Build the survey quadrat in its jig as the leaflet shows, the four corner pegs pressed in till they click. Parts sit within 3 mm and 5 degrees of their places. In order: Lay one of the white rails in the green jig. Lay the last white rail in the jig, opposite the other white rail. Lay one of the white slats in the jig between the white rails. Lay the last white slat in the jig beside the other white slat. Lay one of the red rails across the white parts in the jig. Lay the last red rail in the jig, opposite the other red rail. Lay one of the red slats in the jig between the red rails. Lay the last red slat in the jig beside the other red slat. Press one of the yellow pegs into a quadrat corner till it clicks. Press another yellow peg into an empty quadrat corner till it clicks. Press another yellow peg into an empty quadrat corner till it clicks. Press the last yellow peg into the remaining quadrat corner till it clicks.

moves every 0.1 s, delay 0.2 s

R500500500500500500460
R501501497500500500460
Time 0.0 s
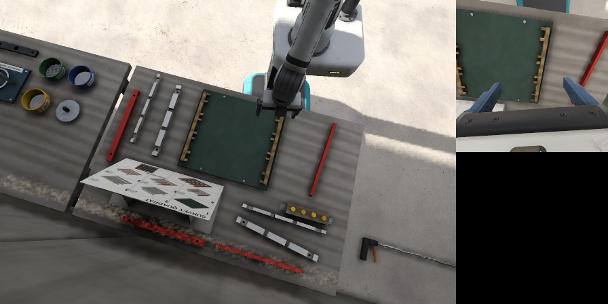C574 R539729346500600500600500493110e566602405

R501502493500501500460
R503505483502504500460
R506510471504509499460
R507512465505513499460
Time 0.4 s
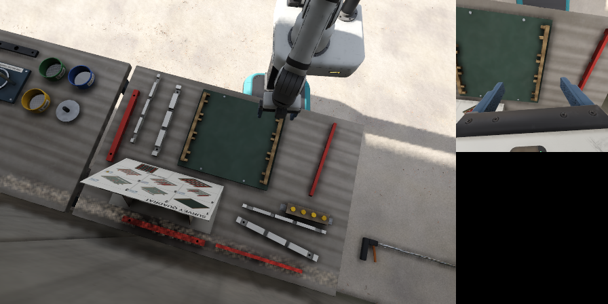C574 R539730344500600501600500491095e566603403

R506512466506515498467
R506510469506517498500
R506510471506518498500
R507510470506517497500
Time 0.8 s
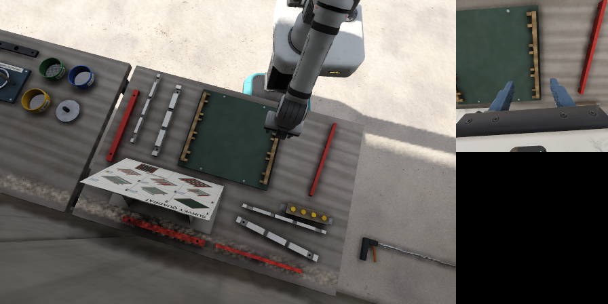C574 R542735330503600509596500471059e563609389

R507510470506517497500
R507510470506517496500
R507510470505517496500
R507509469505517496500
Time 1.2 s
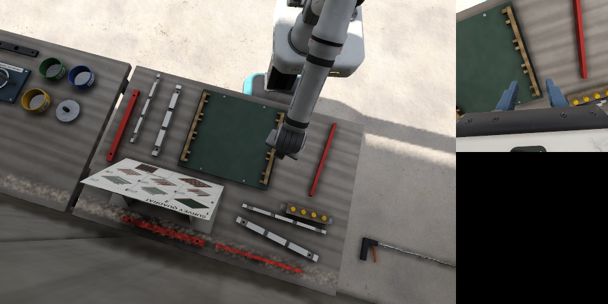C574 R545739317510598517585501447048e561617374

R508509469505517495500
R508510469504517495500
R507510468504517495500
R507509468503517494500
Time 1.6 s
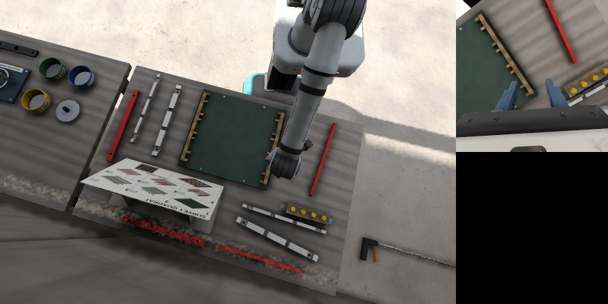C574 R548744303522595521568501427048e558628362

R508510468503517494500
R508510468503517494500
R508510467503517494500
R507509467502517493500
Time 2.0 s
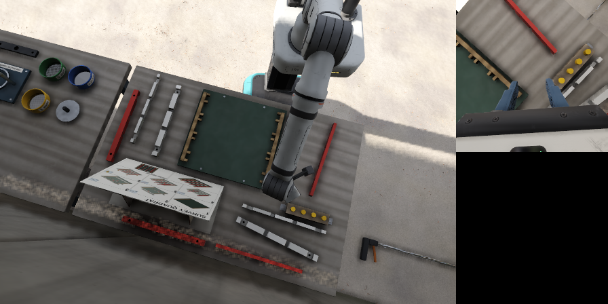C574 R551748289534592519547501412048e555640353

R507509468501517493500
R507509468501517493500
R507509467501517493500
R507510466500518493500
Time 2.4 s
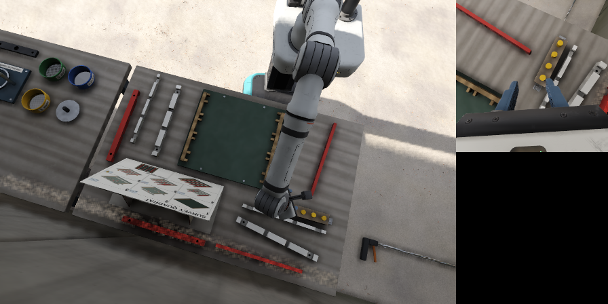C574 R555752275547587512523500403048e552652346

R507510466500518493500
R507510466499517493500
R506511466499517493500
R506512466499517493500
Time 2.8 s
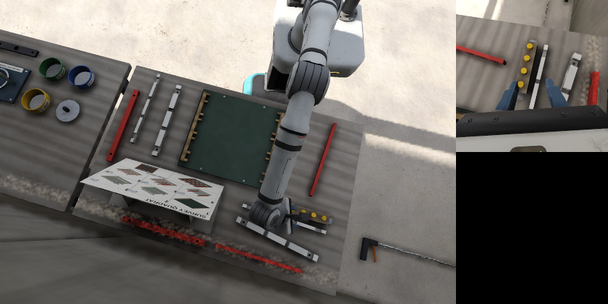C574 R558757260558582499497501400048e550665341

R506514466498517493500
R506517465497517493500
R505521466497516494500
R504522474498512496500
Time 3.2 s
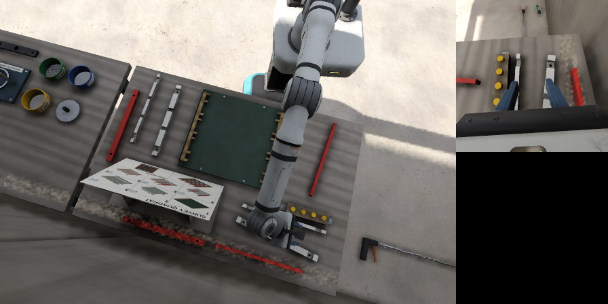C574 R560763245563575482472501404048e549678337

R502519484498508498500
R501512492499504499500
R501507497499502499500
R500504499
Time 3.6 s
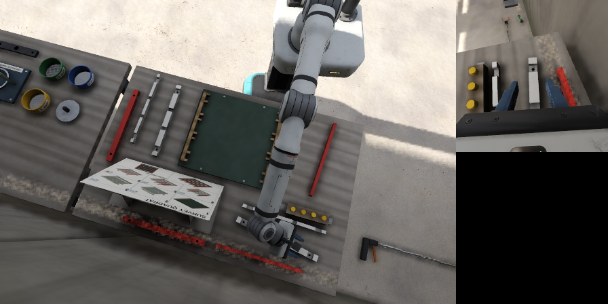C574 R562771235563571470457500410048e550692335

R500501500
hold
hold
R500501501
R499508501500500501500
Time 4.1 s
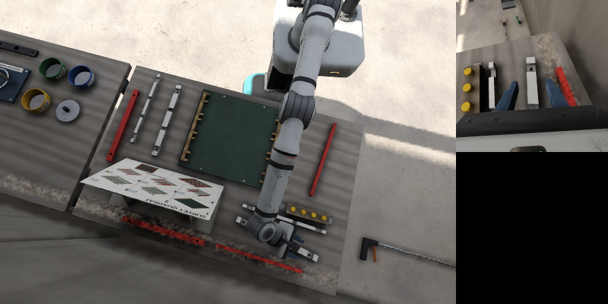C574 R562773235564571469456500410048e550694335

R498516501
R499521501
R499521501
R499517501
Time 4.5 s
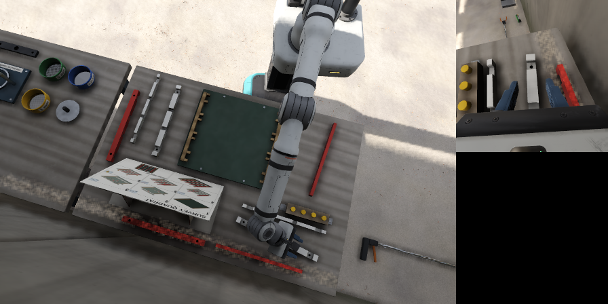C574 R562776235563571469456500410048e550697335

R500512500
R500506500
hold
hold
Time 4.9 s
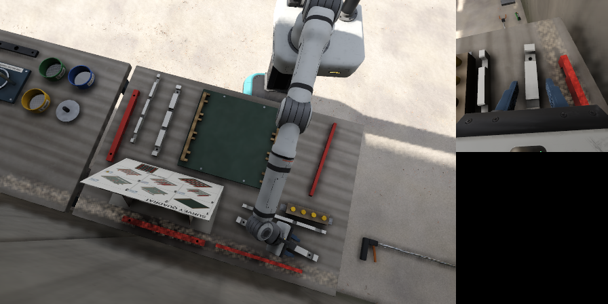C574 R561784235563571469456500410048e550704335

R500500500500500500460
R500500500500500500460
R500501500500500500460
R500500500500500501464
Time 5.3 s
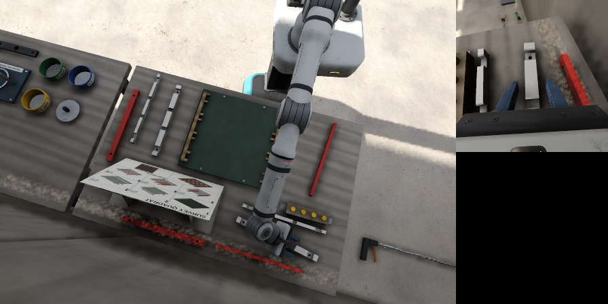C574 R561784235563571469456500410045e550705335

hold
R500499500500500500500
hold
hold
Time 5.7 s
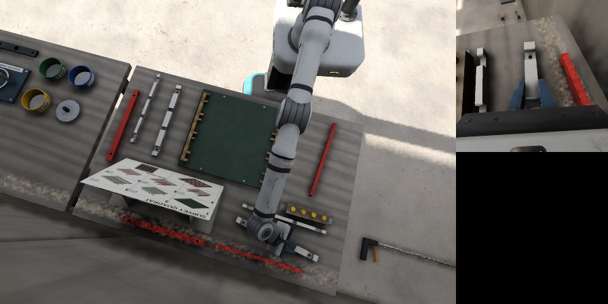C574 R561785235563572469456500410022e550705335

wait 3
R500498501
hold
R500499500
hold
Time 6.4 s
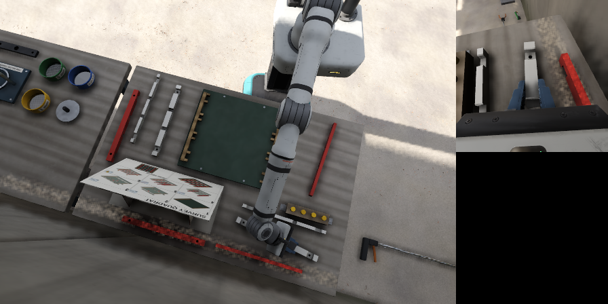C574 R561785235563571469456500410021e550704335

R500499500
R500494501
R500487501
R499473504
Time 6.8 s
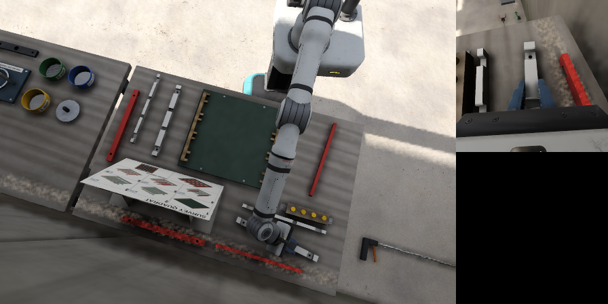C574 R561785235563571469456500410021e550705335

R498462509
R495459522501499500500
R493466536501498500500
R490476546500497500500
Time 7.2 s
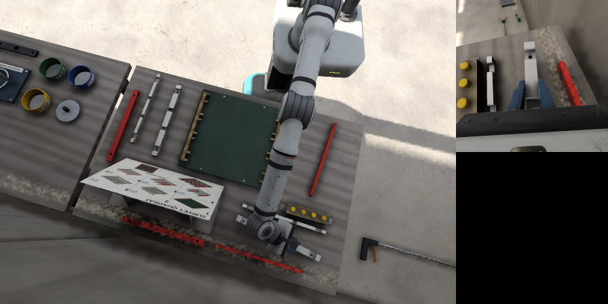C574 R561774237563571469456500410021e549691335

R489484552
R489492554501498500500
R489497555501498500500
R489500555
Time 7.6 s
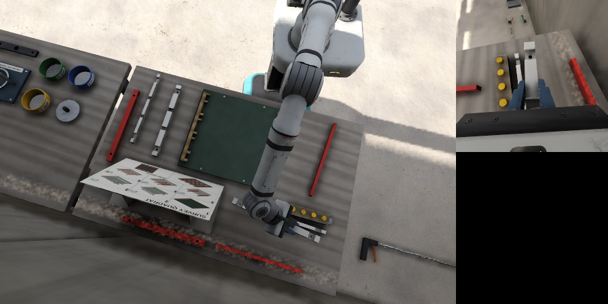C574 R557763255564571470458499409021e546664342

R488500555500498501500
R488500555500497501500
R489500555501497500500
R488501554
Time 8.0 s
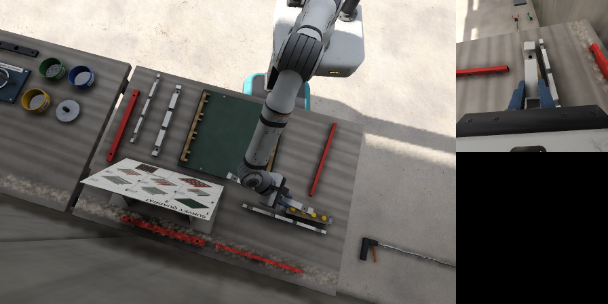C574 R553762279564571471460499408021e542650351

R488501554501498500500
R488501555501497500500
R488501555500497500500
R488501554500497500500
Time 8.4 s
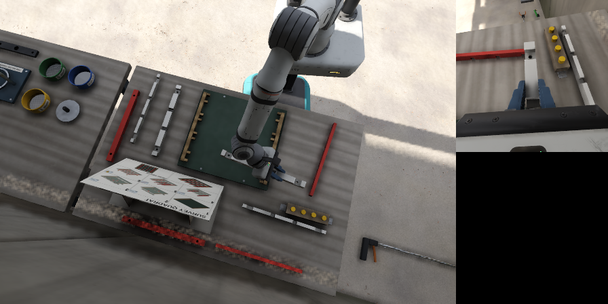C574 R548762302565571474463500407021e536641360

R488501554501497500500
R488501554501497500500
R488501555
R488501555501497500500
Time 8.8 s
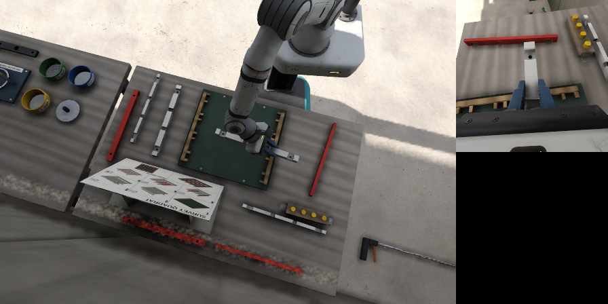C574 R543762326567571476466500406021e530635370

R488503555501497500500
R488506554501497501500
R488509553
R489515547
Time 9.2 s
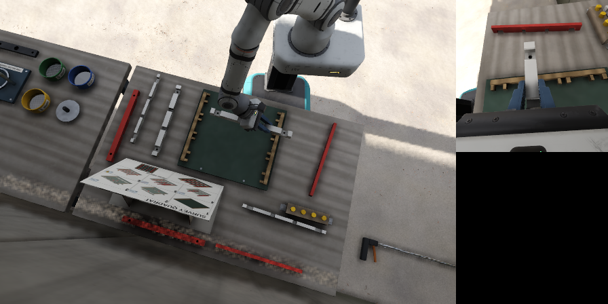C574 R539762350568570479470500405021e522632381

R491520538500499500500
R494520524
R497518513
R498512505
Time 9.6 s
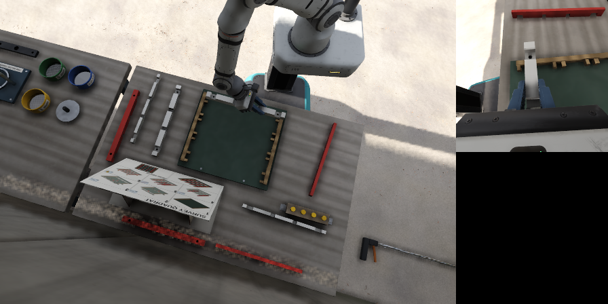C574 R535768370568571480471500404021e512635391

R499506501
hold
R500501500
hold
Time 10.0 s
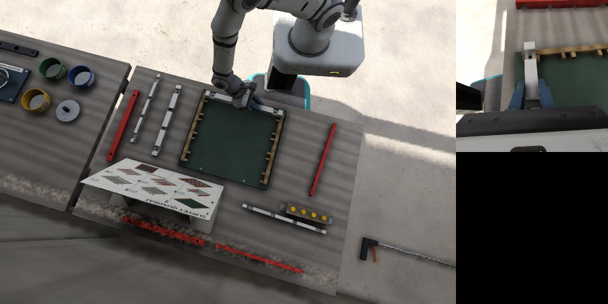C574 R534773373568571480472500404021e507639391

hold
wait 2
R499500500
R498503501
R498505501
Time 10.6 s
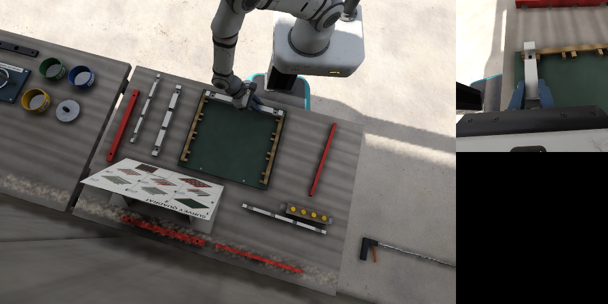C574 R534774373568571480472500404021e507640391

R498505500
R498505500
R499505500
R500505500
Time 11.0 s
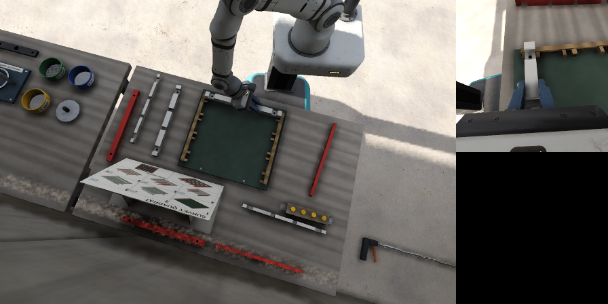C574 R533775373568571480472500404021e506641391

R500505500
R500505500
R500505500
R500505500
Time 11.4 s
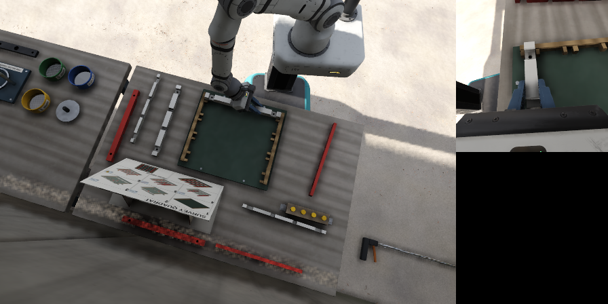C574 R533778373568571480472500404021e505643390

R500505500
R500505501
R500504501
R500501500
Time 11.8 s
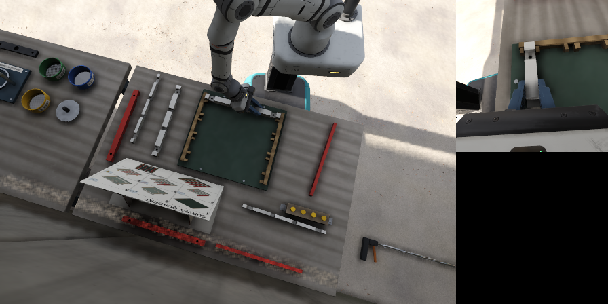C574 R533780373568571480472500404021e503646390

hold
hold
R500500500
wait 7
R500500500500500500513
hold
hold
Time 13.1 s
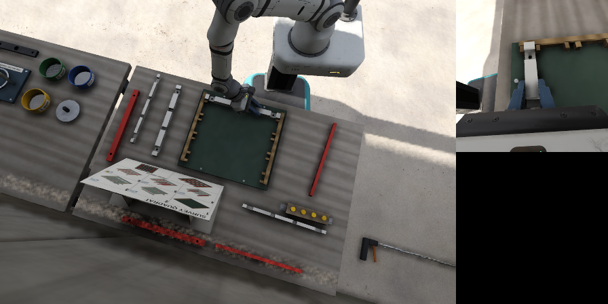C574 R533781373568571480472500404021e503646390

hold
R500499500
R500496500
R500491500
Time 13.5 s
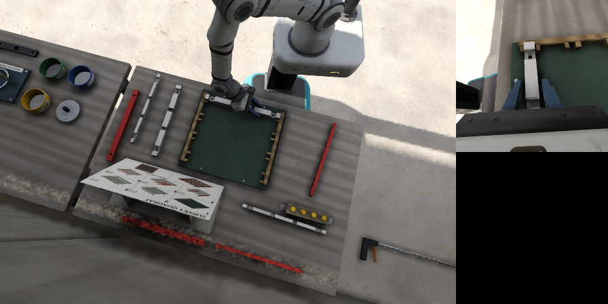C574 R533781373568571480472500404034e503646390

R495479499500502500500
R487468498500505500514
R476469497500510500500
R467477495500515499500
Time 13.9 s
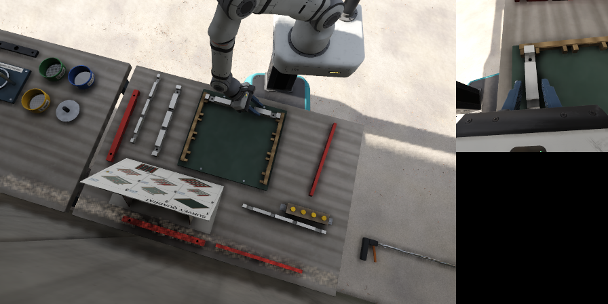C574 R531774373567571479470500405034e507639393

R462486494500517498500
R462491494499518499500
R462495495499518499500
R462497495499518499500
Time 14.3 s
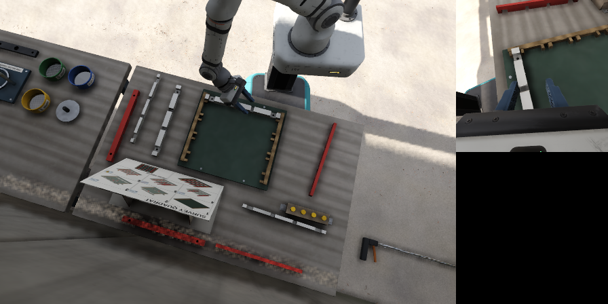C574 R519766371563570467452501412048e507635401

R462498494499519500500
R462499494500519500500
R462499495500518500500
R461500495499518500500
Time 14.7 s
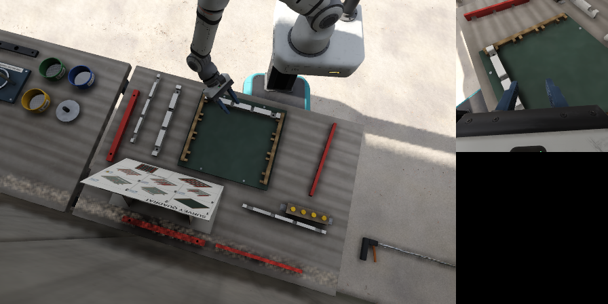C574 R502764369552569450430500429048e503636407

R461500495499518500500
R461499496499518500500
R461499496499519500500
R461500496499519500500
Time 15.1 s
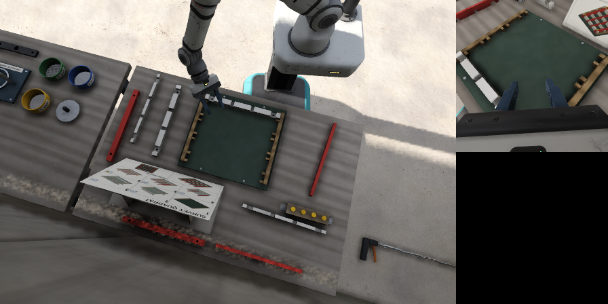C574 R485764367536569437413500450048e500638412

R461500496499518500500
R461500496499518500500
R461500496499518500500
R461502497499518500500
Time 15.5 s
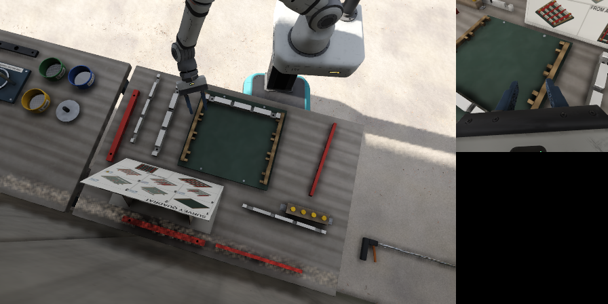C574 R468764365518568429403501476048e498640415

R461503497499519500500
R460505497500519500500
R461510498500517501500
R463514498499514501500
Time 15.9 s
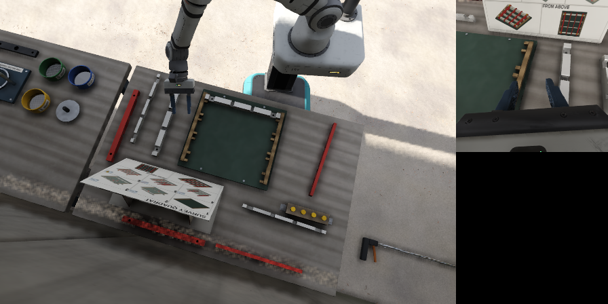C574 R451765364498567426400501503048e496643415

R474515498499510501500
R485514499500506501500
R494509500
R498505500500501500500
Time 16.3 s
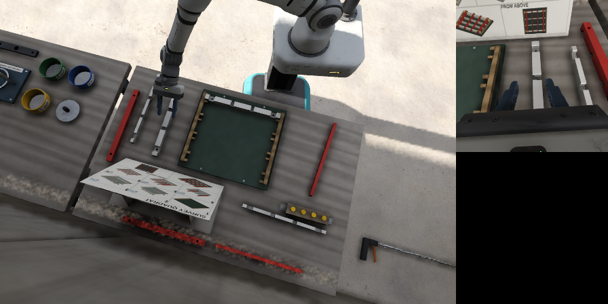C574 R436771363482566427403501524048e492650414

R500503500
hold
hold
hold
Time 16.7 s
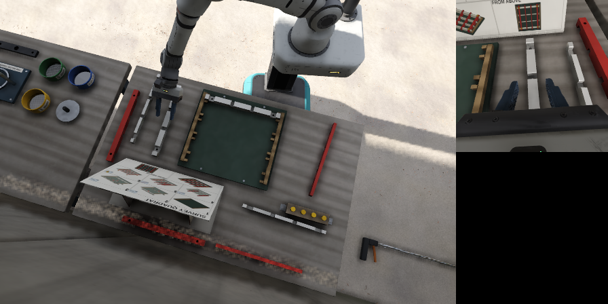C574 R434774363480566428404500527048e491653413

R500507500
R499515500
R499519500
R500519500
R500516500
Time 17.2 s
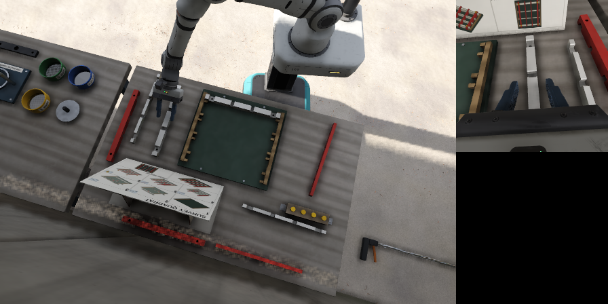C574 R434777363480566428404500526048e489655413

R500511500
R500506500
hold
hold
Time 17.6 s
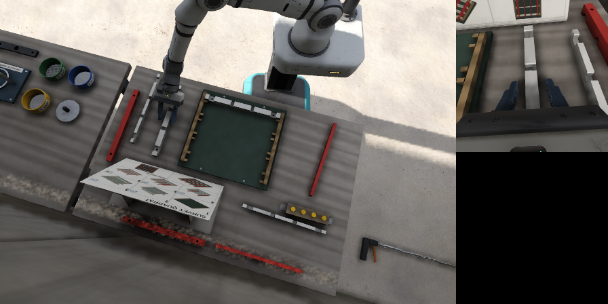C574 R434784363480566428404500526048e487661413

R500499500500500500460
R500500500500500500460
R500500500500500500460
R500500500500500500460
R500500500500500500463
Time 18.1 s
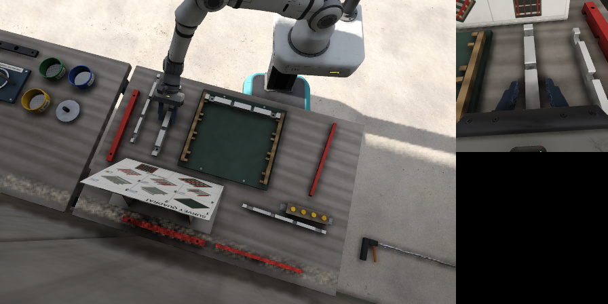C574 R434784363480566428404500527046e487661412

hold
hold
hold
hold
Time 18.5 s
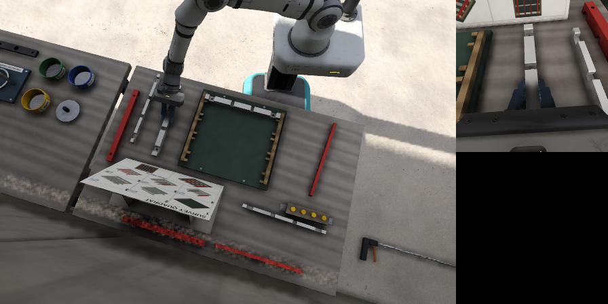C574 R434784363480566428404500527022e487661412

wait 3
R500501500
hold
hold
R500496500
R500489500
R501473498
R505460496500502500500
R511455492500507500500
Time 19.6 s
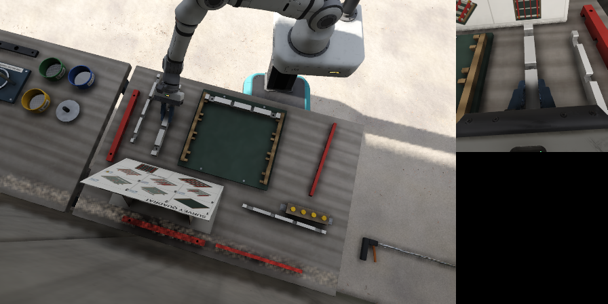C574 R434781363480566428404500527022e487660413

R516457486499512500500
R520462480499515500500
R524467477500515499500
R527472476503511495500
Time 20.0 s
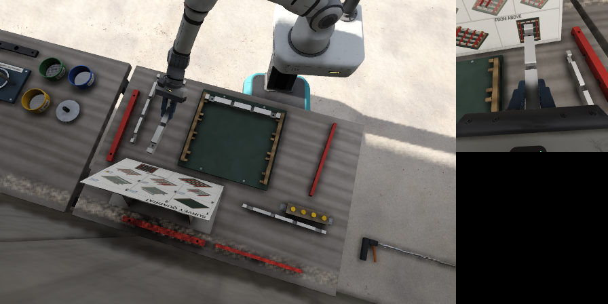C574 R439763358471566431408500539022e497643410

R527476476506507490500
R521482480508508489500
R514488486510510489500
R510492490510512491500
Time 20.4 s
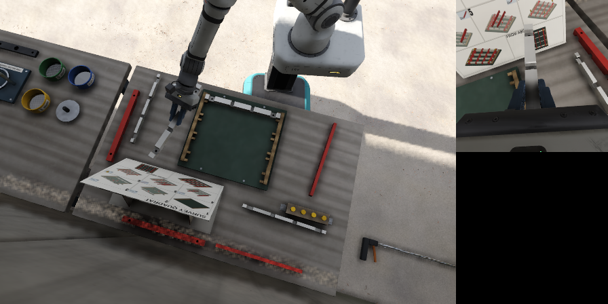C574 R450751348467573441416505554022e512629402

R507494493509514495500
R506496495507515498500
R505496496505513499500
R505497497504512500500
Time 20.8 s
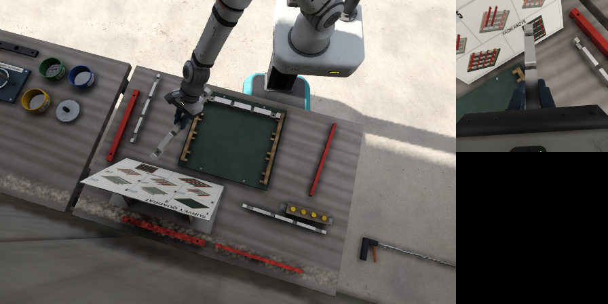C574 R454748343464584461431504572022e523622396

R505498496504514502500
R507498496504517503500
R508499495502517506500
R508499495500516508500
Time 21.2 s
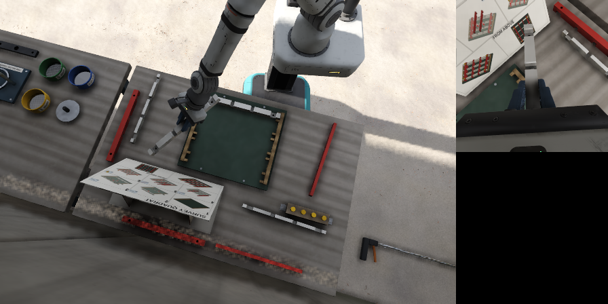C574 R456747342456586473445499584022e526621392

R509499494498515510500
R512501493497514511500
R516502489494511512500
R521504485491508512500
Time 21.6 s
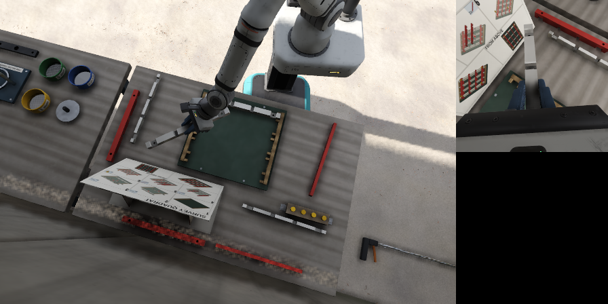C574 R460746339440579485467493594022e532622386

R529508477492506510500
R534513472494507506500
R532516473497512502500
R527517478499516500500
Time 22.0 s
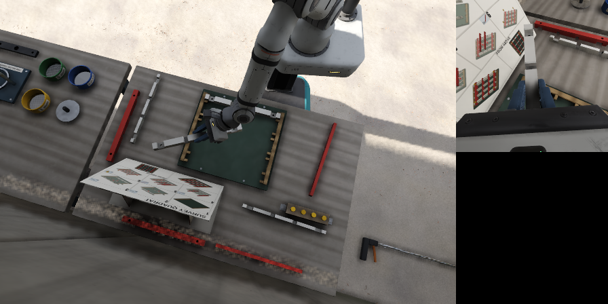C574 R471749331427566485479499598022e537625376

R523517483500517499500
R521517485501517499500
R520518486501518499500
R520521487500517500500
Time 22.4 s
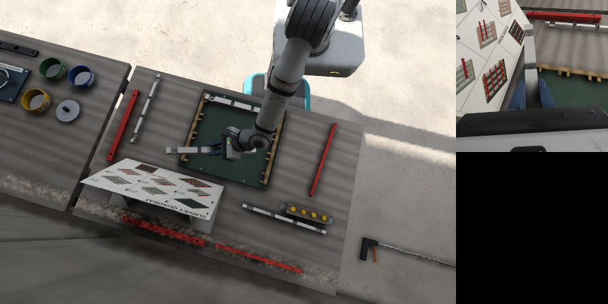C574 R483758321424565504506500600022e546636359

R520526487500513500500
R518528487500509500500
R511523491500505500500
R505516495
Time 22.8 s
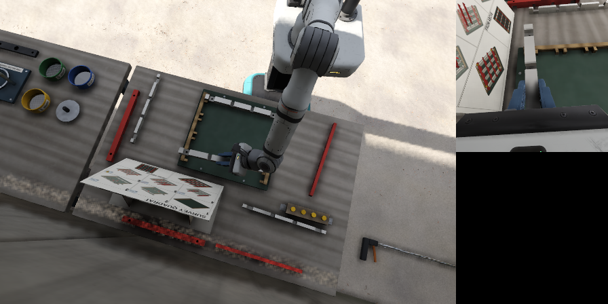C574 R491767316427565519525499597022e550646350

R502509498
R501505500
hold
hold
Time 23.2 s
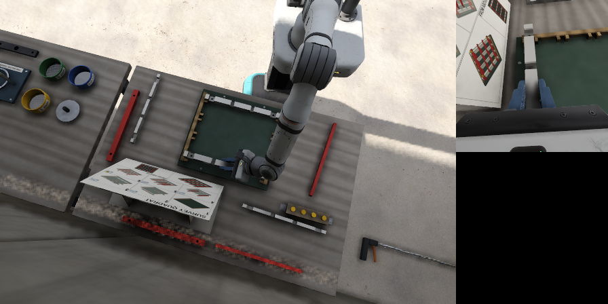C574 R493773314427565521528499596022e551653346

R500499500
hold
R500500500
R500502501500501500500
R500504501
R500505500
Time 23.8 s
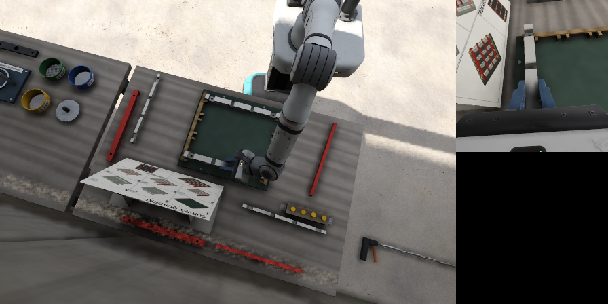C574 R493774314427565521527499596022e551654345

R500505500
R500505500
R500505500
R500505500
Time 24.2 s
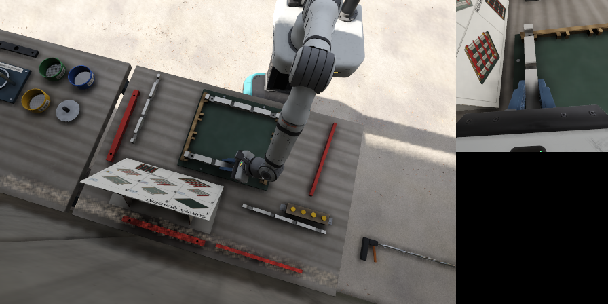C574 R493776314428565522528499596022e550656344

R500505500
R500505500
R500505501
R500505500
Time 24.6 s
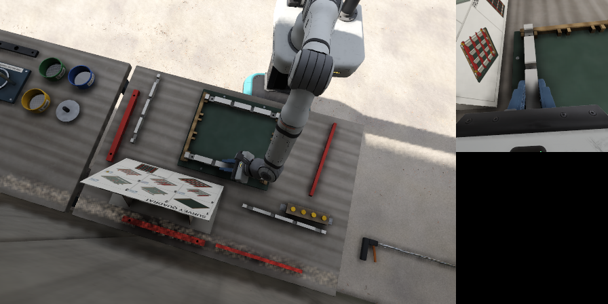C574 R493779314428565522528499596022e550658343

R500504500
R500503500
hold
hold
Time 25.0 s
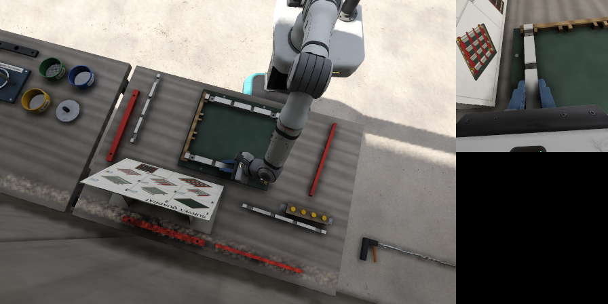C574 R493781314427565522528499596022e550660343

R500500500
hold
hold
hold
R500500500500500500512
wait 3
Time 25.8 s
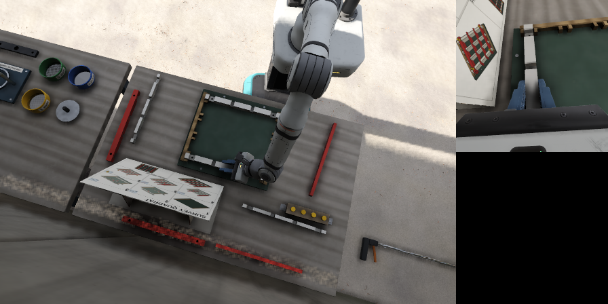C574 R493781314427565522528499596022e550660343

hold
hold
R500498500
R500495501
R502488500
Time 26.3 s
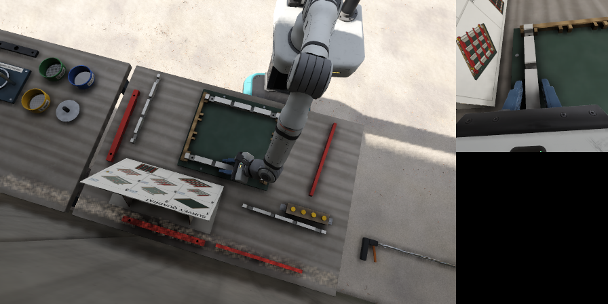C574 R493781314427565522528499596034e550660343

R504476496
R510468488499501499504
R519471476
R527479466
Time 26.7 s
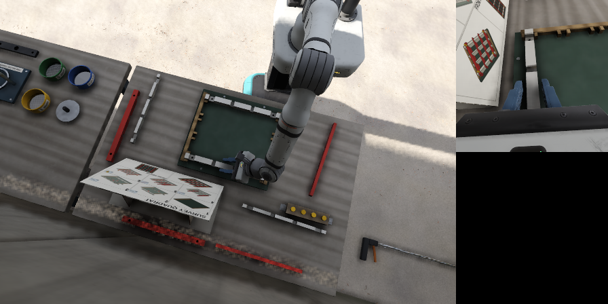C574 R493775313427565522528499596034e551655344

R530488462500501499500
R531494461
R531497460500501499500
R532501460500501499500
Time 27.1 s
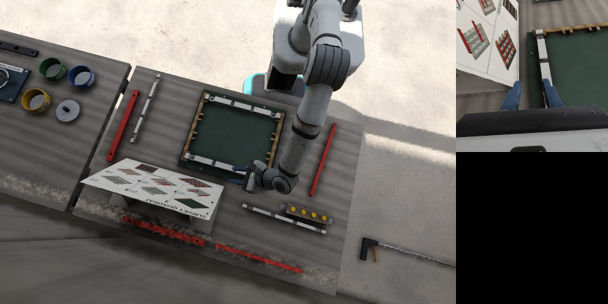C574 R504766300428566522530500595038e559653343

R532504460500501499500
R530507462
R526510467499500499500
R520513475
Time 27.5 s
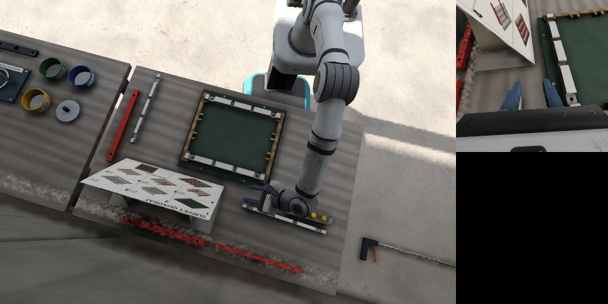C574 R519766280430567524532499595038e570667336

R511513485
R505511493
R502507497
R501504500
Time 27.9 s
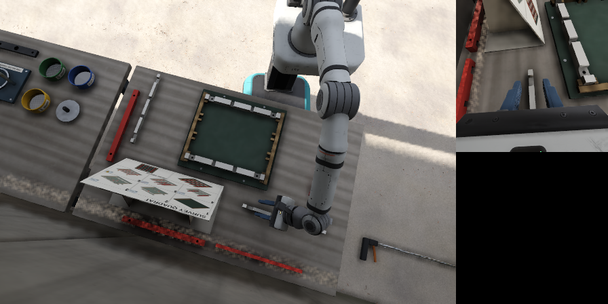C574 R526771271430568524532499595038e573677333

R500501500
hold
hold
R499508500
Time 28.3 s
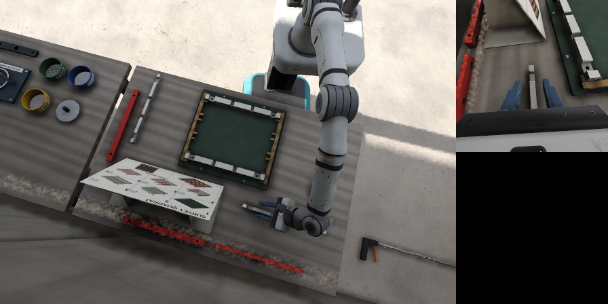C574 R527773270430568523532500595038e573679333

R499516501
R499520501
R500519500
R500516500
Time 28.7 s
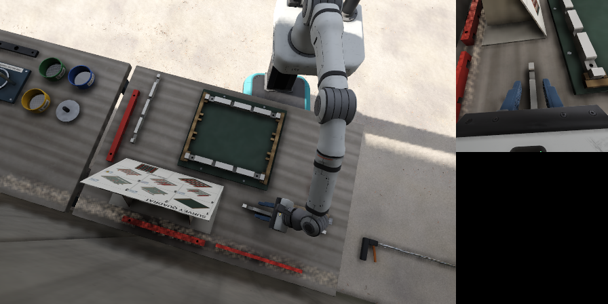C574 R527779271430568523532500595038e573683332

R500512500
R500506501
hold
hold
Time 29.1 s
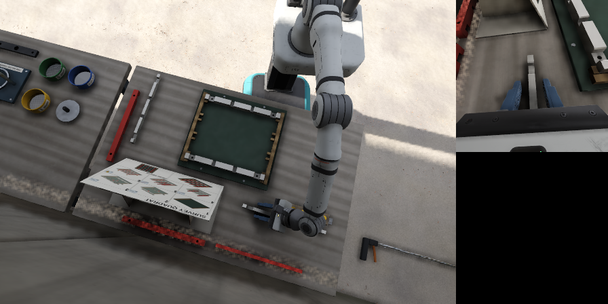C574 R527784270430568523532500595038e573688331

R500499500500500500462
R500500500
hold
hold
R500500500
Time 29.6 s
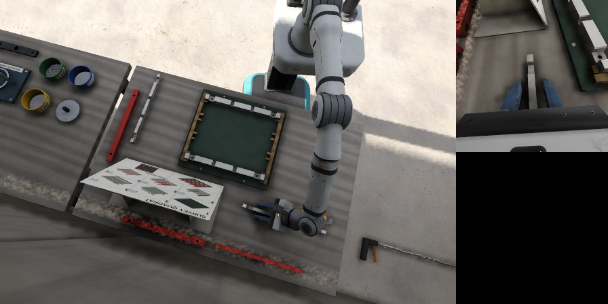C574 R527784271430568523532500595032e573688331

hold
hold
hold
hold
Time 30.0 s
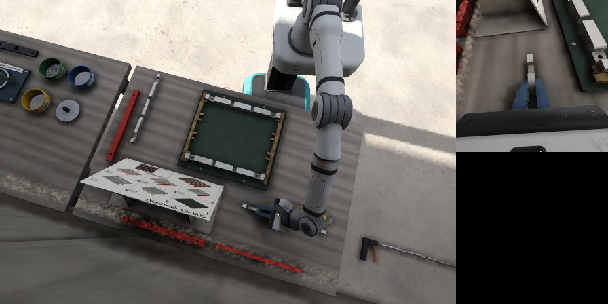C574 R527784271430568523532500595011e573688331

hold
R500495500
R500489501
R499476503
R496465507
R487462518
R479469530
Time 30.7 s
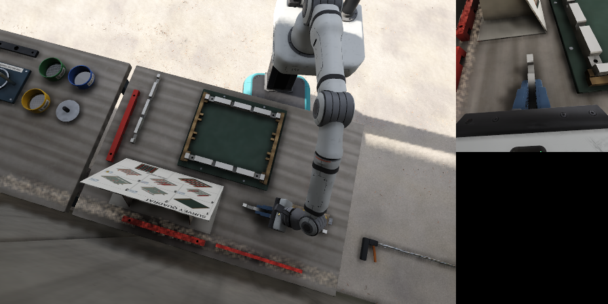C574 R526779271430568523531500595011e573683332

R474478538
R472486541
R471493542
R470497543500499500500
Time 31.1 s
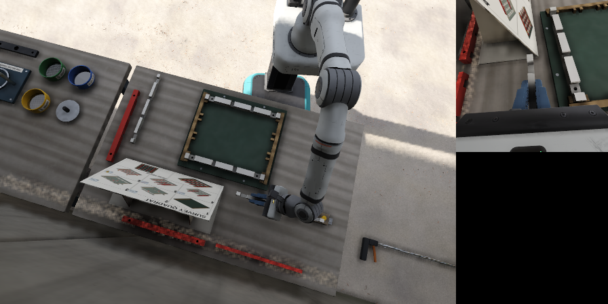C574 R518766282430568523531500595011e568663338

R470499543
R470499543
R470500543
R470500543501499500500
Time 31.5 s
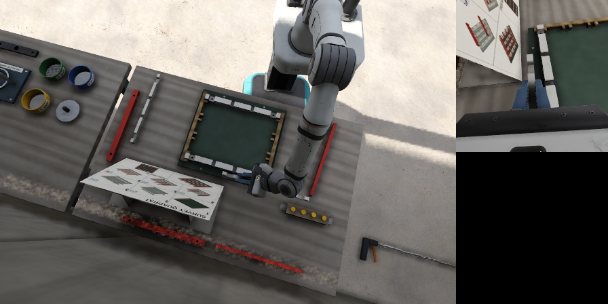C574 R506764301430568522530500595011e560651345

R470500543
R471501542500499500500
R471504542
R471508541
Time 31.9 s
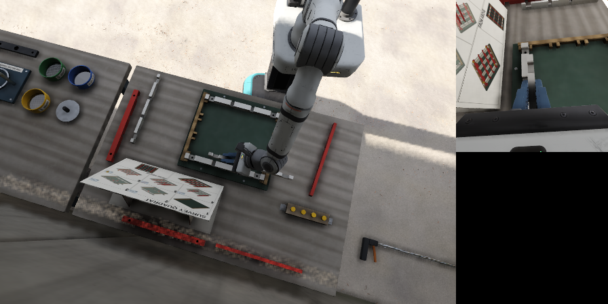C574 R492764320430568522529499596011e550643352

R474512536
R480515530
R487515519
R493514509
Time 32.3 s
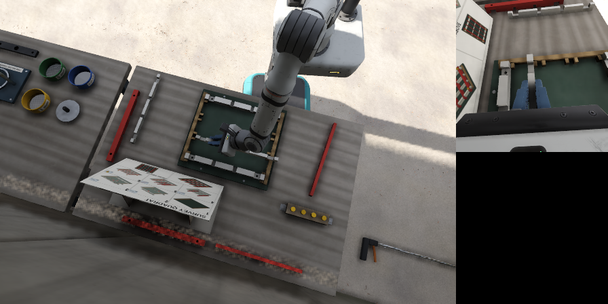C574 R480768337430568521528500596011e540642358

R498510503
R500505501
hold
R500500500500500499500
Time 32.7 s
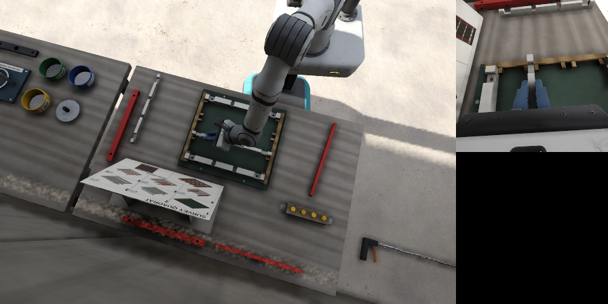C574 R477774343430568521528500596011e535646358

hold
hold
R500500500
R500502500
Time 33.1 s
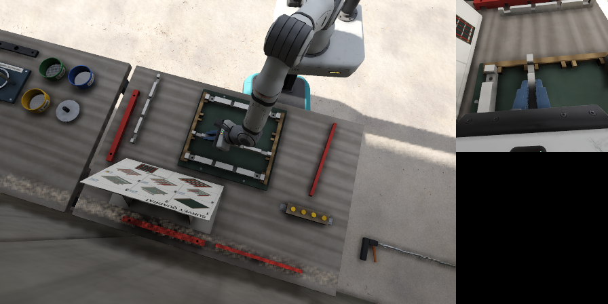C574 R477774343430568521528499596011e535646357

R500504501
R499505501
R499506500
R500506500
R501505500
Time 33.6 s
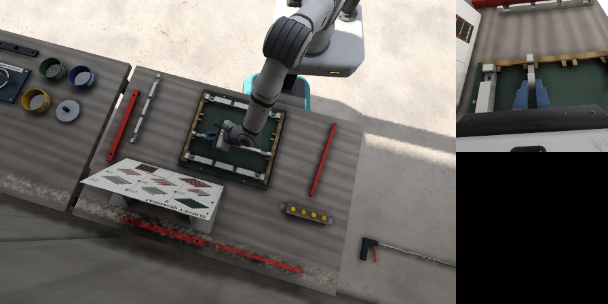C574 R476776343430568521528499596011e534647357

R501505500
R500505500
R500505500
R500506500
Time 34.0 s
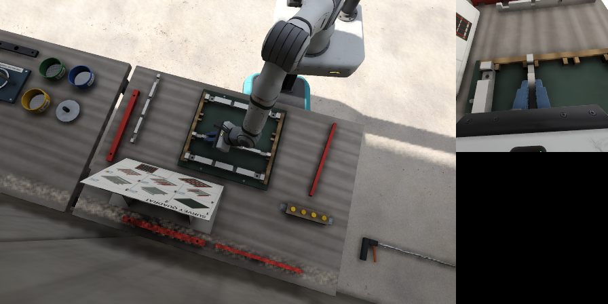C574 R476778343430568521528499596011e534649356

R500506500
R500505500
hold
R500502500
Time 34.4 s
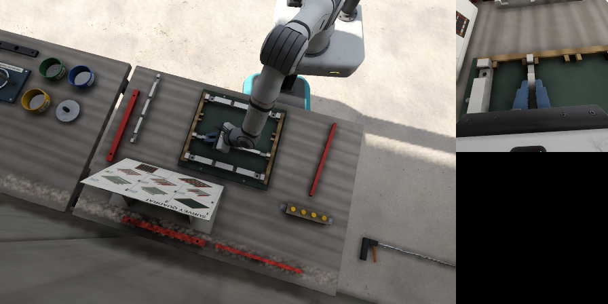C574 R476781343430568521528499596011e533651355

hold
hold
R500500500
hold
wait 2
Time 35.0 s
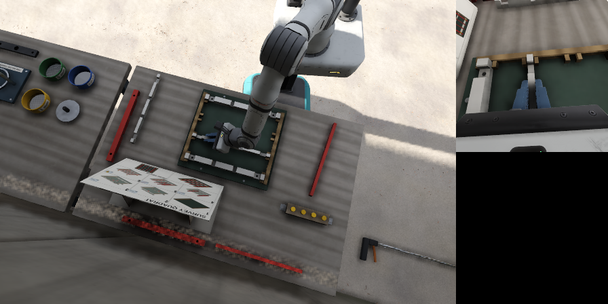C574 R476781343430568521528499596011e533652355

R500500500500500500513
hold
hold
hold
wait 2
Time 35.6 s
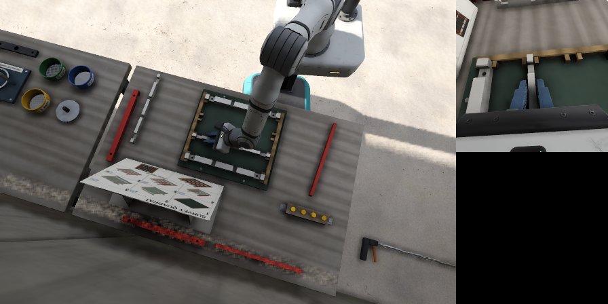C574 R476781343430568521528499596022e533652355

R500499500
R500496500
R499488501500499500500
R493475502500497500500
R485467503500494500514
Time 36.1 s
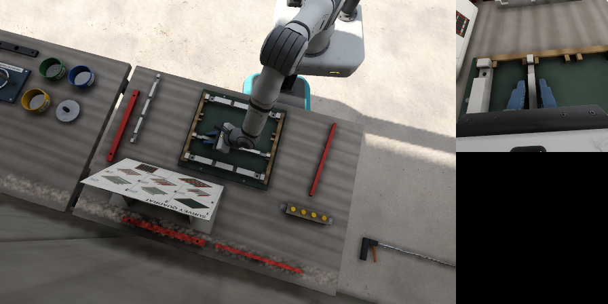C574 R476781343430568521528499596024e533651355

R477472505500489500500
R472482505500485500500
R471489504500482500500
R473493503500481500500
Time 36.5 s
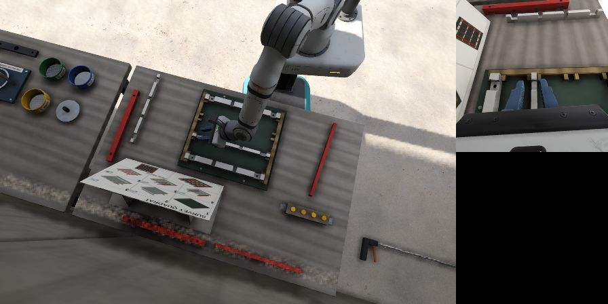C574 R470769344428568514519499598032e532641363

R474495503499482500500
R472497504500482500500
R467497506501483500500
R462497507502486499500
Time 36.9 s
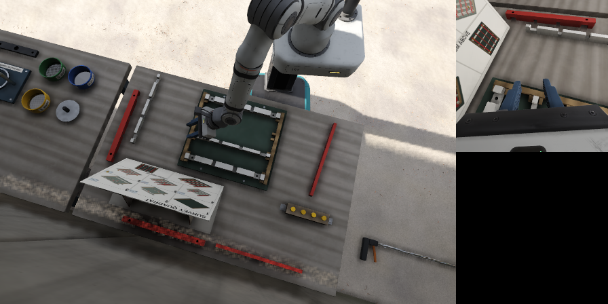C574 R458766346427569494492500600038e524638372

R460498509504494496500
R462499508507499493500
R471499505507498491500
R481499503506494489500
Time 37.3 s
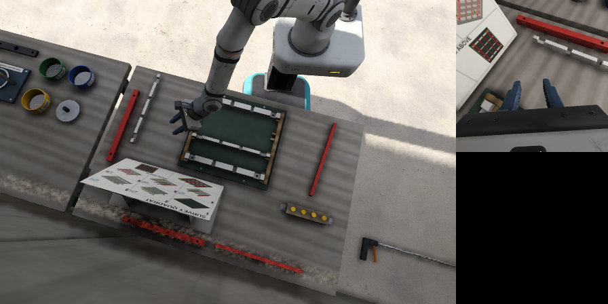C574 R442765349432571484473497596038e515638382

R486498501503489489500
R488498499501486490500
R489499499499484493500
R491499499497483495500
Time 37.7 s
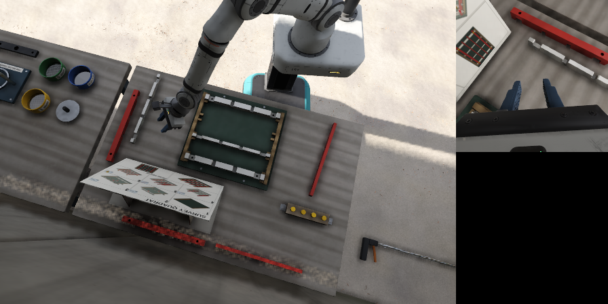C574 R432765351447583484462494592038e509639389

R492500500496483497500
R493500500496483499500
R493500500494483501500
R493500501493484503500
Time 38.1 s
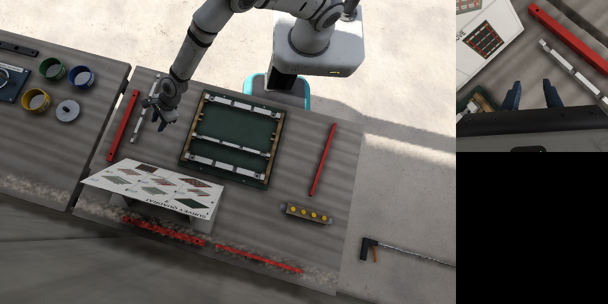C574 R429765351458586470443500582038e505641394

R491500501493484505500
R490500501492485507500
R487501503492486508500
R482502505492487509500
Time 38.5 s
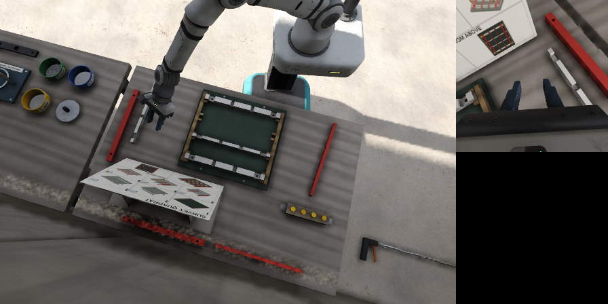C574 R425765351464580453424505565038e500644399

R473504507493487509500
R465507508495486507500
R466511508498485503500
R473514507500487500500
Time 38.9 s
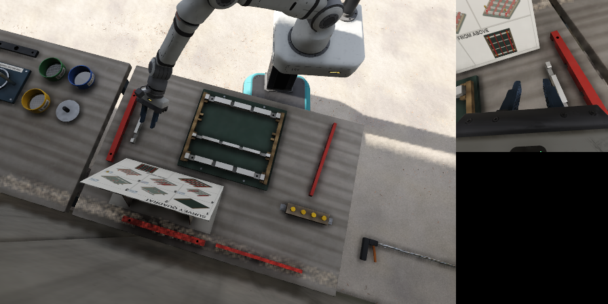C574 R417766353466570437412501548038e493652406

R482515505501491499500
R491513503501495499500
R496508501
R499504500500499500500
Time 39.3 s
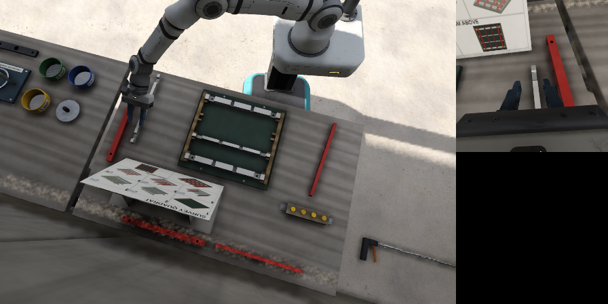C574 R405772356478568430405500530038e485667410

hold
hold
R500500500
hold
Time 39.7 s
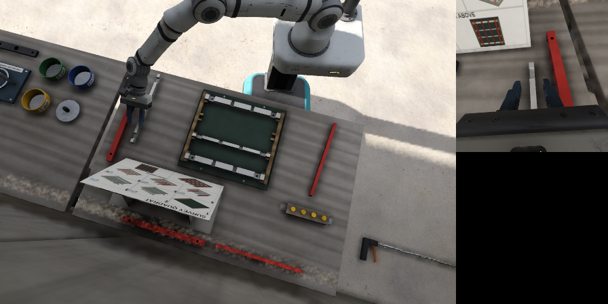C574 R404774356480569430404500528038e484671411

R500502500
R500508500
R500514500
R500519500
R500518500
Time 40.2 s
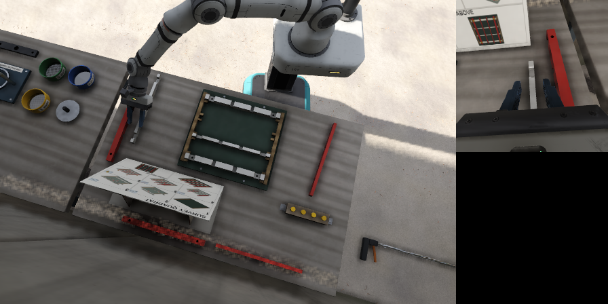C574 R404777356480569430404500528038e484672410

R500515500
R500510500
R500505501
hold
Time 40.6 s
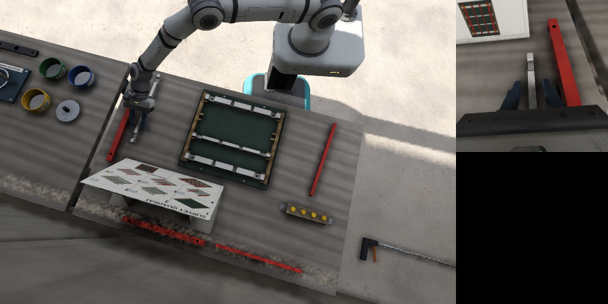C574 R404784356480569430404500528038e482678410

R500500500
R500500500500500500462
hold
R500500500
hold
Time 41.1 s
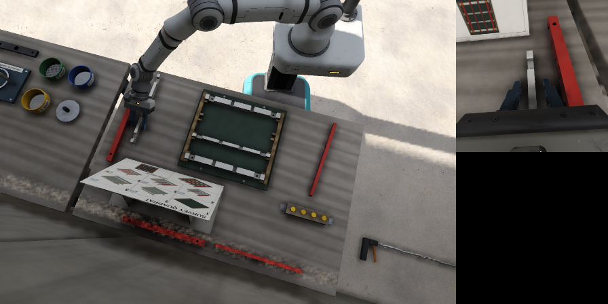C574 R404785356480569430404500528038e482679410

hold
hold
hold
hold
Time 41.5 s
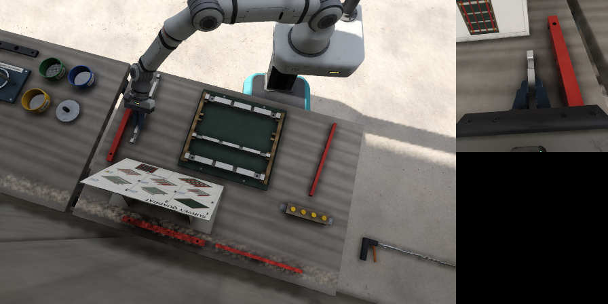C574 R404785356480569430404500528012e482679410

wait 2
R500495500
R501488500
R503474500
R509463500501499500500
R523461498501494500500
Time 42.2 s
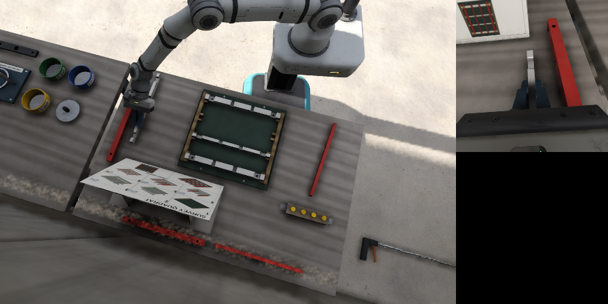C574 R404783356480568430404500528011e482677410

R538467497501488499500
R546478496500484499500
R548487496500482500500
R549493496500481500500
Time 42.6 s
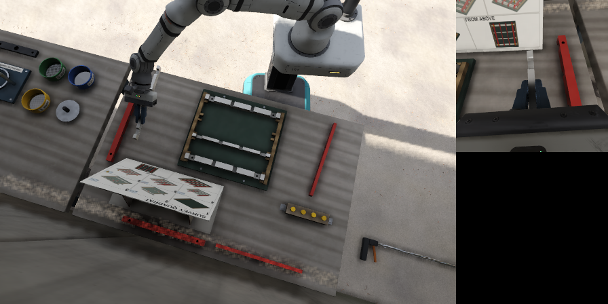C574 R414767355486569429402500520011e487661410

R549496497500481500500
R550499497500481499500
R550500497500481499500
R551501497500481500500
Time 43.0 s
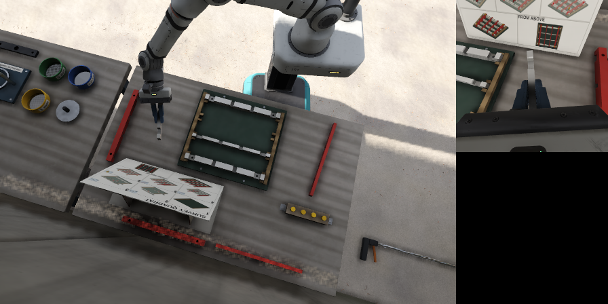C574 R435763353505569428400500493011e492652410

R551500497500481500500
R550501498500481500500
R549501498500481500500
R549501498500481499500
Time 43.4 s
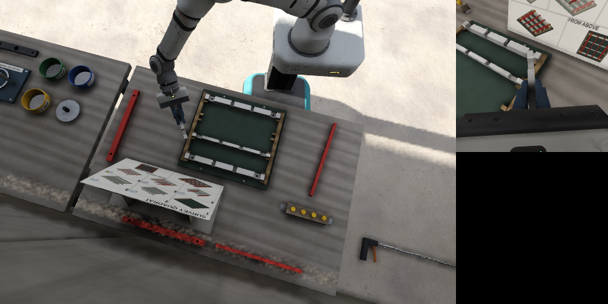C574 R456763352525569432406500466011e495647407

R550500498501481499500
R549500498501481500500
R548500499500481500500
R548500499500481499500
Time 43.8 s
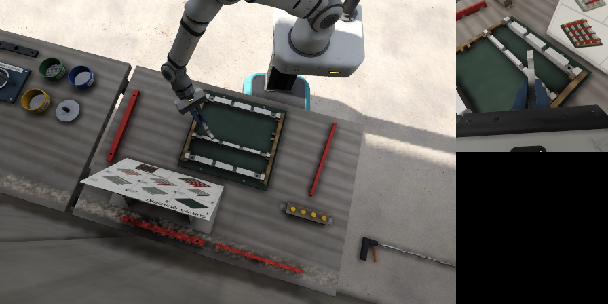C574 R478763351543569441419500441011e500643402

R548500499500482499500
R547501499500482500500
R546502500501481500500
R547504500501481500500
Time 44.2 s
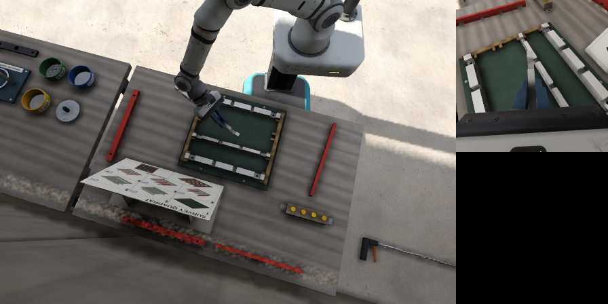C574 R499763350558568456439500421011e505640395

R548508499500482500500
R544514499500486500500
R536518499500490500500
R523518499
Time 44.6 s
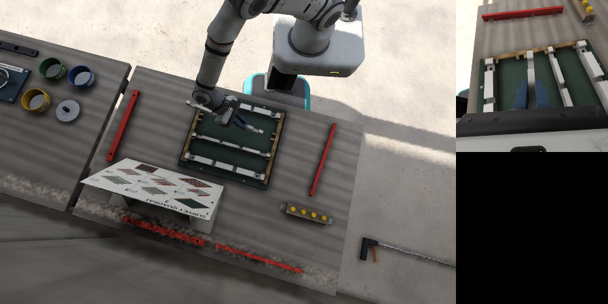C574 R522766350569568476466501406011e512640383

R512516500
R504510501500500500500
R501505500
R499502499
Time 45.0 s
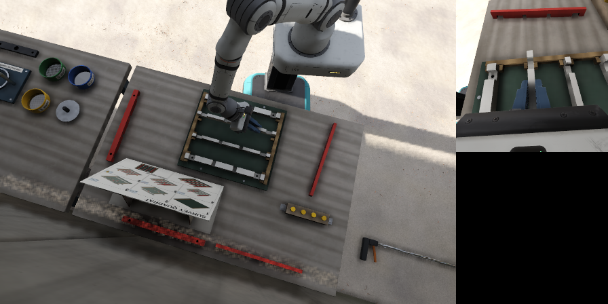C574 R531773349570568480472501404011e513644378

hold
hold
hold
R500500501
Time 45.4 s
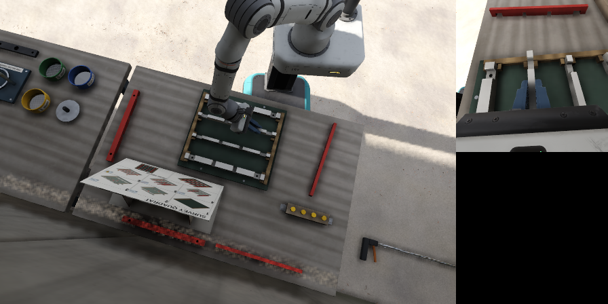C574 R531775349570568480472501404011e512645378

R501502501
R501504501
R501505501
R500505501
R500506501
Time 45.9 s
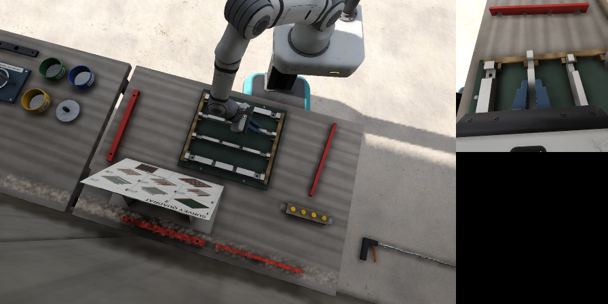C574 R532776350570568480472501404011e511646377

R500506500
R500505500
R500505500
R500505500
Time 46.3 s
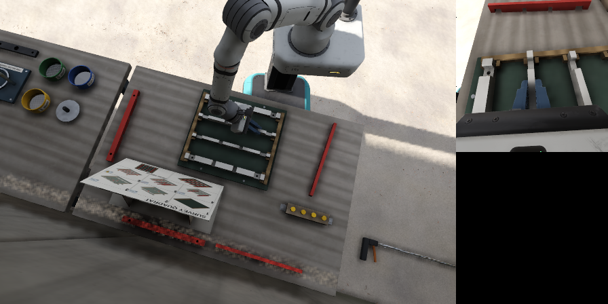C574 R532778350570568480472501404011e511648377

R500506500
R500506500
R500504500
R500502500
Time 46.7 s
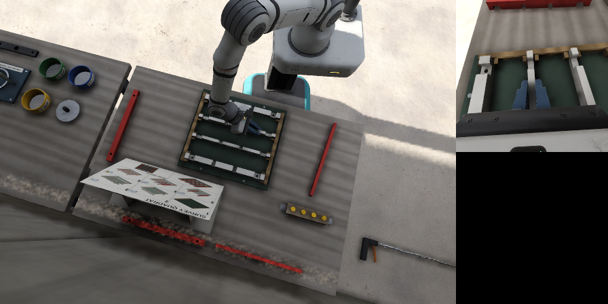C574 R532781350571568480472501404011e510650376

hold
hold
R500500500
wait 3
R500500500500500500513
hold
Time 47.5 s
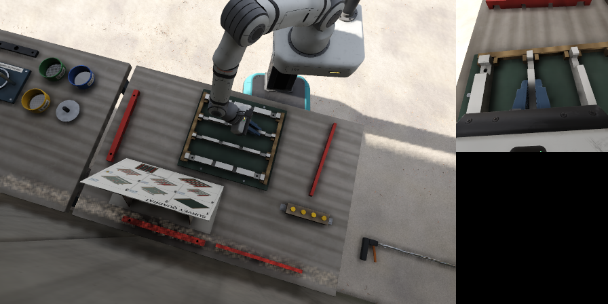C574 R532781350571568480472501404011e509651376

hold
hold
R500499500
R500496500
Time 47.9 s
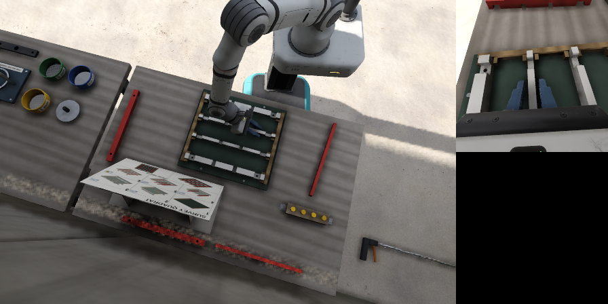C574 R532781350571568480472501404024e509651376

R500491500
R496478501500501501500
R488467501500504500524
R473466501500509500500
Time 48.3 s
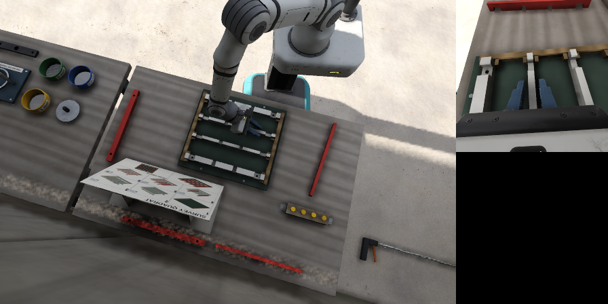C574 R531778350570568480472501404024e510649376

R459472501500513499500
R451481501499515499500
R448489501499517499500
R446494501500517499500
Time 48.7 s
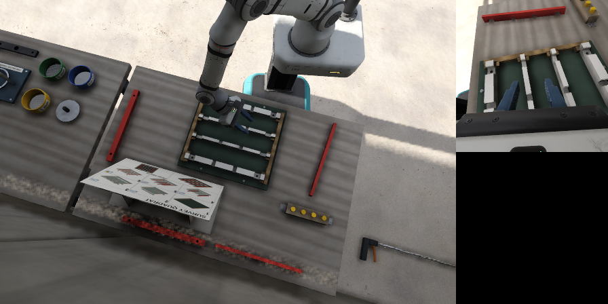C574 R518765350567568470458501409048e511639386

R446497502500517499500
R445499501499518500500
R445500501499518500500
R445500502499517500500
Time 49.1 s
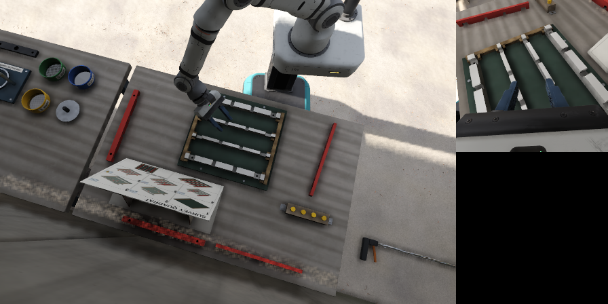C574 R494763351557567453436501423048e504641396

R445500502499517500500
R445499501499518500500
R445499502500518500500
R444499502500518500500
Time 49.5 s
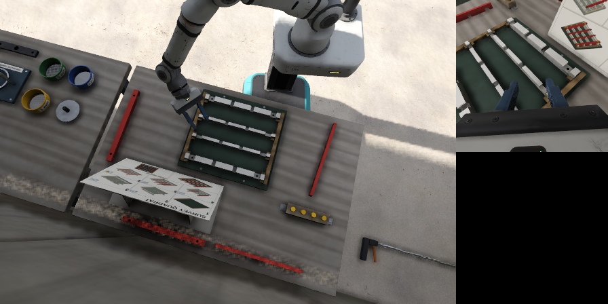C574 R470763352543566439418500443048e497647403

R444500502499518500500
R444500503499517500500
R444499503499517501500
R445499503499518501500
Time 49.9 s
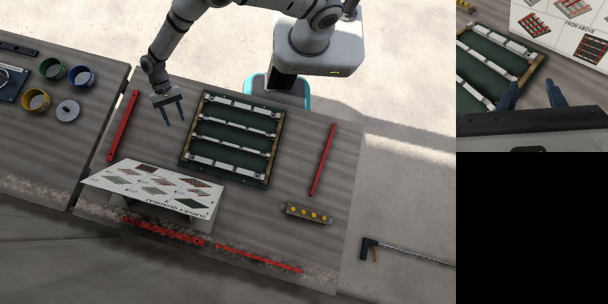C574 R446763353526565429406501466048e492653408

R445500503499518500500
R444501503499518500500
R444502503499518500500
R444505503499517501500
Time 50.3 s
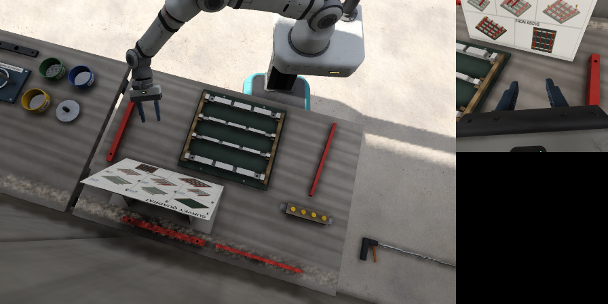C574 R418763355504564424400501495048e486664413

R446509504499516501500
R453515503500514501500
R462519502500512501500
R476519501500508501500
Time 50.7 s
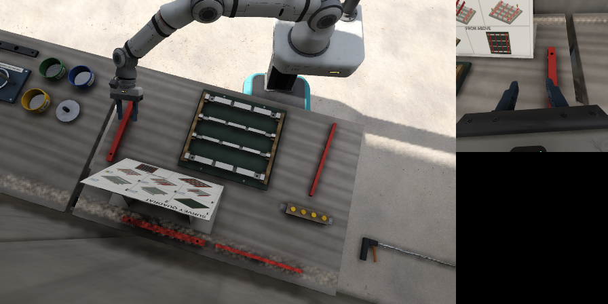C574 R395767357486564424402500518048e481678414

R488516500500504500500
R496511500500502500500
R499506499
hold
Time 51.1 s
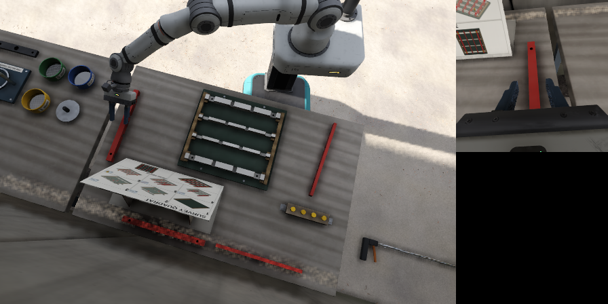C574 R388773357480564425403500526048e480688414

R500500500
R500500500
hold
R500501500
R500508500
R500515500
R500520500
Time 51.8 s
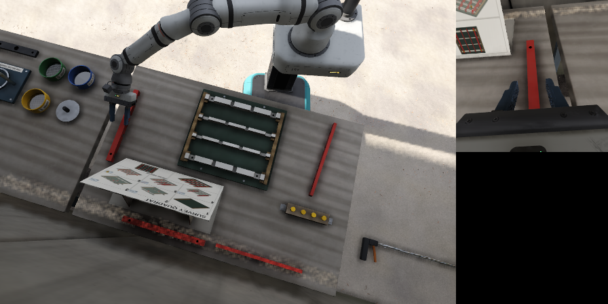C574 R388774357480564426404500526048e480689414

R500520500
R500516501
R500511500
R500506500
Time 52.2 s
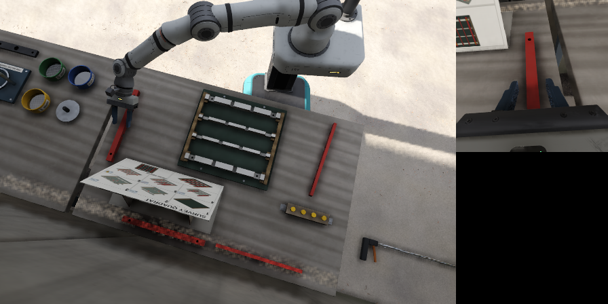C574 R388782357480564426404500526048e479696414

R500502500
hold
R500500500500500500460
R500500500500500500460
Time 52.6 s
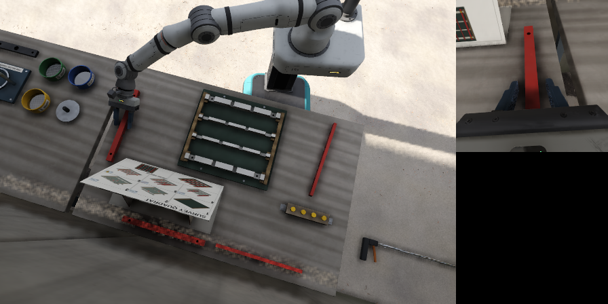C574 R388785357480564426404500526048e479700414

R500501500500500500460
R500500500500500500463
R500500500
hold
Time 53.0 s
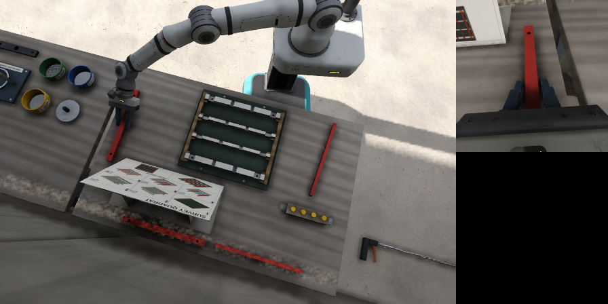C574 R388785357480564426404500526028e479700414

hold
hold
R500496500
R501489500
R503475500
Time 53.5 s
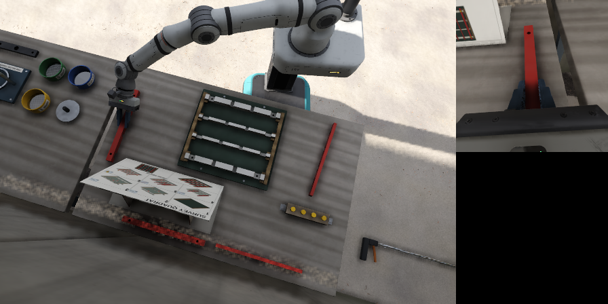C574 R388785357480564426404500526022e479700414

R507464500
R518463500
R531468499
R541477498
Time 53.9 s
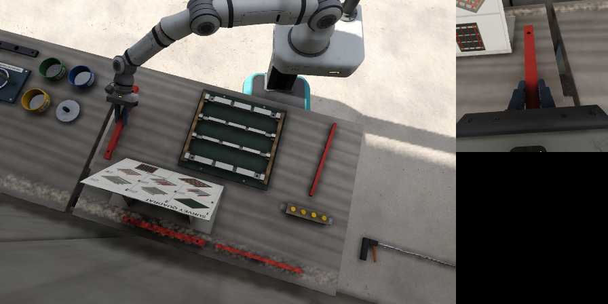C574 R390774357479564426404500527022e480689414

R547485497
R550492498500500499500
R551495498
R552498498500500500500
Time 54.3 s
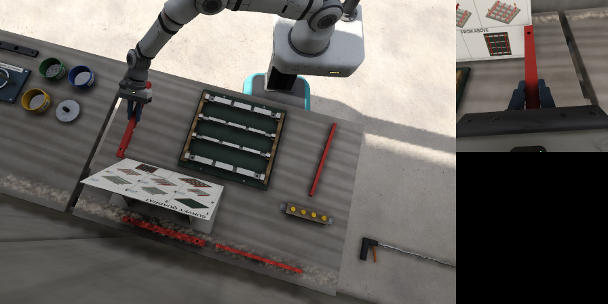C574 R408765356479564426404500527022e486664413

R552500497500500500500
R552500497
R551500498
R551502498500500499500
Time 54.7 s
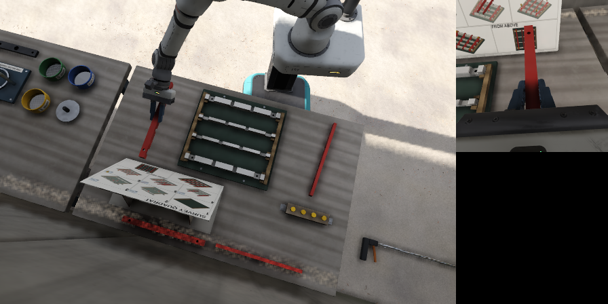C574 R431764355479564426404500527022e493650411

R551503498500501499500
R551505497
R549508497
R543514498
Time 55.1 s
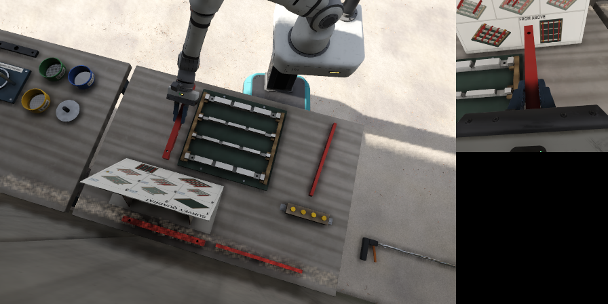C574 R453765354478564426404500528022e499641408

R534517499
R521516499
R510514499
R504509500
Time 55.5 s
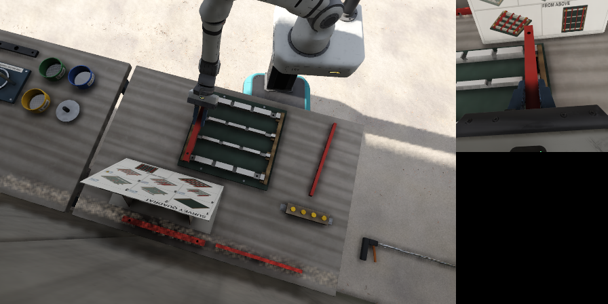C574 R471771353479564426404501528022e501641403

R502505500
hold
hold
hold
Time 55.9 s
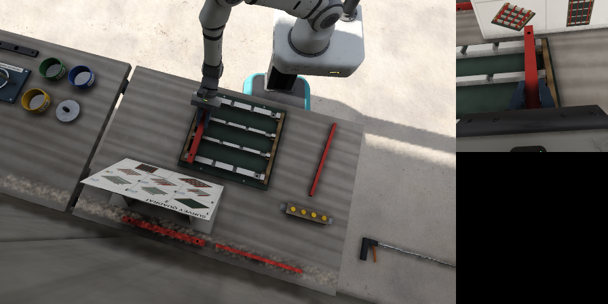C574 R472774353479564426404501528022e499644401

R499501500
R499503500
R499505501
R500505501
R500505501
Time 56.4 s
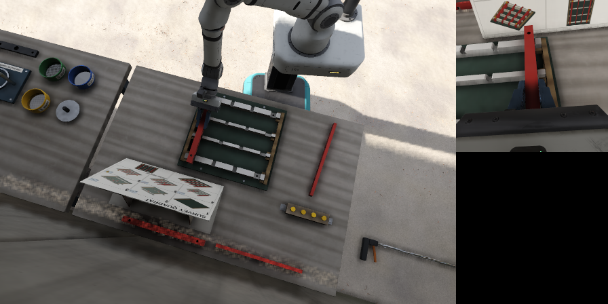C574 R472775353479564426404501528022e499645401

R500505500
R500505500
R500505500
R500505500
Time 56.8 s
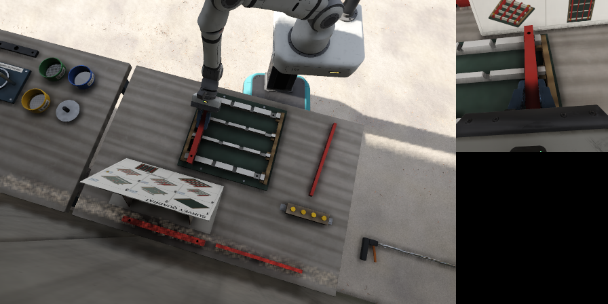C574 R472778353479564426404501528022e497647401

R500505500
R500506500
R500505500
R500504500
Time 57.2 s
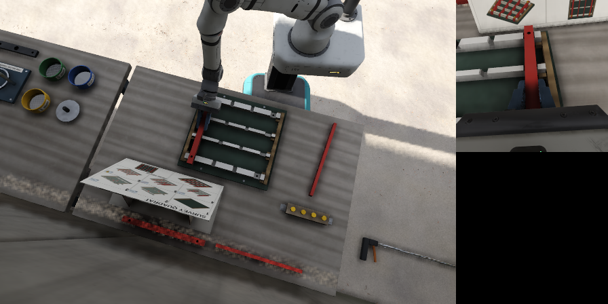C574 R472780353479564426404501528022e496650400

hold
R500502500500500500500
hold
hold
R500500500
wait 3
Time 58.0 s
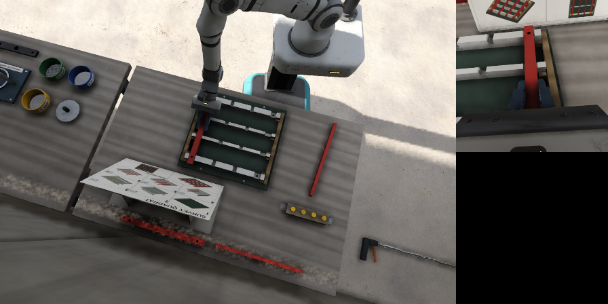C574 R472782353479563426404501528022e495651400

R500500500500500500512
hold
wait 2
R500499500
R500496500
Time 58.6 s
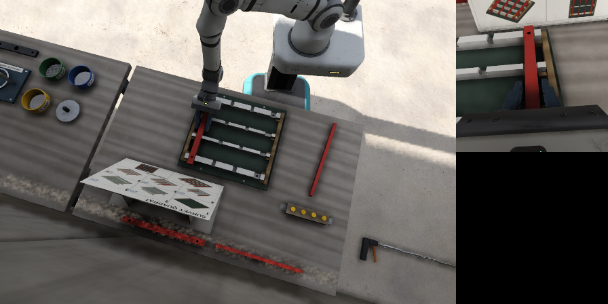C574 R472782353479563426404501528034e495651400

R502489500
R506475497
R513466492
R526469485
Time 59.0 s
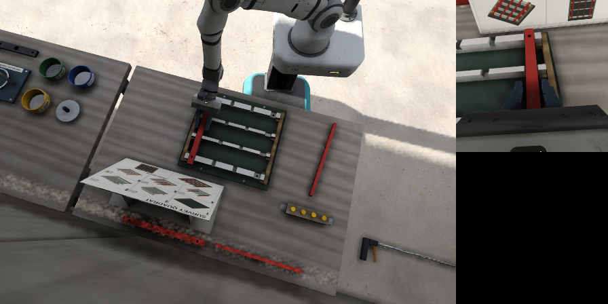C574 R473778353479563426404501528034e496649400

R537478479
R543486474
R543492474501500500500
R540496477
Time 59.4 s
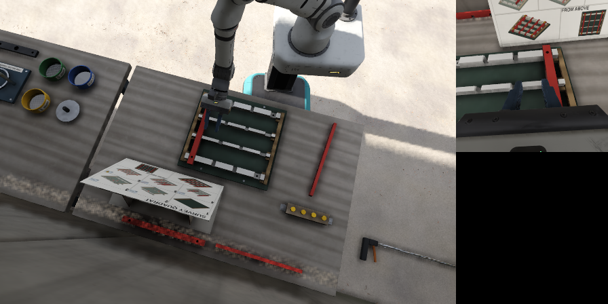C574 R485766345479564426404500528034e507637396

R533498481
R524499486
R515500491
R508500495
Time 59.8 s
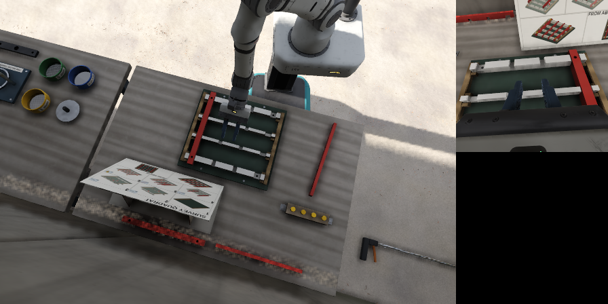C574 R501765336478564427404500528034e518633384

R504500498
R502500499
hold
hold
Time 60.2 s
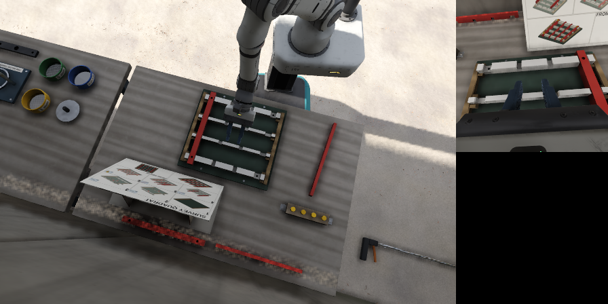C574 R504764334479564426404500528034e521633380

hold
B498500495
B494500483
B490500465
R499499502 B486500447
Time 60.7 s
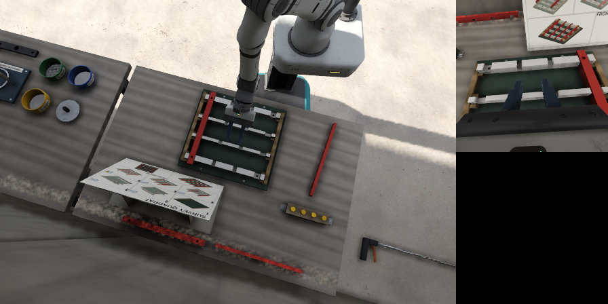C574 R504765335478564427404500528034e521633381

B482500431
R499500501 B478500416
B477500406
R499500501 B477499398
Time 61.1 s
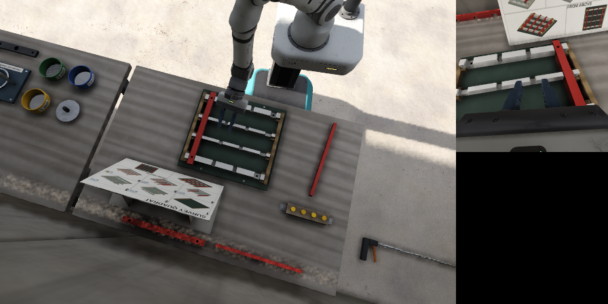C574 R494765350471564429408500539034e517633392

B478499394
B480499395
B484498402
B488498415
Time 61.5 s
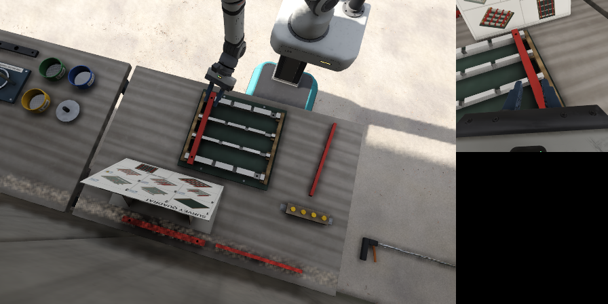C574 R480765378458564436416500555034e510633415

B491500434
R502499499 B496499455
R500500498 B502498472
R500501498 B508499482
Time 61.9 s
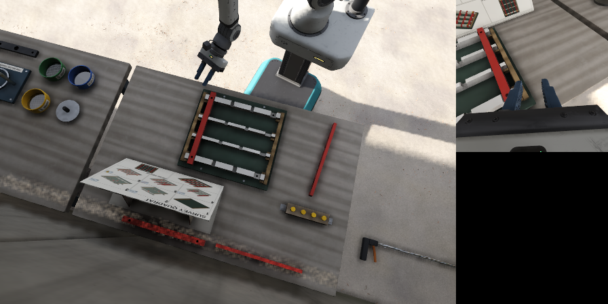C574 R470764400449564443426500567034e505633433

B515499485
R500500499 B523499485
R499501499 B530499486
B536499485
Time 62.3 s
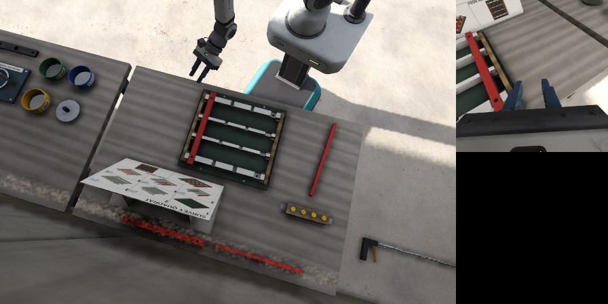C574 R463764401446564446430500571034e501633434

B541499483
B545499481
B548499479
B549499477
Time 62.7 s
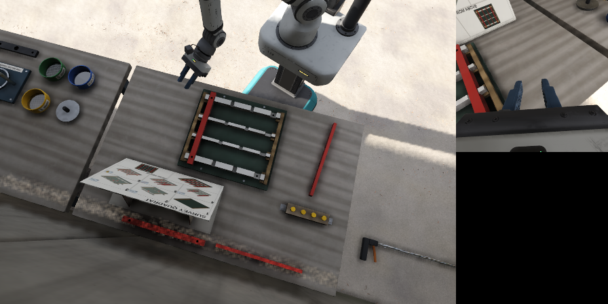C574 R451764394443564449433500574034e491633426

B548498476
B546498478
B543498481
B538497485
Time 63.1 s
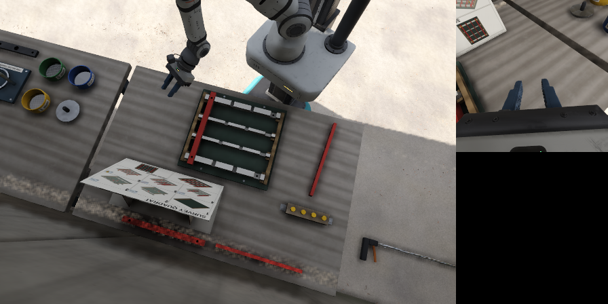C574 R435765386439564453439500579034e477633414

B533497488
B528496493
B521496498
B513495502
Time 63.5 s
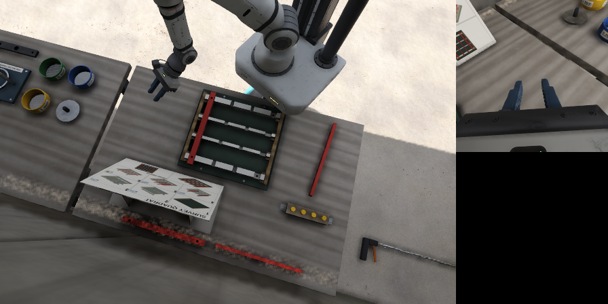C574 R422765381437564457444500583034e466633407

B506495503
hold
hold
hold
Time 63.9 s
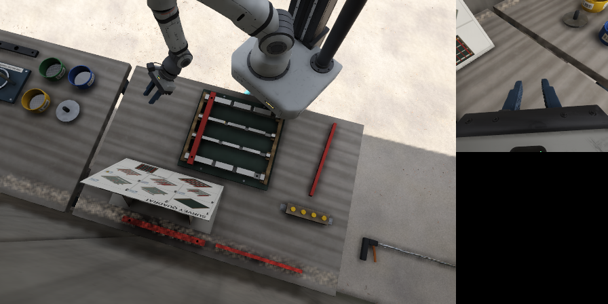C574 R419765379436564457444500583034e461633404

R499497496500499500514 B500500500
R499493491501499499500
R498484480502497498500
R496476468502495496500
R497470461502493495500
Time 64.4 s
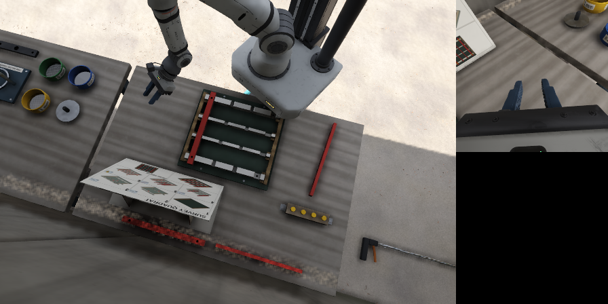C574 R419763378437565457444500583037e463632402

R500466459502492495500
R501464459502492495500
R501463461502493495500
R503461463503495494500
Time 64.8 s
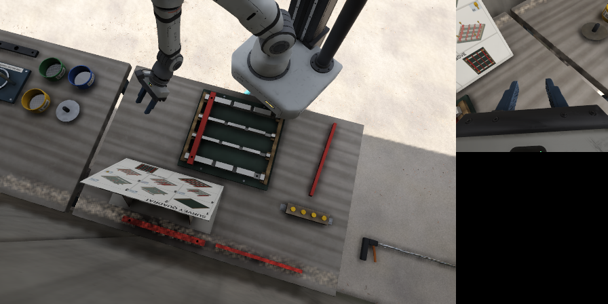C574 R417749359447571453435501576048e480617392

R506461465503498494500
R509465468503502495500
R511471471504506496500
R510478476503508497500
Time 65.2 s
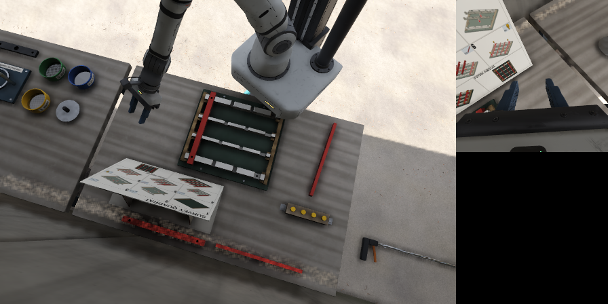C574 R418734345455576454431503572048e492610389

R511485481502508499500
R511489484502508499500
R513492483502511500500
R515495482502513501500
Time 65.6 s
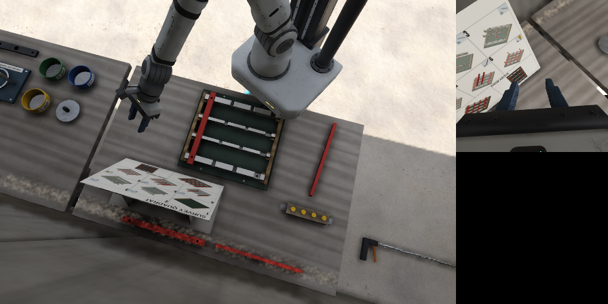C574 R422724335453580462439502579048e503606386

R518501483501514503500
R519507485499514505500
R522513485498513506500
R526520485498511506500
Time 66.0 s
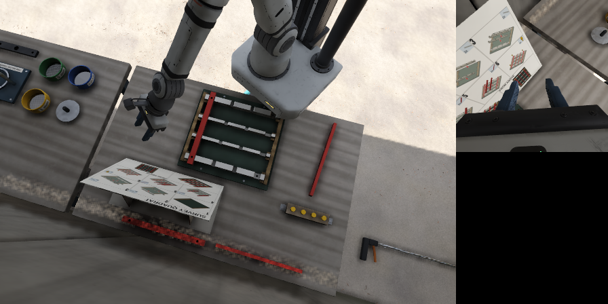C574 R429722327446580474454498589048e509605382

R531524484497508506500
R537526484496504506500
R541524483496501505500
R544521482496500504500
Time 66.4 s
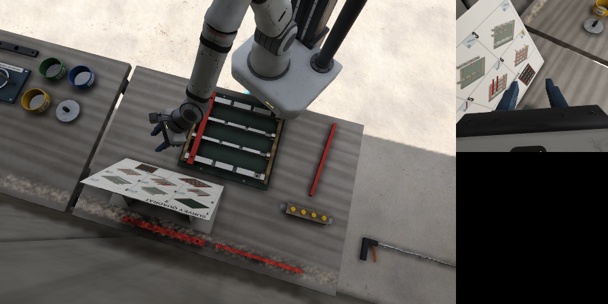C574 R442731319434573481470497595048e511609368

R546517481497500503500
R546514480499501502500
R545512478500504501500
R544510476500507500500
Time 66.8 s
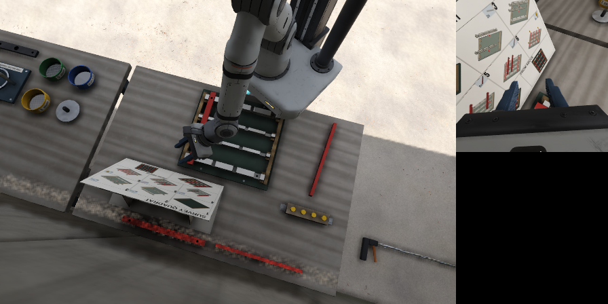C574 R459739312430568478470500595048e516613358

R543510473499509500500
R541510471499511500500
R540509470500511500500
R540509468501510500500
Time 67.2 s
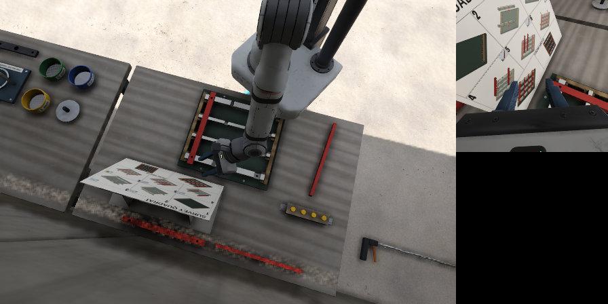C574 R478744302427566484479500598048e528618346

R538510467500509500500
R534511465500509500500
R526515461500511500500
R518519457500512500500
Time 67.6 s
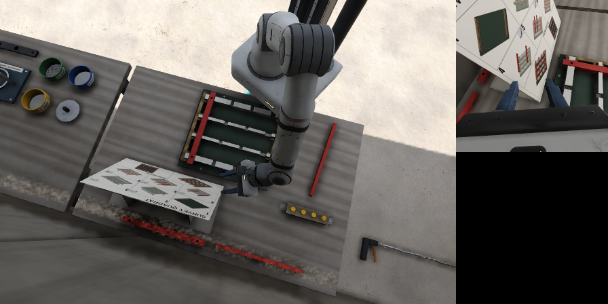C574 R495748288425566496495500600048e539627335

R508521455500512500500
R499519455500511500500
R487517456500509499500
R477516457499507500500
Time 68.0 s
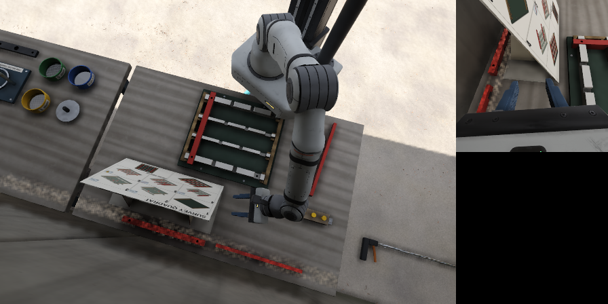C574 R504756269425565510512499599048e544644322

R469515459499505500500
R465514463499503500500
R459514472
R453514482499501501500
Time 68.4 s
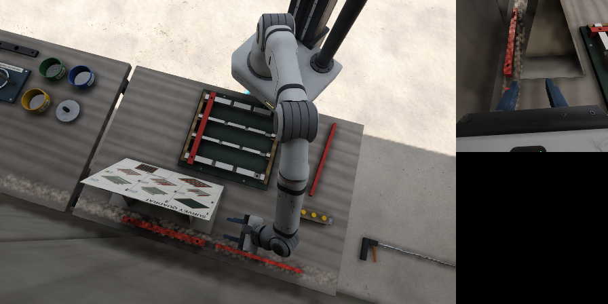C574 R494764249427566520525499597048e537669310

R448512491499501501500
R447510498
R451507504500500501500
R457505507
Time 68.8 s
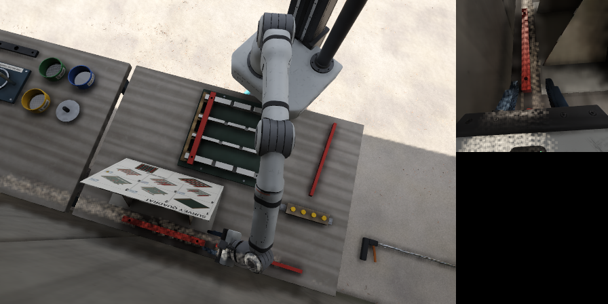C574 R476770243428566521527499596048e528679308

R467504506
R478502505500501500500
R488501503
R494500502
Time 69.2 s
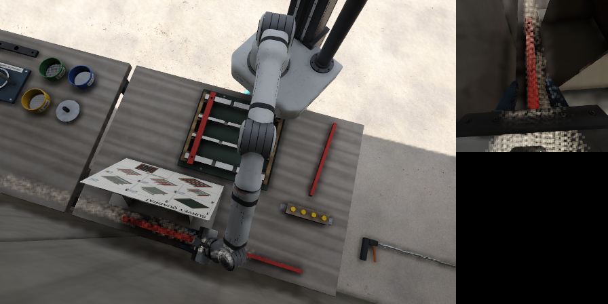C574 R458773245427565522528499596048e518683309

hold
hold
R500500500
hold
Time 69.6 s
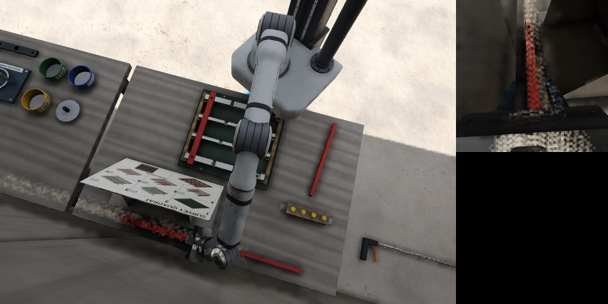C574 R454773246428565522529499596048e516683309

hold
R500506501499500501500
R499514501
R499519501
R499520500
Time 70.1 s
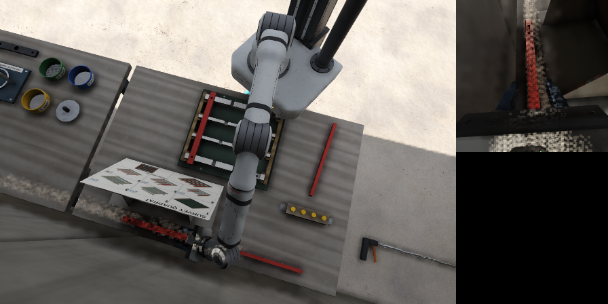C574 R454775246427565522529500596048e516684309

R500517500
R500513500
R500507500
hold
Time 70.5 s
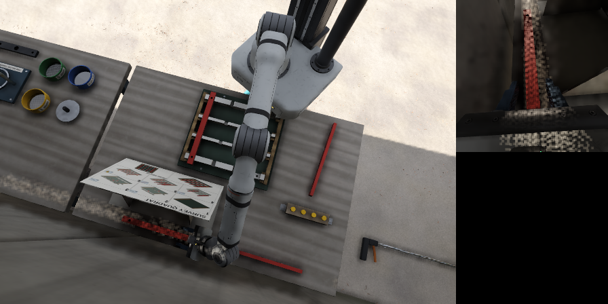C574 R454783246427565522529500596048e515691308

hold
R500500500500500500460
R500500500500500500460
R500500500500500500460
R501500500500500500460
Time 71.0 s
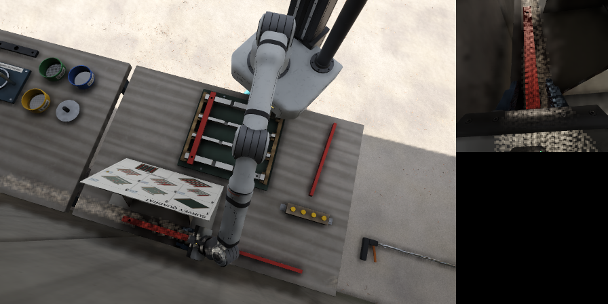C574 R454784246427565522529500596048e515693308

hold
R500500500
hold
hold
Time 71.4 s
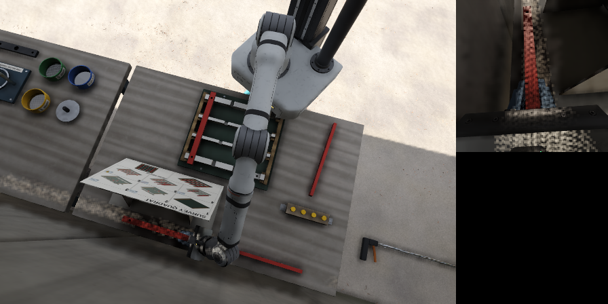C574 R454784246427565522529500596022e515693308

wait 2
R500495500
R502488500500499500500
R506474500499499500500
R514464499499499500500
R529467497500499500500
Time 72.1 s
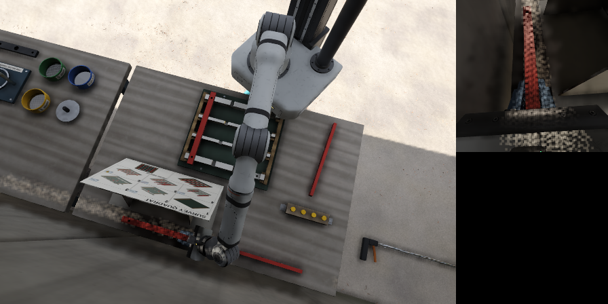C574 R454781246427565521528500596022e515690308

R544477495501498500500
R552485494501497501500
R553487495501496501500
R553490498500495500500
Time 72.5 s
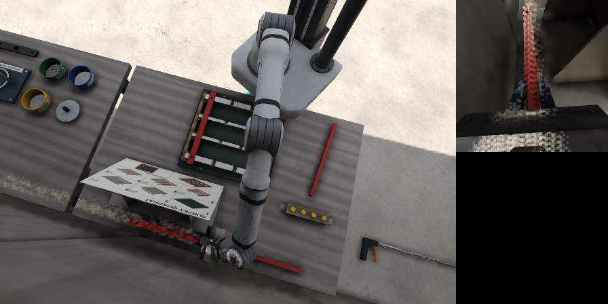C574 R469769244427566519525500597022e522677309

R553493501500493500500
R552495508500489500500
R551495515500487500500
R546493521500485500500
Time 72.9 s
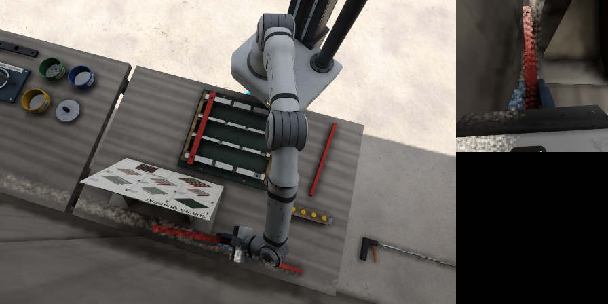C574 R492765244425565512515500599022e536670310

R540492525500483500500
R535492527500482500500
R530491526501481500500
R525490524501481499500
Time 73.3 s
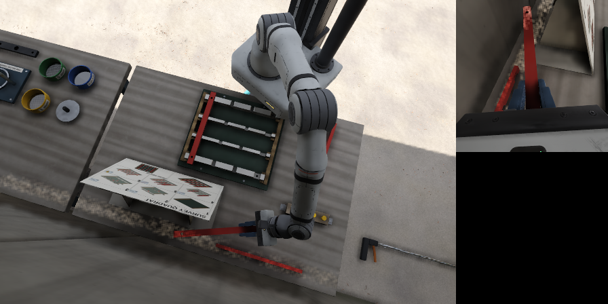C574 R511762253425566492490501600022e548654316

R521489523501482499500
R518488522501482499500
R516488520501482499500
R514487519501482498500
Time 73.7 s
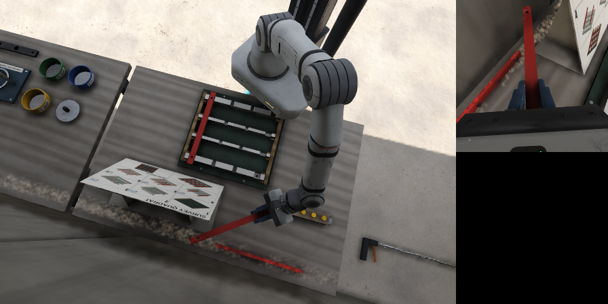C574 R522758263431567472462500593022e554640326

R512486517501482498500
R510484516502482498500
R509483515502482498500
R508480514503483497500
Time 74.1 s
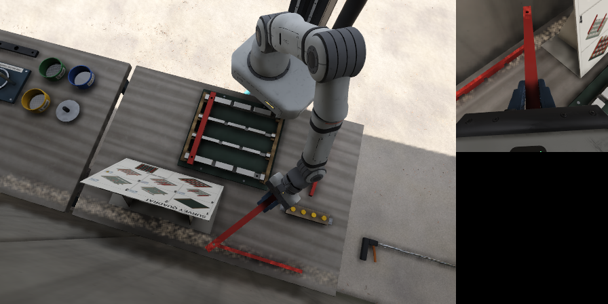C574 R528752271444570455438500578022e554628336

R507476513504483497500
R506472511505483497500
R504471510507483497500
R502473507507483498500
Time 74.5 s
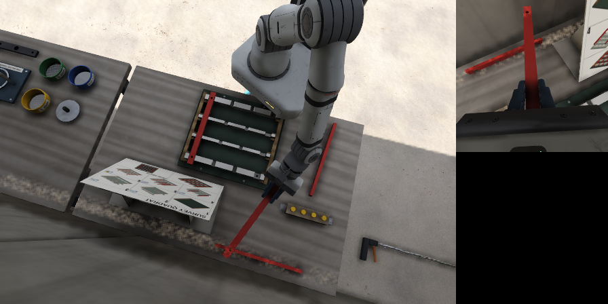C574 R532743277461575446419500559022e549617348

R500476504507483498500
R499481502506482498500
R498485502505482498500
R497490502503484499500
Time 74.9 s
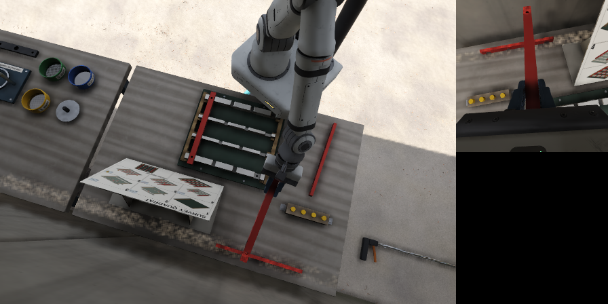C574 R533732279479582448406498535022e542608363

R497494501501486499500
R497498502501487500500
R497500501500485499500
R498503501498483499500
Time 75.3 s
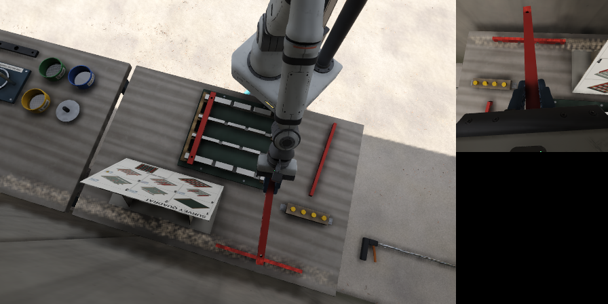C574 R531729281495585448400500510022e537605369

R496508499496483499500
R496513497494484498500
R495518493492487498500
R494523490490490498500
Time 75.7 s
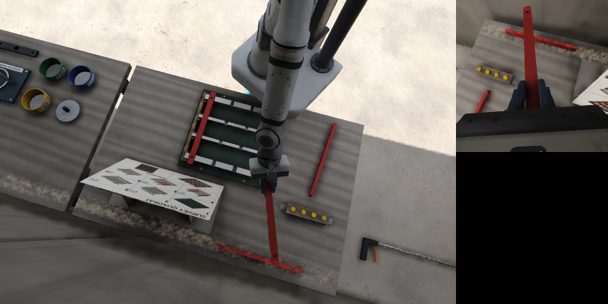C574 R530733280511583445401503485022e532607365

R493528486487495498500
R492530485487499499500
R493525487489501500500
R496516491492501500500
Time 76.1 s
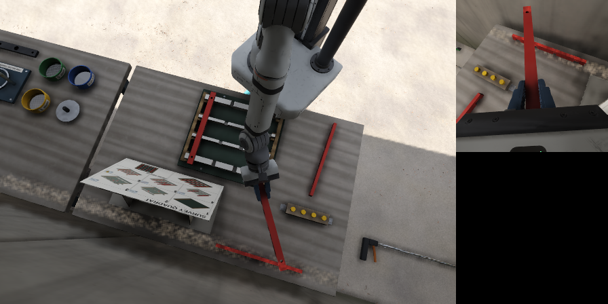C574 R528745275519572433403502475022e525616349

R498508496495501501500
R499504498497501501500
hold
hold
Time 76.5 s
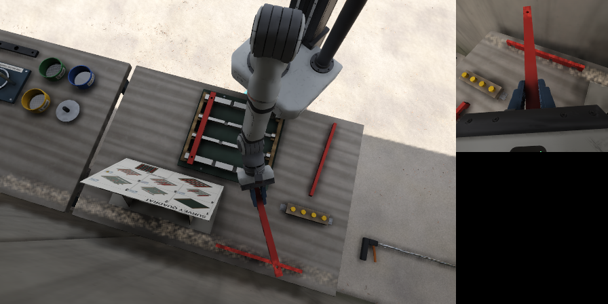C574 R526750272517566427403499477022e523621343

hold
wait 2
B498500499
B493500495
B486500489
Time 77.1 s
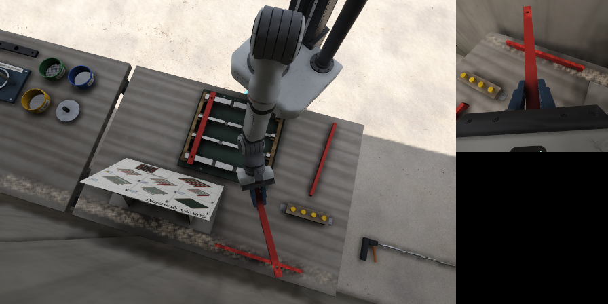C574 R526750272517566427403499477022e523622342

B479500481
B472501473
R500499501 B466500466
B460500460
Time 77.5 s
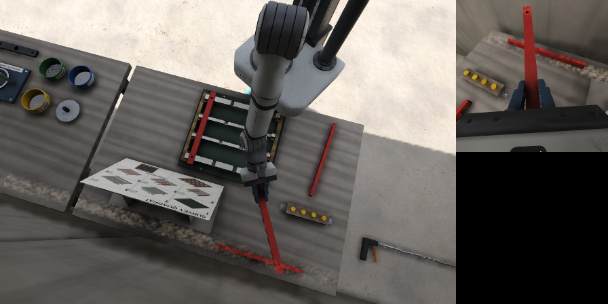C574 R528750276516566427402499478022e527622346

B455501453
R500499501 B451501447
B448501442
B445502438
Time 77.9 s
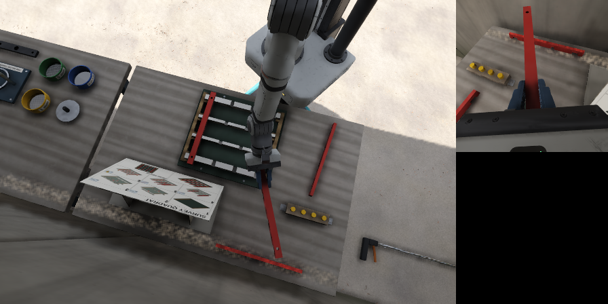C574 R532750291510566426401499486022e537622364

B443503434
B441503432
B441504432
R500500500 B443504431
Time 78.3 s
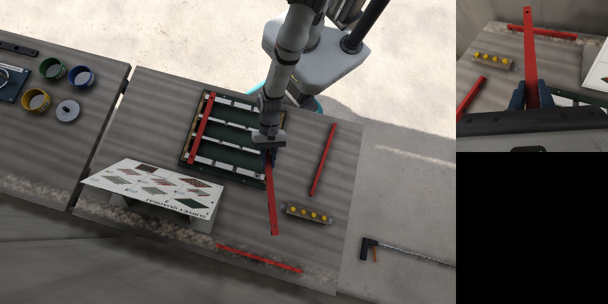C574 R535750308503566425400499496022e545622377

R499500500 B445505431
B447506434
B451506439
B455505446
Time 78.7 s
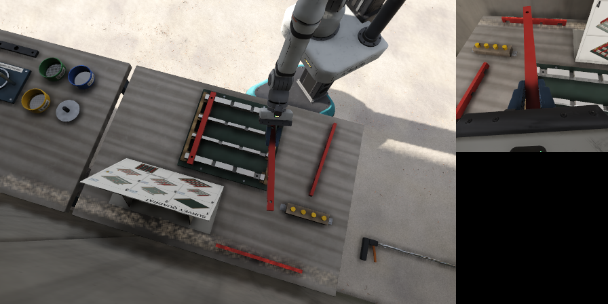C574 R539750328493566425400499508022e558622396

B460506452
R501500499 B466506460
B472505469
B479505479
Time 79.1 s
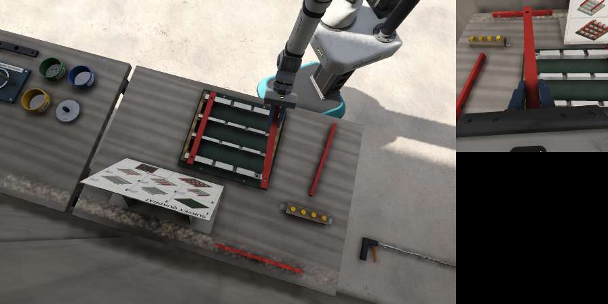C574 R542750346484566427402499521022e569622410

B485505488
R501499499 B493505495
hold
hold
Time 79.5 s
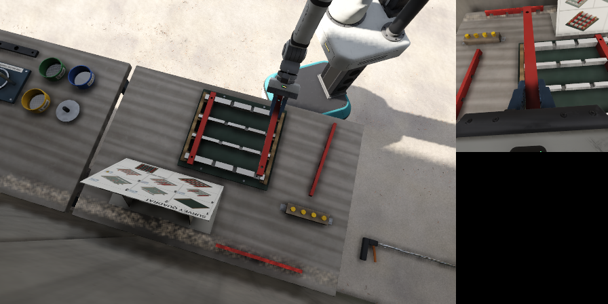C574 R543750355479566428404499528022e574622417

hold
hold
hold
hold
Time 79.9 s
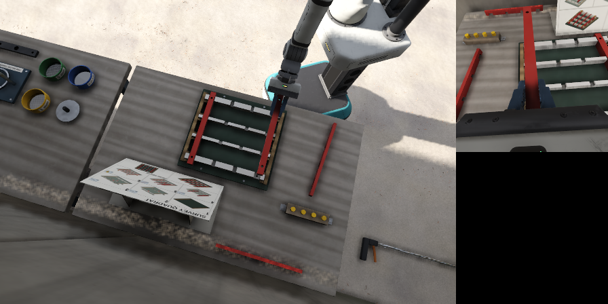C574 R543750355479566428404499528022e575622418

R500504500 B500500500
R500510499
R499523497
R497535495
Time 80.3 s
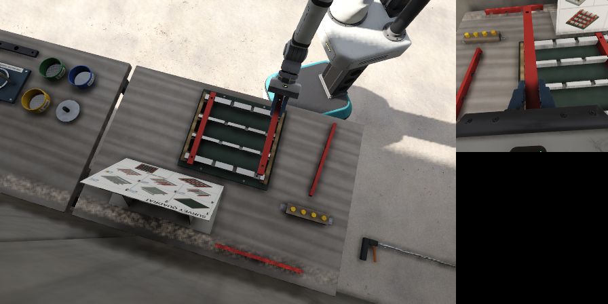C574 R544752356479566428404499528022e575622417

R497540495499500499500
R499537497
R499528499
R500519500
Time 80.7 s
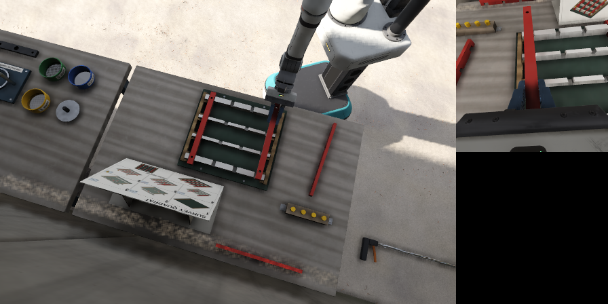C574 R543767353479566428404500528022e568634409

R500510500
R500505500
R500501500
hold
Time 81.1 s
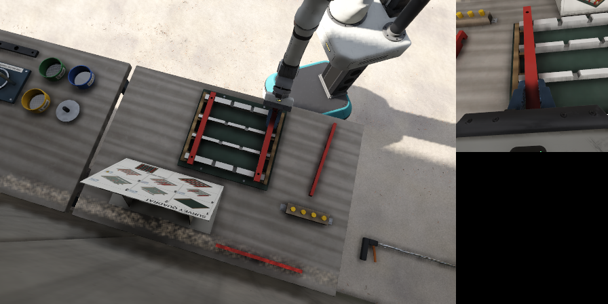C574 R543774353479566428404501528022e563642404

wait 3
R500502501
R500504501
R500505501
R500505500
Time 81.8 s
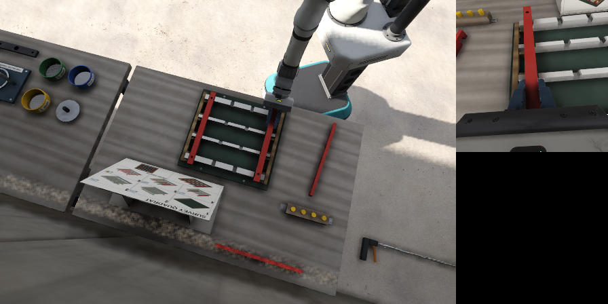C574 R543775353479566428404500528022e563643404

R500505500
R500505500
R500505500
R500505500
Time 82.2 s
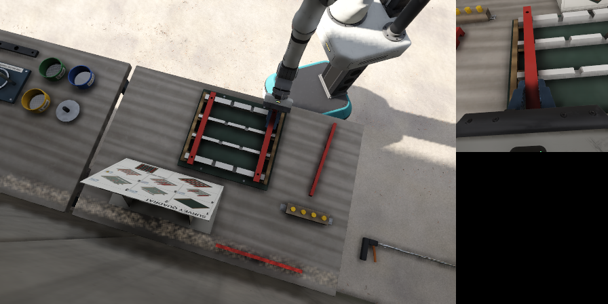C574 R543777353479566428404501528022e562645403

R501505501
R501504501
R500505500
R500505500
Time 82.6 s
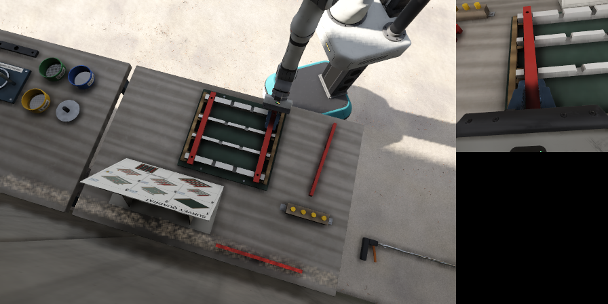C574 R543780354479566428404500528022e561648402

hold
hold
R500499500
hold
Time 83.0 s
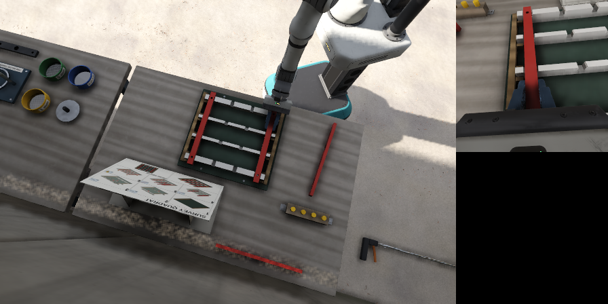C574 R543781354479566427404501528022e560649401

hold
hold
R500500500500500500512
hold
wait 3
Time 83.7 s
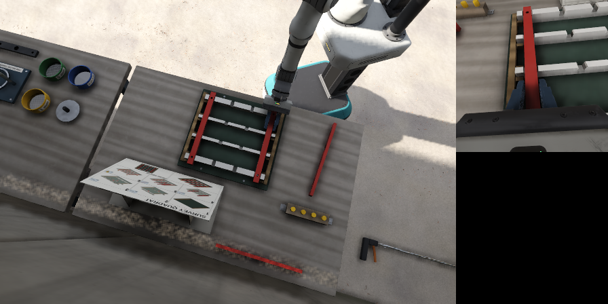C574 R543781354479566428404501528029e560649401

hold
R500498500
R500495500
R500488499
R498476496500498500500
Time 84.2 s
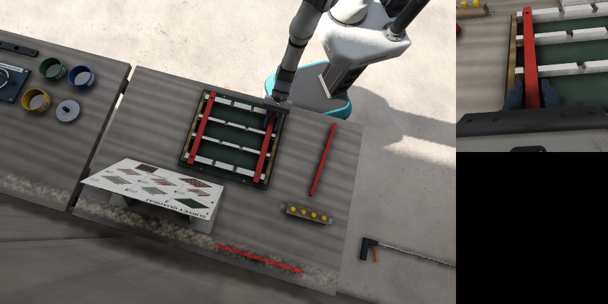C574 R543781354479566428404501528034e560649401

R496469492500494500500
R494474488500489500500
R493483485501484500500
R493489484501482500500
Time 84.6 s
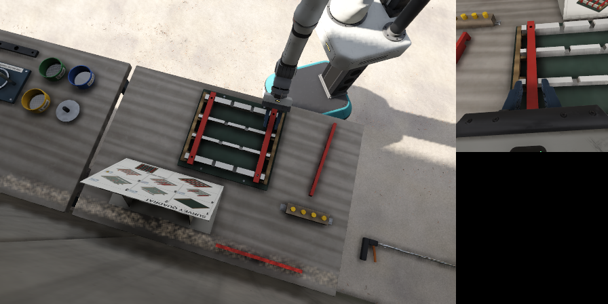C574 R541771351484566426402500522034e563641405

R493492485500482500500
R493494485500482500500
R492496485500483500500
R491497483500484500500
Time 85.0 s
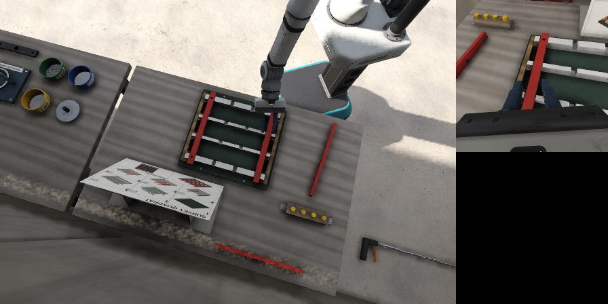C574 R538766344503566425400500496034e561639410

R490498482500487500500
R490498485500492500500
R493499489
R496499493500499500500
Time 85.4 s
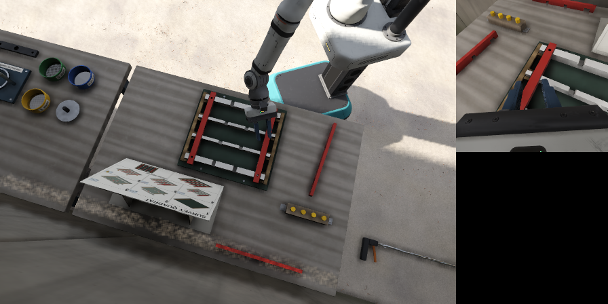C574 R534765337519566428403500475034e557643409

hold
R499500499
hold
hold
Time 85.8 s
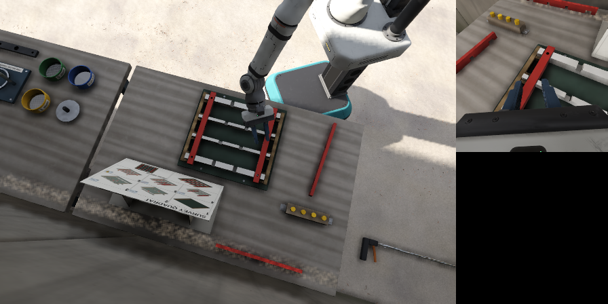C574 R532765334520567428404501473034e556645408

hold
B502500502
B506500505
B511500511
B516500518
B521501523
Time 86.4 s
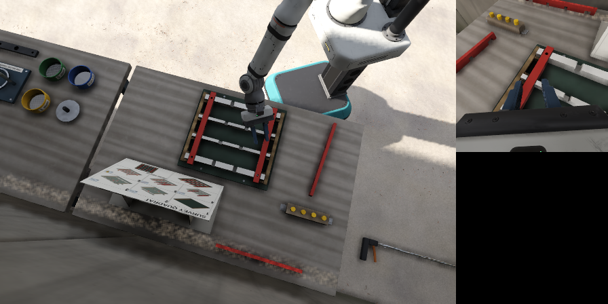C574 R531765334520567428404500473034e555646408

R500500499 B526502528
B530502532
B534503534
R500500500 B537503536
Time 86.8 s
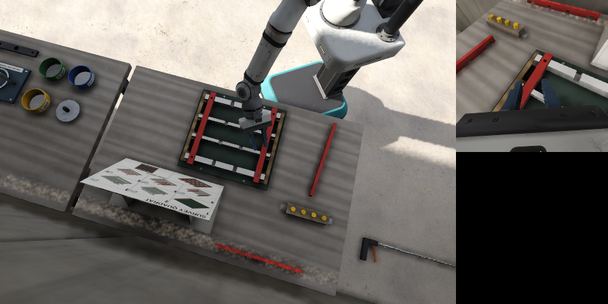C574 R530765326524567429405500468034e551646402

B541504538
B544505539
B546506540
B548507540
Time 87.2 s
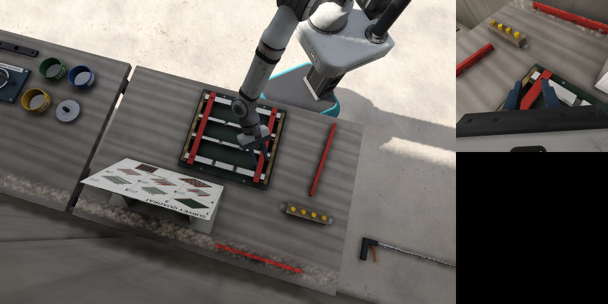C574 R531765310532567433410500457034e541645385

B549508538
B550508538
B551510538
B550511537
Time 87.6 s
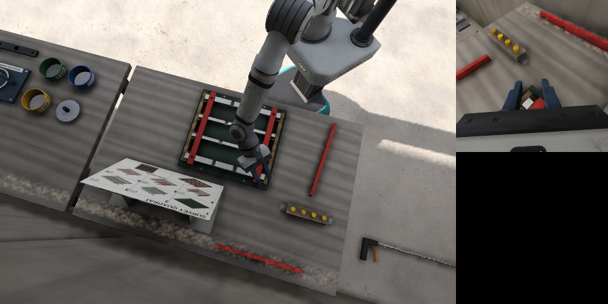C574 R533765293540567437415501447034e535646371

B549511537
B548512536
B546514535
B543514534
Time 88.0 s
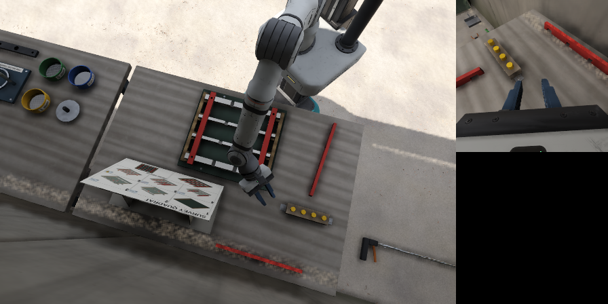C574 R536765276548567443423500436034e528645353

B540515530
B536517526
B532518523
B528518517
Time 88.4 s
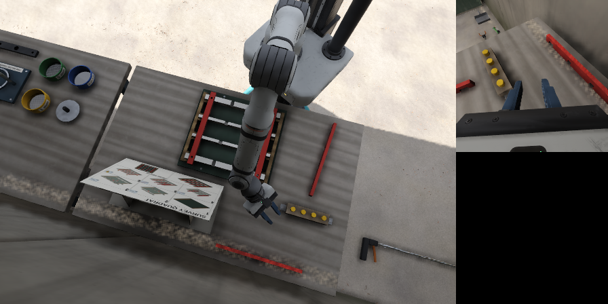C574 R542765258555567449432500427034e524645332

B524519511
B518520507
B513521502
B508522495
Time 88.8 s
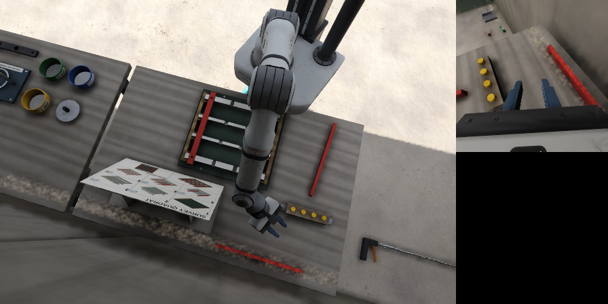C574 R546765249558567454437501422034e523645324

R499500500 B502523489
hold
R500499501
hold
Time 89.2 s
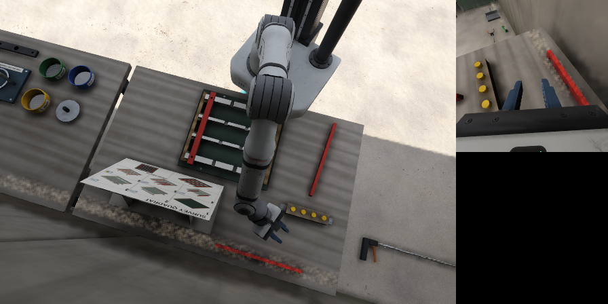C574 R547765246559567455439501421034e522645320

hold
hold
hold
hold
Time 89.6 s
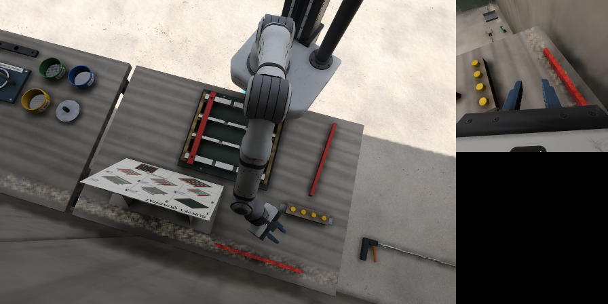C574 R545765246559567454438501421034e521646320

R501500495500500500504 B500500500
R502500489500499500500
R503502477500494500500
R507501468500489500500
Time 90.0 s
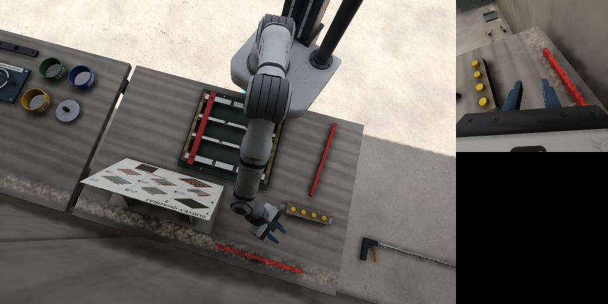C574 R545765245559566454438500421034e521646319

R509502466500485500500
R507506467499482499500
R507508469499482499500
R506510472500485500500
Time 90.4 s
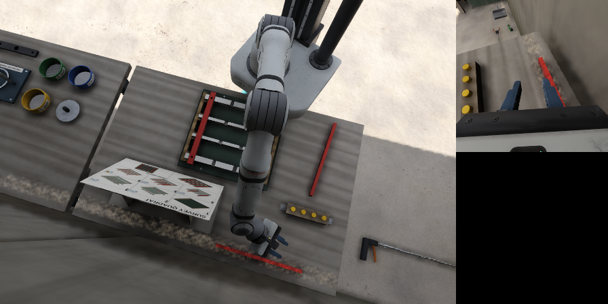C574 R547766231566566466454501411038e521661312

R504513479500491500500
R502513487499496500500
R501509493
R500504497
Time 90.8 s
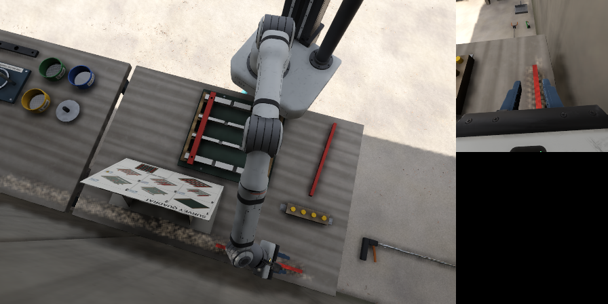C574 R549771221572566479471501404038e521676307

R500501499
hold
R500500500
hold
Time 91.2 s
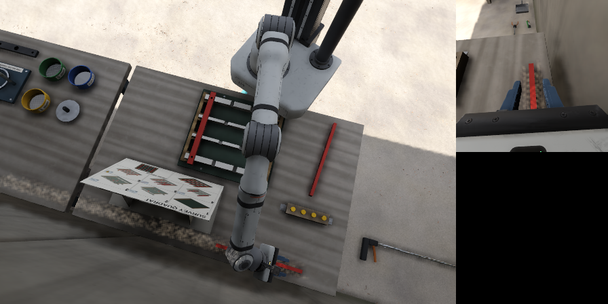C574 R550774219572566479472500404038e521680306

R500501500
R500507500
R500515501
R500520501
R500520500
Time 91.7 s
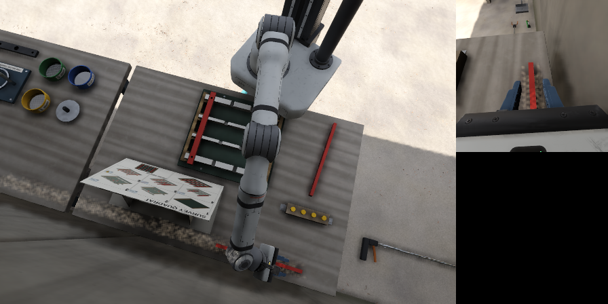C574 R550776219572566479471500404038e521681306

R500516500
R500512500
hold
R500501500
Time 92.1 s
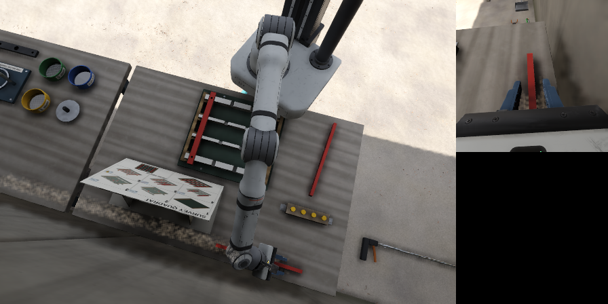C574 R550784219572566479471500404038e521688305

hold
R500500501500500500462
hold
R500500500
hold
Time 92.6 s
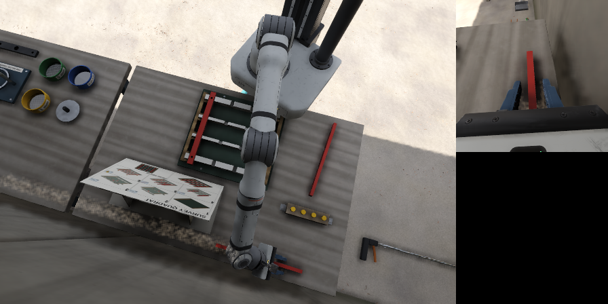C574 R550785219572566479471500404038e521689305

hold
hold
hold
hold
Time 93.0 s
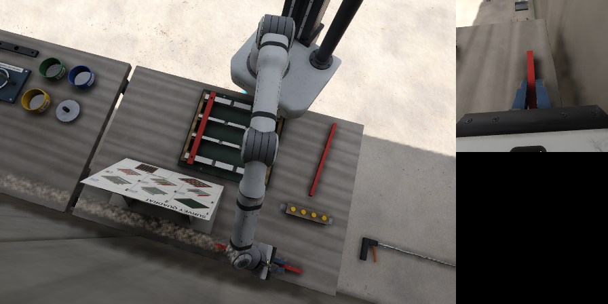C574 R550785219572566479471500404012e521689305

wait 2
R500495500
R500489500
R501474501
R502463502500502500500
R502465502500508500500
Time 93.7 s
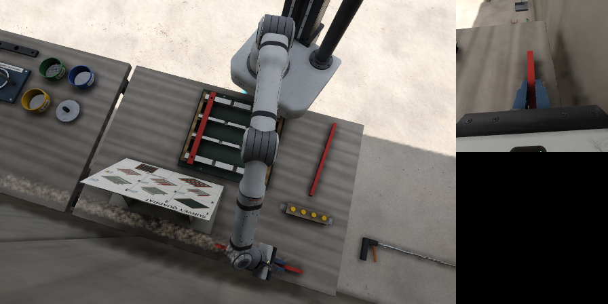C574 R550783219572566479471500404011e521688305

R503475502501515500500
R504483502501518501500
R504487504500517501500
R506491507500514501500
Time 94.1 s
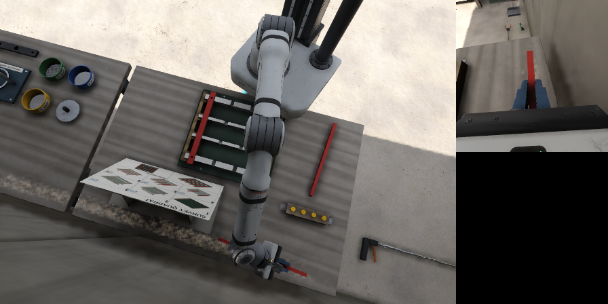C574 R551769220569566470460501408011e523671308

R507494508501510500500
R506496506501505500500
R503498504
hold
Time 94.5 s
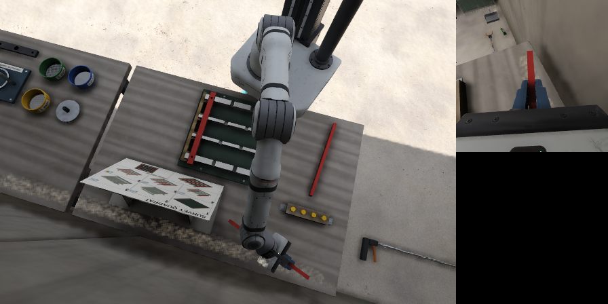C574 R553765222561566456441501419011e526658312

R501500501
hold
hold
R497500500500501500500
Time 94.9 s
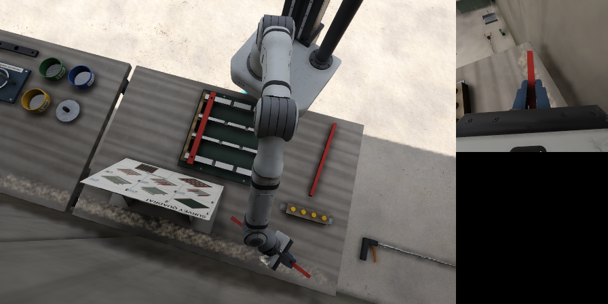C574 R554765223560567456440501420011e527657313

B496500503
R499499500 B489500504
B481500507
B473500510
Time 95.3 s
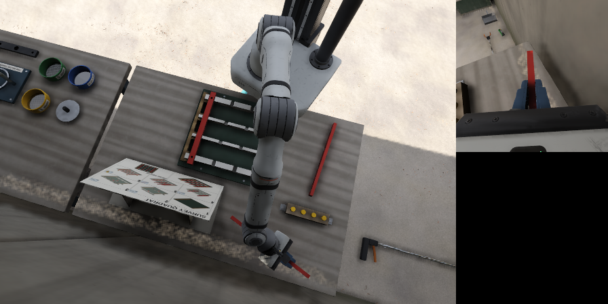C574 R553765224560567455440501420011e527657313

B466499514
B459499519
B454499521
R502499501 B449499523
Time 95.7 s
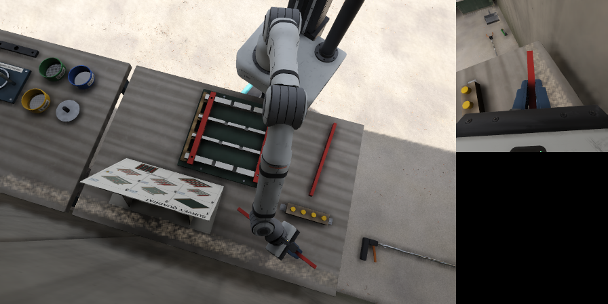C574 R561765233560567456440501420011e535657322

B445499526
B442499527
R500499501 B440499528
B439498529
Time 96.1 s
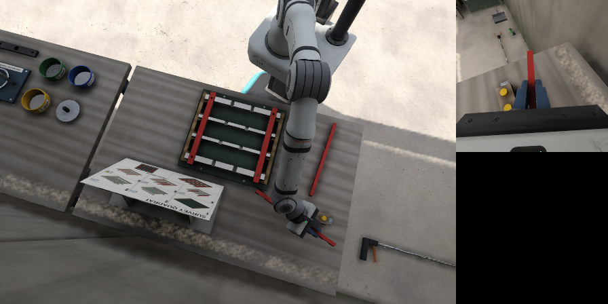C574 R580765251561567458443501418011e550657340

B440498530
B442498529
B444498529
B448498528
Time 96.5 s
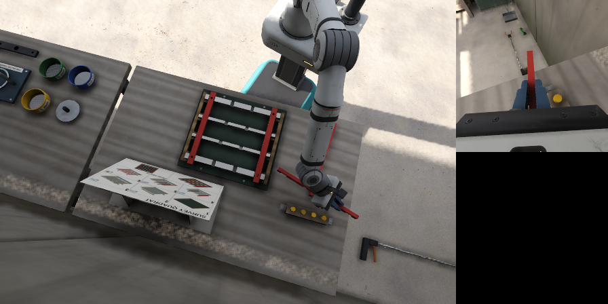C574 R603765274563567460446501416011e569657361

B453498527
B459497525
B466497522
B473498517
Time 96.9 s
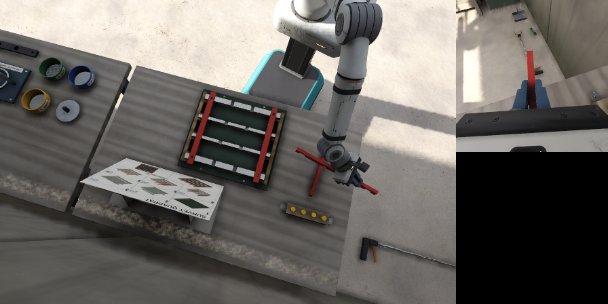C574 R622765295565567463450501414011e585657381

R498500499 B480498513
B488498510
hold
hold
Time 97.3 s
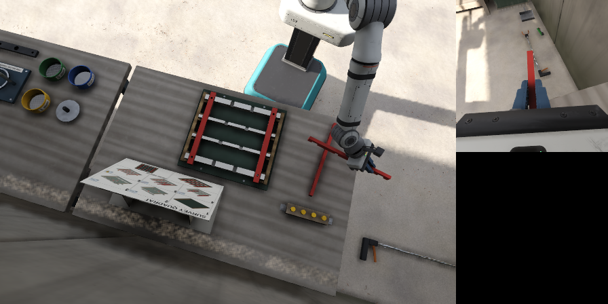C574 R635765307566567465452501412011e595657391

hold
hold
hold
hold
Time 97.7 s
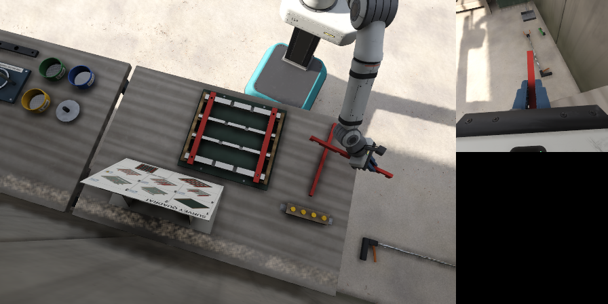C574 R636765308566567466453501412011e596657392

hold
hold
R496498501500501500500 B500500500
R489497501500502500500
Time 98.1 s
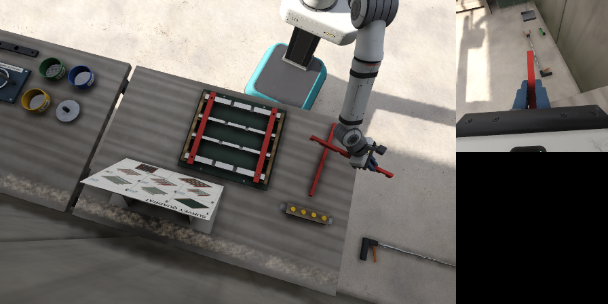C574 R636765308566567466453501412011e596657392

R474496502500505500500
R461495503500509500500
R451496504500513500500
R447498504500515501500
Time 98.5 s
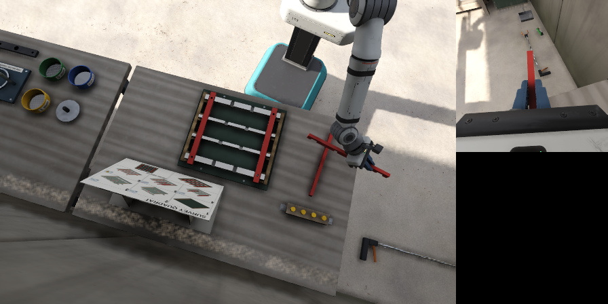C574 R631764308565566463450501414011e593655393

R445499503500517501500
R445500503501518501500
R446500504500518500500
R446500504500518500500
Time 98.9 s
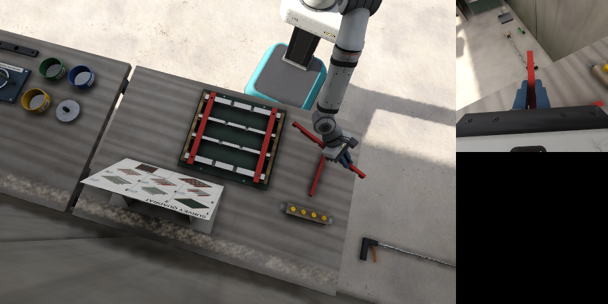C574 R605763310553566448430501429011e581648397

R446500504500518501500
R446500504500519501500
R446500505500519500500
R445500505500518500500
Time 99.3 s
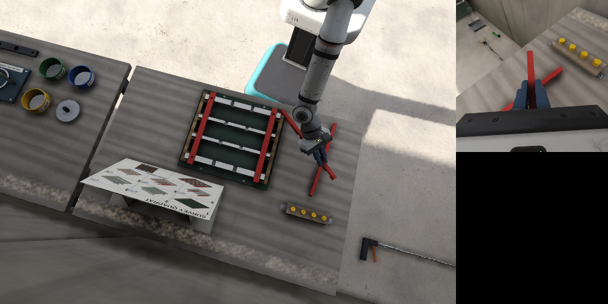C574 R585763312539566436415500448011e574646400

R445499504500518501500
R446499505500518501500
R447499505500519500500
R446500505500519500500
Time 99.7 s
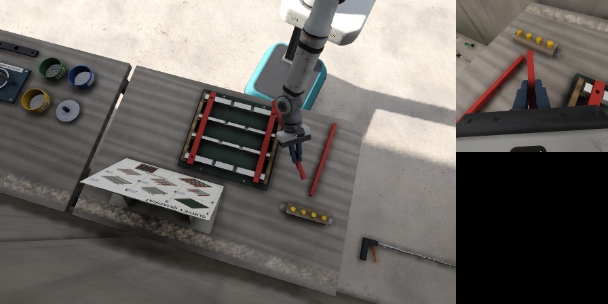C574 R561763314520566428404500473011e565644403

R446501505500518500500
R446502506501518500500
R446505507501518500500
R447509507500517501500
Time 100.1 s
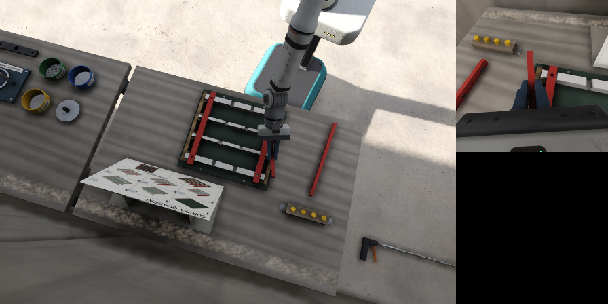C574 R537763316500566425400500500011e558645406

R454516505500513501500
R464519504500508500500
R477519503500504500500
R489515502
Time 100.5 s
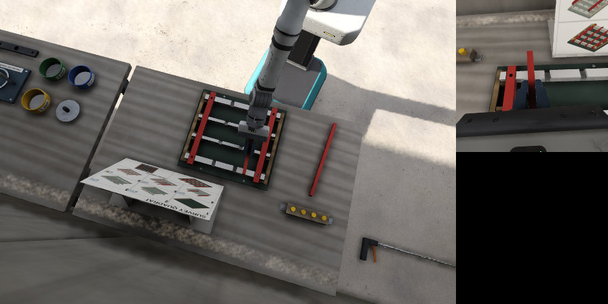C574 R515768319482567428403500524011e550650406

R497509500
R500505500
hold
hold
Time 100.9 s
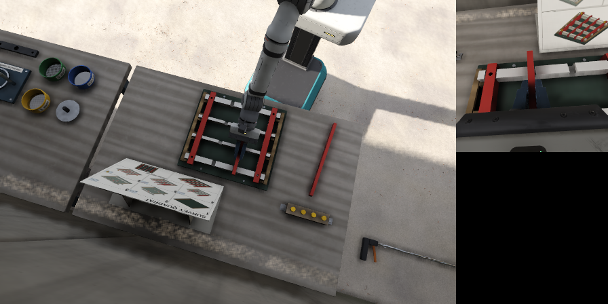C574 R508774320480566428404500527011e546656405

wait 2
R500500500
R500502500
R500505501
R500506501500501500500
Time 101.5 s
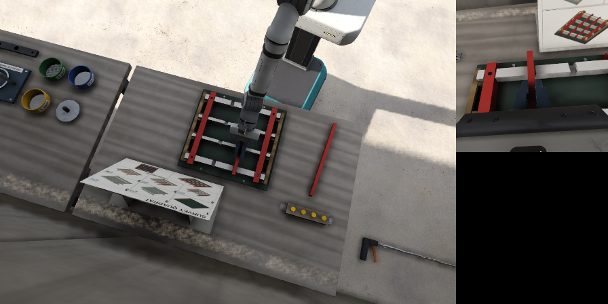C574 R509775320480566428404500527011e546656405

R500505501
R501505500
R500505500
R500505500
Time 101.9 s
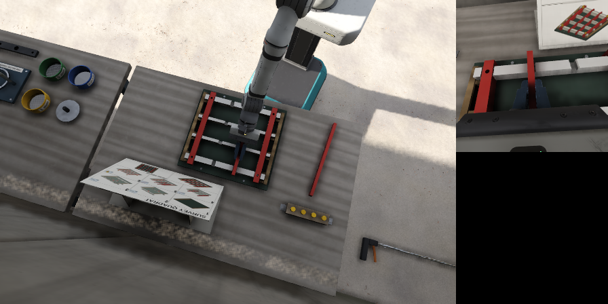C574 R509778320479566428404500528011e546658404

R500505500
R500505500
R500505500
R500505501
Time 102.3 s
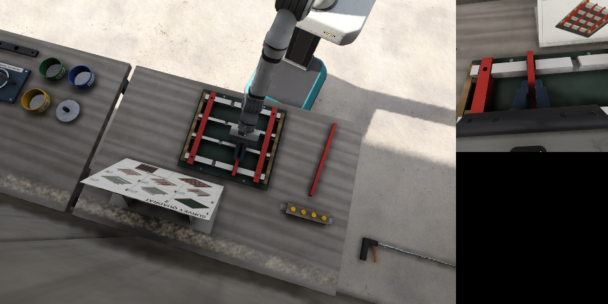C574 R509780320479566428404500528011e546660403

R500505501
R500503500
hold
hold
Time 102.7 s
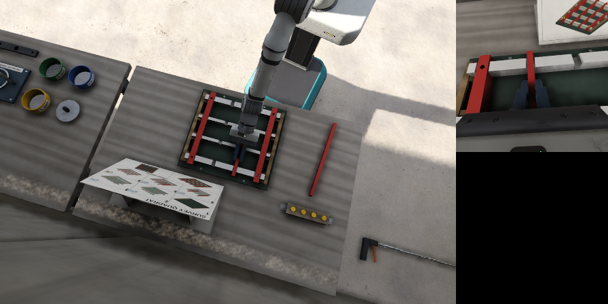C574 R509782320479566428404500528011e545662403

R501502500500500500513
hold
hold
hold
R500498501
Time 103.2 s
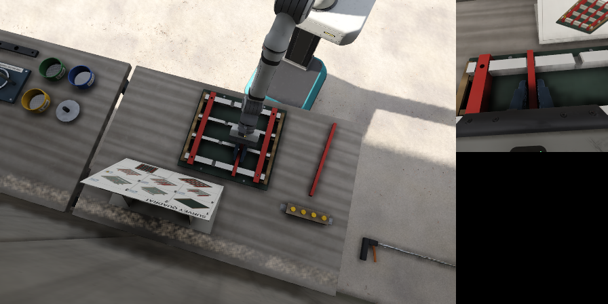C574 R509783320479566428404500528024e545662402

R500493501
R502484500500499500500
R508471500500497500500
R517465500501494499514
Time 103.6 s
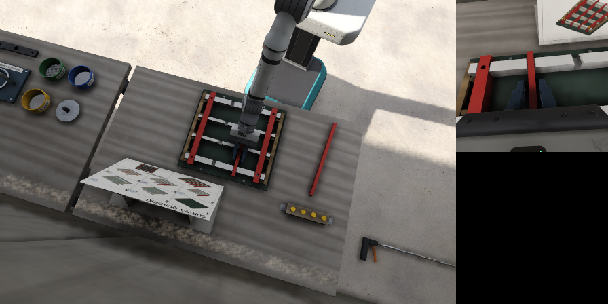C574 R509781320479566428404500528024e545661403

R529470499503490497500
R534481499505488496500
R531489499509492495500
R525494500512498495500
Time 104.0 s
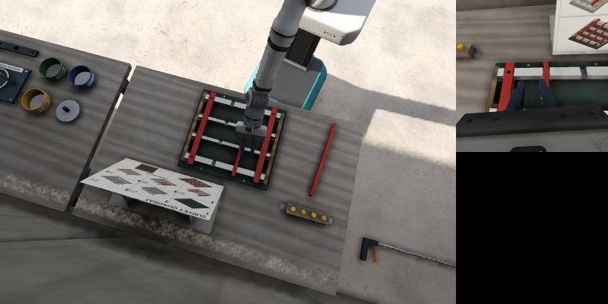C574 R518768320489569428402502517024e549650406

R519496500512504497500
R515498500511508499500
R511498500508509500500
R509499501506510501500
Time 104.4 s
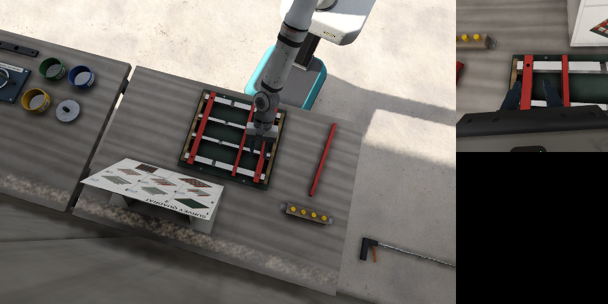C574 R528765320493580440402505518038e556645407

R508500501504511502500
R509499501502513504500
R511499502501514505500
R512500503499513506500
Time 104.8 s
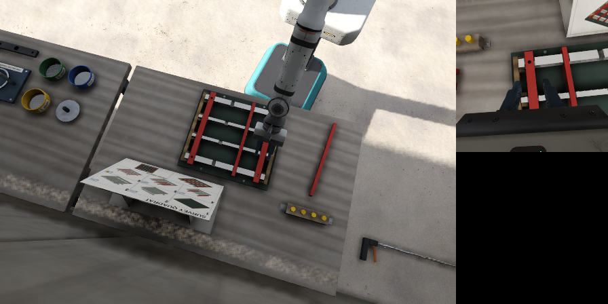C574 R532765319482584448406500533038e562643405

R511500502496511506500
R512500502493509505500
R515500502491506505500
R520500501490501504500
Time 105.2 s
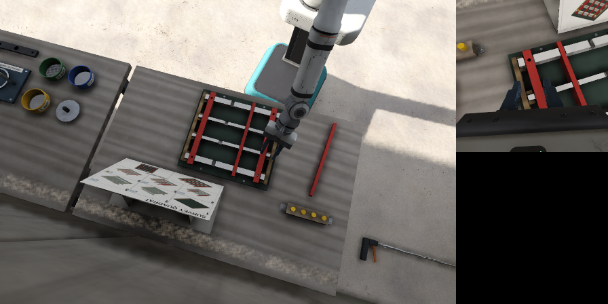C574 R536764320466580450413493550038e570642403

R524500500490496502500
R531500500491490500500
R538500500494487500500
R546500500498488500500
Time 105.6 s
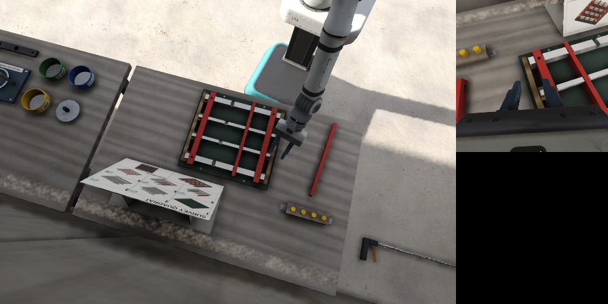C574 R548764320465569437412498547038e577642402

R551500500500492499500
R552501500
R551503500500500499500
R550505501500501499500
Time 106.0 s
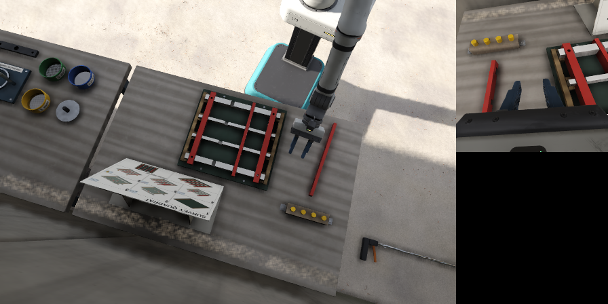C574 R566764320473568432407499536038e584641402

R548508501500501499500
R541512500
R532514500500501500500
R520514500
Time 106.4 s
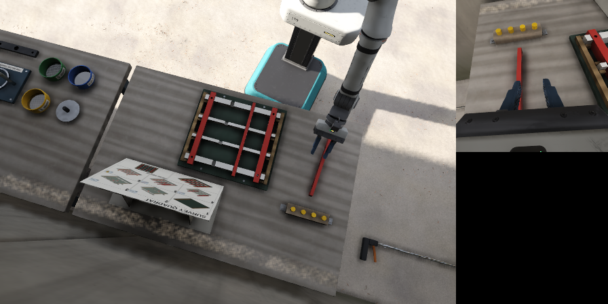C574 R589768320473568432407500537038e602643400

R510512500500501500500
R503508500
R501504500
hold
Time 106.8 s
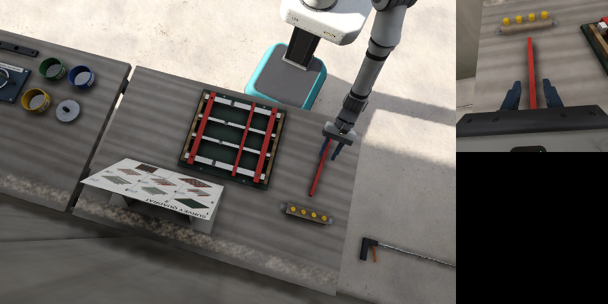C574 R595773320472568432408499538038e606647398

hold
R500508499
R499515499
R499519499
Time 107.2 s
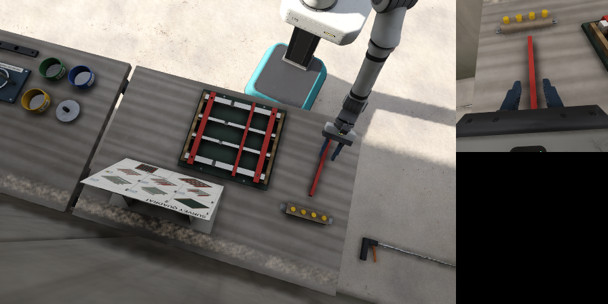C574 R595774320472568432408500538038e606648398

R500518499
R500516500
R500512500
R500506500
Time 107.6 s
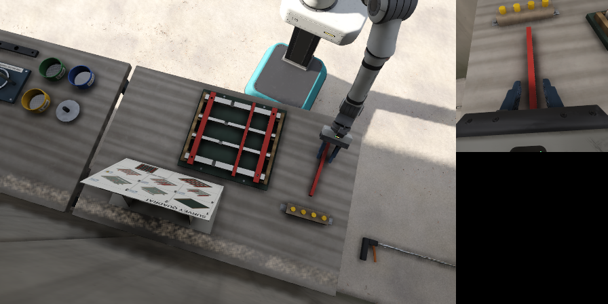C574 R595783320472568432408500538038e607656394

hold
hold
R500499501500500500462
R500500500
hold
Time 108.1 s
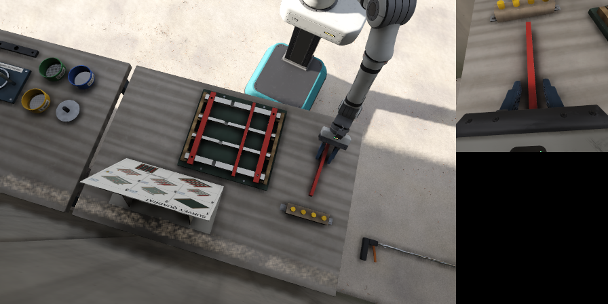C574 R595784320472568432408500538038e607657393

hold
hold
hold
hold
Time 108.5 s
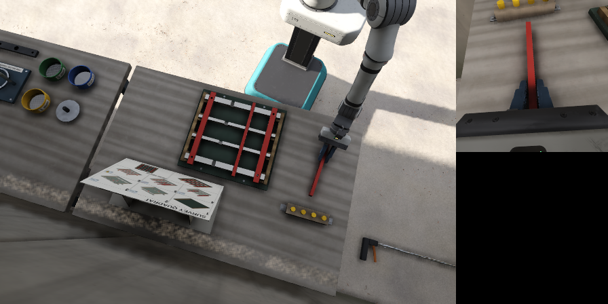C574 R595785320472568432408500538012e607657393

hold
R500495501
R499488501
R497475501
R492463502
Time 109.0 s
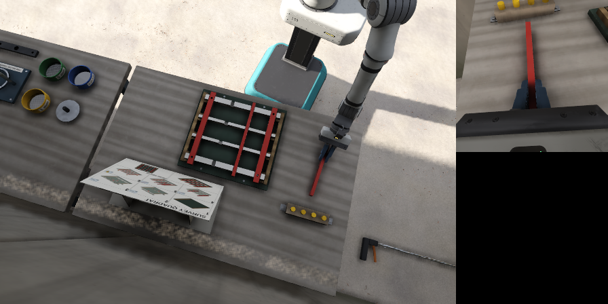C574 R595783320472568432408500538011e607657394

R478462506500499500500
R463468510
R453478512501499500500
R450487513501500501500
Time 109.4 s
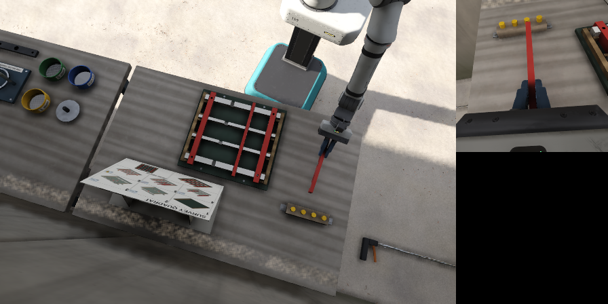C574 R588769322473568432407500537011e603645399

R448493514500504501500
R448496513501508501500
R451499513504512501500
R456499511508514500500
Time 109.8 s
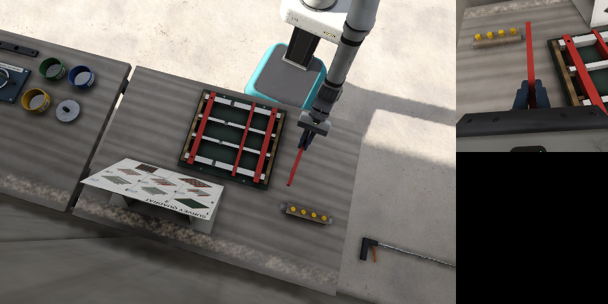C574 R564764328469569435409499542011e586637404

R465497509512510499500
R474495506513503497500
R480492504512496495500
R484490501509492493500
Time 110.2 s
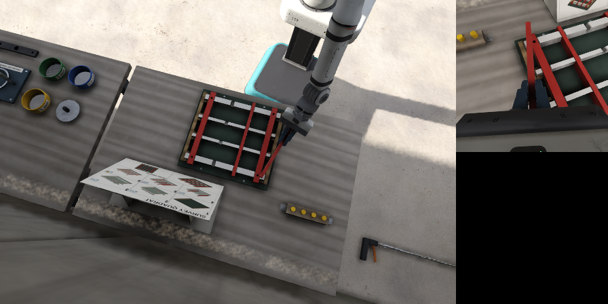C574 R549763332461577449416493553011e580636406

R488491500505490494500
R492495501503491495500
R494496501502491496500
R492496500500490496500
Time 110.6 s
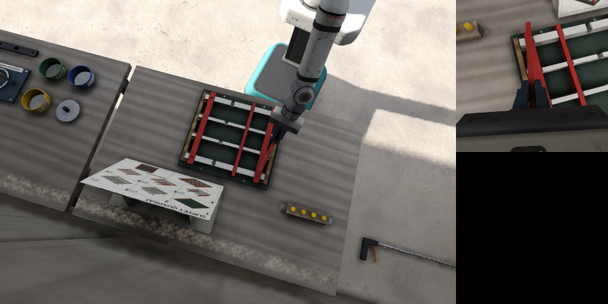C574 R542760333474585455410495543011e573633410

R490497501498487495500
R490501503497486494500
R490505505495486495500
R490507505492487496500
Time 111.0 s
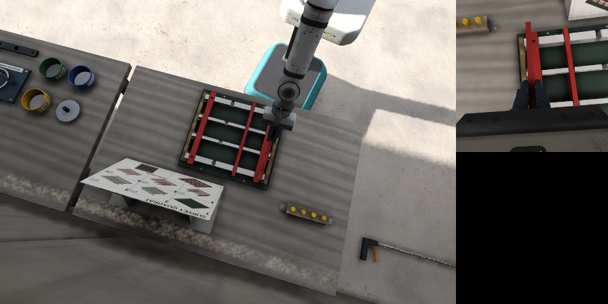C574 R539759333489587451404502527011e567632413

R488508506490489498500
R485508506489493501500
R481506506488498504500
R477504507489503506500
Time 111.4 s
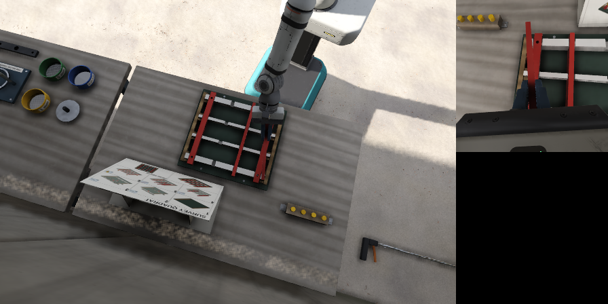C574 R534762336502580440401509509011e557635414

R471501508491508507500
R465501510494512506500
R458502512497514504500
R454504513499512503500
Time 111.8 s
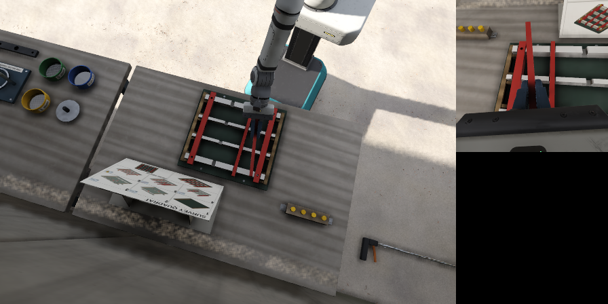C574 R523764339491570429401503515011e551638415

R452507512500507501500
R456511511
R464517510
R475518507
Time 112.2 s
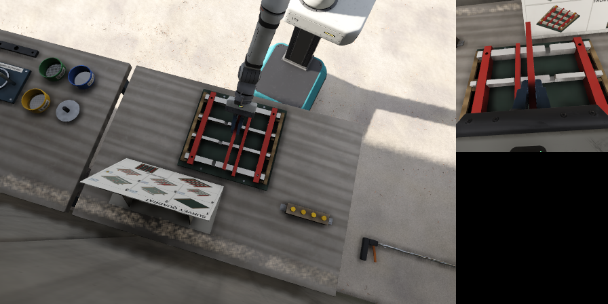C574 R503766344480569430404500528011e543641417

R487515503
R495511501
R498507501501500500500
R499503500
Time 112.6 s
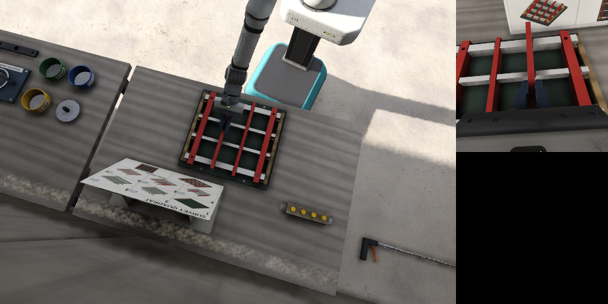C574 R494774347480569430404500528011e534650418

R500500500
hold
hold
R500500500
R500502500499499500500
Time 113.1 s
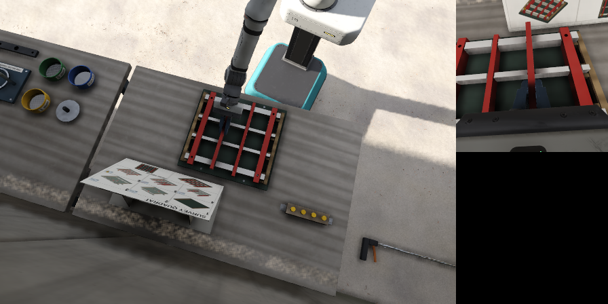C574 R493775347480569431404500528011e533650418

R501504500
R501505501
R501505501
R500505500
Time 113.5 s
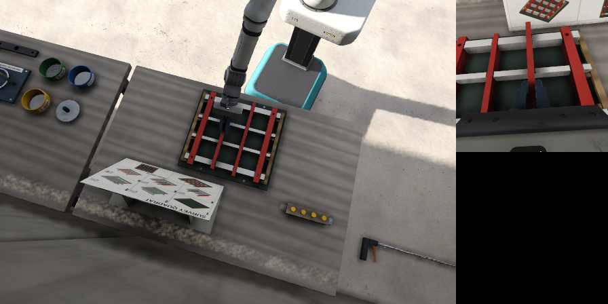C574 R494776347480569430404500527011e533651417

R500505500
R500505500
R500505501
R500506501
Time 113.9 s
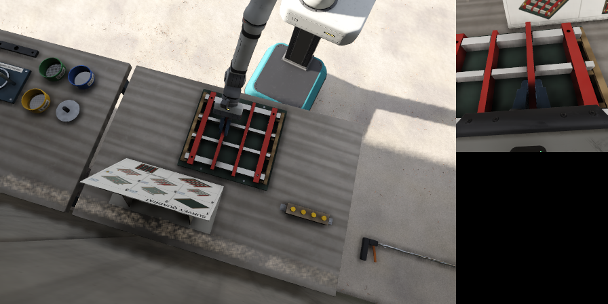C574 R494779347480569430404501527011e532653417

R500506500
R500505500500499501500
R500504500
hold
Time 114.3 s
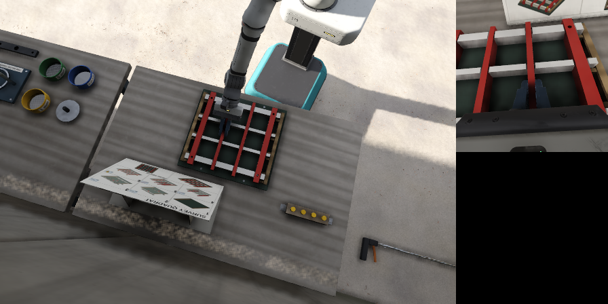C574 R494782347480569430404500527011e531656416

hold
R500500500500500500500
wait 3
R500500500500500500513
hold
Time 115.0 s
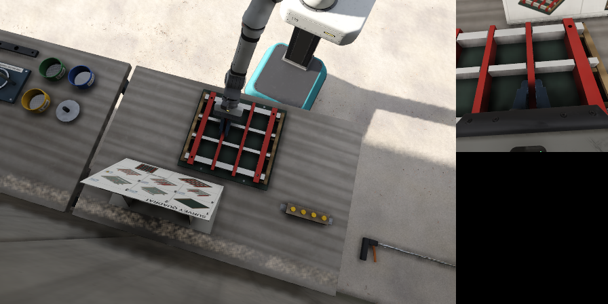C574 R494782347480568430404500527011e531656416

hold
hold
R500499500
R500496500
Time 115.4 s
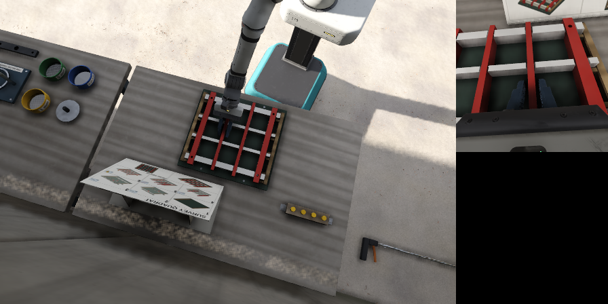C574 R494782347480568430404500527024e531656416

R501491500
R503478497
R507468492500499500514
R517467482500496500500
R527473471499494500500
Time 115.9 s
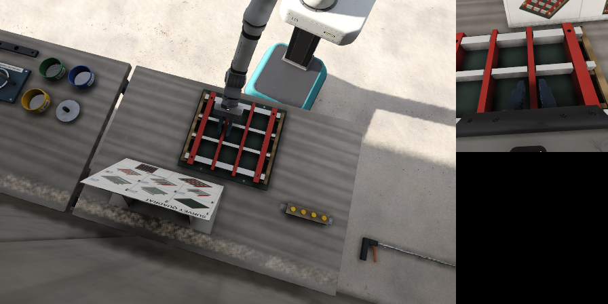C574 R494775346480568430404500527024e534649417

R532481464499493500500
R534489461499492500500
R535494461499492500500
R535497461499492500500
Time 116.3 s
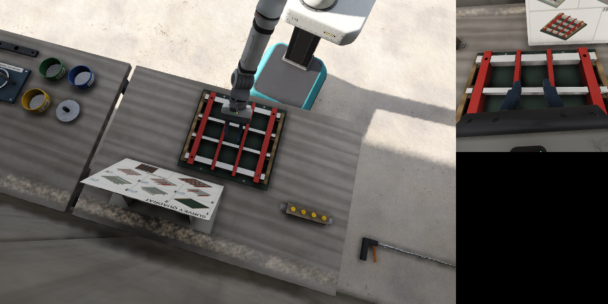C574 R504766335485568428402500520038e541645415

R535498461499492500500
R535498461498491500500
R535498461498491500500
R535499461499492499500
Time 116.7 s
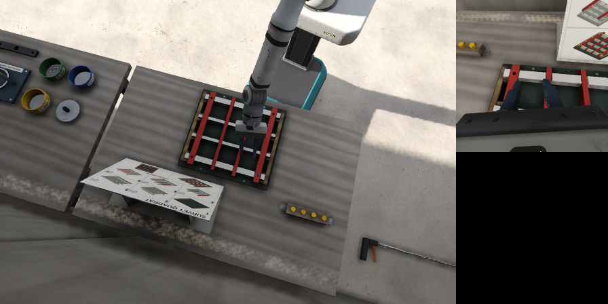C574 R519764317494567426400500508038e550648408

R535499461499492499500
R535499461499492500500
R535500461499492500500
R535500461498492500500
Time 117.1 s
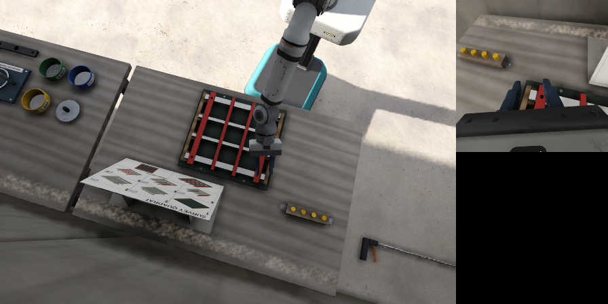C574 R534764300504565424400500495038e557654401

R535502462498493500500
R534504462499493500500
R530508466499494500500
R524511473498495500500
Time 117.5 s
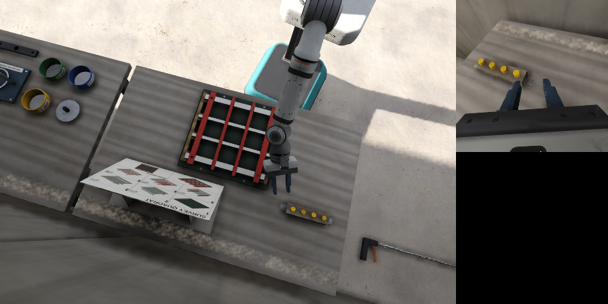C574 R549764283512564424401500484038e564664394

R516511482
R509510490500499499500
R504507496
R501505498
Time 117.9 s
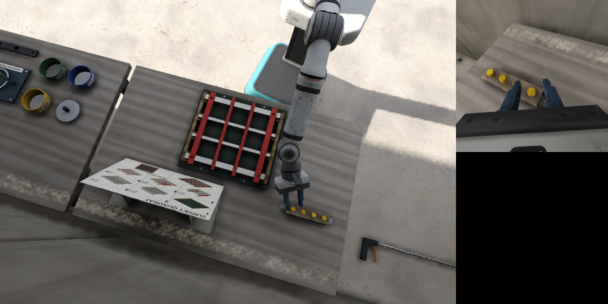C574 R560769271518563424403499477038e569677388

hold
hold
hold
hold
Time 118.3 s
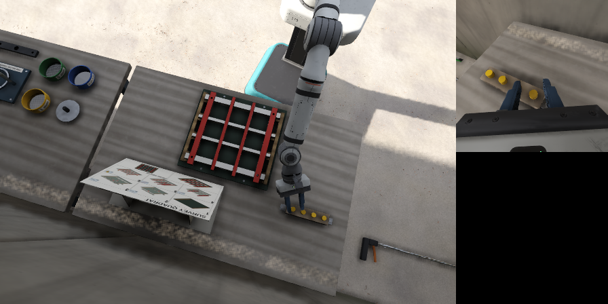C574 R561771269518563425403500476038e569680388

R500507501500500501500
R500515501
R500519500
R500517499
R500509500
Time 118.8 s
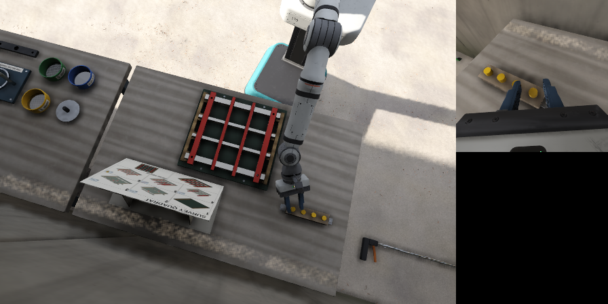C574 R561775269518563425403499476038e569684387

hold
hold
R500500500500500500462
hold
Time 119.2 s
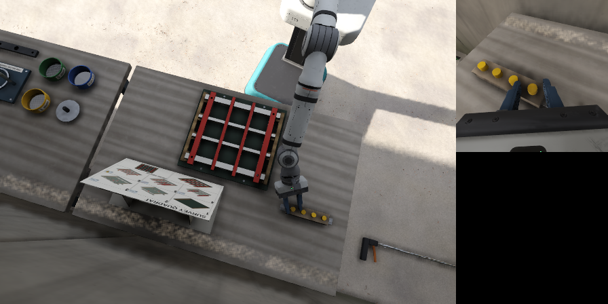C574 R561779269518563425403499476038e569686387

hold
hold
hold
hold
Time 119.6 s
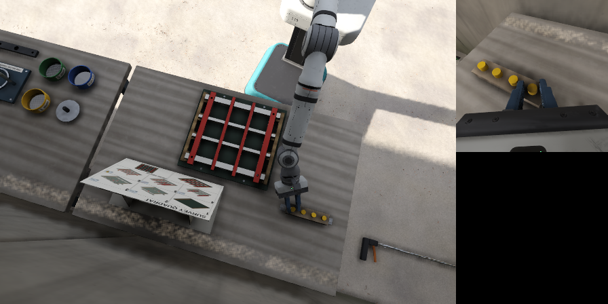C574 R561779269518563425403499476021e569686387

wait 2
R500495500
R499488501
R498474502
R495464506
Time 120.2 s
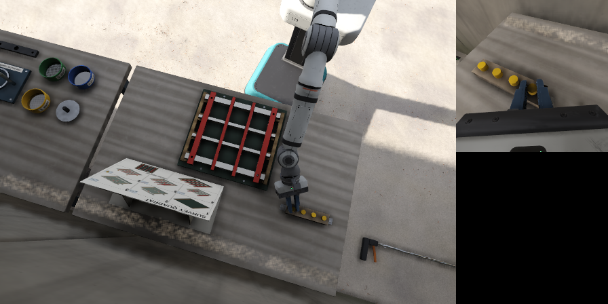C574 R561778269518563425403499476016e569686387

R483466517501498500500
R471477529501495500500
R464488536501491500500
R463495538501489500500
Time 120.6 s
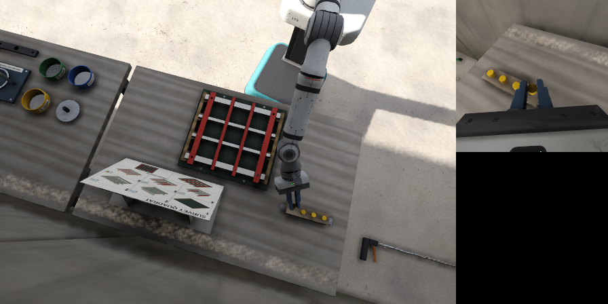C574 R558766273519564425403499475016e567673390

R463500538501488500500
R464503537501488500500
R467507534500490500500
R471510529500494500500
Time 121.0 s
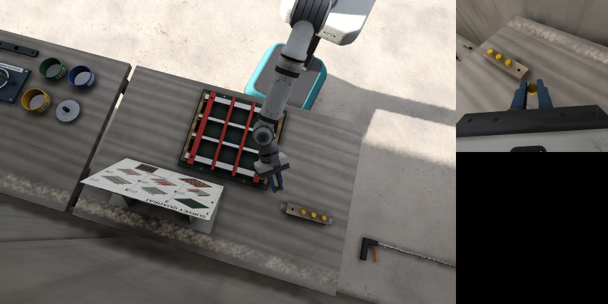C574 R542762289529564429408500461016e554665396

R480513520501497500500
R489513511
R495509504500500500500
R499505501
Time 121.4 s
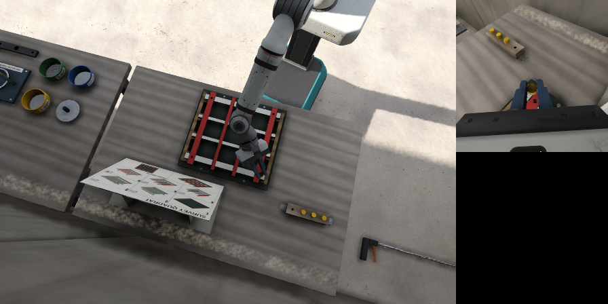C574 R529767302537565433412500452016e544668401

R500502500
hold
hold
hold
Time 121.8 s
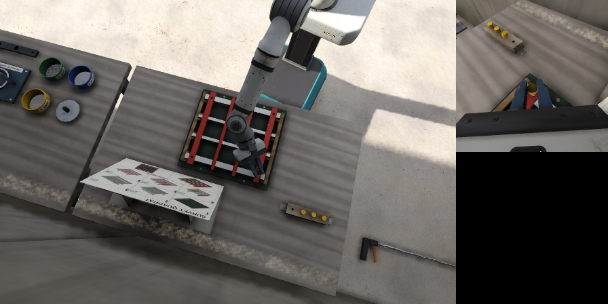C574 R528769302537565433412500452016e543669401

R500500500
R500502501
R500504501
R500506501
R500506500
R500505500
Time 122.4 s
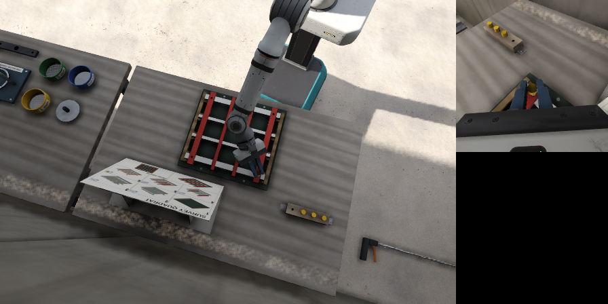C574 R528770302537565433412500452016e543669401

R501504500
R501505500
R500506500
R500507500
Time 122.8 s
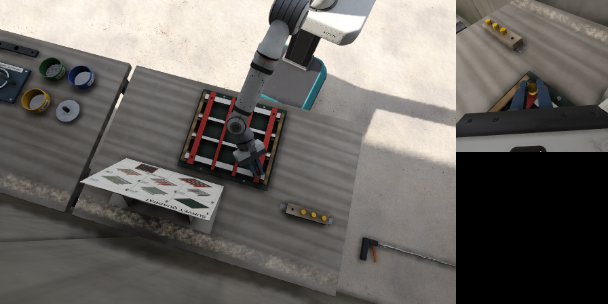C574 R528773302537565433412500452016e543671400

R500509500
R500509500
R500508501
R500510500
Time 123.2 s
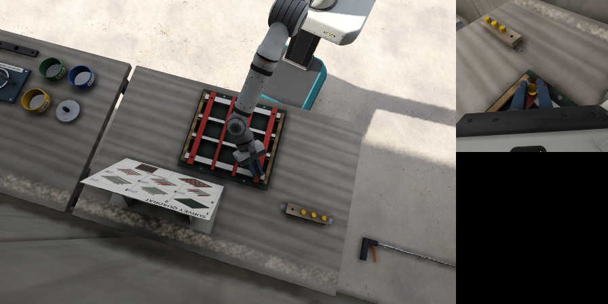C574 R528775302537564433412500452016e542673400

R500512500
R500513500
R500512500
R500513501
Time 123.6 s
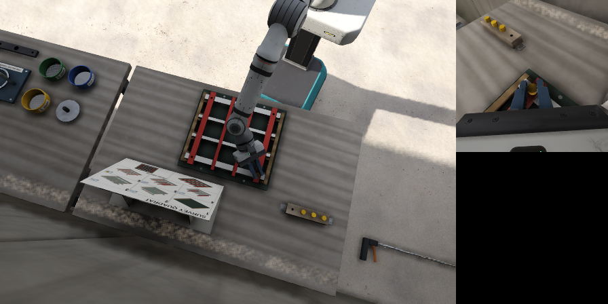C574 R528776302537564432412500452016e542674400

R500516501
R500502499501500500500
R500502500
hold
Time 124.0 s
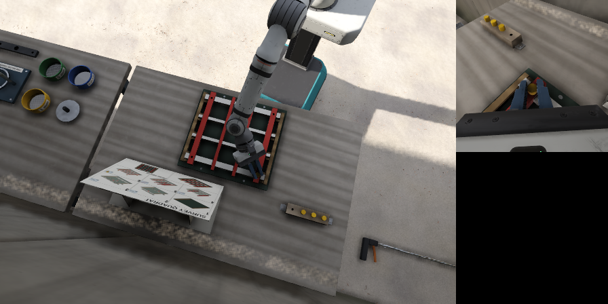C574 R528777302537563432412500452016e542675400

R500502500
hold
hold
R500500500500500500500
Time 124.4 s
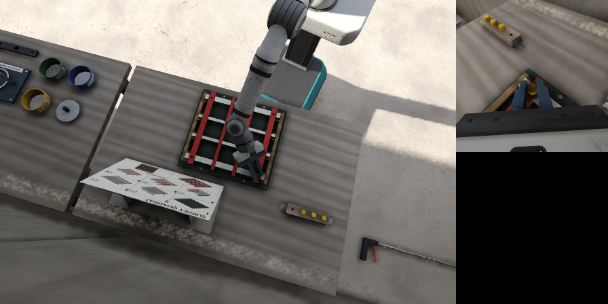C574 R528777302537563432412500452016e542675400

hold
hold
hold
R500500500500500500514
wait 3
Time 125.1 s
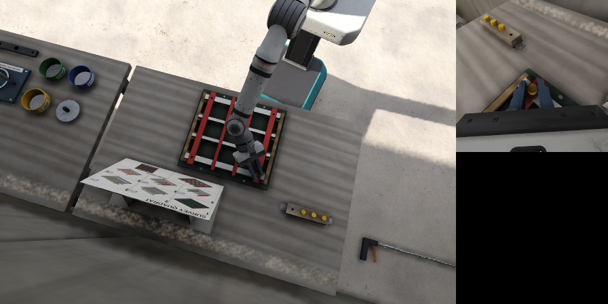C574 R528777302537563432412500452023e542675400

hold
R500497501501500500500
R502492500501500501500
R506482496
R513474491500501500508
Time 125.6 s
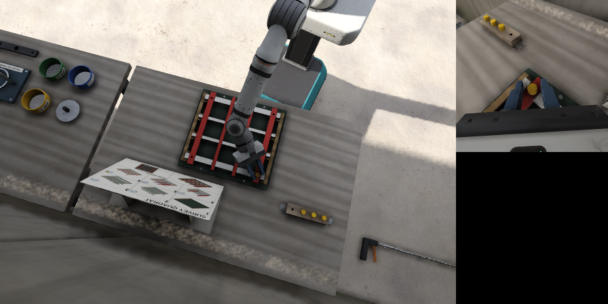C574 R528776302537564433412501452030e542674400

R524478482500503500500
R533485473500506500500
R537493468500507500500
R537496468500508500500
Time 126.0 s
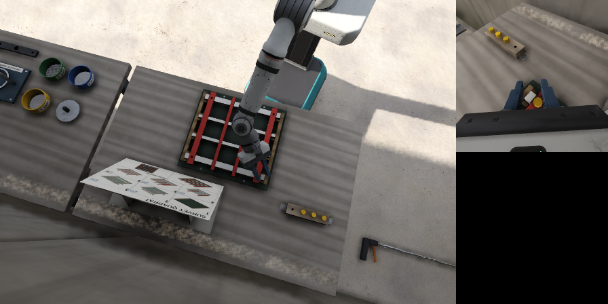C574 R534767298535564432411500454034e547668399

R538499469500508500500
R538500469500508500500
R537502469500508500500
R536505470500507500500
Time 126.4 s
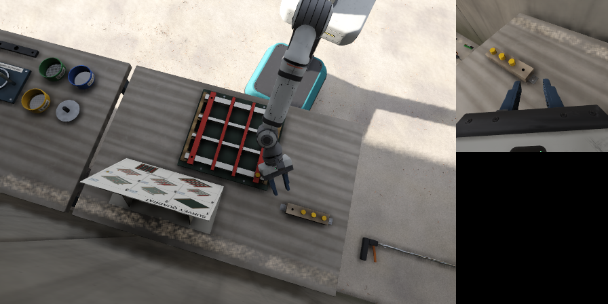C574 R552766282526565428406500465038e563669392

R532507473500506500500
R526510478499504500500
R517510486499502500500
R509509493
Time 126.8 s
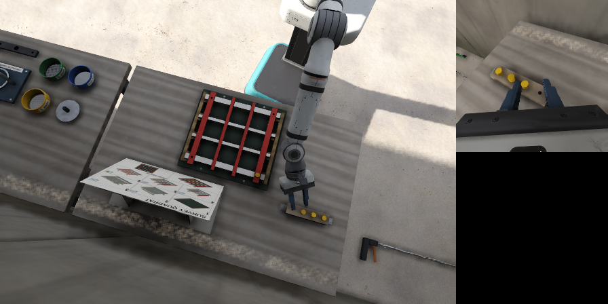C574 R565768271520565426403500474038e571675388

R504506497
R502504498
hold
hold
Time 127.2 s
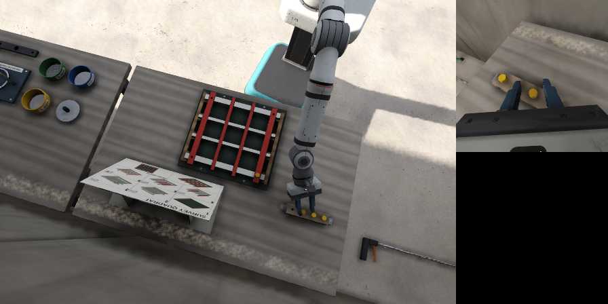C574 R570772267518564426403500476038e575681386

hold
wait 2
R499506501500501500500
R499513500499502500500
R499516500
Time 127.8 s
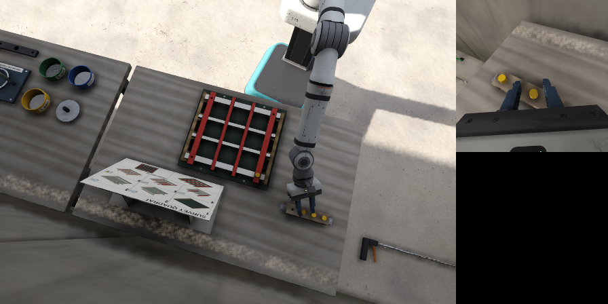C574 R571772266518564426403500476038e575682386

R500514500
R500508500
hold
hold
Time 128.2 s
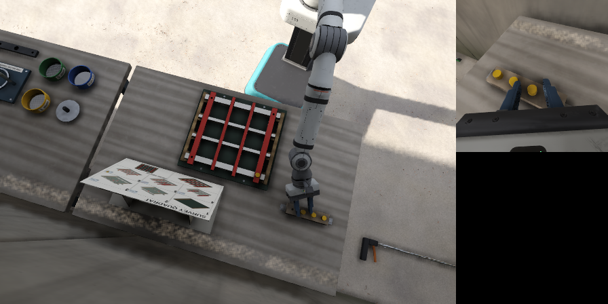C574 R570778267517564425403500478038e575686385

R500500501500500500462
hold
R500500500
R500500500
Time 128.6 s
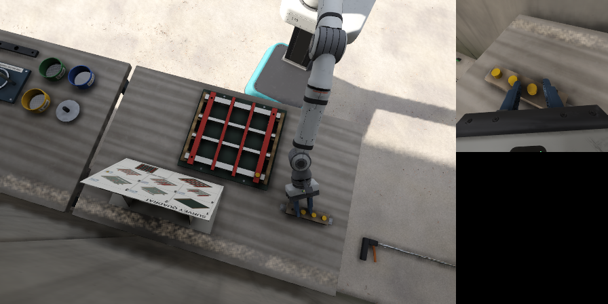C574 R570779266517564425403500478036e575687385

hold
hold
hold
hold
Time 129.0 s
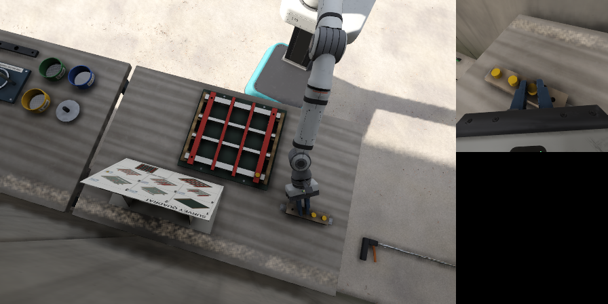C574 R570779266517564425403500478016e575687385

R500495500
R500489501
R500475502
R498463506500499500500
R495465522501497500500
R491474539502494500500
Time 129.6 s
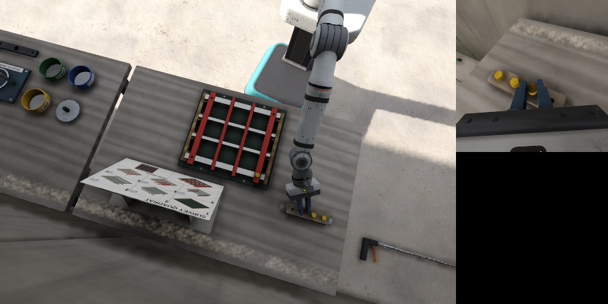C574 R570774267517563425403500478016e575682386

R489483548501490500500
R488491551500487500500
R488497552500487500500
R489499553500487500500
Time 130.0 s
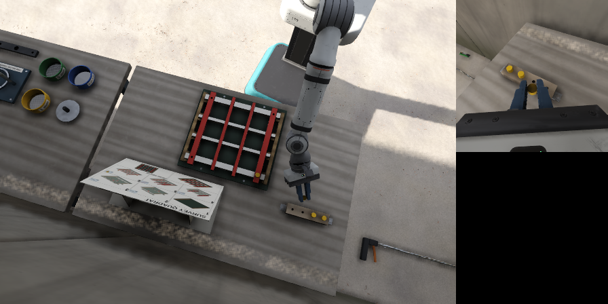C574 R567762281523564427405500469016e571663392

R489500553500487500500
R488501553500487500500
R488501553500486500500
R488501554501485500500
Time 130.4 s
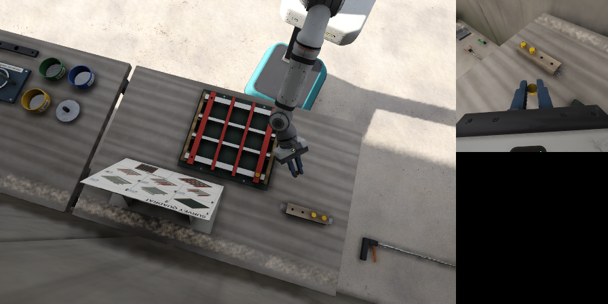C574 R562760303537564432412499452016e562651400

R488502554501485500500
R488501554501485499500
R488502554501485500500
R488503554501485500500
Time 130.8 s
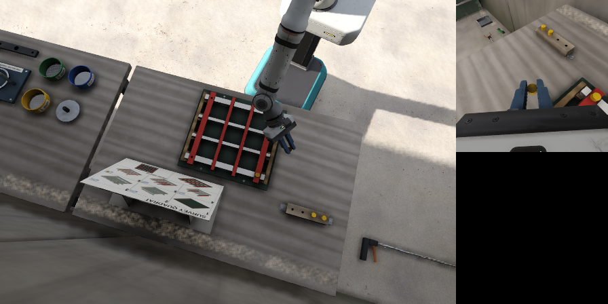C574 R557761326550564441424499435016e553645408

R488505554500486500500
R488507553500487500500
R489510548501490500500
R490513540501493500500
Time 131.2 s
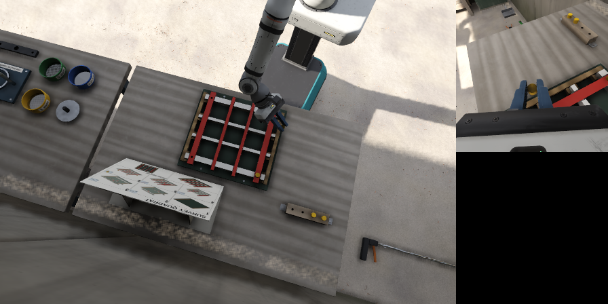C574 R552761350561564453439500421016e544643415

R493515526
R496514514
R498510506
R499505502
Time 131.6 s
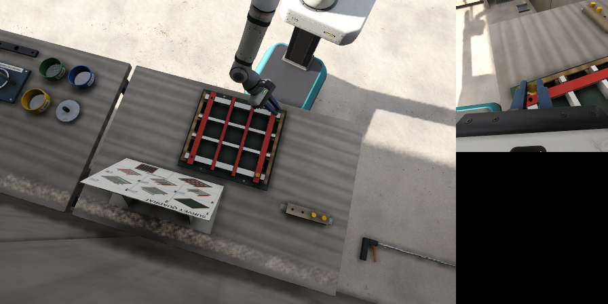C574 R548766367566564460448500415016e537644420

hold
R500501500
hold
hold
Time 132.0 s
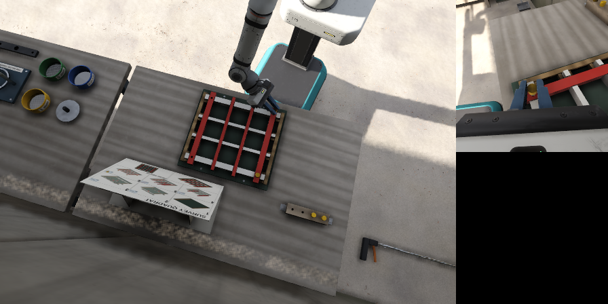C574 R548769368566564460448501415016e535646419

hold
R501501501
R502502501
R501504501
R501505500
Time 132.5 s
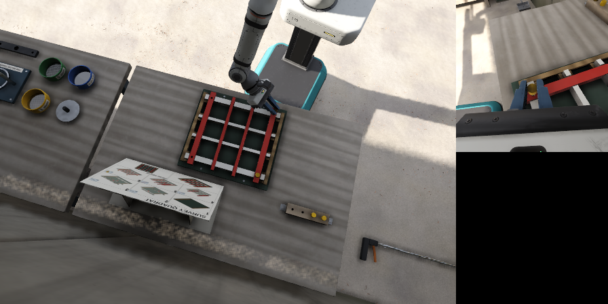C574 R548770368566564460448501415016e535646419

R500505500
R500505500
R500506500
R500506500
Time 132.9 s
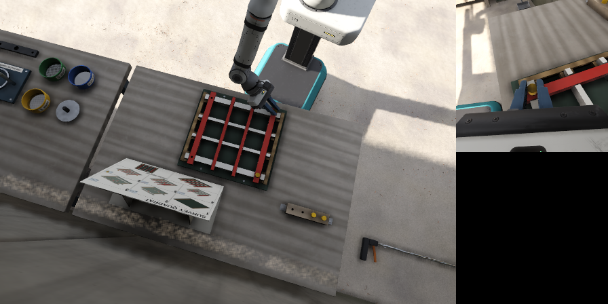C574 R548772368566564460448501415016e535647419

R500506500
R500507500
R500507500
R500507500
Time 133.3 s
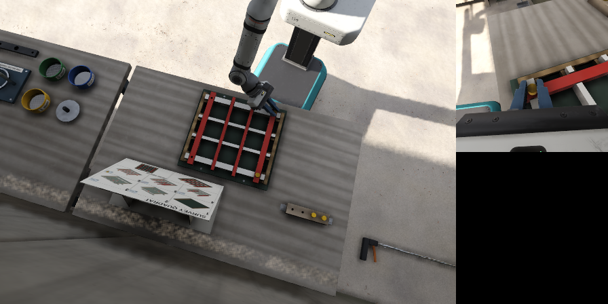C574 R548774368566564460448501415016e534649418

R500508500
R500509500
R500509500
R500510500
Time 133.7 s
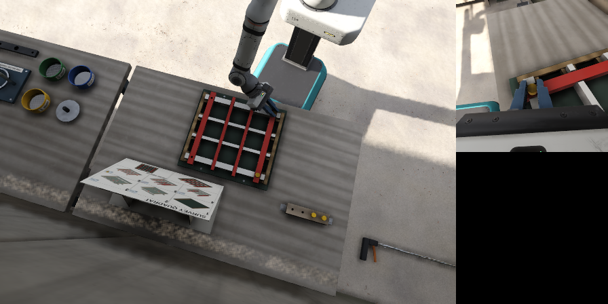C574 R548776368566563460448500415016e533652417

R500501499500500500500
R500501500501500501500
hold
hold
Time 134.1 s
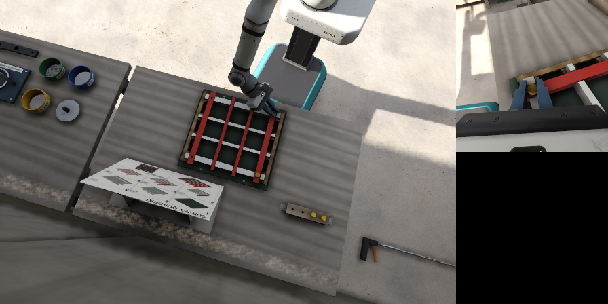C574 R548776368567563460448500415016e533652417

hold
hold
R500500500500500500500
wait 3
R500500500500500500514
hold
hold
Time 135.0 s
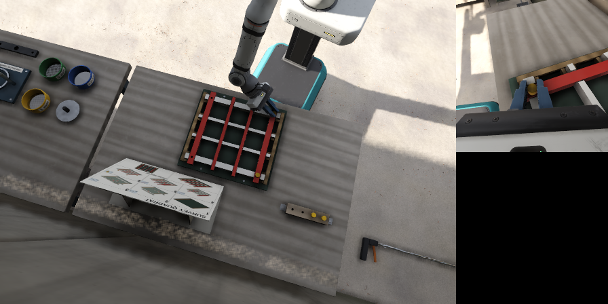C574 R548776368566563460448500415016e533652417

hold
hold
R500497500
R500492501501500501500
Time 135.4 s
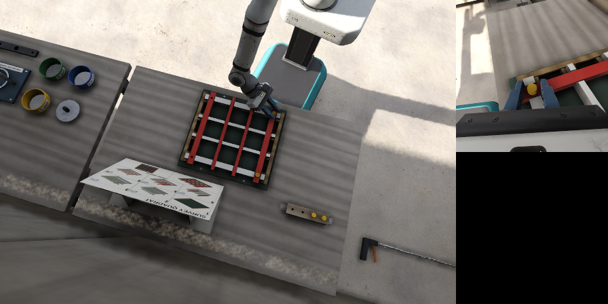C574 R548776368566563460448500415030e533652417

R503483495
R506473485500500501508
R511474471500502500500
R514482458500505500500
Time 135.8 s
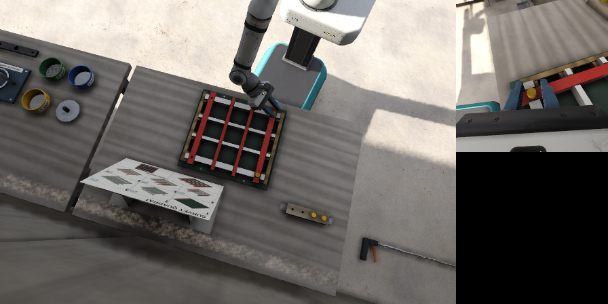C574 R549771367566564460448500415030e535648418

R516490451500507500500
R517495449500508500500
R517498449499508500500
R516499448499509500500
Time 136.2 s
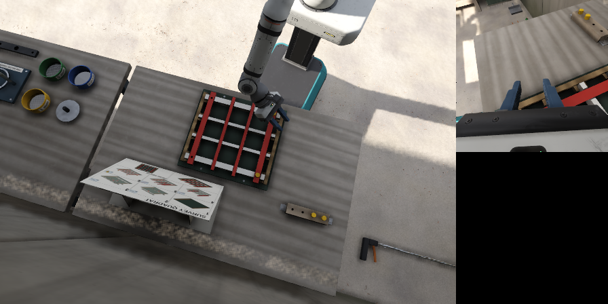C574 R555764348562565456442501419038e544644414

R516500449500509500500
R516500449500509500500
R516500449499508500500
R516501449499508500500
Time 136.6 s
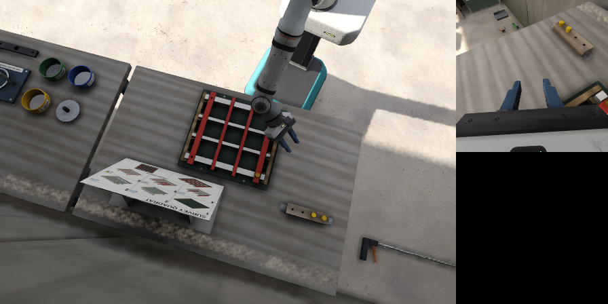C574 R563764323555565447431500428038e555650404

R516501449500509500500
R516500448500509500500
R516500448499508500500
R516502449499508500500
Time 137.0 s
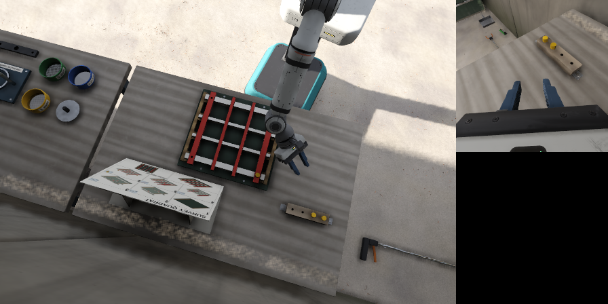C574 R569764303549565442424501435038e561656398

R515504449500508500500
R515505450500508500500
R514508454499507500500
R512512459499506500500
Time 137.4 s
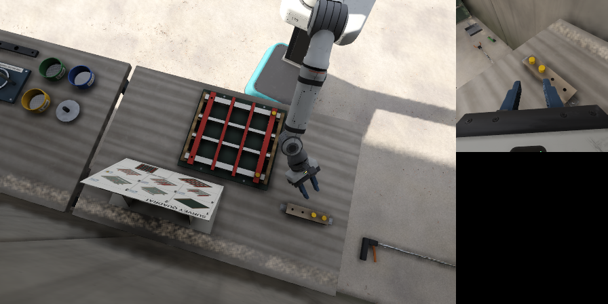C574 R577765278542565436416501446038e570672389

R509514470499505501500
R504514482
R501511492500501500500
R500507497
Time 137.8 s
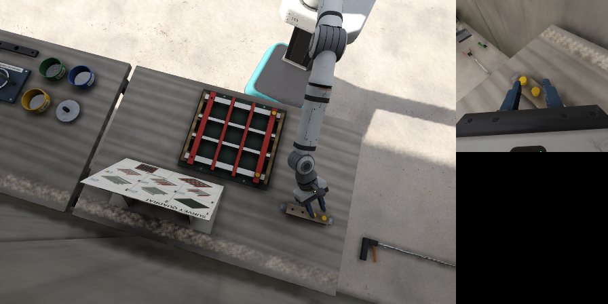C574 R581770265537564433413499451038e574686386

R500503499
hold
hold
R498507500499501500500
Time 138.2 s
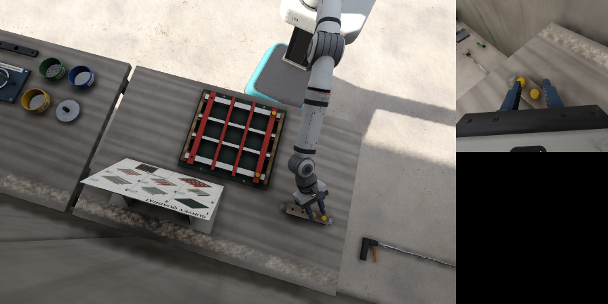C574 R581772264537564433413500451038e575692385

R497513499
R497515499
R499513500
R500508501
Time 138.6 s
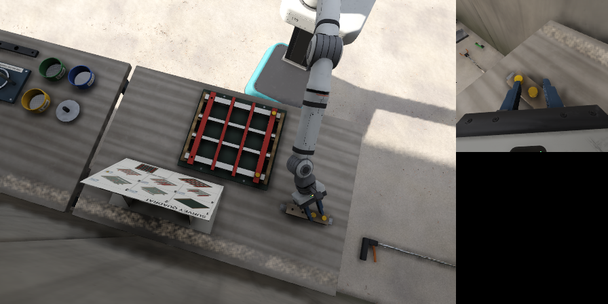C574 R580776264536564432412499452038e575694385

hold
hold
R500499500499500500462
R500500500
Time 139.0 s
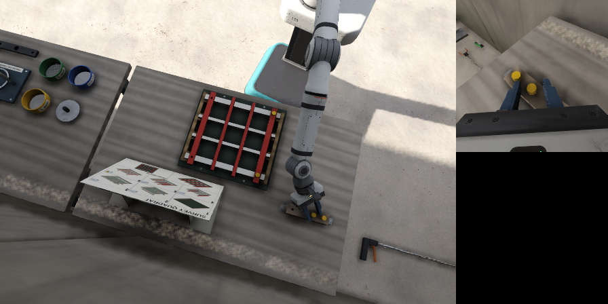C574 R580779264537564432412500452038e574698385

hold
R500500500
hold
hold
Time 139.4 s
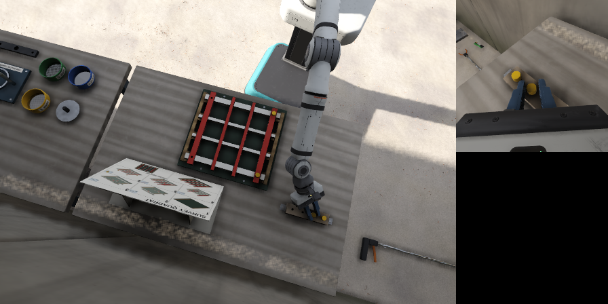C574 R580779264537563432412499452019e574698385

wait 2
R500495500
R500488500
R498473501
R494463504500501500500
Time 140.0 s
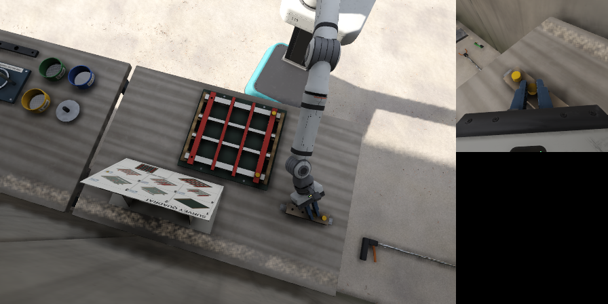C574 R580779264537563432412499452016e574697385

R479463511501502500500
R464472518501502500500
R454483522501504500500
R452491523501505500500
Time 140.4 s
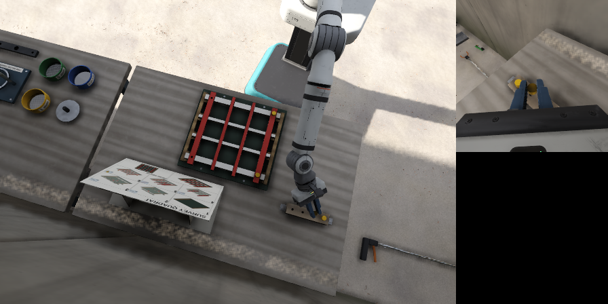C574 R576765266535563431411499454016e573683386

R451496524500506500500
R450498524500507500500
R450499524500507500500
R450500524500507500500
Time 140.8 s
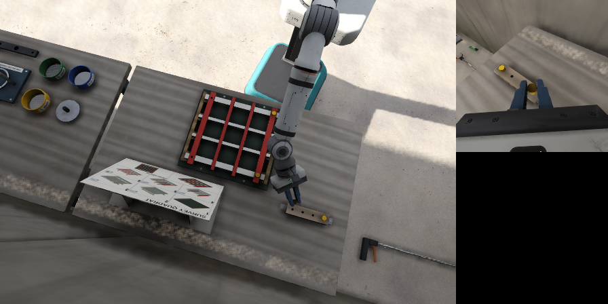C574 R556760276531564429408500460016e563671391

R450501524500508500500
R450500523500508500500
R450500524501507500500
R450500524501507500500
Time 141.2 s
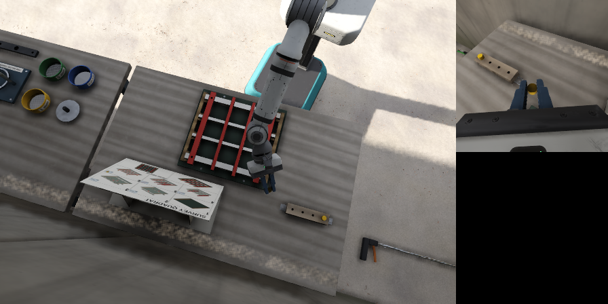C574 R534760286523563426404500471016e552666397

R450499524500507500500
R450500524500507500500
R450500524500507500500
R450500524501507500500
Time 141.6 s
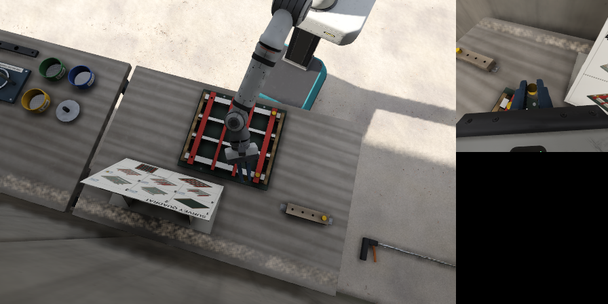C574 R512760297515564424402500481016e542664403

R450500524501507500500
R450501524500507500500
R450504524500507500500
R452507524501506501500
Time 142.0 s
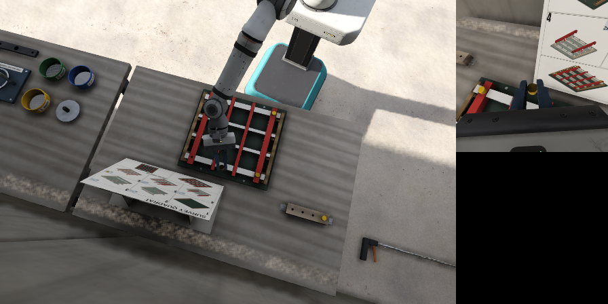C574 R487760309506564424400501493016e530666411

R457511521500505501500
R464514517500504500500
R476516512500503500500
R487514507
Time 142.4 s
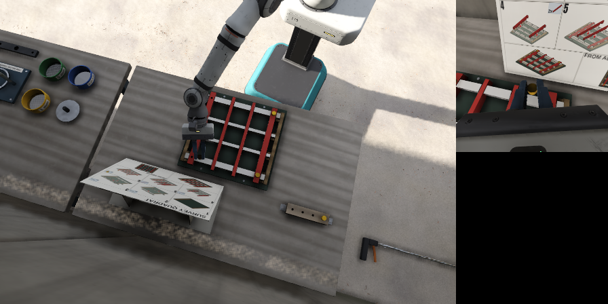C574 R469763318500565424400500500016e524670415

R495509502
R498506501
hold
R500500500
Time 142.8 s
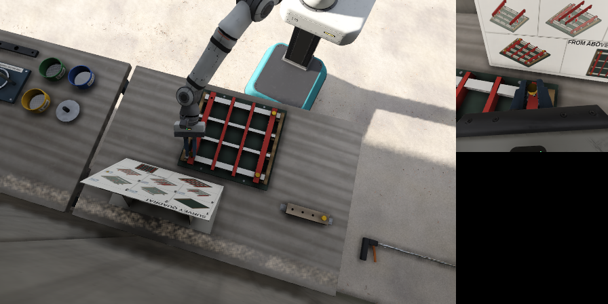C574 R463769321498565424400500503016e520676417

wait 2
R500500500
R500501500499500500500
R500503499
R500505500
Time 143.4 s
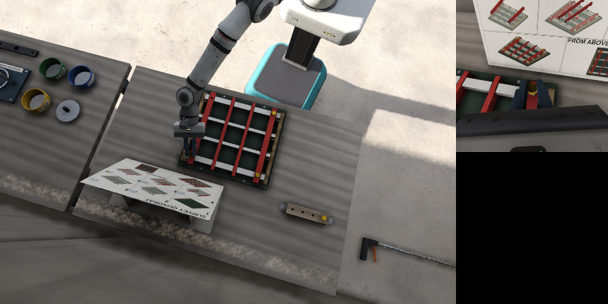C574 R462770321498564424400500503016e520677417

R500506500
R500506500
R500505500
R500505500
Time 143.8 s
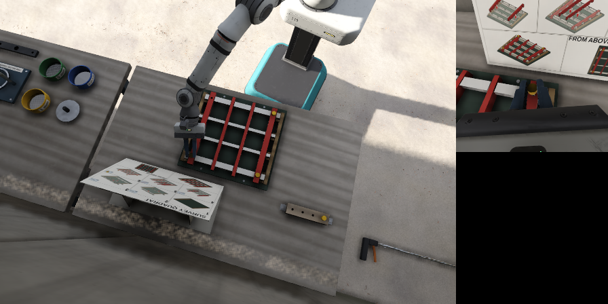C574 R462772321498564423400500503016e520679417

R500506500
R500508500
R500509500
R500508500
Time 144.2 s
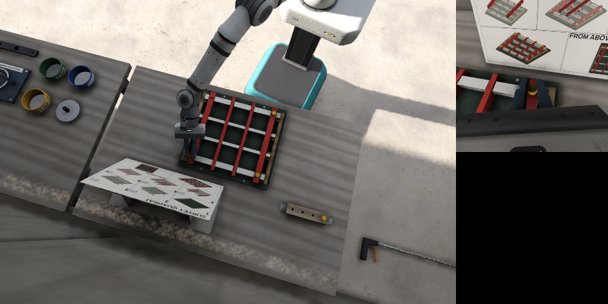C574 R462773321498564423400500503016e519681416

R500508500
R500511500
R500512500
R500514500
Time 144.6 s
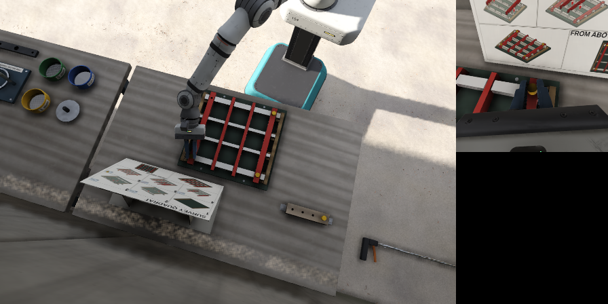C574 R462775321498563423400500503016e519682416

R500516500
R500514500
R500501499501500500500
hold
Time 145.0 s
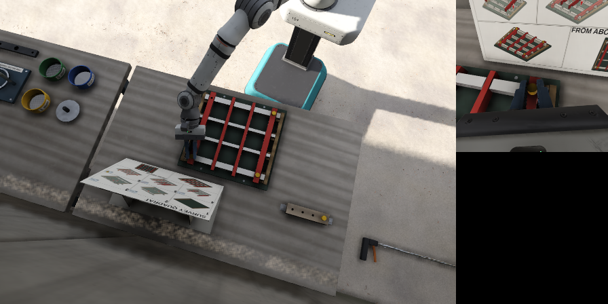C574 R462777321498563422400500503016e519684416

hold
hold
hold
hold
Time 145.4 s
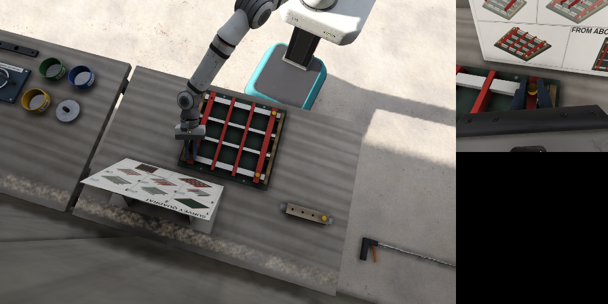C574 R462777321498563423400500503016e519683416

R500500500
hold
hold
hold
R500500500500500500514
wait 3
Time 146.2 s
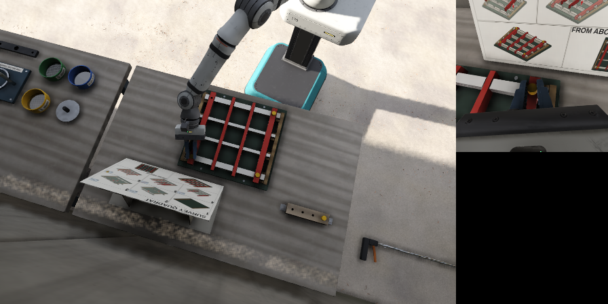C574 R462777321498563423400500503016e519683416

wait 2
R500499500
R500495500
R502488500501500500500
R508477497
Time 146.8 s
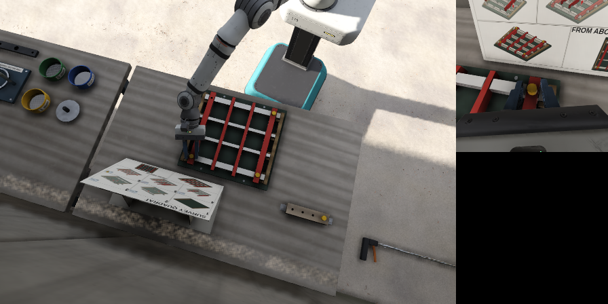C574 R462777321498563423400500503030e519683416

R518470491500498500508
R532474485500496500500
R543483480501495500500
R548491478500494500500
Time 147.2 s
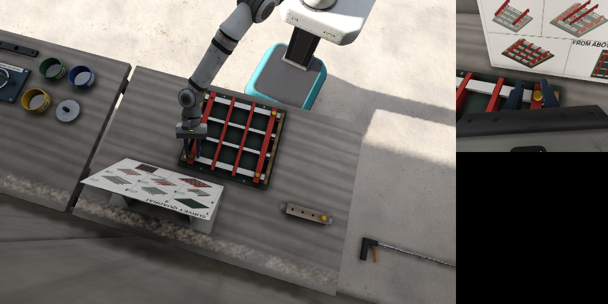C574 R466768319499564423400500502030e521675416

R549495478500494500500
R548498478500494500500
R548498477500494500500
R549500478500494500500
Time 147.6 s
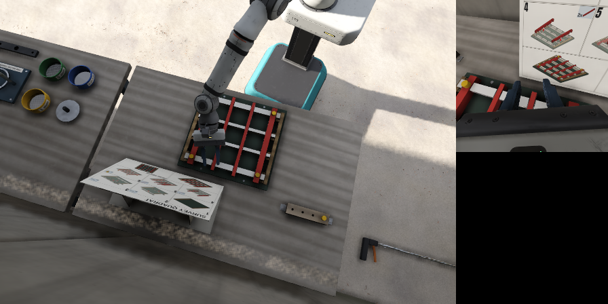C574 R485763310505564423400500493038e531667410

R549500478500494500500
R549500478500495500500
R548500477500495500500
R548500478500494500500
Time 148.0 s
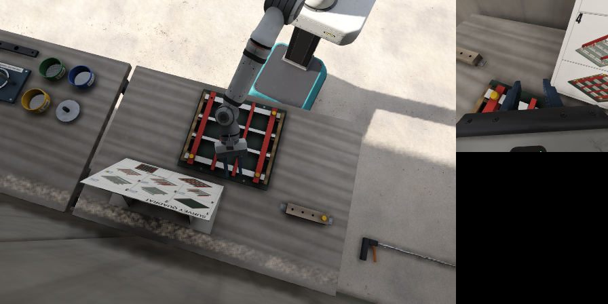C574 R507763300512564424401500485038e540665404

R548500478499494499500
R549500478499494499500
R549500478500494500500
R548499478500494500500
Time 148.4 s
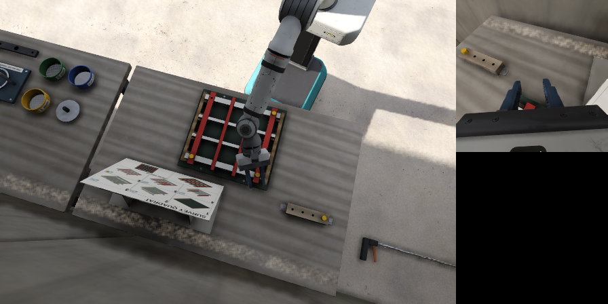C574 R527763290518564425403500477038e550666398

R548499478500494500500
R548500478500494500500
R548501478500494500500
R548500478500493500500
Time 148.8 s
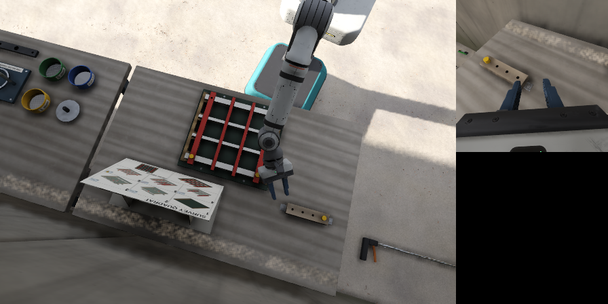C574 R549763280525564427405500468038e560669393

R548501479500493500500
R548504479500494500500
R546507479499495500500
R541511481499496500500
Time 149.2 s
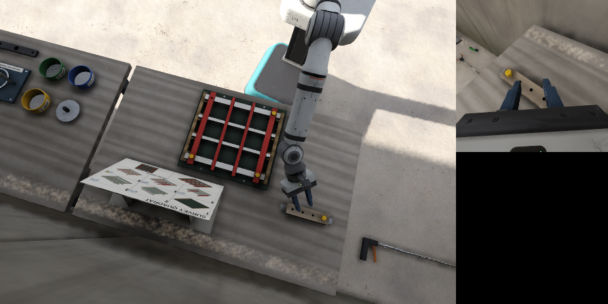C574 R570763270532564430409500459038e570676388

R532514486499497499500
R520514491500498499500
R510512495
R503508498
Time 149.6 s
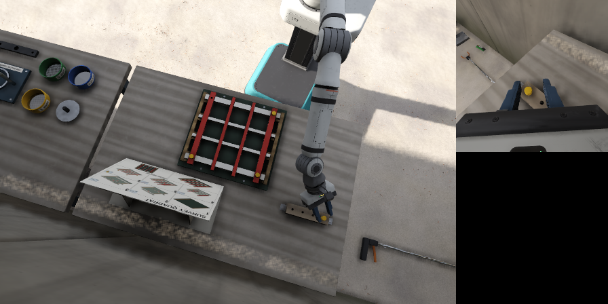C574 R588769261537564432412500453038e579692384

R501504500
R500501500
hold
hold
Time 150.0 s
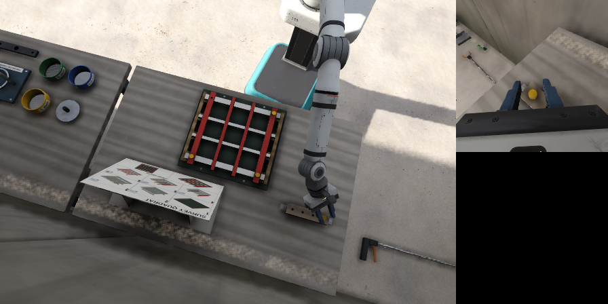C574 R590772261537564432412500452038e580695384

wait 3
R500499500
hold
hold
R501506501
R501513502499500501500
R501516501
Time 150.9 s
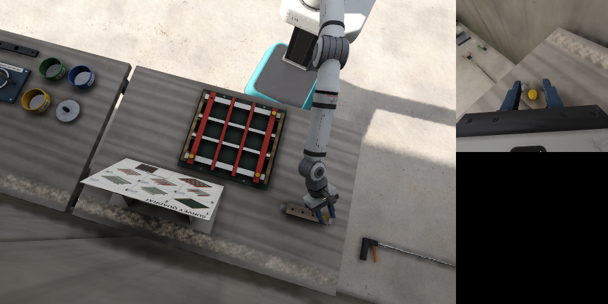C574 R590772260537564432412500452038e580695384

R500514501
R500509501
hold
R500500500
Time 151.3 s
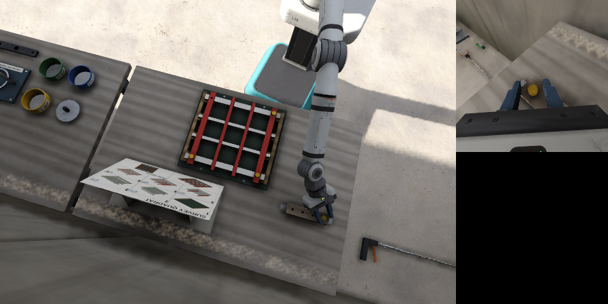C574 R590778261536564432412499452038e580699384

R500500500500500500462
hold
R500500500
hold
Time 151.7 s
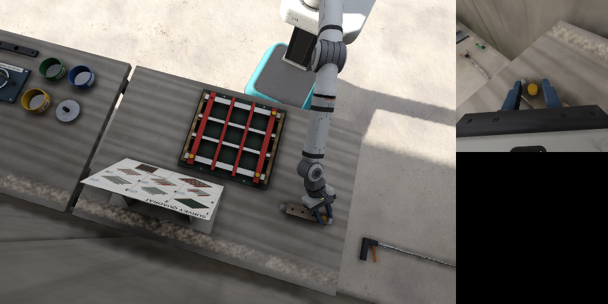C574 R590779261536564432412499452031e580700384

hold
hold
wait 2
R500495501
R499488501
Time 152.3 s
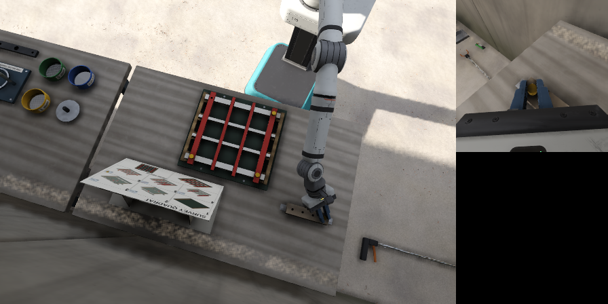C574 R590779261536563432412499452016e580700384

R498473502
R496461505
R486462517501499500500
R474470530502499500500
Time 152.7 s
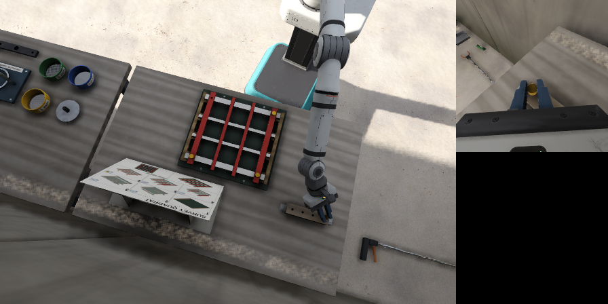C574 R589769262536563432412499452016e579689384

R467481537502499500500
R466489541501498500500
R465495542
R463498542500500500500
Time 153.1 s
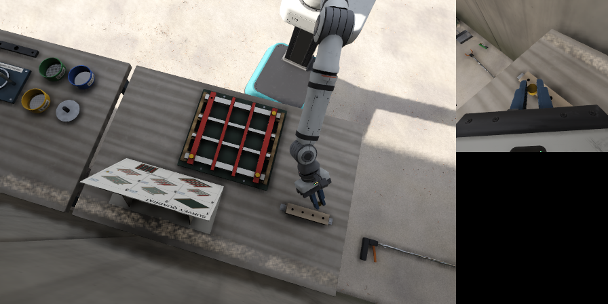C574 R578760274537565433413500451016e574671389

R463500542
R464501541500501500500
R464501541
R464501542500501500500
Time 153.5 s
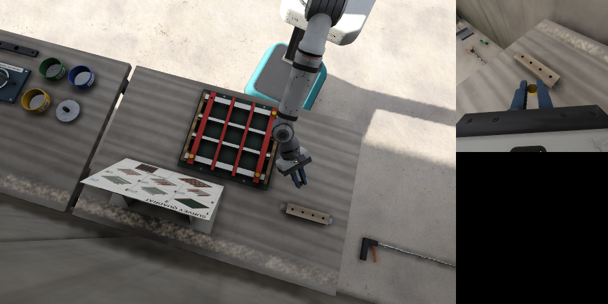C574 R563758293537564433413500451016e565658396

R464500542
R464500541
R463501541
R464501541
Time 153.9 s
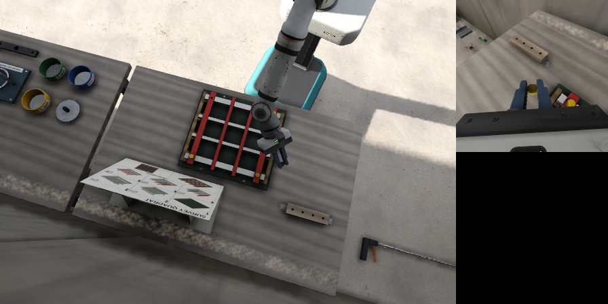C574 R547759311536564432412500452016e555650404

R464500541
R464500541
R464500541
R464500541
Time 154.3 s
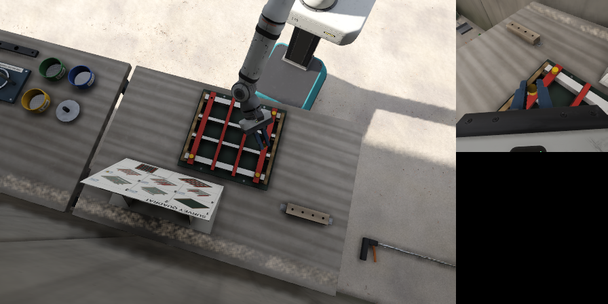C574 R532759329537564432412500452016e544646413

R464500541
R464500541
R465501541501499500500
R464501541
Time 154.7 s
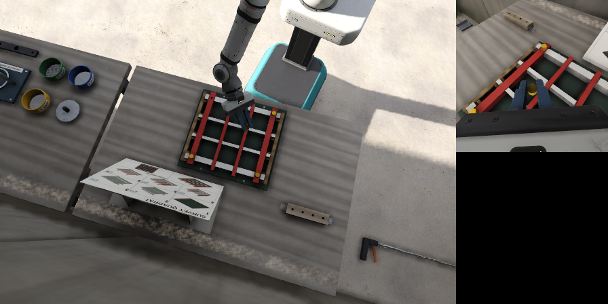C574 R516759347537564432412500452016e534644423

R464501541
R464502542
R465504541
R465506540
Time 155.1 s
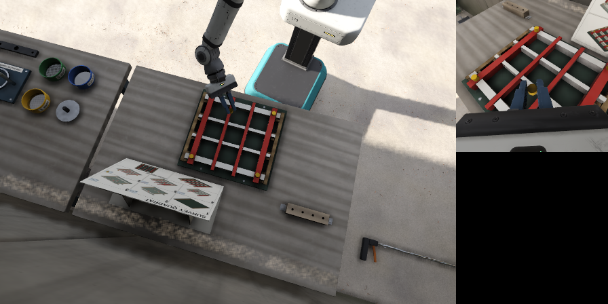C574 R500759365537564433413501452016e524644433

R468512536
R473517530
R483517519
R491515510
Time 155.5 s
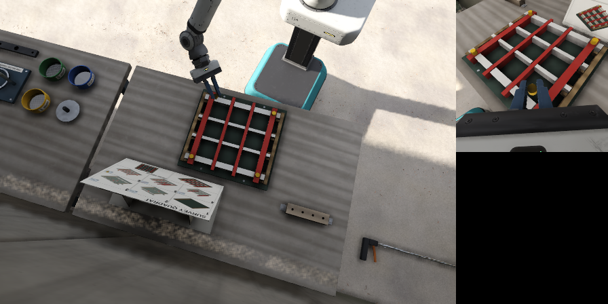C574 R486763382538564433413501451016e514648444

R497511504
R499506501
hold
hold
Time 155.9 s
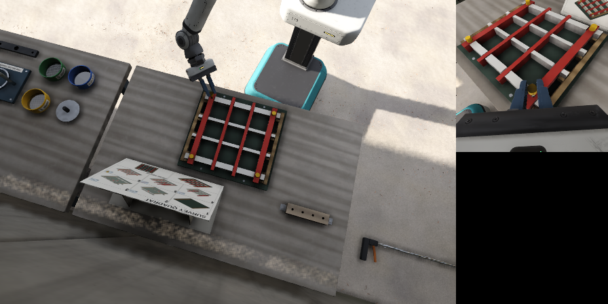C574 R482769386538564433413501451016e510654447

hold
R500501500500501500500
R501503500
R501504500
R500505499
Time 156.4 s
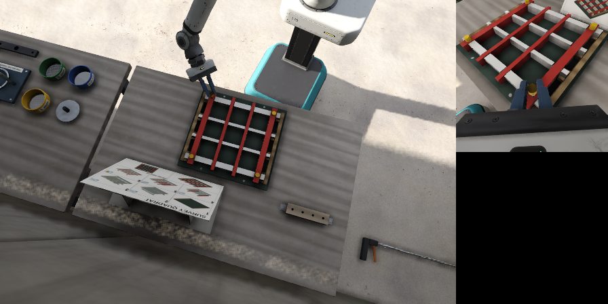C574 R482769386537564433412501452016e509654447

R500505500
R500505500
R500505500
R500506500
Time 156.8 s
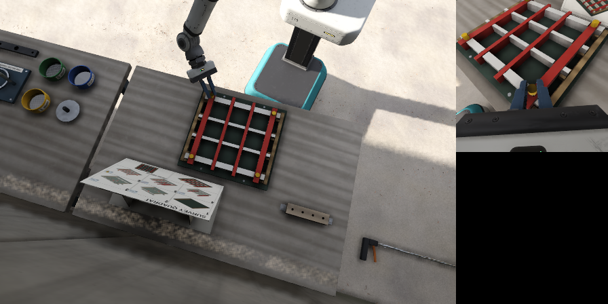C574 R483772386537564433412501452016e509656446

R500507500
R500508500
R500508500
R500507500
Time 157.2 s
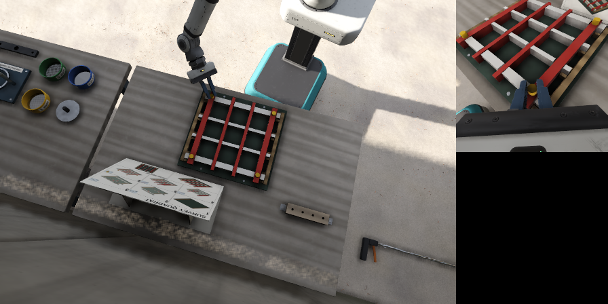C574 R483774386537564433412501452016e508657446

R500509500
R500511500
R500513500
R499500499501500500500
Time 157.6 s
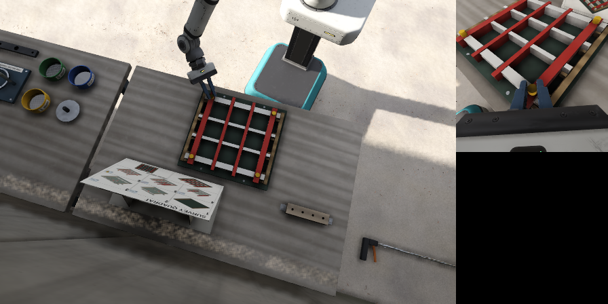C574 R483775386537563432412500452016e507659446

hold
R500497499
hold
hold
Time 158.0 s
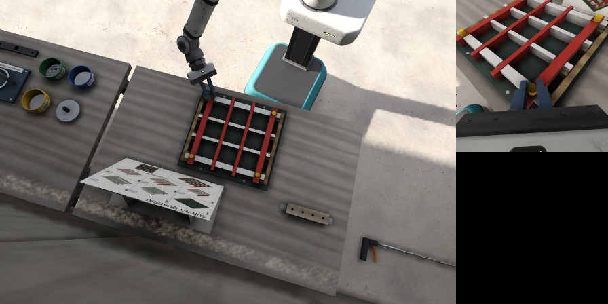C574 R483775386538564433412501452016e507659446

hold
R500501500500501501500
R500502500
R500502500500500500500
R500501500501500500514
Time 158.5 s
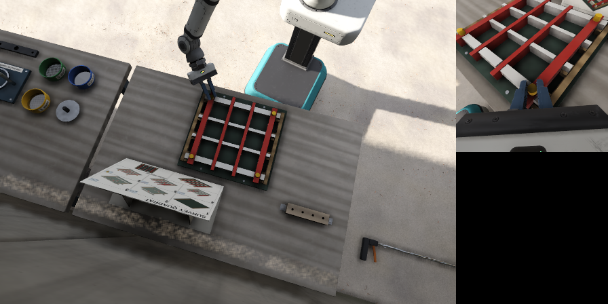C574 R483776386536564432412500453016e508659446

R500500500501500500500
hold
R500500500
R500499500
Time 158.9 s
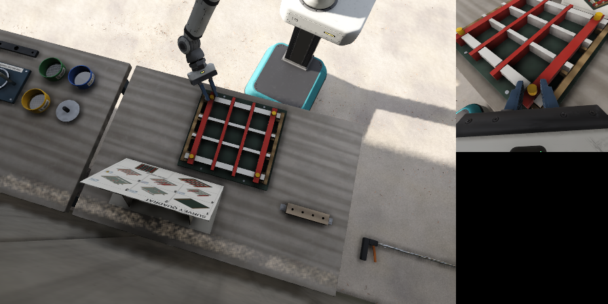C574 R483776386537564433412501453030e507659446

R500495500
R500488500
R500477501
R500467501500500500540
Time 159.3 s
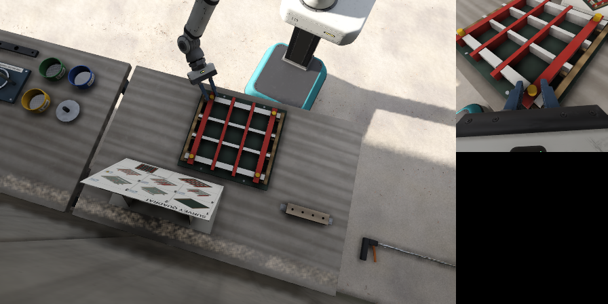C574 R482775386537565433412501453030e508658446

R499459504
R497455508
R493457515
R489462520
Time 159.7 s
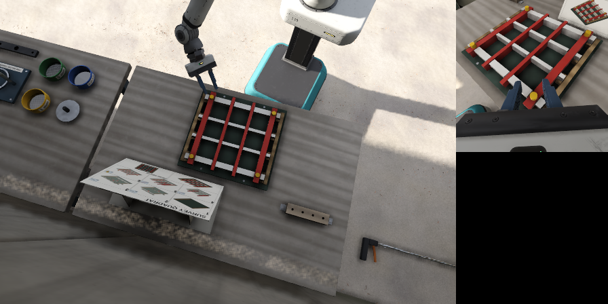C574 R482760387536565433412501453041e512649448

R487473523
R487484523
R489492519
R492497513
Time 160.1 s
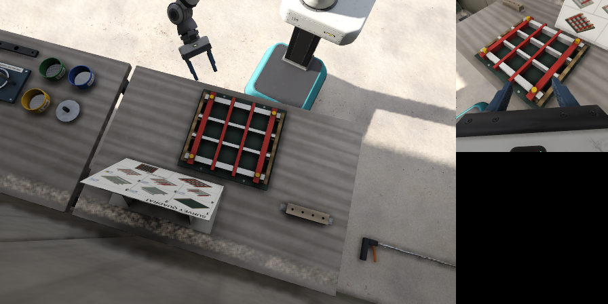C574 R477745396536565433412501453070e516639455

R496499507
R498500503
R499500502
hold
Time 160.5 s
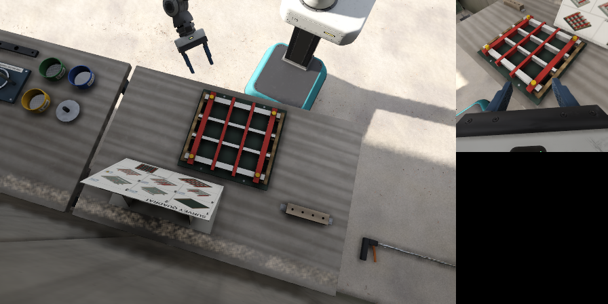C574 R474744401537565433412501453070e515638459

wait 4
R500501500
hold
hold
hold
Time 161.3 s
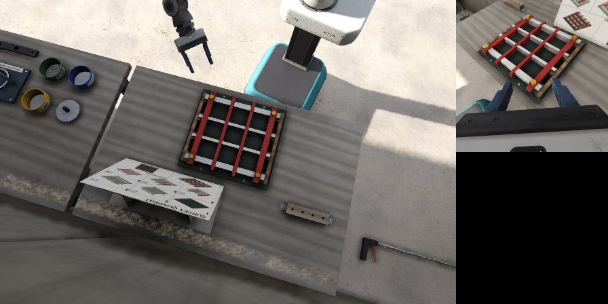C574 R474744402537565433412501453070e515638459

hold
hold
hold
hold
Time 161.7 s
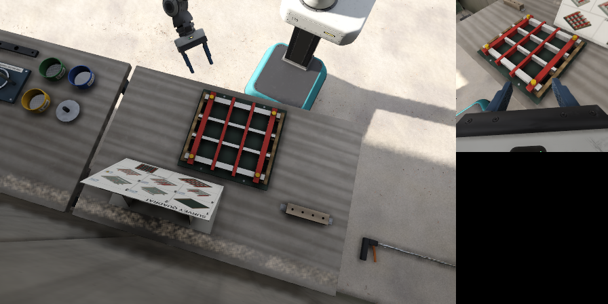C574 R474744401537565433412501453070e515638459

hold
hold
hold
hold
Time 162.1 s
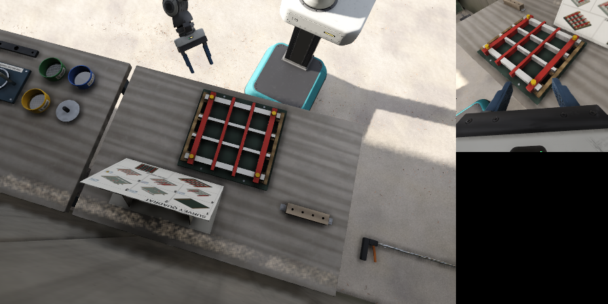C574 R474744401537565433412501453070e515638459

done
